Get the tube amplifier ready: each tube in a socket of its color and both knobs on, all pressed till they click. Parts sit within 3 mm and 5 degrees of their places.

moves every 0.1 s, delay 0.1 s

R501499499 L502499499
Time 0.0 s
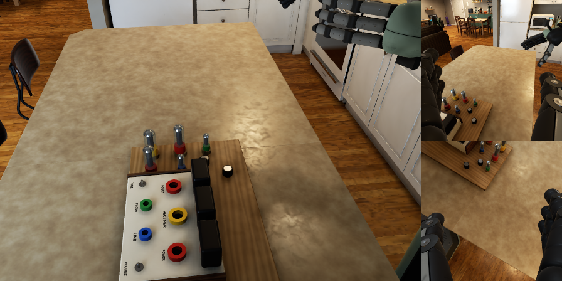C538 R564585502440574468437480575126t500425645i523574647m500574647r477574647e661571557 L562551403453507588588511546126t500576645i523426647m500426647r477426647e616589281

Ri500503499r500503499
Ri500511495r500511495
R502499500i500517491r500517491 L501500500
Ri500520489r500520489
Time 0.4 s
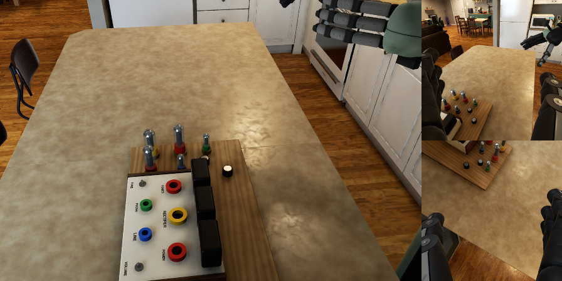C538 R564585502440574468437480575126t500425645i523582643m500574647r477582643e661571557 L562551403453507588588511546126t500576645i523426647m500426647r477426647e616589281

hold
Ri500513491r500513491
hold
hold
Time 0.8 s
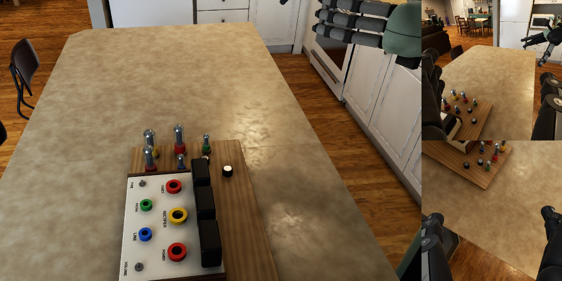C538 R564585502440574468437480575126t500424645i523599632m500574647r477599632e661571557 L561552403453507588588511546126t500576645i523426647m500426647r477426647e616589281

Ri500504496r500504496
Rt500504500m500496500e502497499
R501498499t500507500m500493500
Rt500510500m500490500e503496499 L502499499
Rt500511500m500490500
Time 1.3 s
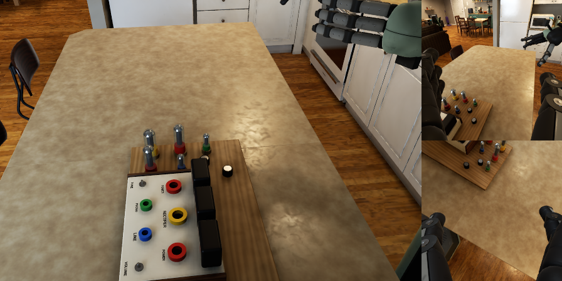C538 R564585502440574468436481575118t500431645i523599633m500567647r477599633e662570557 L562552403453507588588511546126t500576645i523426647m500426647r477426647e616589281

Rt500510500m500489500
Rt500508500m500489500
Rt500506499m500489499
Rt500506499m500489499
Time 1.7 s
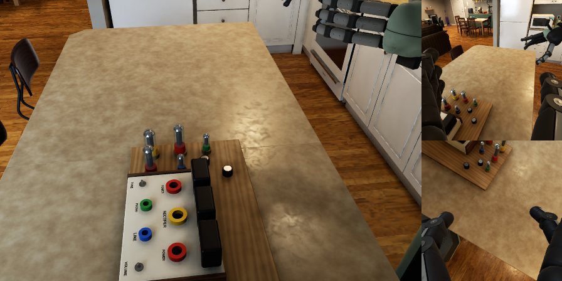C538 R564585502440574468437480575098t500440646i523599633m500555647r477599633e662570556 L562551403453507588588511546126t500576645i523426647m500426647r477426647e616589281

R503498499t500506500m500489500
Rt500507500m500489500
Rt500508500m500488500
Rt500509500m500488500
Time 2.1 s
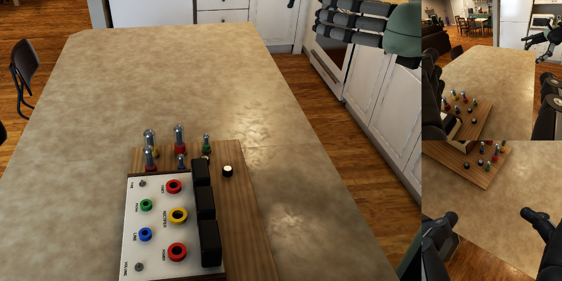C538 R564584502440574468437480575076t500447645i523599633m500541646r477599633e662570556 L562551403453507588588511546126t500576645i523426647m500426647r477426647e616589281

Rt500509500m500488500
Rt500509500m500495500
Rt500509500m500495500
Rt500509500
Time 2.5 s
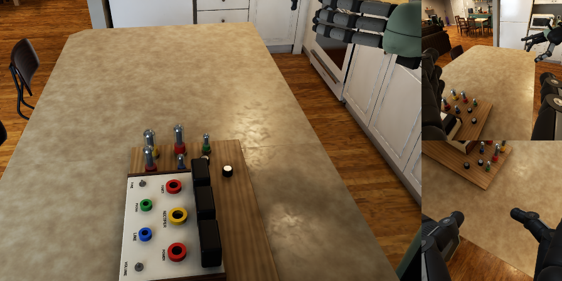C538 R564584502440574468437480575059t500455645i523599633m500532647r477599633e662570556 L562552403453507588588511546126t500576645i523426647m500426647r477426647e616589281

Rt500510500
Rt500510500
Rt500509498i500503497m500484496r500503497 B500500508
Rt500501499i500504496m500499500r500504496 B500500524
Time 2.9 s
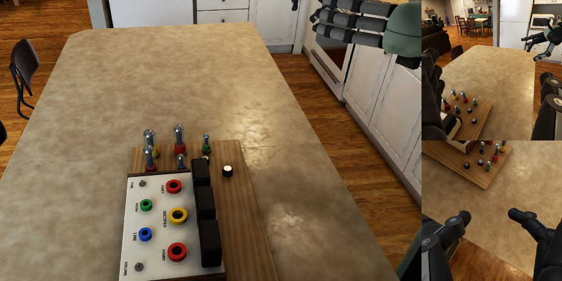C538 R564584502440574468436480575046t500465645i523599633m500529646r477599633e661570556 L562551403453507588588511546126t500576645i523426647m500426647r477426647e617589281

Rt500502500 B500500541
Rt500501501i500504496r500504496 B500500554
Rm500504501 B500500562
B500500566
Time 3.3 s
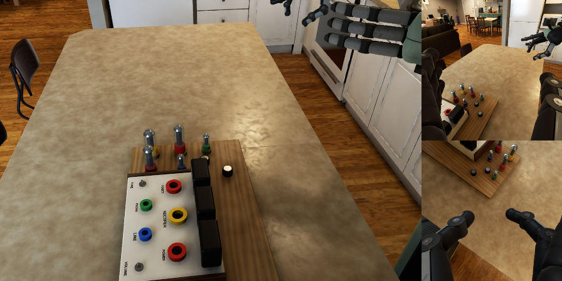C538 R552584485446574459425481564042t500468645i523598633m500528646r477598633e640570554 L565552386440507580580511559126t500576645i523426647m500426647r477426647e639589275

Rt500501500 B500500563
Ri500506494r500506494 B500500554
B500500542
B500500525
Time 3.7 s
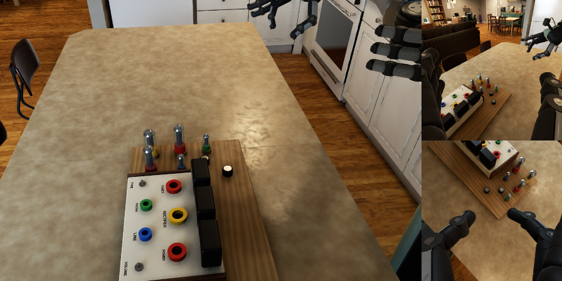C538 R543584465453574451416480551042t500469645i523599633m500528647r477599633e618570548 L572551370428507569569510572126t500576645i523426647m500426647r477426647e662589272

Ri500504496r500504496
hold
hold
hold
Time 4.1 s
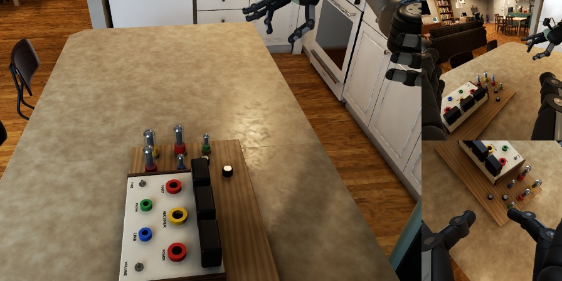C538 R542584463454574450415480549042t500469645i523599633m500528647r477599633e616570547 L573551369427507567568511573126t500576645i523426647m500426647r477426647e665589272

hold
Ri500504496r500504496
R501500499
R498502499499501499500
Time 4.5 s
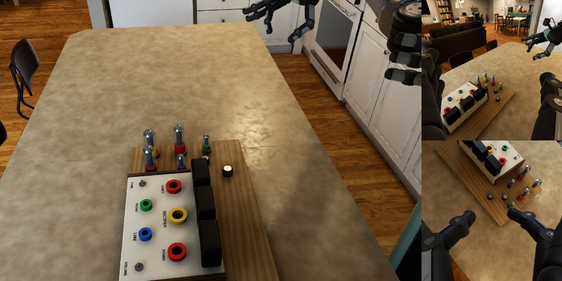C538 R542584463454574450415480549042t500469645i523598633m500528647r477598633e616570547 L573551369427507567568511573126t500576645i523426647m500426647r477426647e665589272

R495505497498502498500
R491509495497504498500i500504496r500504496e488506500
R487513493497505497500e483507500
R484517491496506496500e480507498
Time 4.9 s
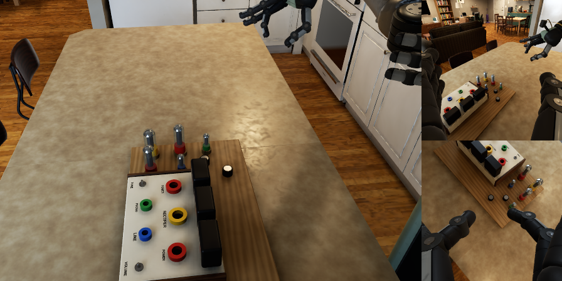C538 R538588461454573450417486554042t500469645i523598633m500528647r477598633e612572547 L573551369427507567568511573126t500576645i523426647m500426647r477426647e665589272

R481521489496507495500e477508498
R480525486495509495500i500506494r500506494e475509496
R479529483495510494500e472509495
R479533480496510494500i500504496r500504496e469509494
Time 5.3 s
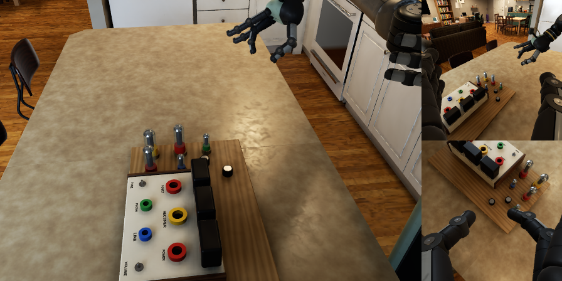C538 R528599455454574450424497565042t500469645i523599633m500528647r477599633e601575545 L573551369427507567568511573126t500576645i523426647m500426647r477426647e665589272

R480537479496511494500i500504496r500504496e468510491
R482539477497512494500e466509489
R485542476498512494500i500504496r500504496e465506486
R488545477499512494500e464507485
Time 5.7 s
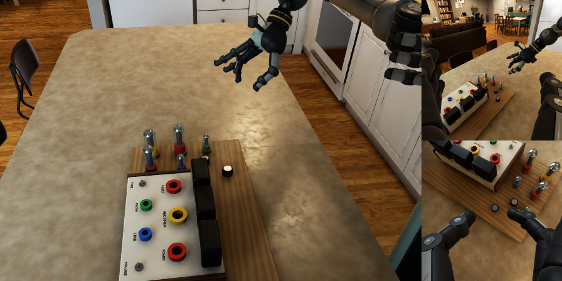C538 R520617446454576455436507576042t500469645i523598633m500529647r477598633e587579541 L573552369426507567568510573126t500576645i523426647m500426647r477426647e665589272

R491544478500513495500e466506484
R494544479501513497500
R497545482502512498500i500504496r500504496
R499542485502511499500e469504478
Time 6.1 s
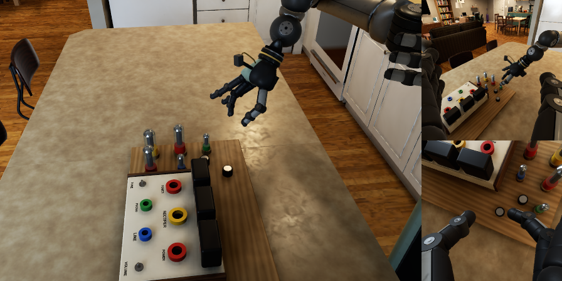C538 R516634438451579463450509586042t500469645i523598633m500529647r477598633e572581532 L573552369426507567568511573126t500576645i523426647m500426647r477426647e665589272

R500538489503511500500e472499478 Le501500499
R501535493503510502500e475497478
R502532496504509503500i500506494r500506494e476497477
R503528500504508504500e479497479
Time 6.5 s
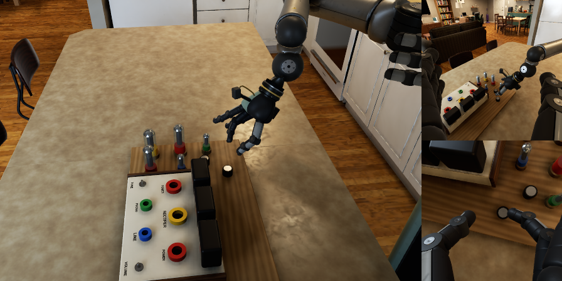C538 R515652434445580476465504594042t500469645i523598633m500529647r477598633e562581523 L573552369427507567568510573126t500576645i523426647m500426647r477426647e665589272

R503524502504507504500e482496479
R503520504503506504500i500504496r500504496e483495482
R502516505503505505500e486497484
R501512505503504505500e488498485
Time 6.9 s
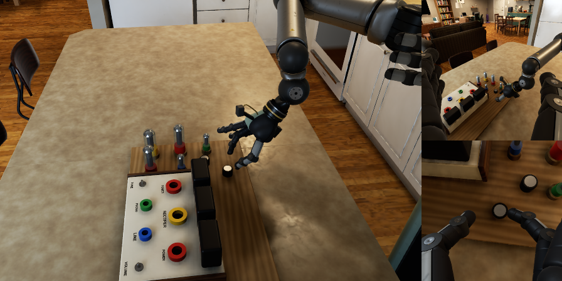C538 R516661435439577484473498596042t500469645i523599632m500529647r477599632e555579516 L573552369427507567568510573126t500576645i523426647m500426647r477426647e664589272

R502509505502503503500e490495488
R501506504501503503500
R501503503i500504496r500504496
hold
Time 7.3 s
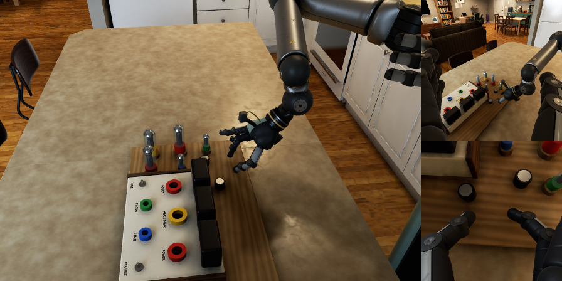C538 R515664437434574489478495597042t500469645i523598633m500529647r477598633e552578512 L573552369427507567568511573126t500576645i523426647m500426647r477426647e665589272

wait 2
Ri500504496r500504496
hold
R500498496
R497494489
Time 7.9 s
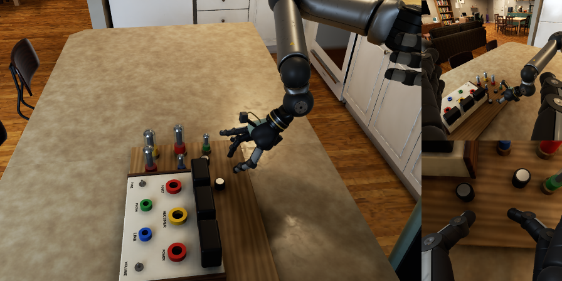C538 R516665437434574489478494597042t500469645i523598633m500529647r477598633e552578512 L573551369427507567568511573126t500576645i523426647m500426647r477426647e665589272

R493490481501500501500i500504496r500504496
R490487474i500506494r500506494
R490492473
R493504482
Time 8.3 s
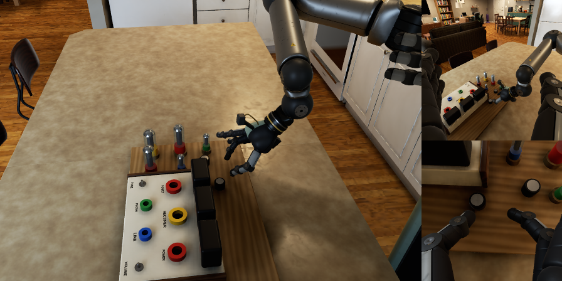C538 R512661428433574490478493597042t500469645i523598633m500529647r477598633e545574499 L573552369426507567568510573126t500576645i523426647m500426647r477426647e664589272

R497510492i500504496r500504496
R500506498
hold
hold
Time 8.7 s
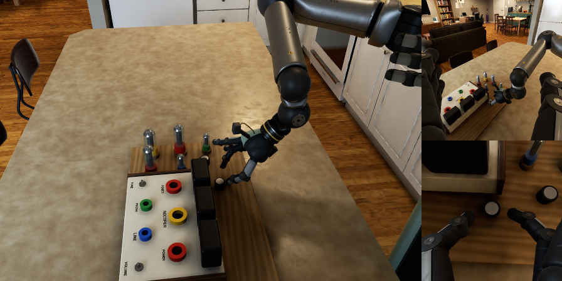C538 R510664425433574490478493597042t500469645i523599633m500529647r477599633e543575496 L573551369427507567568511573126t500576645i523426647m500426647r477426647e665589272

hold
R498504500i500504496r500504496
R495510500e500504500
R494514500e500506500
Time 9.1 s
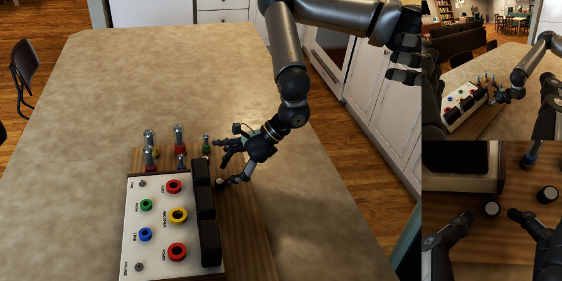C538 R509665425433574490478493597042t500469645i523598633m500529647r477598633e543576496 L573551368427507567568511573126t500576645i523426647m500426647r477426647e665589272

R493515500t500502500m500498500e500507500
R495513500t500506500m500495500e500507500
R497509500e500505500
R499504500t500506500m500495500e500502499
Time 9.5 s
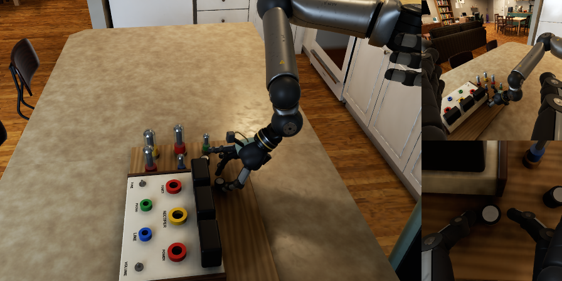C538 R506671425433574490478493597037t500472645i523598633m500526647r477598633e543579496 L573551369427507567568511573126t500576645i523426647m500426647r477426647e665589272

Rt500506500m500495500
Rt500506500m500495500
Rt500506500m500495500
R500497500t500505498i500504496m500492497r500504496
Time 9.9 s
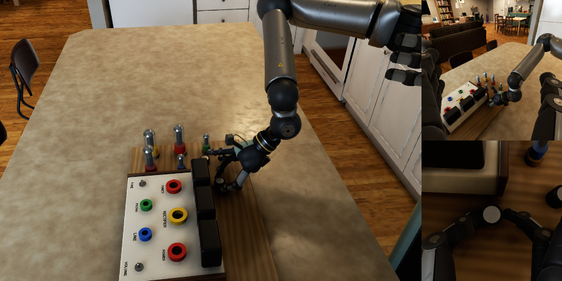C538 R506672425433574490478493597027t500477645i523598633m500522647r477598633e543579496 L573551369427507567568511573126t500576645i523426647m500426647r477426647e665589272

R501492500t500513495i500502499m500478491r500502499
R501484500t500521490i500498501m500466483r500498501
R501473500t500524489i500495504m500465482r500495504
R501463500500500499500t500524489i500494505m500465482r500494505
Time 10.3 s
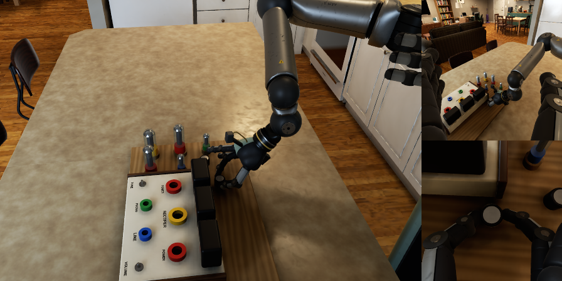C538 R506666425433574490478493597023t500479644i523596634m500520646r477596634e543576497 L573552369427507567568511573126t500576645i523426647m500426647r477426647e665589272

R501453500500498499500i500493505r500493505
R500447501500496500500t500523490e510477514
R499446500500494501500e512479516
R497446497500492500500e513482516
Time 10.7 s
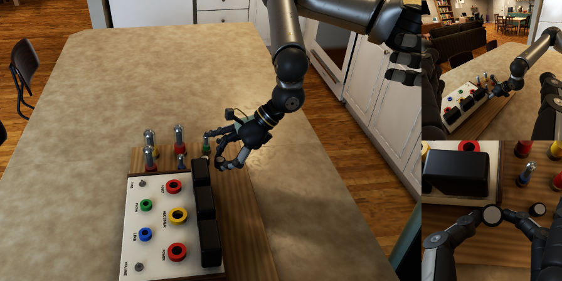C538 R505644424434574486472494596023t500479644i523586642m500520646r477586642e548567503 L573551369427507568568511573126t500576645i523426647m500426647r477426647e665589272

R493449489500490500500
R487455478500490500500
R480466467500489500500
R476478460500488500500
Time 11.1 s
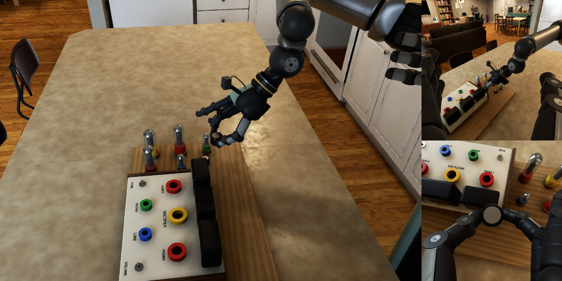C538 R501627418437574477460494591023t500479644i523585643m500520646r477585643e549562504 L573551369427507567568511573126t500576645i523426647m500426647r477426647e665589272

R475490457500487500500
R474495455500486501500e488496474
R474498454499486501500e488496471
R473499454499487501500
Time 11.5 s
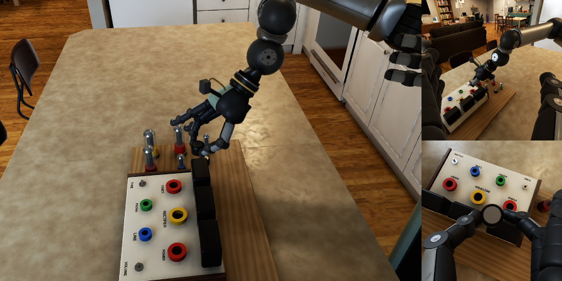C538 R488623396444575464441494580023t500479644i523584643m500520646r477584643e544559493 L573552369427507567568510573126t500576645i523426647m500426647r477426647e665589272

R474501455499487500500
R474502455499486500500
R473505455499487500500
R474510456499488501500
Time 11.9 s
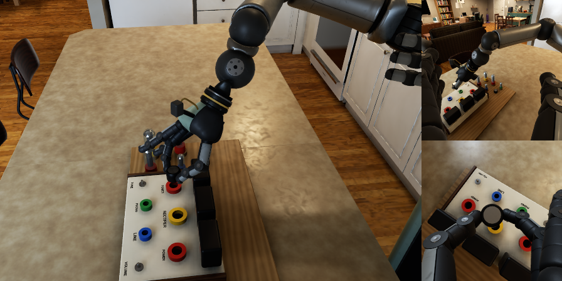C538 R477623378451575455428495569023t500479644i523584643m500520646r477584643e539561477 L573552369426507567568510573126t500576645i523426647m500426647r477426647e665589272

R477521461500488501500
R481533468500489501500
R487544478499491500500e495521470
R493549489499492500500e497519479
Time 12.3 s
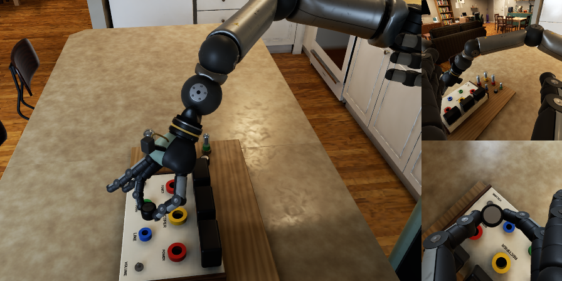C538 R468634362460574447417494555023t500479644i523584643m500520646r477584643e537568462 L573552368426507567568510573126t500576645i523426647m500426647r477426647e665589272

R498542497499494501500
R501532501500496501500
R502517502
R501506501
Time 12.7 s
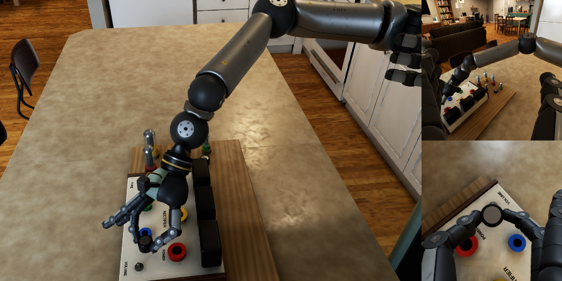C538 R466650360464574444413494548023t500479644i523584643m500520646r477584643e536573459 L573552369427507567568511573126t500576645i523426647m500426647r477426647e665589272

hold
hold
hold
hold
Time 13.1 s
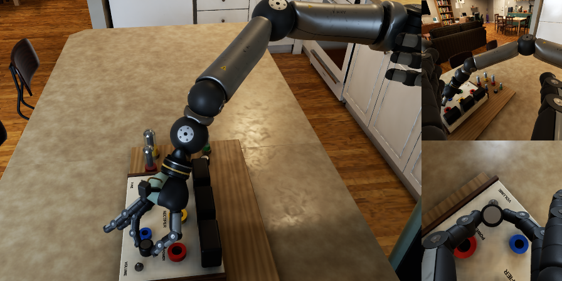C538 R466651360464574444413494548023t500479644i523584643m500520646r477584643e536574458 L573552368427507567568511573126t500576645i523426647m500426647r477426647e665589272

R501499502
hold
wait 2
R498500496
R494501490501500499500
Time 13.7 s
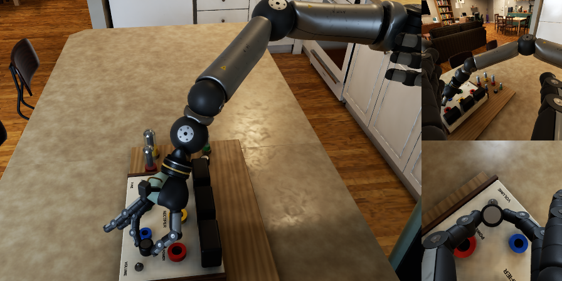C538 R465651359464574444413494548023t500479644i523584643m500520646r477584643e536574458 L573551369427507567568511573126t500576645i523426647m500426647r477426647e665589272

R493502488e502501474
R494501490e502500477
R497499494e502500487
R499499497
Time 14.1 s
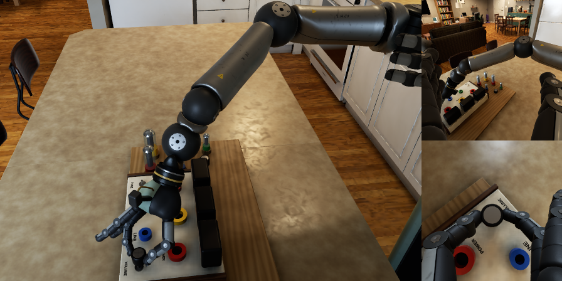C538 R463652355465575444413495548023t500479644i523584643m500520646r477584643e536574450 L573552368427507567568510573126t500576645i523426647m500426647r477426647e665589272

R500501500
R500503501
R501506501
R501506500
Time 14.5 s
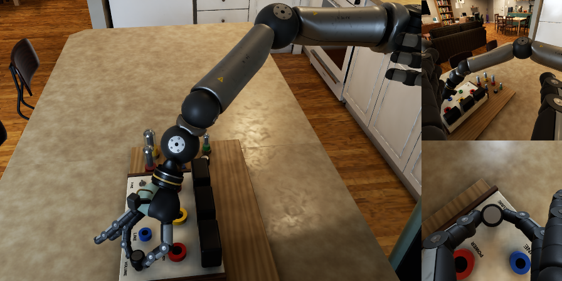C538 R462654355464575444413495548023t500479644i523584643m500520646r477584643e536575449 L573551369427507567568511573126t500576645i523426647m500426647r477426647e665589272

R501504501
hold
hold
hold
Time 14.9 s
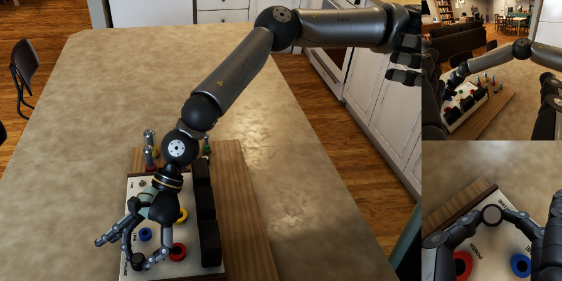C538 R462655355464575444413494548023t500479644i523584643m500520646r477584643e536576449 L573552368427507567568510573126t500576645i523426647m500426647r477426647e665589272

R502500501t500533482m500452468
R502503501t500539475i500505497m500446456r500505497
R501505501m500445455
R501505501t500539475i500504497r500504497
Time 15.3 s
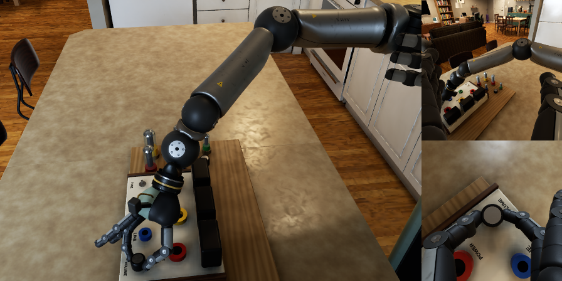C538 R462657354465575444413495548022t500481644i523588641m500520646r477588641e536577448 L573552368427507567568510573126t500576645i523426647m500426647r477426647e665589272

R501504501
R501505501
R501507502t500538476i500497502r500497502
R501509502i500495503r500495503
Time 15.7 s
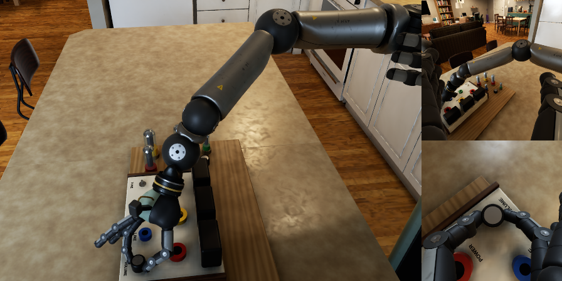C538 R462657354464574444413494548021t500481643i523587641m500520646r477587641e536577448 L573551369427507567568511573126t500576645i523426647m500426647r477426647e665589272

R501511502
R501513502i500498501r500498501
R501516502t500537477i500499501m500444455r500499501
R501518502t500538476i500499500m500445456r500499500
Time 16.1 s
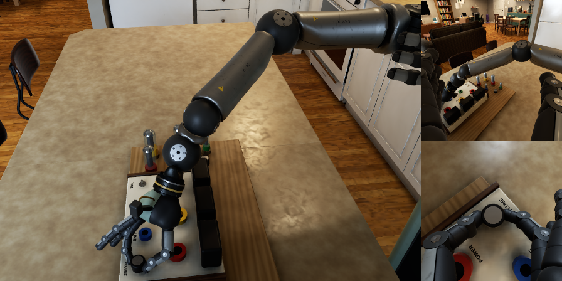C538 R462658354463574443413494548021t500482643i523584643m500520646r477584643e536578448 L574551369427507567568511573126t500576645i523426647m500426647r477426647e665589272

R501519503
R499501500500500500500i500501499r500501499
Ri500499500r500499500
Ri500497501r500497501
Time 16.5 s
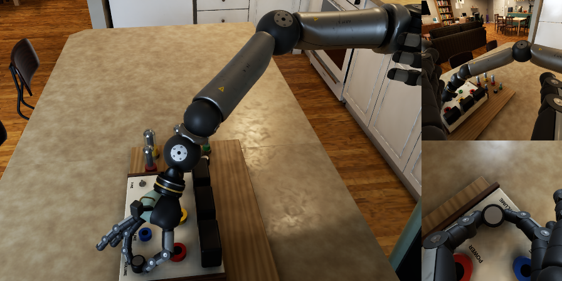C538 R462657354463574443413494548021t500482643i523583643m500520646r477583643e536578448 L573552368427507567568510573126t500576645i523426647m500426647r477426647e665589272

hold
Ri500496502r500496502
hold
R499501500
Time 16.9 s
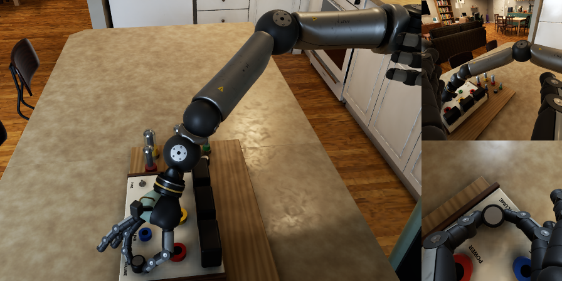C538 R462657354463574443413494548021t500482643i523579645m500520646r477579645e536578448 L573551369427507567568511573126t500576645i523426647m500426647r477426647e665589272

R499499500
R499498500
hold
hold
Rt500528485m500455473
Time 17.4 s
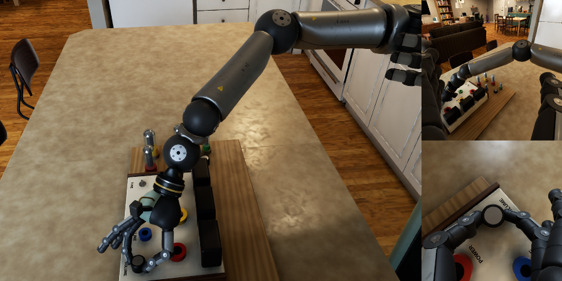C538 R462657354463574443413494548024t500480643i523578645m500521646r477578645e536578448 L573551369427507567568511573126t500576645i523426647m500426647r477426647e665589272

R499499500t500509497m500485495
Rt500499500m500500501
hold
Rm500501500
R500499500t500500499
R501493503t500498500m500502499
R503485506t500493501i500509495m500507500r500509495
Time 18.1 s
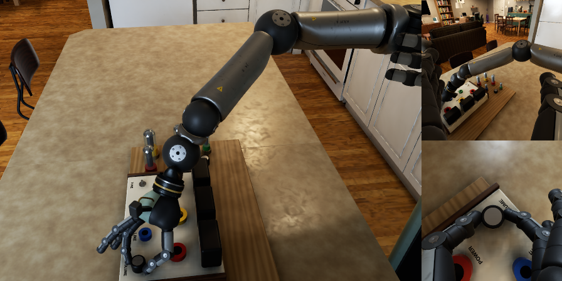C538 R462657354464574443413494548028t500478643i523578645m500523646r477578645e536577449 L573552368427507567568510573126t500576645i523426647m500426647r477426647e665589272

R506476513500502500500t500490501i500514492r500514492
R508473522499503500500i500514492m500505500r500514492
R509477536499505500500t500495501i500513491r500513491
R510485548499508500500i500512491m500501500r500512491
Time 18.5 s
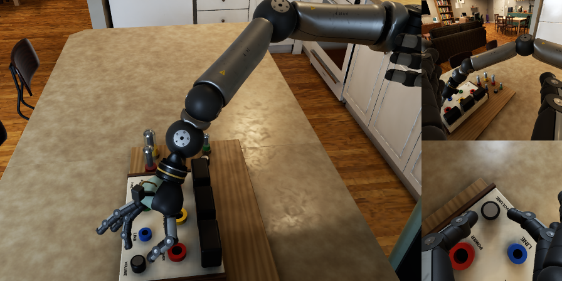C538 R465647363461573444415494552042t500469644i523592637m500529646r477592637e536570461 L573551368427507568568511573126t500576645i523426647m500426647r477426647e665589272

R510490554498510500500t500498501i500510492m500502500r500510492
R510492554498510500500
R510492553498511500500
R510491552498512501500i500502499r500502499
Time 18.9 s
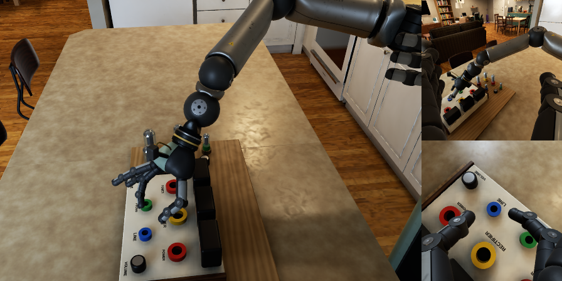C538 R469644383453572448423496563045t500468645i523601630m500530646r477601630e540567484 L573551369427507568568511573126t500576645i523426647m500426647r477426647e665589272

R510491552498513501500
R511492553499513501500
R510491552498513501500
R510491552498514501500e520503536
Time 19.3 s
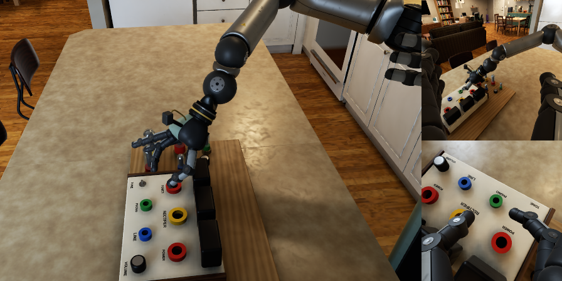C538 R473640409442569457438497579045t500468645i523603629m500531646r477603629e548569504 L573551369427507568568511573126t500576645i523426647m500426647r477426647e665589272

R510492552498514501500
R511492552499514501500
R511492552499513501500
R510491551499512501500
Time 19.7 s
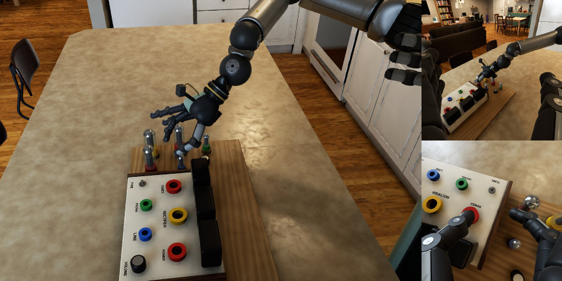C538 R477638428434567467454498589045t500468645i523603629m500531646r477603629e559573520 L573552369427507568568511573126t500576645i523426647m500426647r477426647e665589272

R510492552499512501500
R510493552499511502500
R510501550499510502500
R509512544499509501500
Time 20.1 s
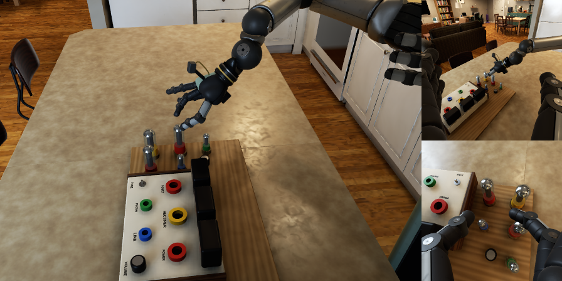C538 R482636453427565478471500596045t500468645i523603629m500531646r477603629e574582533 L573551369427507568568511573126t500576645i523426647m500426647r477426647e665589272

R506521527500507500500
R503524511500504500500
R501515501500502501500
hold
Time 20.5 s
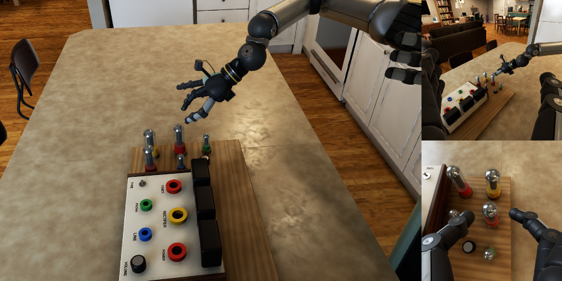C538 R483644461426565483477500597045t500468645i523603629m500531646r477603629e578586536 L573551369427507567568511573126t500576645i523426647m500426647r477426647e665589272

R502499499
hold
R502500500
R500507497
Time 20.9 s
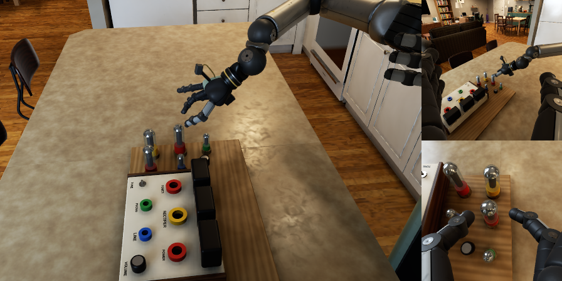C538 R483644461425564483478500598045t500468645i523603629m500531646r477603629e578586536 L573551369427507567568511573126t500576645i523426647m500426647r477426647e665589272

R497516494t500502500m500499500
R493522494t500505500m500495500
R490524495
R492520496t500505500m500495500
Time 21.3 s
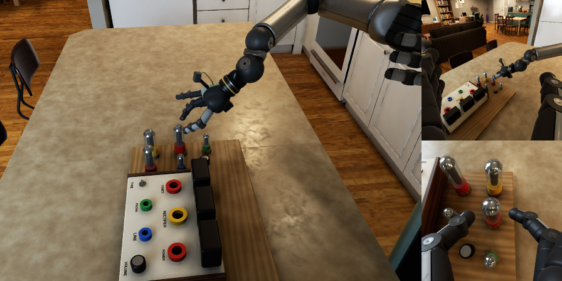C538 R480653459425564483478500598039t500471645i523603629m500528646r477603629e573584533 L572552369426507567568510573126t500576645i523426647m500426647r477426647e665589272

R494514498500499500500t500505500m500495500
R498507500t500505500m500496500
Rt500505500m500496500
Rt500505500m500496500
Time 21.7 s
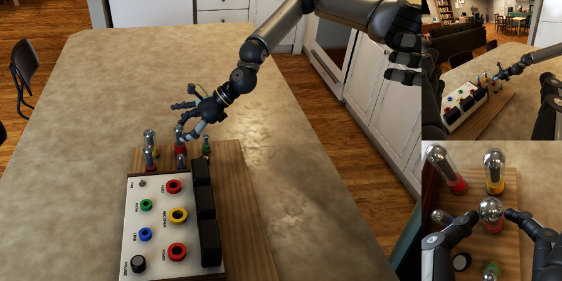C538 R478658458426565483477500597030t500475645i523603629m500523646r477603629e571584531 L572552369427507567568511573126t500576645i523426647m500426647r477426647e665589272

Rt500505500m500495500
Rt500505498m500493498
Rt500513495i500497503m500479492r500497503
R501498499t500522490i500494505m500467484r500494505
Rt500523489i500494505m500465482r500494505
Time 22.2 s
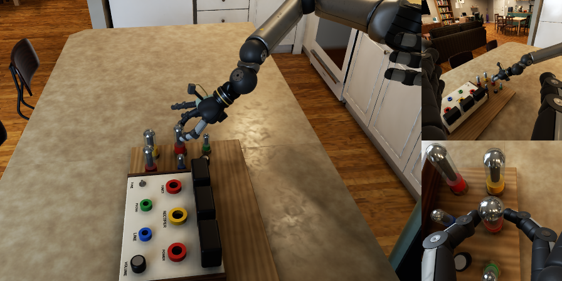C538 R478658458426565483477500597025t500478645i523602630m500521646r477602630e571583531 L573552369427507567568511573126t500576645i523426647m500426647r477426647e665589272

Rt500524489i500494505m500465482r500494505
Rt500523490i500494505r500494505
Ri500494505r500494505
Ri500494505r500494505
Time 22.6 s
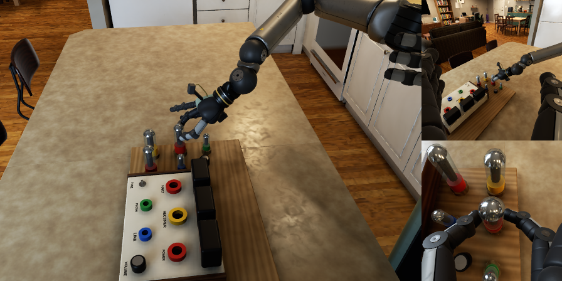C538 R478657458426565483477500597024t500479644i523595636m500521646r477595636e571583531 L573551369427507567568511573126t500576645i523426647m500426647r477426647e665589272

R501494500
R502487500
R502477499
R502467499
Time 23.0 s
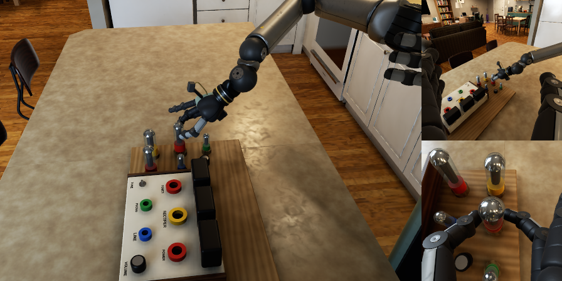C538 R478654458426565483477500597024t500479644i523588641m500521646r477588641e572583532 L572552369427507567568511573126t500576645i523426647m500426647r477426647e665589272

R502457494
R502451487500499500500
R502454475500498500500
R503462463500498500500
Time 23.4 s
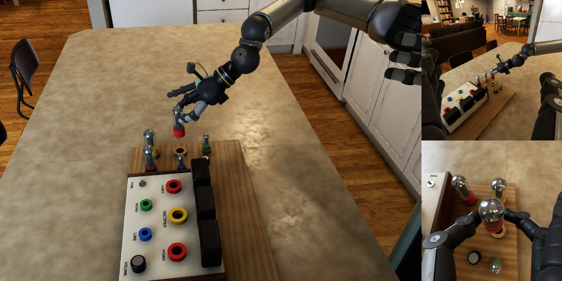C538 R478634453426564481476500597024t500479644i523588641m500521646r477588641e570580530 L573551369427507567568511573126t500576645i523426647m500426647r477426647e665589272

R504473452500497500500
R504485446500497500500
R504494445500497500500
R505498443500497500500
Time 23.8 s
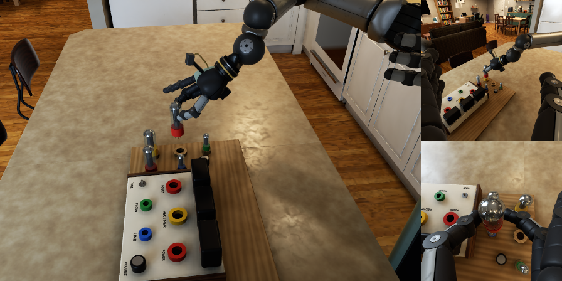C538 R479626431427564478472500596024t500479644i523588641m500521646r477588641e556571516 L572552369427507567568510573126t500576645i523426647m500426647r477426647e665589272

R505499444500496500500
R505499445500496500500
R505499445500496500500
R505499444499496500500e480488450
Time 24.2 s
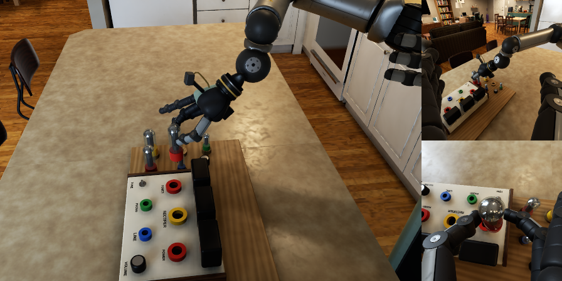C538 R480626407428564475467500594024t500479644i523588641m500521646r477588641e545566497 L573552369426507567568511573126t500576645i523426647m500426647r477426647e665589272

R505498445499497500500
R505498445500497500500
R505499446500496500500
R505499446
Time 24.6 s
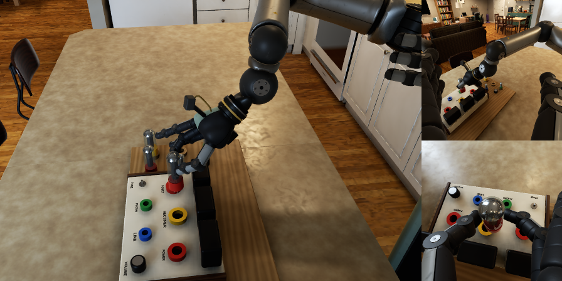C538 R481626383429565471462500592024t500479644i523588641m500521646r477588641e539562475 L573552368426507567568510573126t500576645i523426647m500426647r477426647e665589272

R504504448499497500500
R504513451
R503521464500498500500
R503526483500498501500
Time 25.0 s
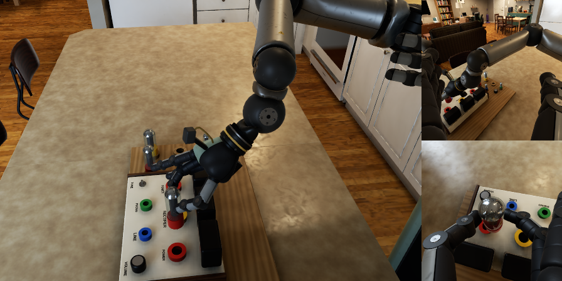C538 R482630363430565469459500591024t500479644i523588641m500521646r477588641e537565456 L573552368426507567568510573126t500576645i523426647m500426647r477426647e665589272

R502521496
R501509502
hold
hold
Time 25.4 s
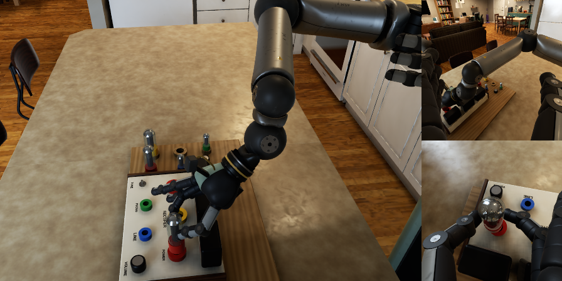C538 R482637361430564468458500591024t500479644i523588641m500521646r477588641e537568455 L573551369427507567568511573126t500576645i523426647m500426647r477426647e665589272

hold
R499502503
R498504505501500500500
R499505505
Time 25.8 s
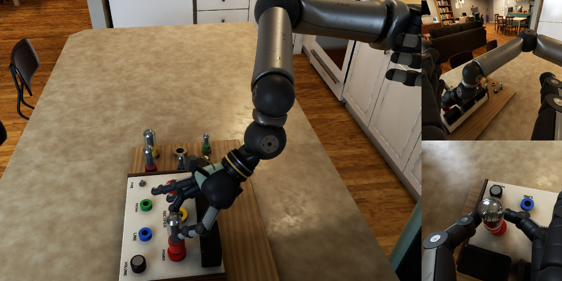C538 R482638362430564468458499591024t500479644i523588641m500521646r477588641e537568456 L573552368427507567568510573126t500576645i523426647m500426647r477426647e665589272

R501504503
R502504501
R502504500
R501505501
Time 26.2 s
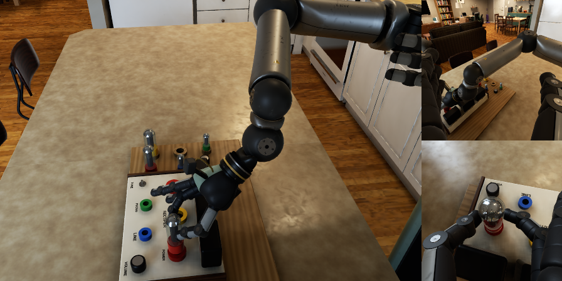C538 R482640362430564468458499591024t500479644i523588641m500521646r477588641e536569456 L573552368427507567568510573126t500576645i523426647m500426647r477426647e665589272

R501505501
hold
R501500501
hold
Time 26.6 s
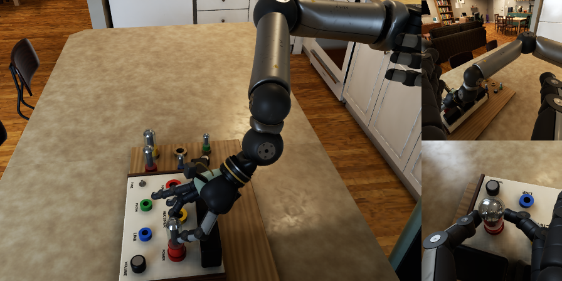C538 R482642362430564468458499591024t500479644i523588641m500521646r477588641e536570456 L573552368427507567568510573126t500576645i523426647m500426647r477426647e665589272

hold
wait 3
R501499502
hold
hold
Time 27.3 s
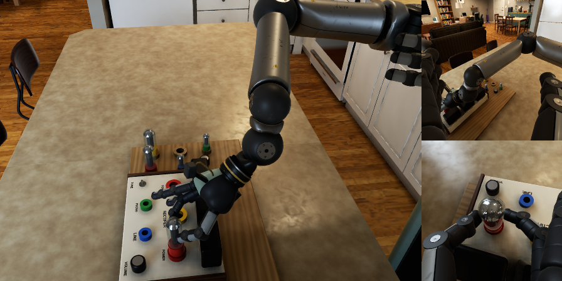C538 R482642362430564468458499591024t500479644i523588641m500521646r477588641e536570456 L573552368427507567568511573126t500576645i523426647m500426647r477426647e665589272

hold
R501501501t500532483m500452467
R501503501t500539477m500445456
R501505501t500539476m500445455e500500495
R501507501i500501499r500501499
R501510502t500539476
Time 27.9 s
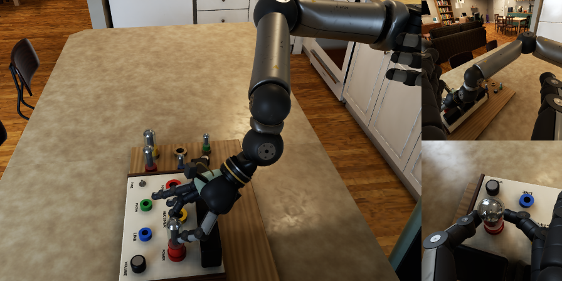C538 R482642362430564468458499591023t500480644i523588641m500520645r477588641e536570455 L573551369427507567568511573126t500576645i523426647m500426647r477426647e665589272

R500512502
R500514502501500499500
R501516502t500539475m500445457
R501518502
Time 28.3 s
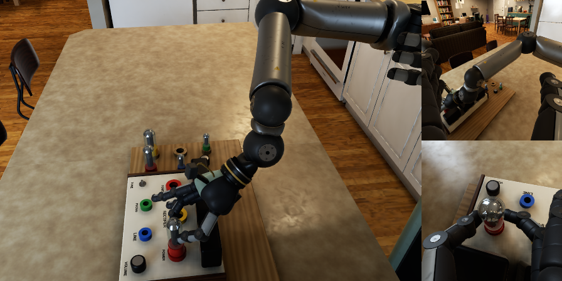C538 R482643362429563468458499591023t500480644i523584643m500521645r477584643e536570455 L573551369427507567568511573126t500576645i523426647m500426647r477426647e665589272

R500521503
R499501501500500500500
R499500502501500499500
hold
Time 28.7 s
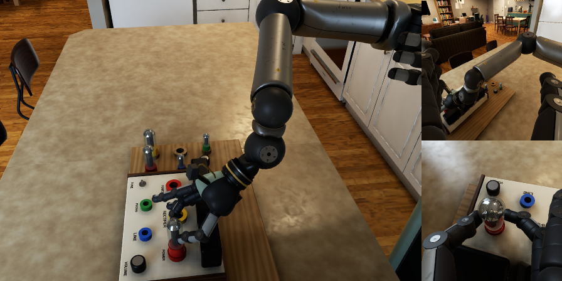C538 R482643362429563468458499591023t500481643i523584643m500521645r477584643e536570455 L573552368426507567568510573126t500576645i523426647m500426647r477426647e665589272

R500501502500500499500
hold
hold
R500499503500500499500
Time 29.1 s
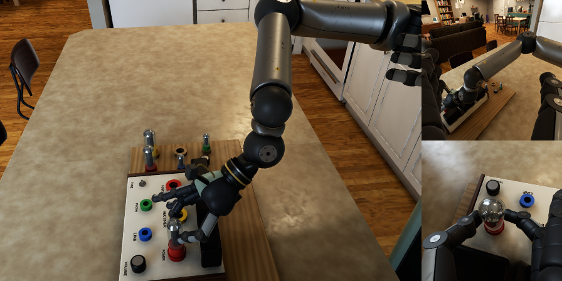C538 R482643362429563469458498591023t500480643i523584643m500521645r477584643e536570455 L573551368427507567568510573126t500576645i523426647m500426647r477426647e665589272

R500497503
hold
hold
hold
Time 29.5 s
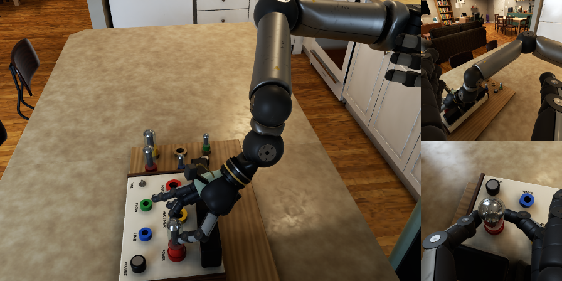C538 R482643362430564469458498591023t500480643i523584643m500520645r477584643e536570455 L573551368427507567568510573126t500576645i523426647m500426647r477426647e665589272

Rt500522490i500502499m500466484r500502499
R500498502t500501500i500501500m500499500r500501500
Rt500499500m500500501
Rm500501500
Rt500501499
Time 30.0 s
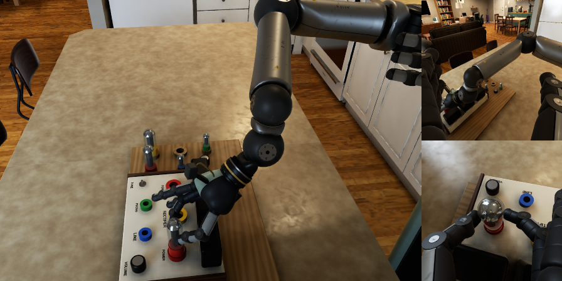C538 R482642362430564469458499591028t500477644i523585643m500522646r477585643e536570455 L573551368427507567568511573126t500576645i523426647m500426647r477426647e665589272

R500498502t500500499m500501499
R503493503t500496500i500504498m500505500r500504498
R506485505t500491500i500511493m500509500r500511493
R511475508t500490501i500512491m500508501r500512491
R514469514t500493501i500508494r500508494
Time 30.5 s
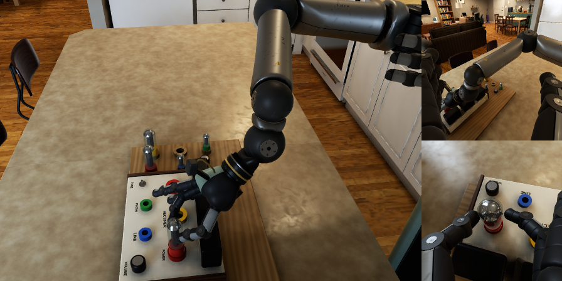C538 R483638363430564469458499591038t500472644i523590639m500528646r477590639e537566457 L573552368427507568568510573126t500576645i523426647m500426647r477426647e665589272

R513472528501500499500t500497501
R508480543t500502500i500510492m500498500r500510492
R502491552500500499500t500502500m500499500
R498501555500500498500t500511498i500507494m500483496r500507494
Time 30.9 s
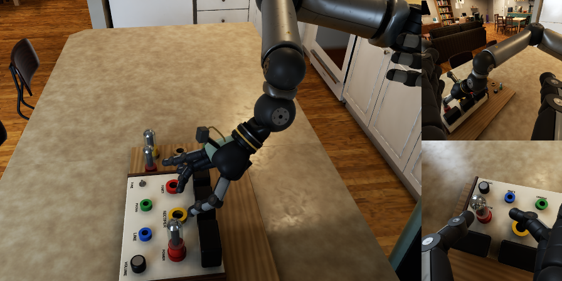C538 R488628380431565469458499591044t500468645i523599633m500530647r477599633e539563474 L573551368427507568568511573126t500576645i523426647m500426647r477426647e665589272

R497506556t500501500i500504496m500499500r500504496
R497506555501500499500t500501500m500498500e515507552
R497505555501500498500t500499501
R497504554
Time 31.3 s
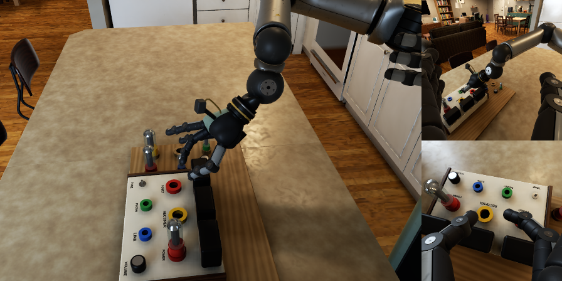C538 R486631403433567469458499591036t500471645i523602629m500525646r477602629e545566498 L573551369427507568568511573126t500576645i523426647m500426647r477426647e665589272

R497505556501500498500
R497506556t500501500
R497510554500500499500
R497518550500500499500
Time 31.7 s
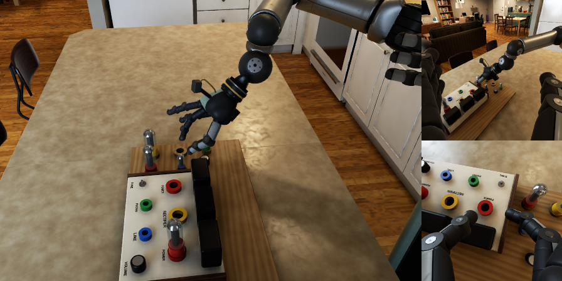C538 R485634424434569469458500591036t500472645i523603629m500525646r477603629e557574518 L573551369427507568568511573126t500576645i523426647m500426647r477426647e665589272

R498530540501500498500
R499539528
R500538515
R501530505
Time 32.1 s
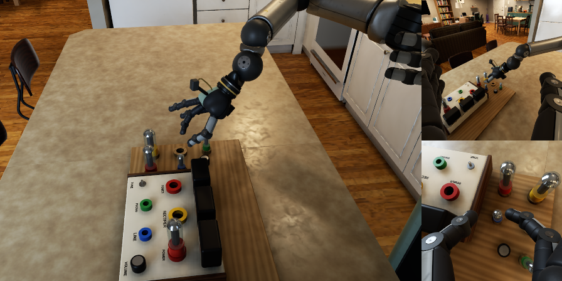C538 R484650440436570470458500591036t500472645i523603629m500525646r477603629e565581526 L573551369427507567568511573126t500576645i523426647m500426647r477426647e665589272

R501516501
R501504500
R502499500
hold
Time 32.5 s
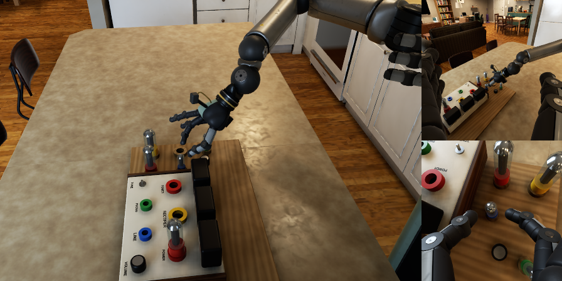C538 R484654440436570470458500591036t500472645i523603629m500525646r477603629e565582526 L573552369427507567568511573126t500576645i523426647m500426647r477426647e665589272

hold
hold
R501499498
hold
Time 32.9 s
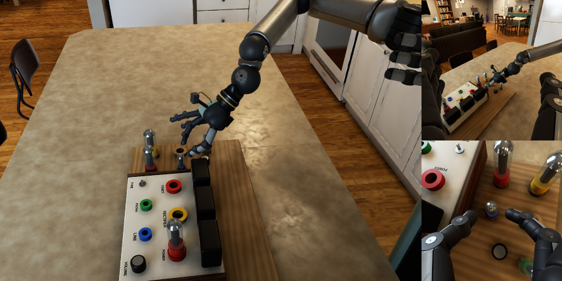C538 R484654440436570470458500591036t500472645i523603629m500525646r477603629e564582526 L573551369427507567568511573126t500576645i523426647m500426647r477426647e665589272

hold
hold
R499504498
R496511497t500502500m500499501e491496491
R494517496500500499500t500505500m500496501e489497489
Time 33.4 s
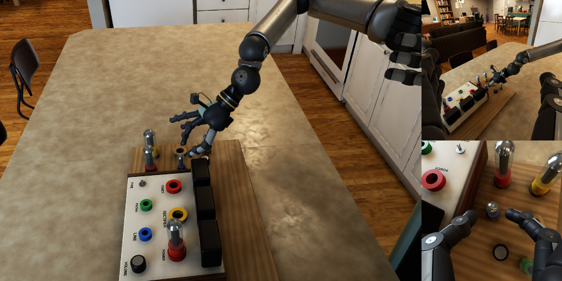C538 R483657439436570470458500591035t500472645i523603629m500525646r477603629e563581525 L573551369427507567568511573126t500576645i523426647m500426647r477426647e665589272

R493517496m500496500
R495515497t500505500m500494500
R496509498t500505500m500494500
R499504499t500505500m500495500
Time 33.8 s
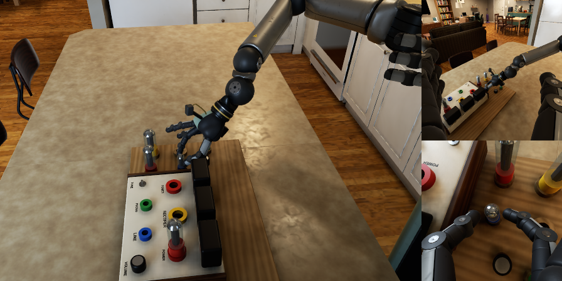C538 R480663438436571470458501591025t500478645i523603629m500520647r477603629e559582521 L572552369427507567568510573126t500576645i523426647m500426647r477426647e665589272

Rt500505500m500495500
R502499500t500505500m500494500
Rt500505500
Rt500504498i500499501m500492497r500499501
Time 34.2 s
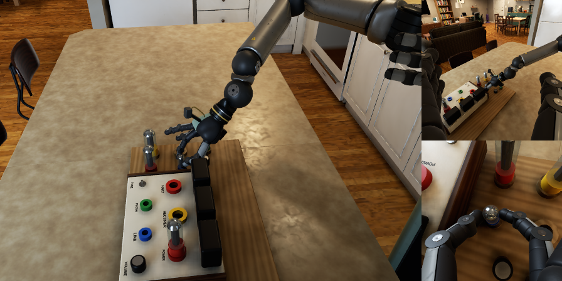C538 R480664438436571470458501591017t500482645i523603629m500516648r477603629e559582521 L573551369427507567568511573126t500576645i523426647m500426647r477426647e665589272

Rt500513495i500496503m500479490r500496503
Rt500521489i500494505m500467481r500494505
R501499501t500523489i500494505m500466480r500494505
Rt500524488i500494505m500466480r500494505
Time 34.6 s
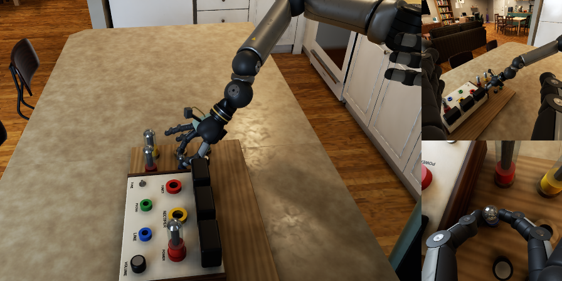C538 R480664438436571470458501591014t500483644i523598633m500515646r477598633e559582521 L573552369427507567568511573126t500576645i523426647m500426647r477426647e665589272

Rt500523489i500494505r500494505
Ri500493505r500493505
Ri500493504r500493504
R501495500i500493504r500493504
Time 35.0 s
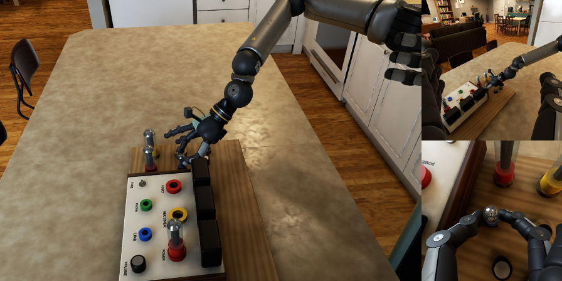C538 R480664438436571470458501591013t500483644i523590638m500515646r477590638e559582521 L573551369427507567568511573126t500576645i523426647m500426647r477426647e665589272

R501489500i500493504r500493504
R501479499i500493504m500465480r500493504
R501468497i500493504r500493504
R499461491501498500500i500493503r500493503
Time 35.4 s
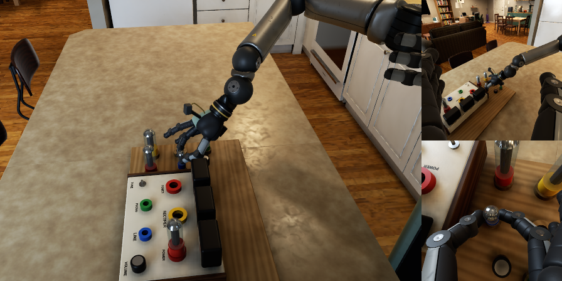C538 R480658438436571470458501591013t500483644i523583642m500515646r477583642e561580522 L573552369427507567568511573126t500576645i523426647m500426647r477426647e665589272

R497458481501495500500
R493463469500493500500
R490475458500492500500
R488487452500492500500e473486464
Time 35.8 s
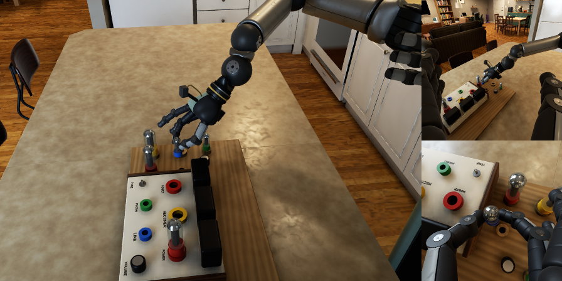C538 R477642428439571465451500587013t500483644i523578645m500515646r477578645e555575516 L573551369427507567568511573126t500576645i523426647m500426647r477426647e665589272

R487493447500491500500e473486459
R487496448500490500500
R488498450500489501500
R489497450500490501500
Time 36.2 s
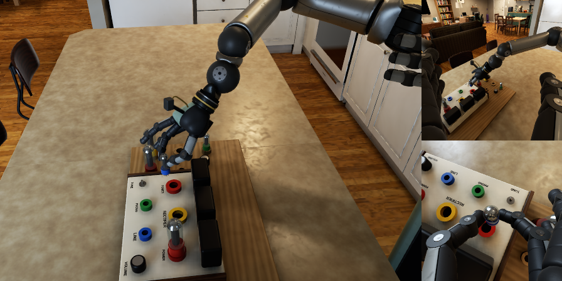C538 R471640406444571457439500579013t500483644i523577645m500515646r477577645e545571499 L572552369426507567568510573126t500576645i523426647m500426647r477426647e665589272

R489498450500491500500
R488498449500491500500
R488499450499492500500
R490504459499494501500
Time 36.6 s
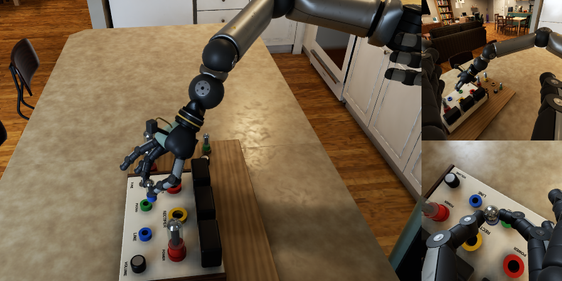C538 R465639384451571450429500570013t500483644i523577645m500515646r477577645e538571480 L573552369426507567568511573126t500576645i523426647m500426647r477426647e665589272

R494513475500496501500
R498514489500497501500
hold
R501500501
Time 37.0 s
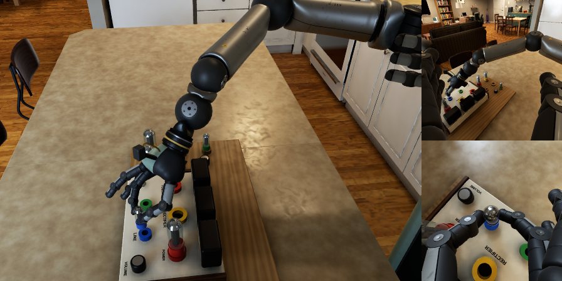C538 R462644373453571447425499566013t500483644i523577645m500515646r477577645e537573472 L573552368427507567568510573126t500576645i523426647m500426647r477426647e665589272

hold
hold
R503502500
R505504500501500500500
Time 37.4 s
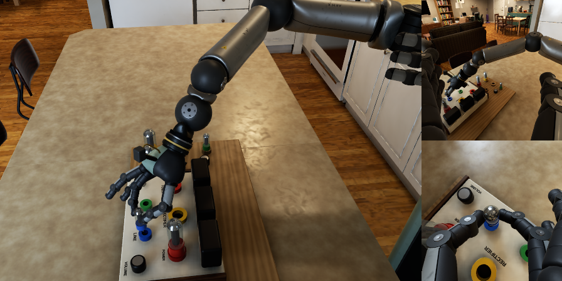C538 R462644374453571447425499566013t500483644i523577645m500515646r477577645e536574472 L573551369427507567568511573126t500576645i523426647m500426647r477426647e665589272

R505505501
R503504501
R501504501
R501504501
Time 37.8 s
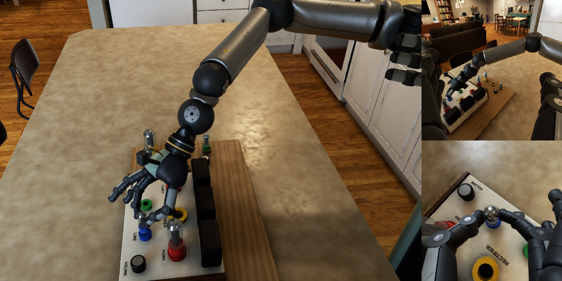C538 R463646374453571448425499566013t500483644i523577645m500515646r477577645e536574472 L573552369427507567568511573126t500576645i523426647m500426647r477426647e665589272

R501505501
R501505500
R501502500
hold
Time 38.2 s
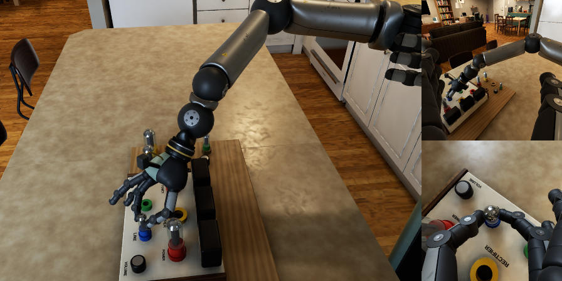C538 R463649374453571448425499566013t500483644i523577645m500515646r477577645e536575472 L573552369427507567568511573126t500576645i523426647m500426647r477426647e665589272

hold
hold
R501501501t500532482i500502500m500453465r500502500
R501503501t500538475i500501500m500447453r500501500
R501506501t500539474m500447451
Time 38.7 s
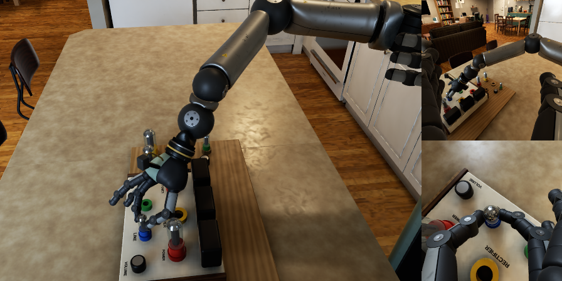C538 R463649374453571448425499566013t500484644i523579645m500514646r477579645e536576472 L573551369427507567568511573126t500576645i523426647m500426647r477426647e665589272

R501508501t500538474
R501510501i500499500m500446451r500499500
R501512501
R501514502
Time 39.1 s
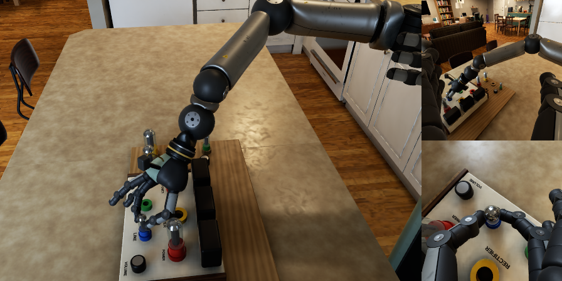C538 R463649373452570447425498566012t500485643i523578645m500515646r477578645e536576472 L573551369427507567568511573126t500576645i523426647m500426647r477426647e665589272

R502516502501500498500t500536476m500446452
R502519502
R501520502
R501523502
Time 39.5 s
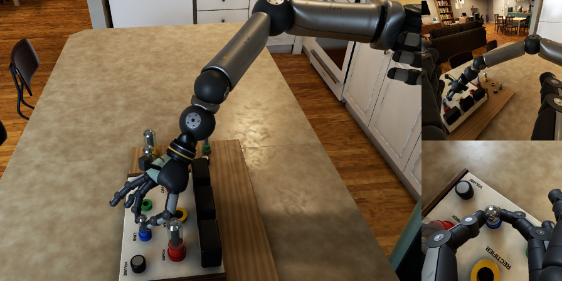C538 R463649373452570447425499566012t500485643i523578645m500515646r477578645e536577472 L574551369427507567568511573126t500576645i523426647m500426647r477426647e665589272

R498501500500500500500
hold
Rt500537475
R499502500
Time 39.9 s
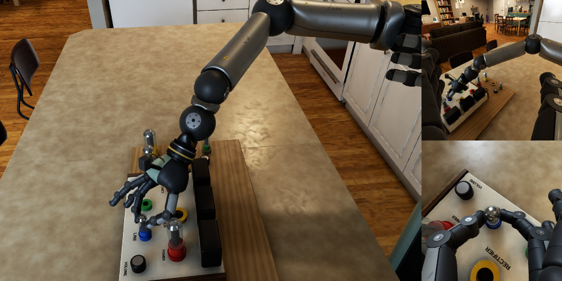C538 R463649373452570447425498566012t500485643i523578645m500515646r477578645e536577472 L573552369427507568568510573126t500576645i523426647m500426647r477426647e664589273

hold
hold
hold
R499500500
R499498500
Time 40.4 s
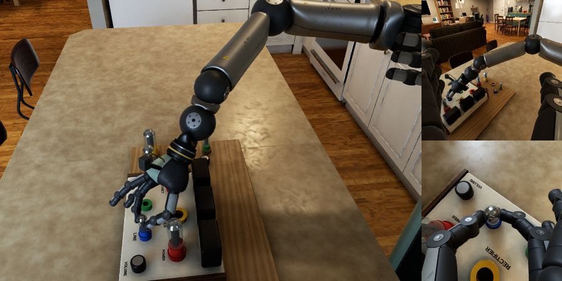C538 R463649373452570447425498566012t500485643i523578645m500515646r477578645e536577472 L573551369427507567568511573126t500576645i523426647m500426647r477426647e665589272

hold
R499497499
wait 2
R499498499t500521490m500466482
Rt500501500m500499500
R498499500t500499500m500500501
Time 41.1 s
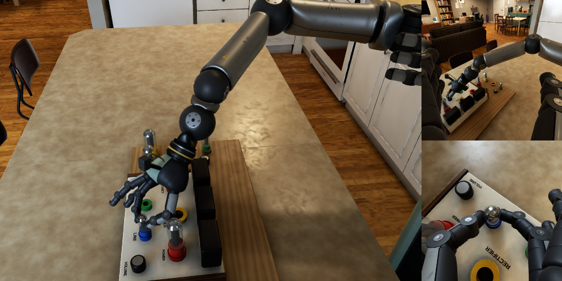C538 R463649373452570447425498566015t500484644i523578645m500516647r477578645e536576472 L573551369427507567568511573126t500576645i523426647m500426647r477426647e665589272

hold
Rt500500499m500500499
R500498500t500500499i500502499m500501499r500502499
R502492502t500496500i500503499m500505499r500503499
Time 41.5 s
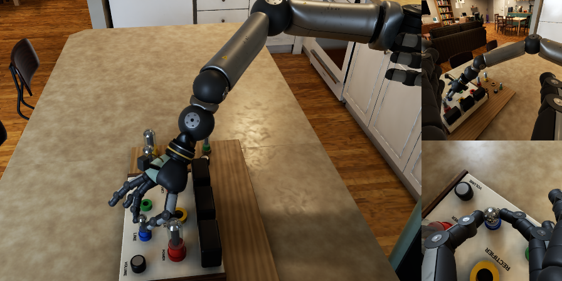C538 R463649373452570447425499566018t500482643i523578645m500517647r477578645e536576472 L573552368427507567568510573126t500576645i523426647m500426647r477426647e665589272

R505485506t500490501i500513493m500510500r500513493
R509475511500501500500t500487501i500517491r500517491
R513469517500502500500t500492501i500516490m500506500r500516490
R518470528500504500500t500497501i500513491m500502500r500513491
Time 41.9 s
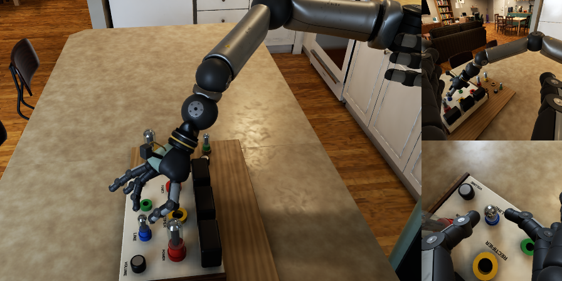C538 R466640377451570447426499567036t500472644i523595636m500526647r477595636e538572479 L573551369427507568568511573126t500576645i523426647m500426647r477426647e665589272

R521478540500506500500i500505495r500505495
R522490547500508499500
R521500550500509499500i500504496r500504496
R520505551500510499500i500505495r500505495
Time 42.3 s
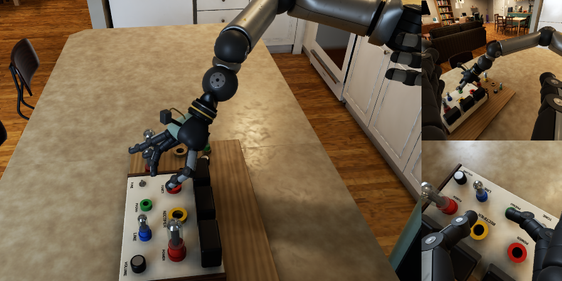C538 R476635399445570454435499576037t500472645i523596635m500526646r477596635e544570497 L573551369427507568568511573126t500576645i523426647m500426647r477426647e665589272

R520505550500511499500
R521505551500511500500
R521505549500511500500e523506534
R521505551501512499500
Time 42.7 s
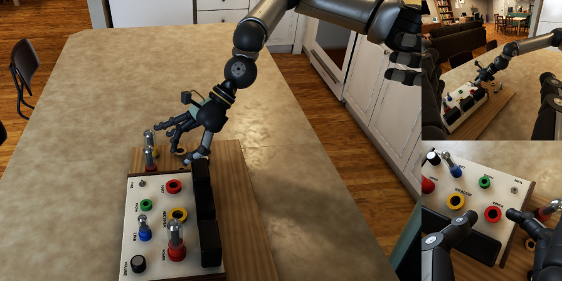C538 R484638418439570462447500585037t500472645i523597634m500526646r477597634e554574514 L573552369427507568568511573126t500576645i523426647m500426647r477426647e665589272

R521504550501511499500i500505495r500505495
R521505551500511500500
R521505550500511500500
R521505550500511499500
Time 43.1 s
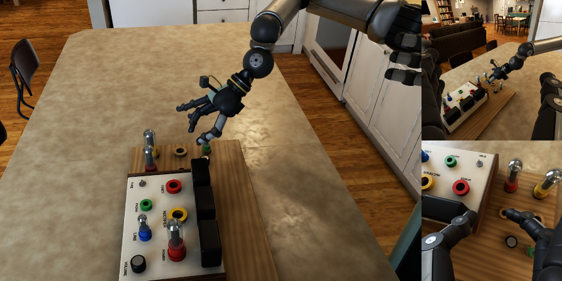C538 R492640440434570473462500592037t500472645i523598633m500526646r477598633e567580528 L573551369427507568568511573126t500576645i523426647m500426647r477426647e665589272

R521507550500510499500
R519515546500509500500
R516523538501507500500
R510527524501505500500
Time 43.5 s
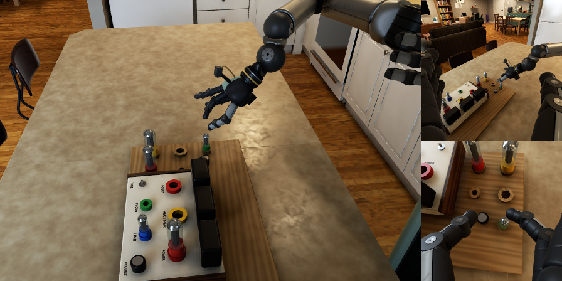C538 R500647459432571481475501597037t500472645i523598633m500526646r477598633e584587539 L573551369427507568568511573126t500576645i523426647m500426647r477426647e665589272

R505526510500504500500
R502517502
hold
hold
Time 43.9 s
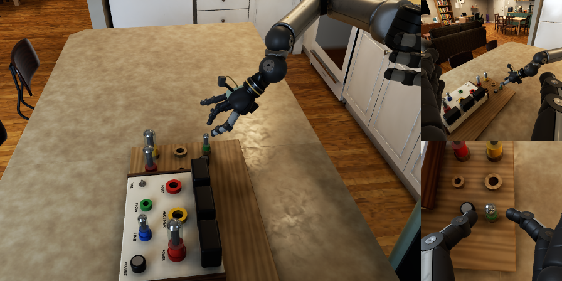C538 R501655462431571484478501598037t500472645i523598633m500526646r477598633e586587540 L572552369427507567568510573126t500576645i523426647m500426647r477426647e665589272

hold
hold
hold
hold
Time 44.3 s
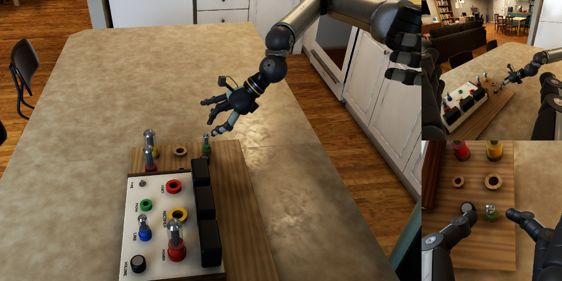C538 R501654462431571484478501598037t500472645i523598633m500526646r477598633e586587540 L573551369427507567568511573126t500576645i523426647m500426647r477426647e665589272

R501499499
hold
hold
hold
R500505498
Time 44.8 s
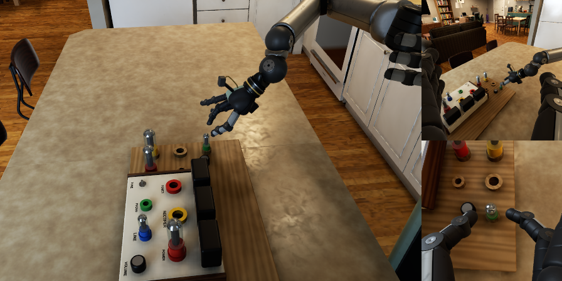C538 R501654462431571484478501598037t500472645i523598633m500526646r477598633e585587540 L573551369427507567568511573126t500576645i523426647m500426647r477426647e665589272

R498512497501500500500t500502500m500499500
R495517497t500505500m500495500
R493519497
R494516498t500505500m500495500
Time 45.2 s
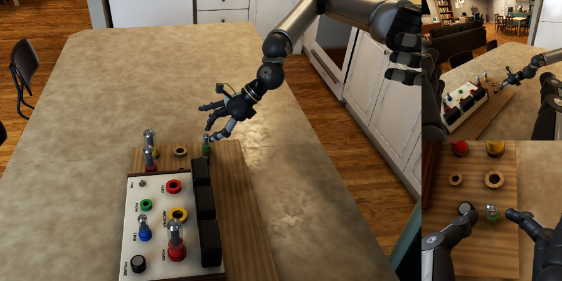C538 R499661461431571485478500598030t500475645i523598633m500523646r477598633e581586538 L573552369427507567568511573126t500576645i523426647m500426647r477426647e665589272

R496510499t500505500m500495500
R499504499t500505500m500495500
Rt500505500m500495500
Rt500505500m500495500
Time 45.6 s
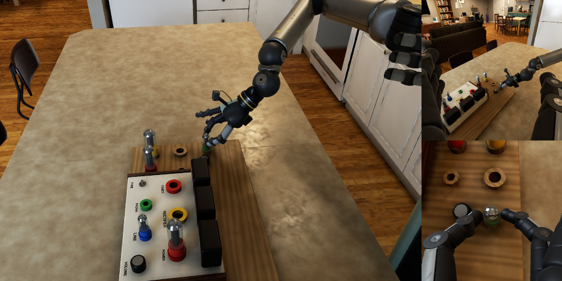C538 R497664460431571484478500598019t500481645i523598633m500518647r477598633e579586537 L573551369427507567568511573126t500576645i523426647m500426647r477426647e665589272

Rt500505500m500495500
R501498500t500503499m500494498
R501492500t500512495i500502498m500481491r500502498
R501485499t500520490i500499501m500469483r500499501
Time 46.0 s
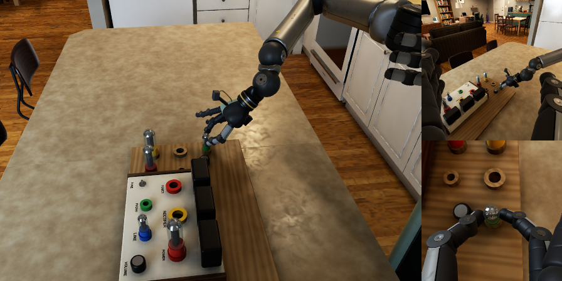C538 R497663460431571484478500598016t500482645i523598634m500516646r477598634e580586537 L573552369427507567568511573126t500576645i523426647m500426647r477426647e665589272

R501475499t500523489i500496503m500466481r500496503
R500466496t500523489i500495504r500495504
R496460487i500495504r500495504
R491459478i500495504r500495504
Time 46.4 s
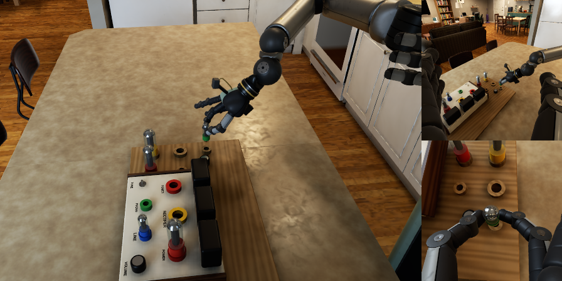C538 R496650458431571484478500598013t500484644i523593637m500515646r477593637e579585536 L573551369427507567568511573126t500576645i523426647m500426647r477426647e665589272

R484468466
R479480458500500500500e454479464
R478490453e454476458
R478495453
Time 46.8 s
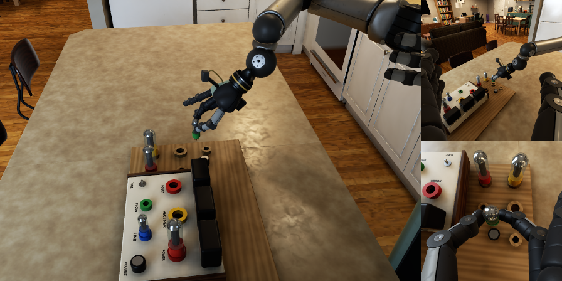C538 R486640439431571484478500598013t500484644i523587641m500515646r477587641e561577523 L572552369427507567568510573126t500576645i523426647m500426647r477426647e665589272

R479498453
R479498453
R478498453
R478499454499499500500
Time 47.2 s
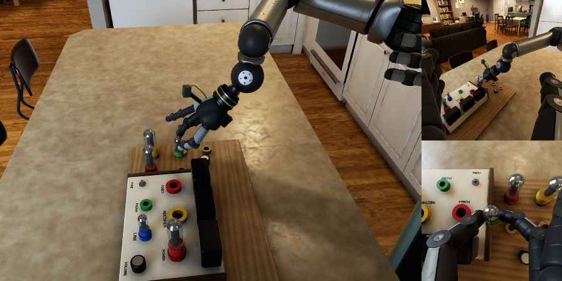C538 R476640419431571485478500598013t500484644i523587641m500515646r477587641e546571502 L573552369426507567568511573126t500576645i523426647m500426647r477426647e665589272

R478498453e479493451
R478498454
R479498454
R481501458
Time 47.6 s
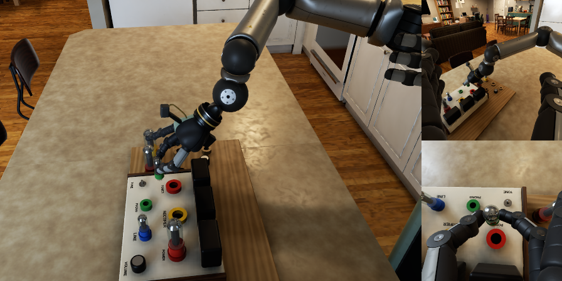C538 R465640399431571484477500597013t500484644i523587641m500515646r477587641e539569481 L573552369426507567568510573126t500576645i523426647m500426647r477426647e665589272

R486509470
R493514485
R498511496
hold
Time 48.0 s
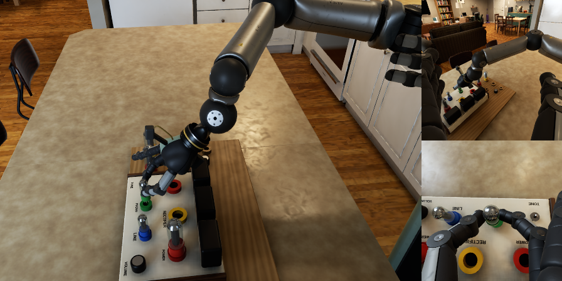C538 R462644393431571484477500597013t500484644i523587641m500515646r477587641e537572471 L573552368427507567568510573126t500576645i523426647m500426647r477426647e665589272

hold
R501499501
hold
R500502502
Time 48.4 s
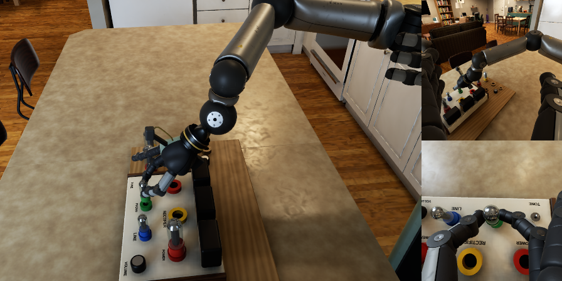C538 R462644393431571484477500597013t500484644i523587641m500515646r477587641e537572471 L573551369427507567568511573126t500576645i523426647m500426647r477426647e665589272

R499503504501500500500
R499504504
R500503501
R501504500
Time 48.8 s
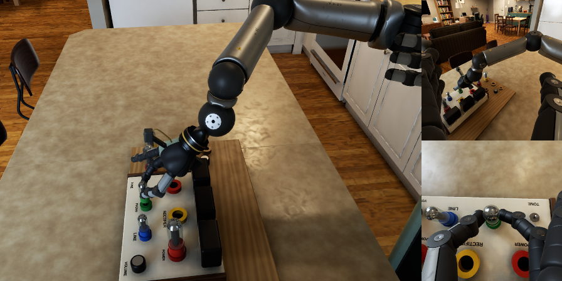C538 R461646394431571485477499597013t500484644i523587641m500515646r477587641e536573471 L573552369427507567568511573126t500576645i523426647m500426647r477426647e665589272

R501504500
R501505501
R502504501
R502502501
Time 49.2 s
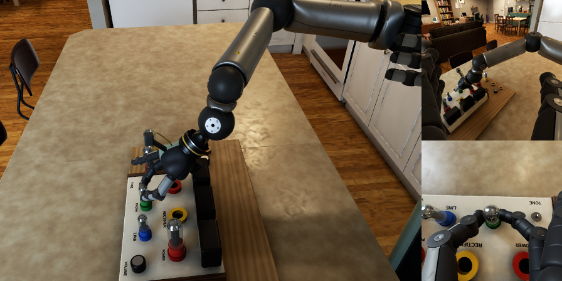C538 R461649394431571485477499597013t500484644i523587641m500515646r477587641e536574471 L573552369427507567568511573126t500576645i523426647m500426647r477426647e665589272

hold
hold
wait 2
R501500502
hold
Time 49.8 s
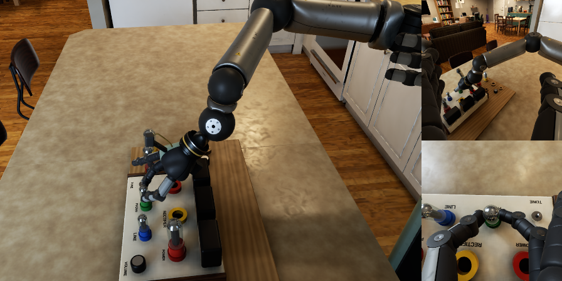C538 R461649394431571485477499597013t500484644i523587641m500515646r477587641e536574471 L573552369427507567568511573126t500576645i523426647m500426647r477426647e665589272

hold
hold
R501501501t500532481m500455468
R501503501t500538474m500448456
R501505501t500539473m500448455
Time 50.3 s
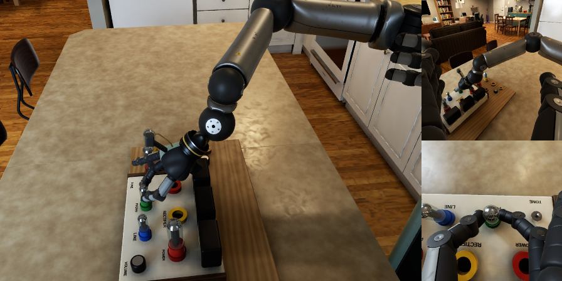C538 R461649394431570484477499597012t500485644i523587641m500515645r477587641e536574472 L573551369427507567568511573126t500576645i523426647m500426647r477426647e665589272

R501508501
R501510501t500537474
R501512502
R501514502
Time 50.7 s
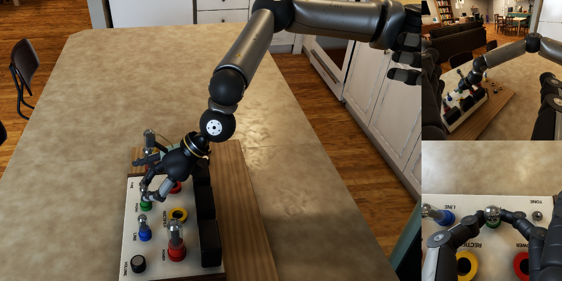C538 R461650394430570484478500597012t500485643i523587641m500515645r477587641e536575471 L573551368427507567568511573126t500576645i523426647m500426647r477426647e665589272

R501516502
R501518503
R501520503
R498501501500500500500
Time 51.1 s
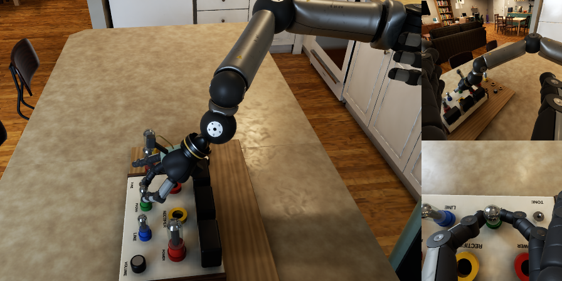C538 R461650393429569484478499597012t500486643i523587641m500515645r477587641e536575471 L574551369427507567568511573126t500576645i523426647m500426647r477426647e665589272

hold
hold
hold
R499502501
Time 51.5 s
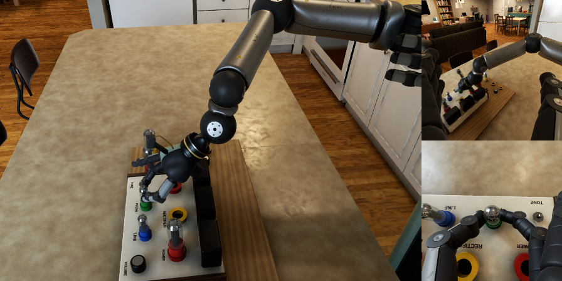C538 R461650393429569485478499597012t500485643i523587641m500515645r477587641e536575471 L573551369427507568568511573126t500576645i523426647m500426647r477426647e665589272

hold
L500500501
R499500501
R499498501
R499497501
hold
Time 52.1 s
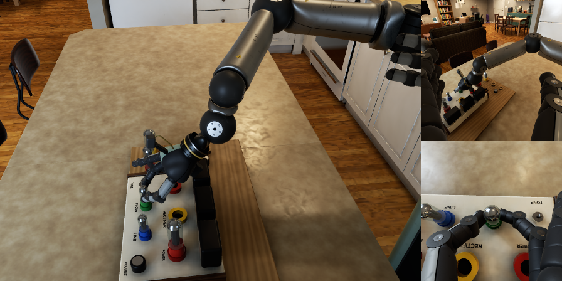C538 R461650393430570485478499597012t500485643i523587641m500515645r477587641e536574471 L573552368427507567568510573126t500576645i523426647m500426647r477426647e665589272

hold
R499498501t500526486i500501499m500460475r500501499
Rt500507497i500501500m500489496r500501500
R499499500t500499500m500500501
Ri500501499r500501499
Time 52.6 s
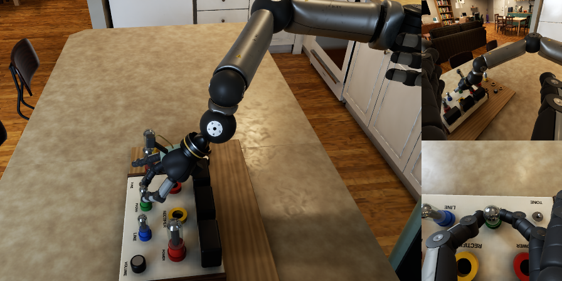C538 R461650394430569485478499597016t500483643i523587641m500517646r477587641e536575471 L573551369427507567568511573126t500576645i523426647m500426647r477426647e665589272

Rm500500499
R499498501t500500499i500499501m500500499r500499501
R502492501t500497500i500498502m500502499r500498502
R505484503t500491501i500507496m500508500r500507496
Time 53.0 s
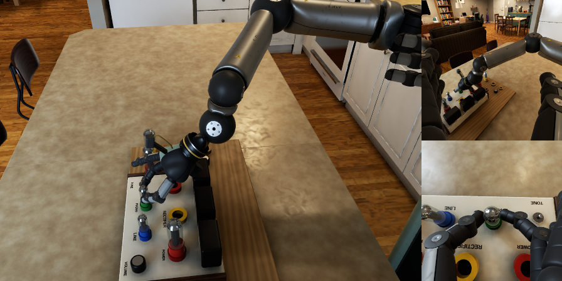C538 R461649394430569484478499597019t500482643i523587641m500518646r477587641e536574472 L572552368427507567568510573126t500576645i523426647m500426647r477426647e665589272

R508476511t500488501i500509494m500510500r500509494
R510474521t500492502i500508494m500507501r500508494
R507480536500500501500t500496501i500509493r500509493
R502490549499500501500t500497501i500508493m500502501r500508493
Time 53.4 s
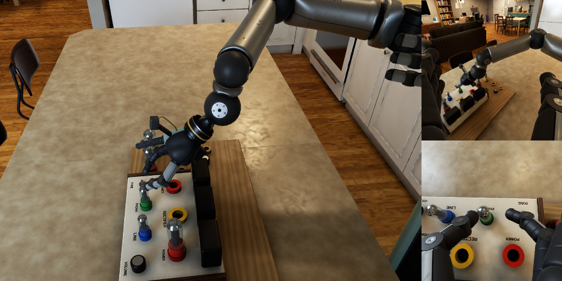C538 R464639405429569484478499597036t500472645i523596635m500527647r477596635e539570482 L573552368427507568568511573126t500576645i523426647m500426647r477426647e665589272

R499496556499500501500t500494500i500508494m500505500r500508494
R498496557499500502500t500493500m500506500
R499496557500500502500
R499496555500500502500r500501499
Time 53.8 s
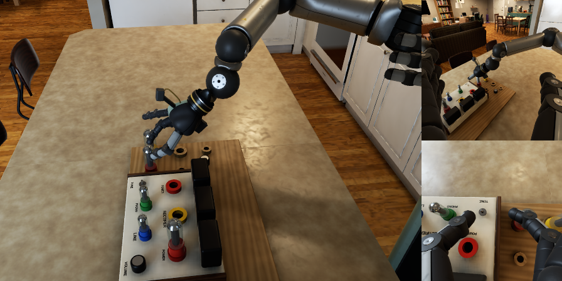C538 R463638426428567483478500597047t500467645i523602630m500532647r477602630e547573504 L573552369427507568568511573126t500576645i523426647m500426647r477426647e665589272

R499495556499500502500
R500497555499500502500
R499505553
R500515545500500502500
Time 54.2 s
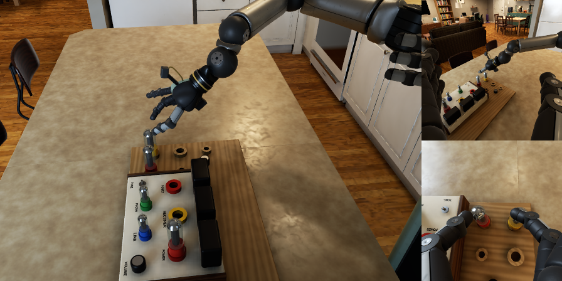C538 R463639452426565482478501597049t500466645i523602630m500533647r477602629e560578522 L573551369427507568568511573126t500576645i523426647m500426647r477426647e665589272

R500523528
R501525512
R501515502
hold
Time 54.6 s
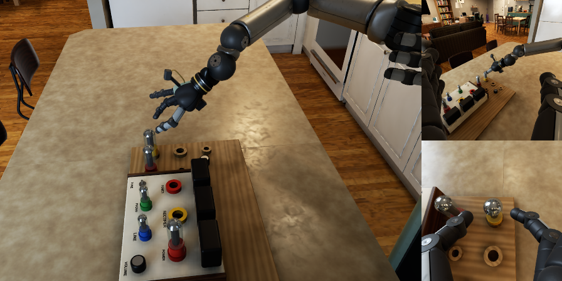C538 R462648457425564482477501597049t500466645i523602630m500533647r477602629e564582526 L572552369427507567568511573126t500576645i523426647m500426647r477426647e665589272

hold
hold
hold
hold
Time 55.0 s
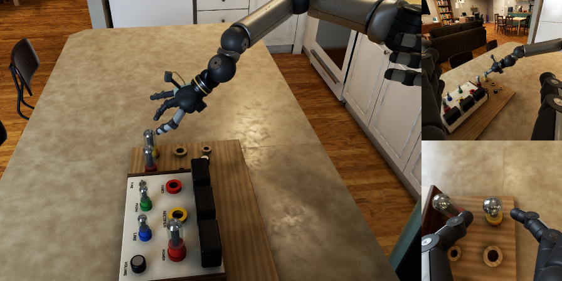C538 R463648457425564482478501597049t500466645i523602630m500533647r477602629e564582526 L573552369427507567568511573126t500576645i523426647m500426647r477426647e665589272

R501499498
hold
hold
hold
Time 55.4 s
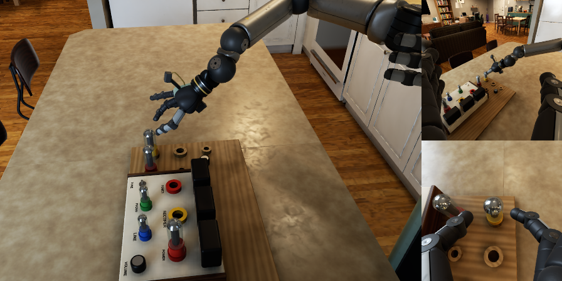C538 R463648457425564482478501597049t500466645i523602630m500533647r477602629e564582526 L573552369427507567568511573126t500576645i523426647m500426647r477426647e665589272

R498506499e494497494
R493514498t500501500m500498500
R489520497t500505500m500495500
R489523498
R492519498t500505500m500495500
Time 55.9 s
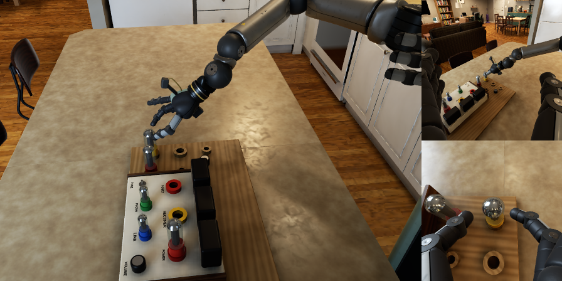C538 R458656456426564483478501597043t500468645i523602630m500529647r477602629e560582522 L572552369427507567568511573126t500576645i523426647m500426647r477426647e665589272

R495512499t500505500m500495500
R498505499t500505500m500495500
Rt500505500m500495500
R502499500t500505500m500495500
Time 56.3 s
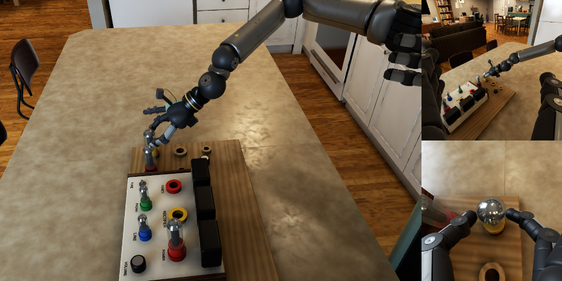C538 R456660456425564482478501597034t500473645i523602630m500525647r477602629e558582520 L573552369427507567568511573126t500576645i523426647m500426647r477426647e665589272

Rt500505500m500498500
Rt500504499m500492498r500499501
Rt500513496i500496504m500478492r500495504
R501495500t500521491i500494505m500466483r500494505
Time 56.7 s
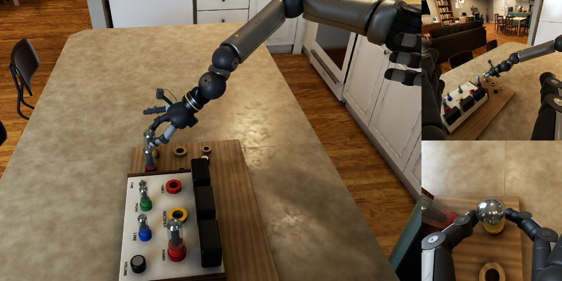C538 R456660456425564483478501597029t500475645i523601631m500522646r477600631e558582520 L573552369427507567568511573126t500576645i523426647m500426647r477426647e665589272

R501488500t500523490i500494505m500464482r500494505
R501476499t500525490i500494505r500494505
R502465499t500524490i500494505r500494505
R504456495i500493505r500493505
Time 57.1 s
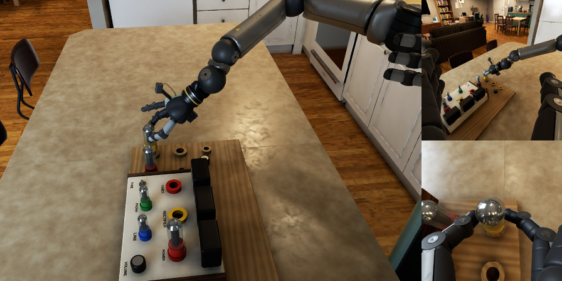C538 R456651456425564482478501597028t500476644i523595636m500522646r477594636e560581522 L572552369427507567568511573126t500576645i523426647m500426647r477426647e665589272

R506450488501499500500r500493504
R509452477500497500500
R513462465500497500500i500496502r500494503e490483487
R516474455500496500500i500495503r500493504
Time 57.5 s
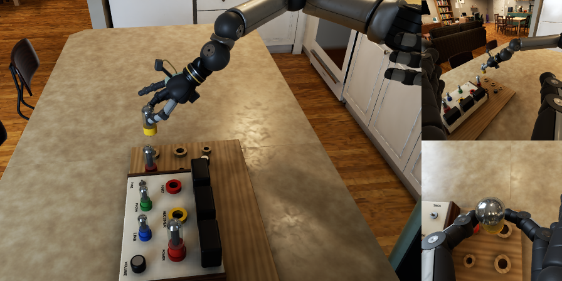C538 R460633447426564480475501597028t500476644i523589640m500522646r477587640e559576520 L573552369427507567568511573126t500576645i523426647m500426647r477426647e665589272

R517484449501496500500
R519494447500496500500i500495503r500493503
R520497446500496500500
R520498448500495500500
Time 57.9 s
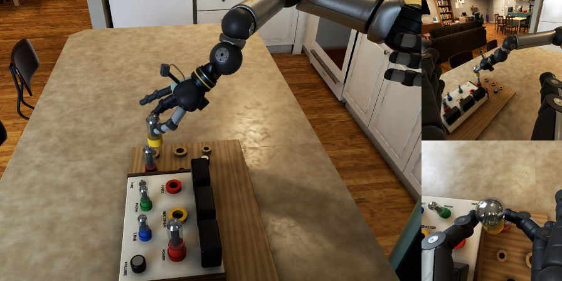C538 R467629424427564476469500595028t500476644i523583643m500522646r477579645e551571509 L572552369427507567568510573126t500576645i523426647m500426647r477426647e665589272

R520499447500495500500
R520499447500495500500e482489462
R520498447500496500500
R519503450500496500500
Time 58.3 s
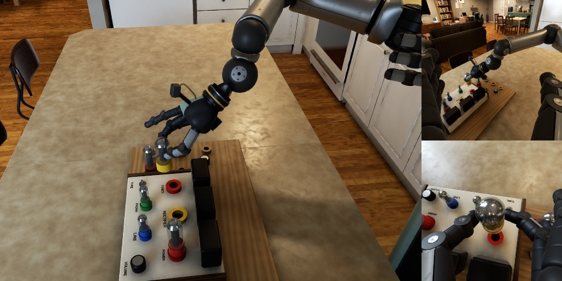C538 R474628402429564471462500593028t500476644i523582644m500522646r477578645e543567493 L573552369427507567568511573126t500576645i523426647m500426647r477426647e665589272

R517514454500496500500
R513521466
R508526482499498500500
R503521495
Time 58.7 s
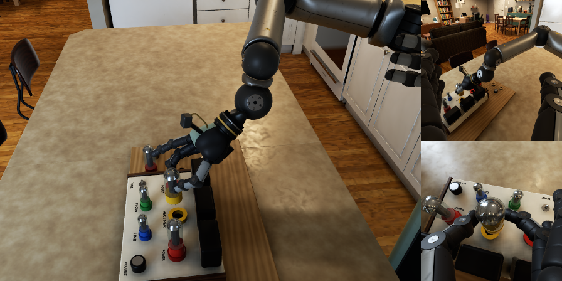C538 R479637386430564469459500591028t500476644i523582644m500522646r477578645e539569481 L573552368427507567568510573126t500576645i523426647m500426647r477426647e665589272

R502510501
R502501502500500500500
hold
R501499500
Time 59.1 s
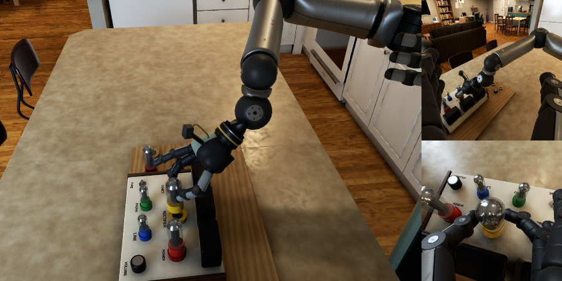C538 R480640387430564468458500591028t500476644i523582644m500522646r477578645e538571481 L573552369427507567568511573126t500576645i523426647m500426647r477426647e665589272

R501500499
R503503499
R504505499
R503504500
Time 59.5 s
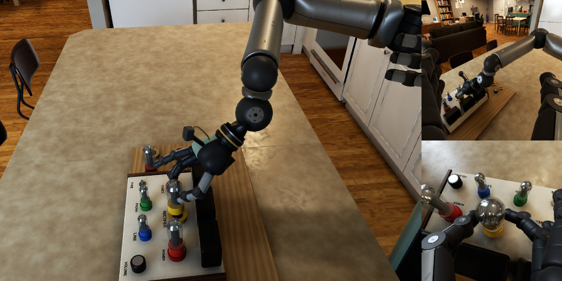C538 R480641386430564468458500591028t500476644i523582644m500522646r477578645e538571480 L573552369427507567568510573126t500576645i523426647m500426647r477426647e665589272

R501504500
R501504500
R501504501
R501505501
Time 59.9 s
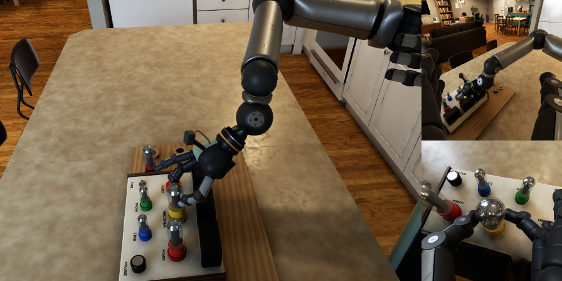C538 R480644386430564468458500591028t500476644i523582644m500522646r477578645e538572480 L573552369427507567568511573126t500576645i523426647m500426647r477426647e665589272

R501504501
R501501501500500501500
R501499501
hold
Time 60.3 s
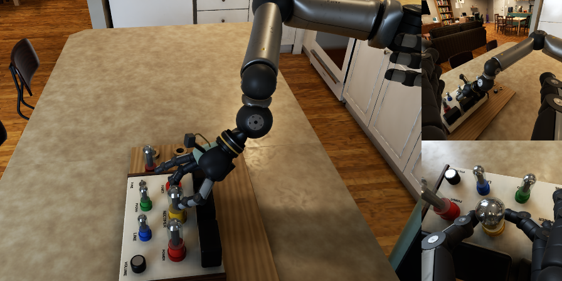C538 R480645386430564468458499591028t500476644i523582644m500522646r477578645e538573480 L573552369427507567568511573126t500576645i523426647m500426647r477426647e665589272

hold
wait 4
R501500502t500534482i500500499m500452469r500501500
R501502502t500541476m500445458
R501504501t500541475i500499500m500444457
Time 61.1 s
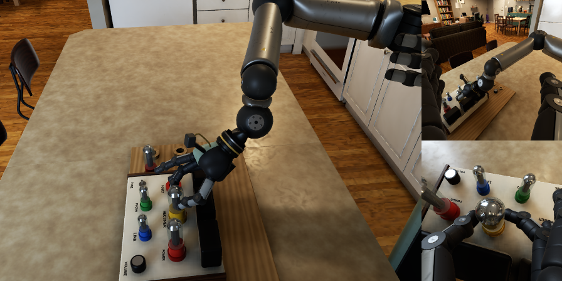C538 R480645386430564468458500591027t500477644i523582644m500521646r477578645e538573480 L573552368427507567568511573126t500576645i523426647m500426647r477426647e665589272

R501506501i500496501r500499500
R501509501i500496502
R501511502
R501513502e499501496
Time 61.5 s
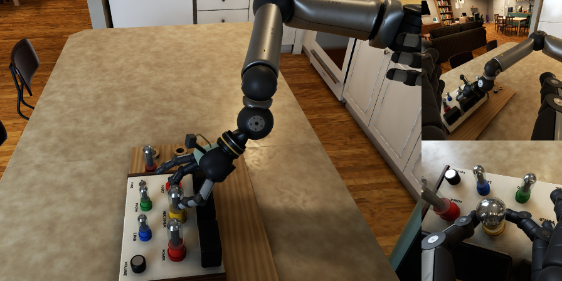C538 R480645386429563468458500591027t500478643i523578645m500522646r477578645e538574480 L573551369427507567568511573126t500576645i523426647m500426647r477426647e665589272

R500514502e499502496
R500517503
R500519503
R500521503
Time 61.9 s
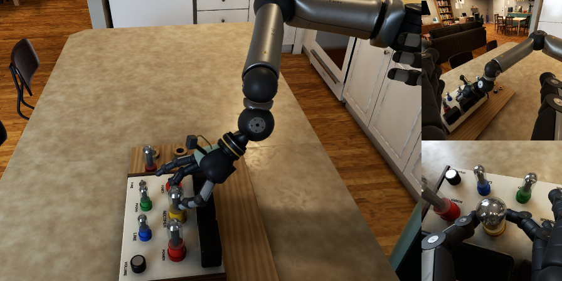C538 R480645385428562468459500591026t500478643i523578645m500522646r477578645e538574480 L574551369427507567568511573126t500576645i523426647m500426647r477426647e665589272

R498501501500500500500
hold
hold
hold
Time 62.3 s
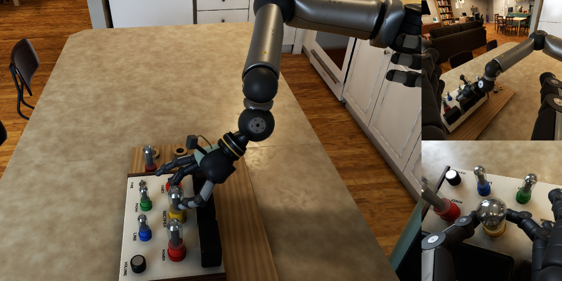C538 R480645385428562468458499591026t500478643i523578645m500522646r477578645e538573480 L573552368427507568568510573126t500576645i523426647m500426647r477426647e665589272

hold
hold
R499499501 L500500501
R499497501
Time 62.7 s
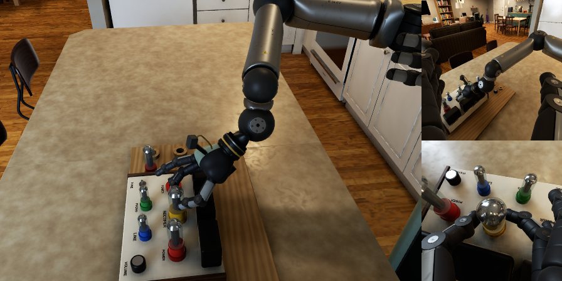C538 R480645385428562468459499591026t500478643i523578645m500522646r477578645e538573480 L573552368427507567568511573126t500576645i523426647m500426647r477426647e665589272

hold
hold
hold
Rt500522491m500465484
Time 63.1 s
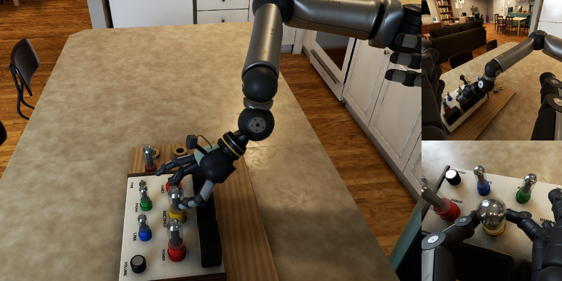C538 R480645385429562468459499591027t500477643i523578645m500522646r477578645e538573480 L573552369427507567568511573126t500576645i523426647m500426647r477426647e665589272

R499498500t500501500m500499500
Rt500499500m500500501
hold
R498499500m500499500
R500498501t500500499i500502499m500500499r500502499
R503493502t500495500i500505498m500505499r500505498
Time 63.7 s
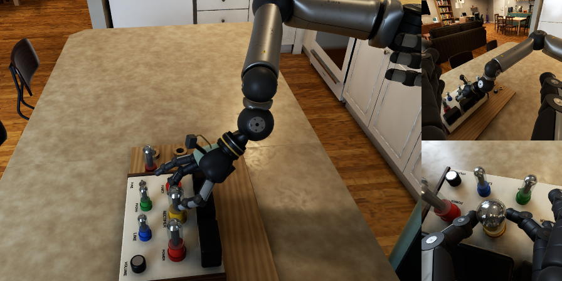C538 R480645385428562468459500591032t500475644i523578645m500525647r477578644e538573480 L573552368427507567568510573126t500576645i523426647m500426647r477426647e665589272

R506486504t500489500i500513493m500510499r500514493
R511477507500500499500t500488501i500516491m500509500r500515492
R514472511501500498500t500493501i500517489m500505500r500513492
R516471522502500497500t500498501i500512491r500512491
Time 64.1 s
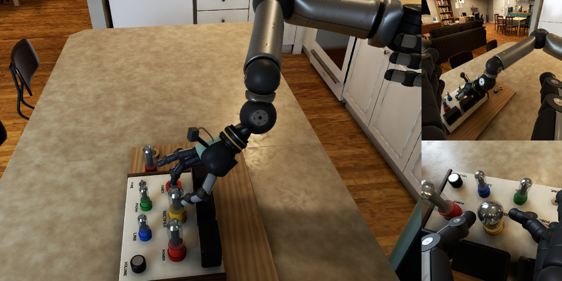C538 R484636388429563468459500591050t500465644i523594637m500533646r477592637e539569483 L573552369427507568568511573126t500576645i523426647m500426647r477426647e665589272

R517477535503500495500t500501501i500509492m500499501r500510492
R514488545503500493500t500505500m500496500
R510498551503500492500t500511498i500503497m500484496r500502499e518501542
R508504553504500492500t500501500i500505496m500499500r500502499e520503541
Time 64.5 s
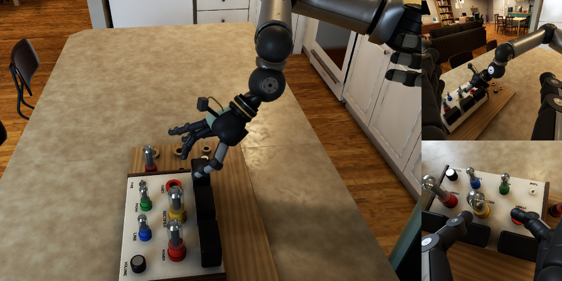C538 R489631403434569470459500591047t500467645i523598633m500531647r477601630e546567499 L573552368427507568568511573126t500576645i523426647m500426647r477426647e665589272

R507505552504500491500t500503500m500496500e520505536
R508505551505500490500t500498501i500504496m500505502
R508506551505500491500i500504497r500501499
R508510550504500491500
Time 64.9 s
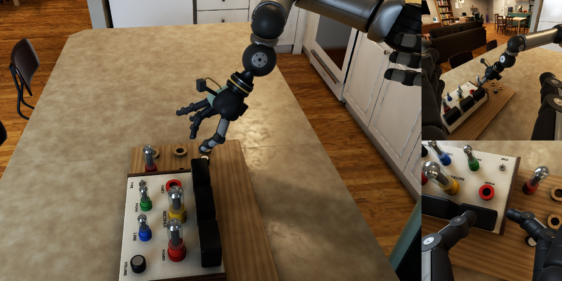C538 R493634428445580475458500591040t500470645i523600632m500528646r477601630e555570515 L573552369427507568568511573126t500576645i523426647m500426647r477426647e665589272

R508517547504500491500
R507527540504500491500
R506537533504500492500
R503543521504500493500
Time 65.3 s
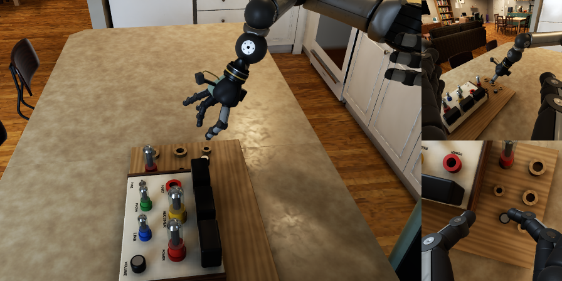C538 R496646446456588479458501591041t500469645i523603629m500528647r477601630e562576524 L573552369427507567568511573126t500576645i523426647m500426647r477426647e665589272

R502545511503500494500
R502539505502500495500
R502528501502500497500e493499492
R502514500e494498494
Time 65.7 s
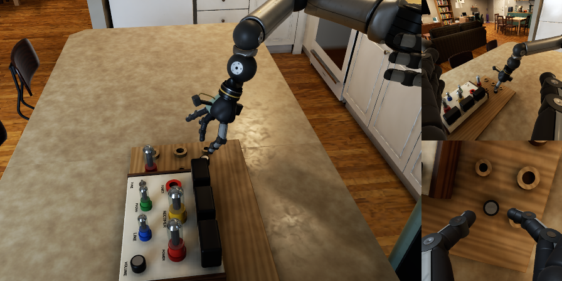C538 R497661449463591482458501591041t500469645i523603629m500528647r477601630e560578522 L572552369427507567568510573126t500576645i523426647m500426647r477426647e665589272

hold
R502499500
hold
hold
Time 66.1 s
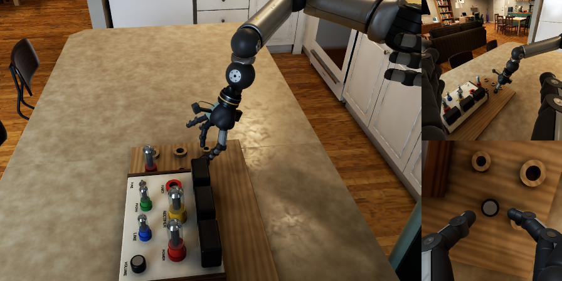C538 R497664449464591483458501591041t500469645i523603629m500528647r477601630e560578522 L573552369427507567568511573126t500576645i523426647m500426647r477426647e665589272

hold
R501499499
R501499498
hold
hold
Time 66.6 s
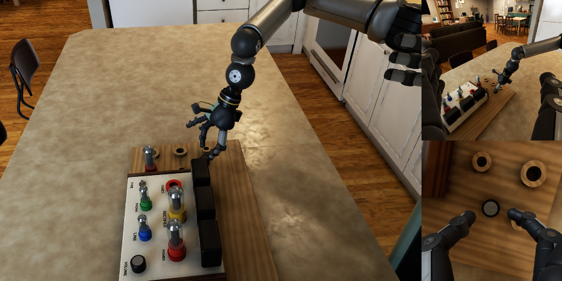C538 R497664448463591483458501591041t500469645i523603629m500528647r477601630e560578521 L573552369427507567568511573126t500576645i523426647m500426647r477426647e665589272

hold
R502504499
R502510499500499501500
R500515499
R498516498t500502500m500498500
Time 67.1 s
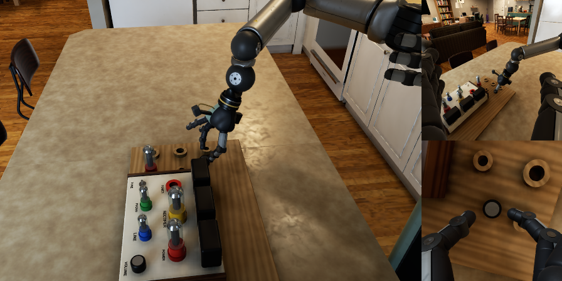C538 R496668448463591482458500591041t500469645i523603629m500528647r477601630e559579521 L573552369427507567568511573126t500576645i523426647m500426647r477426647e665589272

R498513498t500505500m500495500
R499508499
R500503499t500505500m500495500
Rt500505500m500495500
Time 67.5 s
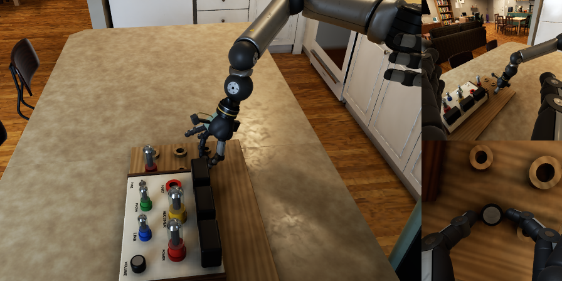C538 R495672447463591482457500591033t500474645i523603629m500524647r477601630e558580519 L572552369427507567568510573126t500576645i523426647m500426647r477426647e665589272

Rt500505500m500495500
Rt500505500m500495500
R501498500t500501500m500499500
R501492500t500508497i500497503m500486495r500499500
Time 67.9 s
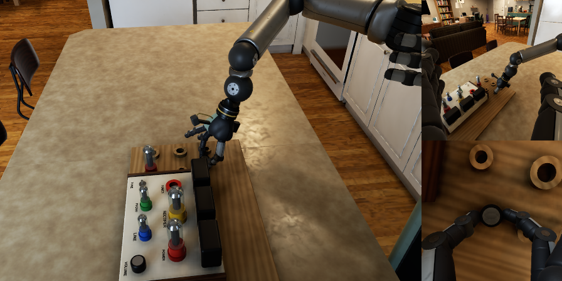C538 R495672447463591482457500591027t500477645i523603629m500521647r477601630e558580519 L573552369427507567568511573126t500576645i523426647m500426647r477426647e665589272

R501484499t500517493i500494505m500473487r500497503
R499474497500499500500t500523489m500465481r500494505
R495466494500497500500t500523490i500494505m500466482r500494505
R485462486500494500500i500494505m500466483r500493505
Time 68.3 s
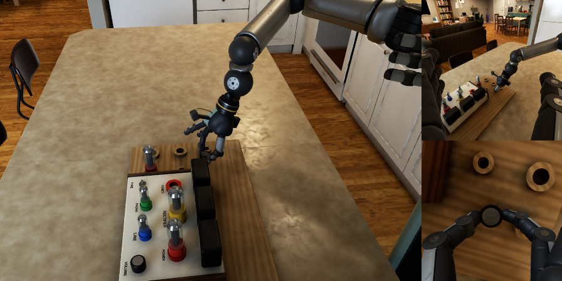C538 R495664447463591482456500590023t500479644i523598633m500519646r477597634e558578520 L573552369427507567568511573126t500576645i523426647m500426647r477426647e665589272

R477463478501492500500i500494505r500494504e483482478
R470467472501491500500i500493505r500496503
R466471469500490500500r500495503
R466474469500489500500
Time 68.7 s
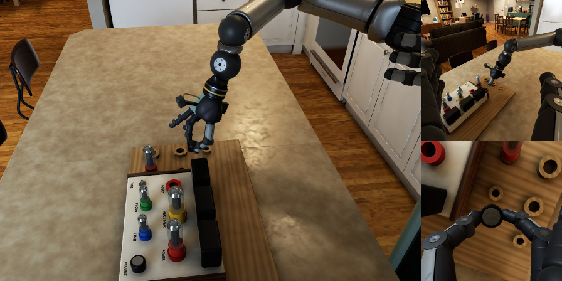C538 R481648435466591477444500583023t500479644i523590639m500519646r477590639e550571509 L572552369426507567568510573126t500576645i523426647m500426647r477426647e665589272

R467474470500489500500i500497502r500497502
R466475469500489501500i500496502r500497502
R466482469500490501500
R469501472500491501500r500499500
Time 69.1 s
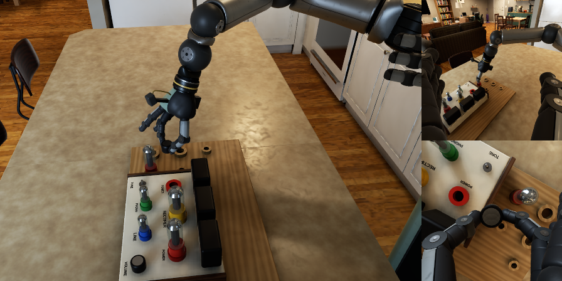C538 R468639424470591473433500574023t500479644i523586641m500519646r477586642e542566491 L573552369427507567568511573126t500576645i523426647m500426647r477426647e665589272

R476522478500492500500i500497502e487502458
R487531488500494500500i500496502e492505473
R496527496500496501500r500497501e496506487
R501516502i500498501r500495502
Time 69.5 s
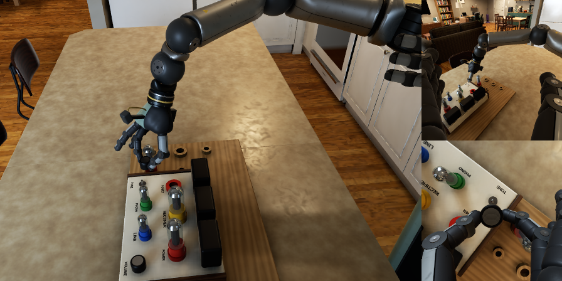C538 R458648415474592470425500566023t500479644i523583643m500519646r477585642e538567479 L572552368426507567568510573126t500576645i523426647m500426647r477426647e665589272

Ri500498501
R502499501r500495502
hold
hold
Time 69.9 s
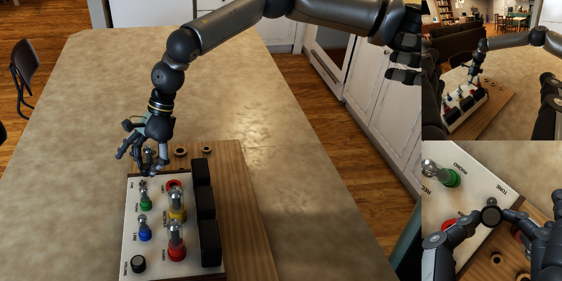C538 R459651416473591469425500566023t500479644i523580644m500519646r477579644e538568479 L573552369427507567568511573126t500576645i523426647m500426647r477426647e665589272

hold
R499500497
R496501495
R495501494
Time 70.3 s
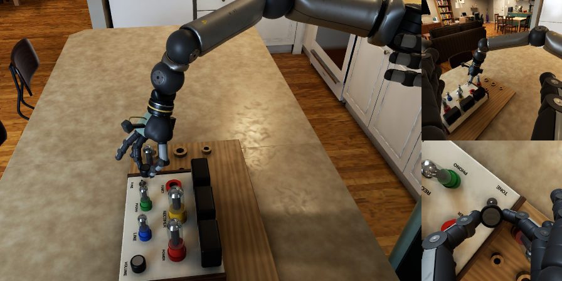C538 R457651414473591469425500566023t500479644i523580645m500519646r477578645e538568477 L573552369427507567568511573126t500576645i523426647m500426647r477426647e665589272

R496502495
R498501496500500501500
R500500499
R501501500
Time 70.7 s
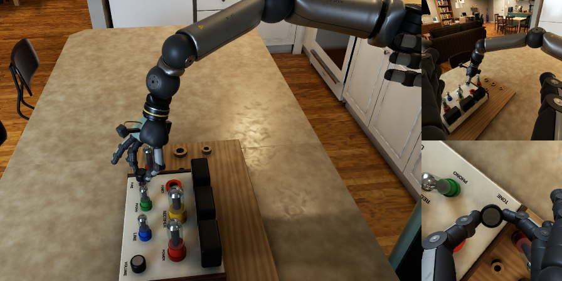C538 R456652413473591470425499566023t500479644i523580645m500519646r477578645e537569475 L573552369427507567568510573126t500576645i523426647m500426647r477426647e665589272

R501503500
R501505500
R501506500
hold
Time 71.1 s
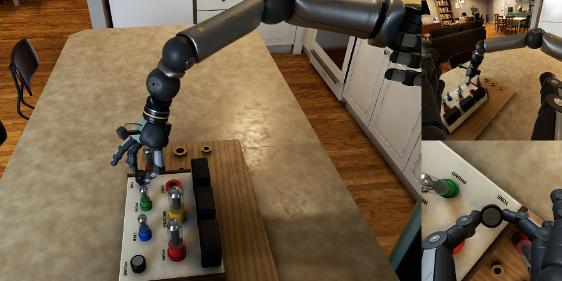C538 R456654413473591469425499566023t500479644i523580645m500519646r477578645e537570474 L573552369427507567568511573126t500576645i523426647m500426647r477426647e665589272

R502501501
hold
hold
hold
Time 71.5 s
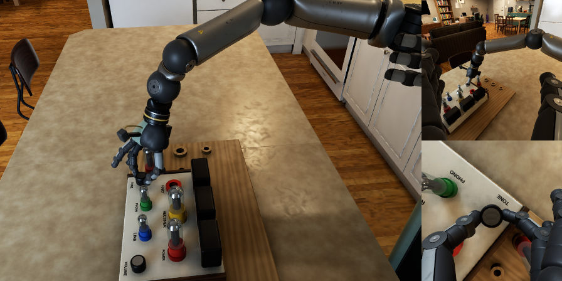C538 R456655413473591469425499566023t500479644i523580645m500519646r477578645e537570475 L573552369427507567568511573126t500576645i523426647m500426647r477426647e665589272

hold
hold
R502499501
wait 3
R501500501t500533483i500500499m500453469r500501500
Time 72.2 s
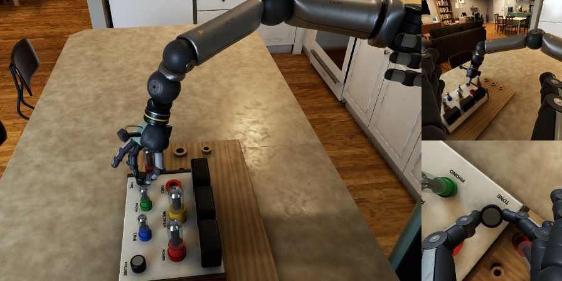C538 R456655413473591469425499566023t500479644i523580645m500519646r477578645e537570475 L573552369427507567568511573126t500576645i523426647m500426647r477426647e665589272

R502502501t500539476m500447457
R502504500i500499500m500446456r500500501
R502505500i500499501
R501505501i500498501
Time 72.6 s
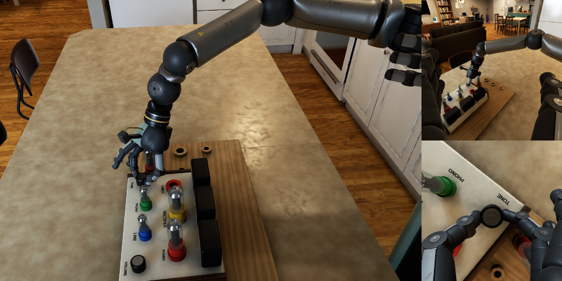C538 R456657413472591469425499566021t500480643i523579645m500519645r477579645e537571475 L573552369427507567568511573126t500576645i523426647m500426647r477426647e665589272

R501505501
R501507501r500501499
R501509501
R501512501
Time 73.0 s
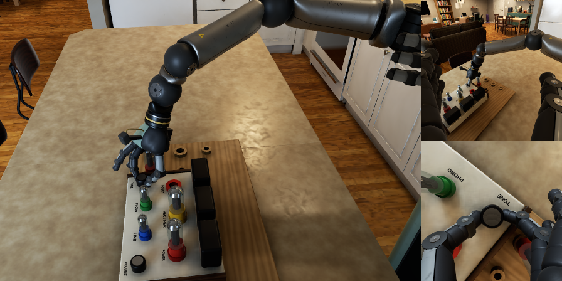C538 R456657413472591469425499566021t500480643i523577645m500519645r477579645e537572474 L573552369427507567568511573126t500576645i523426647m500426647r477426647e665589272

R501514502m500446457r500499500
R502516502
R502518502
R501520502
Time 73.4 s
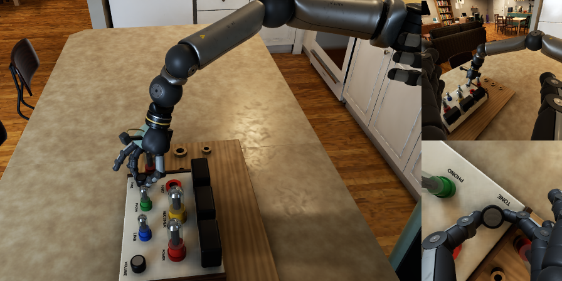C538 R456657412471590469425499566021t500481642i523577645m500520645r477578645e537573475 L574551369427507567568511573126t500576645i523426647m500426647r477426647e665589272

R499501501500500500500
hold
hold
hold
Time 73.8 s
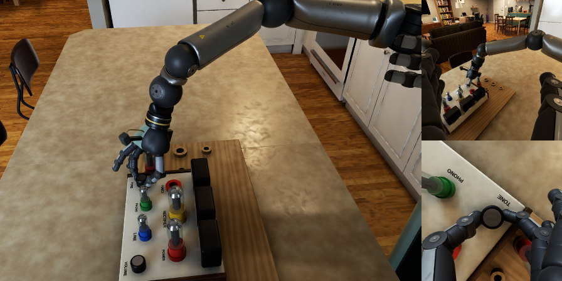C538 R456657412471590469425498566021t500480643i523577645m500519645r477578645e537572475 L573552369427507568568510573126t500576645i523426647m500426647r477426647e665589272

hold
hold
R499499500
R499498500
R499498500
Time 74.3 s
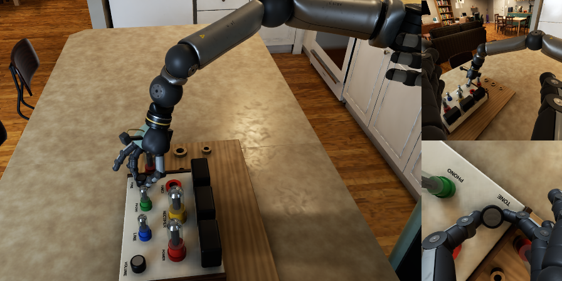C538 R456657412471591469425498566021t500480643i523577645m500519645r477578645e537572475 L573552369427507567568511573126t500576645i523426647m500426647r477426647e665589272

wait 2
Rt500521491m500467484
R499499500t500500499m500499500
Rt500499500m500500501
hold
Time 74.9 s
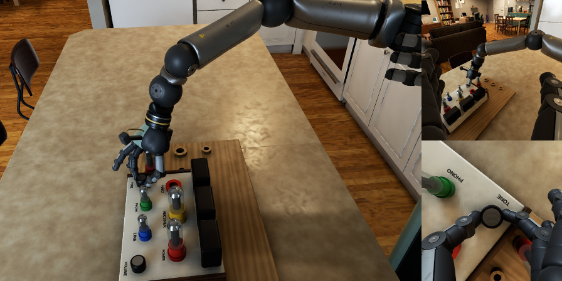C538 R455657413471590469425499566026t500477643i523577645m500521646r477578645e537572475 L573552369427507567568511573126t500576645i523426647m500426647r477426647e665589272

Rt500501500m500501500
R500498500t500500499
R502493502t500497500i500502499m500505499r500502499
R505486505t500493501i500512494m500508500r500512493
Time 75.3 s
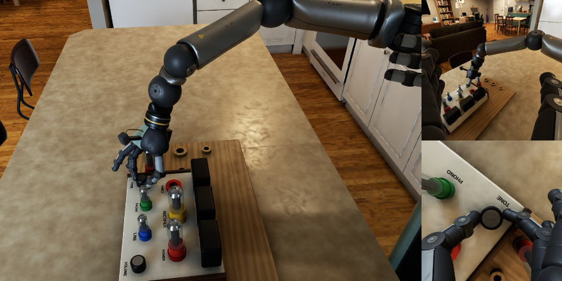C538 R455657413471590469425499566028t500476643i523578645m500522646r477578645e537572476 L572552369427507567568510573126t500576645i523426647m500426647r477426647e665589272

R508477509t500491501i500514492r500517491
R510471513t500493501i500514492r500516490
R511472516498504502500t500497501i500513491r500514490
R511478517496509504500t500498501i500510493m500502501r500506495
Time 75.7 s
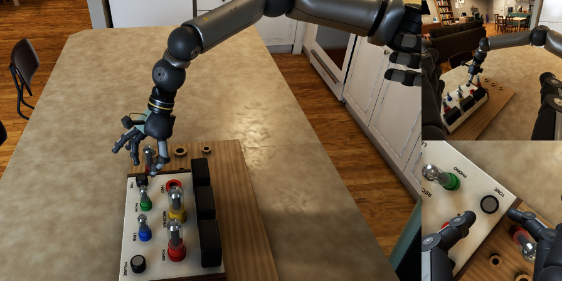C538 R459645418468589468428498569043t500469645i523595635m500529646r477595636e540567485 L573552369427507568568511573126t500576645i523426647m500426647r477426647e665589272

R509484517494512505500i500509493m500502500
R507489514493513506500r500504497
R506493513493514507500m500501500r500504497 L501500500
R506495511494514507500r500504497
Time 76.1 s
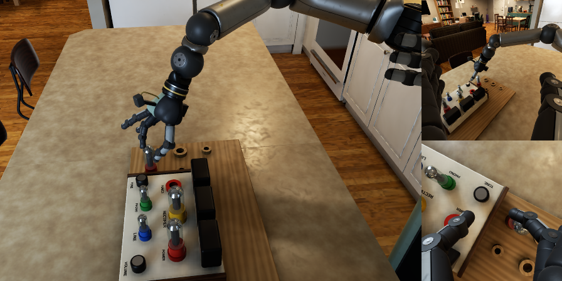C538 R462641424453582468443500582045t500468645i523602630m500531646r477598633e545568499 L573552369427507568568511573126t500576645i523426647m500426647r477426647e665589272

R506497512495514508500i500501499r500504496
R506498512495514508500r500504496
R506498513495514508500r500503497
R506498513496513509500
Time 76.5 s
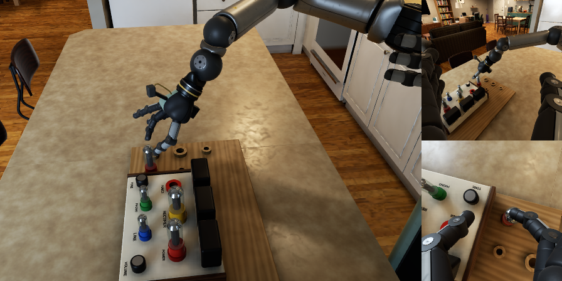C538 R463641429439575473459500591046t500468645i523602629m500531647r477602630e550571508 L573552369427507568568511573126t500576645i523426647m500426647r477426647e665589272

R506499514496513509500
R506501515497513509500e505503508
R505508513498510507500
R504514510499506504500
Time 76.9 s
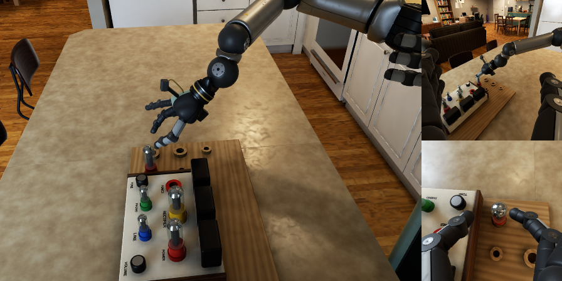C538 R465642435427565481476500597046t500468645i523602629m500531647r477602629e553574513 L573552369427507567568511573126t500576645i523426647m500426647r477426647e665589272

R503512506
hold
hold
hold
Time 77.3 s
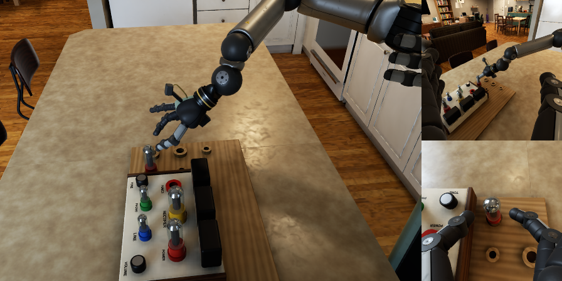C538 R465645437426565483478500597046t500468645i523602629m500531647r477602629e553575513 L573552369427507567568511573126t500576645i523426647m500426647r477426647e665589272

hold
hold
hold
R501498499
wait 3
R497507499
R493516498t500502500m500498500
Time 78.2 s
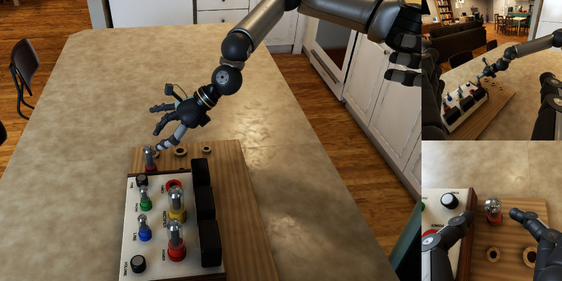C538 R465645436426564483478500597046t500468645i523602629m500531647r477602629e552575513 L573552369427507567568511573126t500576645i523426647m500426647r477426647e665589272

R490523498t500505500m500495500
R488524498500501501500t500505500
R491520498t500505500m500495500
R494513499t500505500m500495500
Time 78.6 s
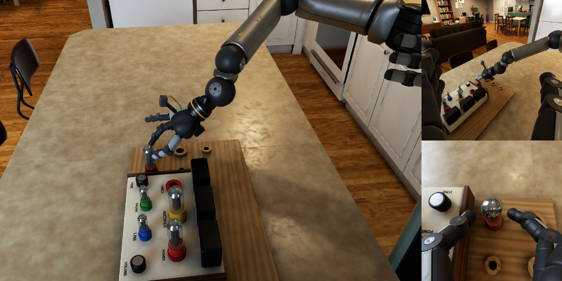C538 R459656435425564484478500598037t500472645i523602629m500527647r477602629e549578508 L572552369426507567568510573126t500576645i523426647m500426647r477426647e665589272

R498507500t500505500m500495500
Rt500505500m500495500
Rt500505500m500495500
Rt500501500m500498500
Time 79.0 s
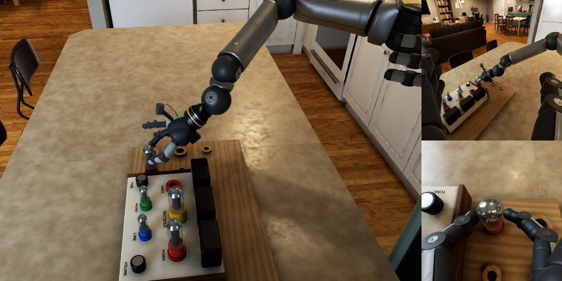C538 R459658435425564483478500598028t500476645i523602629m500522647r477602629e549579507 L573552369427507567568511573126t500576645i523426647m500426647r477426647e665589272

R501497499t500509497i500498502m500487495r500498502
R501492499t500517493i500495505m500474488r500495504
R501485500t500524489i500494505m500465482r500494505
R502476500i500494505r500494505
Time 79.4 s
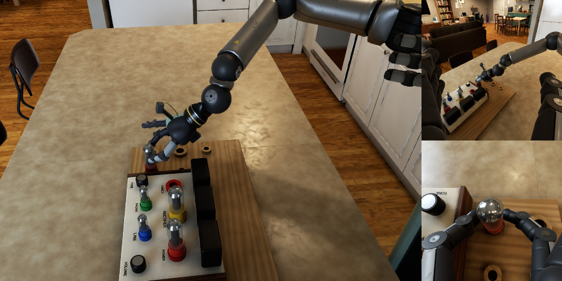C538 R458654435425564483478500598024t500478644i523598633m500520646r477598633e549578508 L572552369427507567568510573126t500576645i523426647m500426647r477426647e665589272

R503468498t500523490i500494505r500494505
R508463491i500494505r500493505
R514461482500499500500i500493505m500466483r500493505e497483493
R521470472r500493504
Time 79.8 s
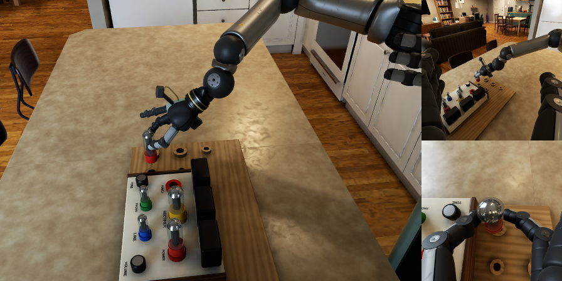C538 R461641431425564483478500598024t500479644i523592638m500520646r477591638e550573508 L573552369427507567568511573126t500576645i523426647m500426647r477426647e665589272

R526481463r500493504
R528493460500500499500i500497502r500493504
R527500462i500496502r500493504
R524502469r500493503
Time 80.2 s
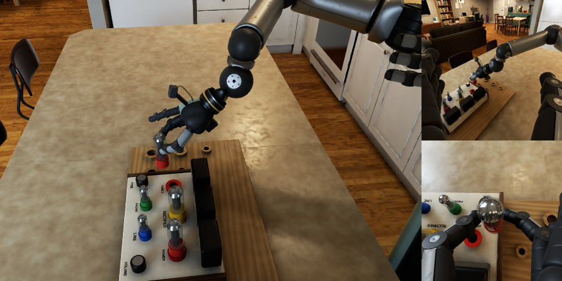C538 R473636414425564483477500597024t500479644i523586642m500520646r477583643e545569498 L573552369427507567568510573126t500576645i523426647m500426647r477426647e665589272

R518502477
R510500489i500497502r500496502
Ri500496502
R501499501
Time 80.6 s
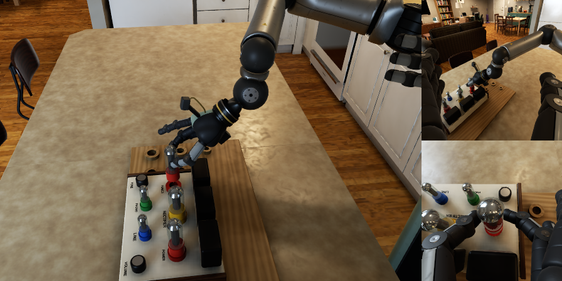C538 R477637409425564483478500597024t500479644i523582644m500520646r477578645e542568492 L573552369427507567568511573126t500576645i523426647m500426647r477426647e665589272

R501499500i500499500
R501500500i500499500
R501504499i500498501
R500507498501500500500
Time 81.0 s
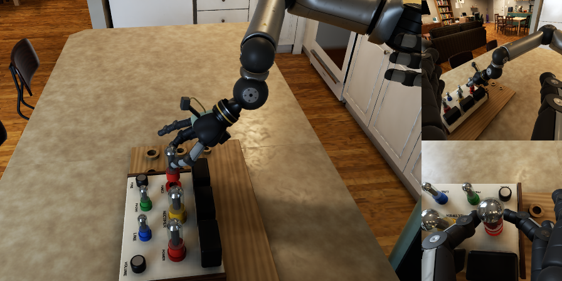C538 R477638409425564483478500597024t500479644i523581644m500520646r477578645e542568492 L573552369427507567568511573126t500576645i523426647m500426647r477426647e665589272

R500507499i500497501e498500494
R501505500e499501497
R502504501e499501498
R502505501
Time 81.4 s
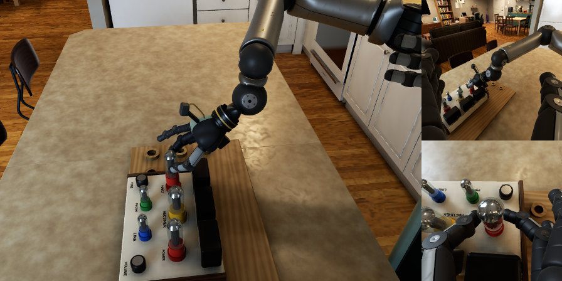C538 R476641409426565483478499597024t500479644i523578645m500520646r477578645e542569491 L573552369427507567568510573126t500576645i523426647m500426647r477426647e665589272

R501505500
R501505500
hold
hold
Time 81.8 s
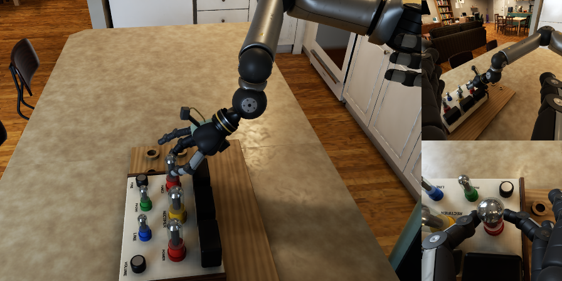C538 R476643409425565483478499597024t500479644i523578645m500520646r477578645e541570491 L573552369427507567568511573126t500576645i523426647m500426647r477426647e665589272

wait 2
Rt500527487i500501500m500460478r500501499
R501501501t500538477m500447460
R501504501t500540475m500446457
R501506501
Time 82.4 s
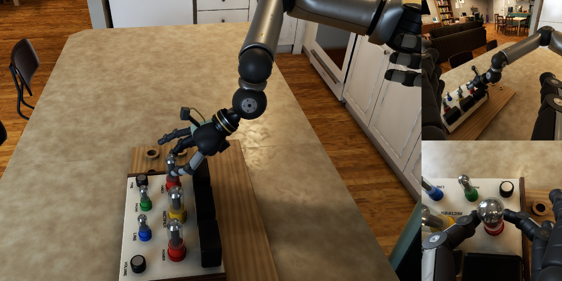C538 R476643409425564483478500597023t500479644i523579645m500520645r477578645e541570491 L573552369427507567568511573126t500576645i523426647m500426647r477426647e665589272

R501508501i500499500
R501510501
R501511501
R501514502
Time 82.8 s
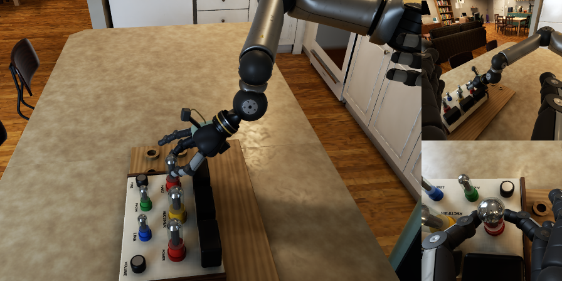C538 R476644408425563483478500597023t500480643i523578645m500520645r477578645e541570490 L573552369427507567568511573126t500576645i523426647m500426647r477426647e665589272

R501516502
R501518502
R501520502
R499501501500500500500
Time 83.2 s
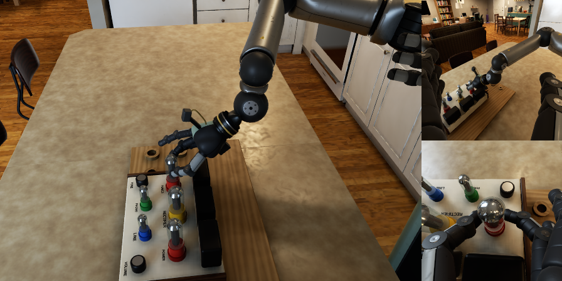C538 R476644408424562483478500598023t500480643i523578645m500521645r477578645e541571490 L574552369427507567568511573126t500576645i523426647m500426647r477426647e665589272

R499500501
hold
hold
hold
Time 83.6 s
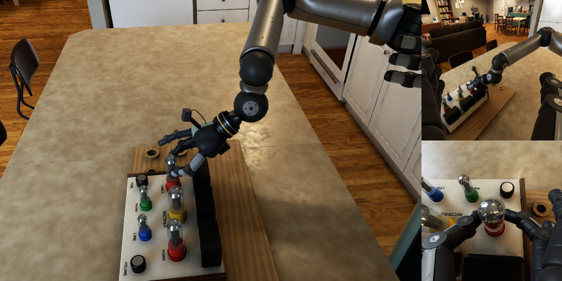C538 R476643408424563483478499598023t500480643i523578645m500520645r477578645e541571490 L573552369427507568568511573126t500576645i523426647m500426647r477426647e665589272

hold
R499499500
R499497500
hold
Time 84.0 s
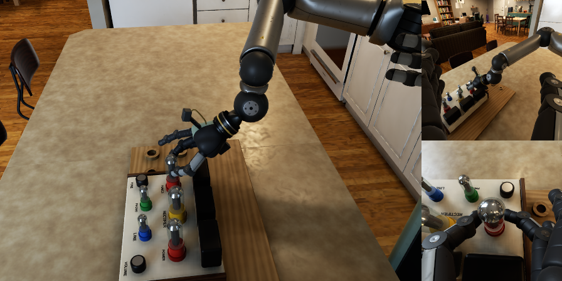C538 R476643408424563483478499598023t500480643i523578645m500520645r477578645e541571490 L573552369427507567568511573126t500576645i523426647m500426647r477426647e665589272

R499497500
R499497500499500500500
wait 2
Rt500530484m500454471r500499500
R499498500t500511496m500482494r500499500
Rt500499500m500500501r500501500
Rr500501500
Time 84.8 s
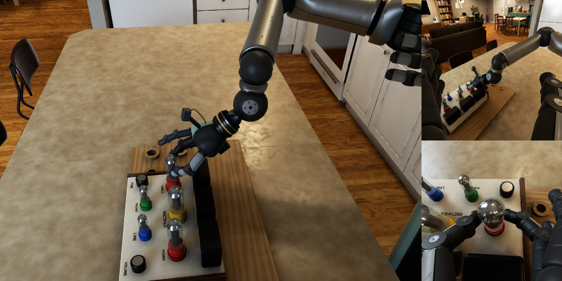C538 R476643408424563483478500598025t500479643i523578645m500521646r477578645e541571491 L573552369427507567568511573126t500576645i523426647m500426647r477426647e665589272

Rm500501500
R499498500t500500499
R500492501t500498500m500501499
R502484501t500492500i500508496m500506499r500508496
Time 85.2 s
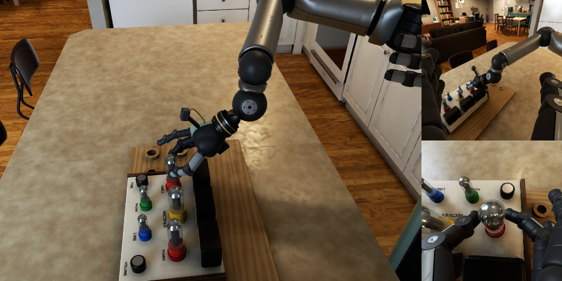C538 R475641408424563483478500598029t500476643i523578645m500523646r477579645e541570491 L572552369427507567568510573126t500576645i523426647m500426647r477426647e665589272

R508473502t500489501i500514492m500509500r500515491
R516466504t500494501i500514492m500503500r500516491
R528464507t500495501i500513492m500503501r500515490
R539465509t500495501i500510493m500504501r500510493e506480504
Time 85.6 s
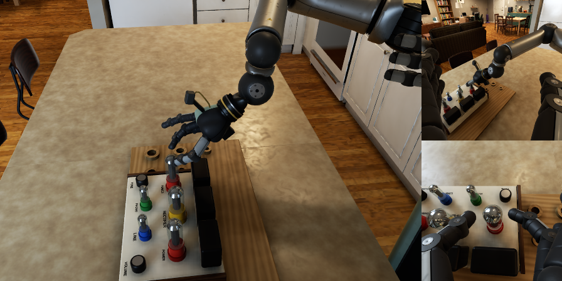C538 R484628410424563482478500597043t500469644i523593636m500529646r477597634e543565494 L573552369427507568568511573126t500576645i523426647m500426647r477426647e665589272

R543466510t500492501i500508494m500508501r500507494e508473503
R542469509t500489500i500507494m500511500e510466499
R536475508t500487500i500505496m500512500e512462497
R528481507m500510500r500503497e512466496
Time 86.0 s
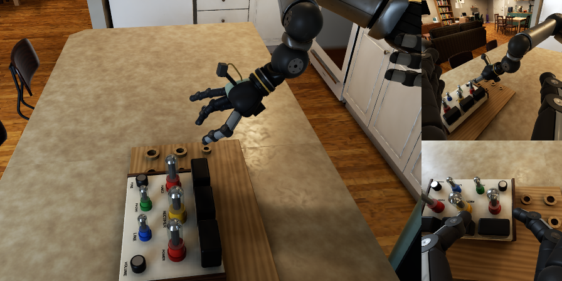C538 R500616414424562482478501598065t500458645i523601630m500541647r477599632e548552495 L573552369427507568568511573126t500576645i523426647m500426647r477426647e665589272

R515489504e508479496
R506496501
hold
hold
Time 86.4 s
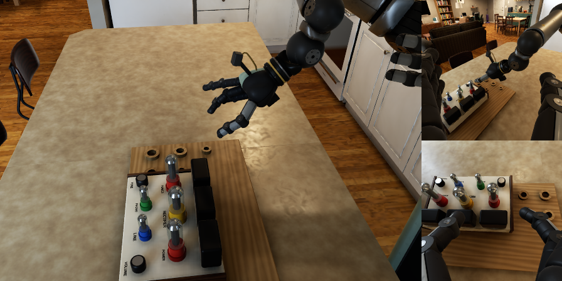C538 R503614415424563483478500598073t500454645i523602629m500545647r477600632e550546495 L573552369427507567568510573126t500576645i523426647m500426647r477426647e665589272

hold
hold
R502499501
R502499501
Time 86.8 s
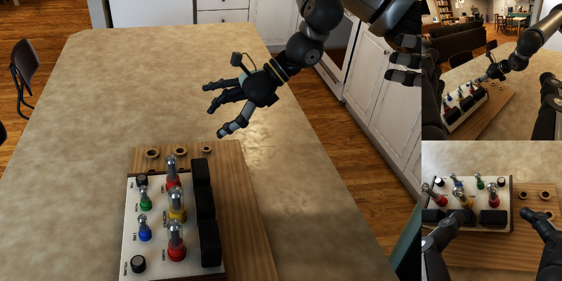C538 R503614415424563483478500598074t500454645i523602629m500545647r477600632e550546495 L573552369427507567568511573126t500576645i523426647m500426647r477426647e665589272

hold
hold
hold
hold
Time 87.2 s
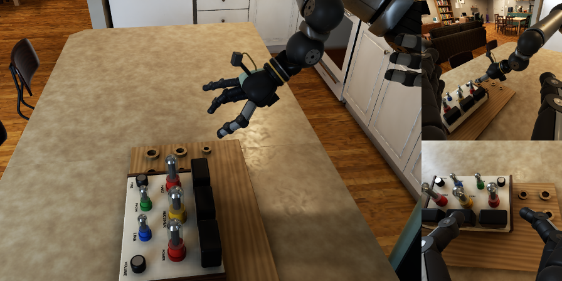C538 R503614415424563483478500598074t500454645i523602629m500545647r477600632e550546495 L573552369427507567568511573126t500576645i523426647m500426647r477426647e665589272

hold
hold
hold
hold
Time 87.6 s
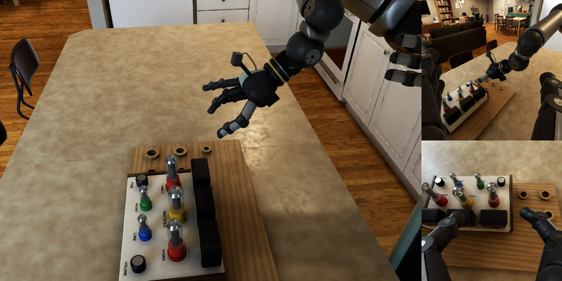C538 R503614415424563483478500598074t500454645i523602629m500545647r477600632e550546495 L573552369427507567568511573126t500576645i523426647m500426647r477426647e665589272

done
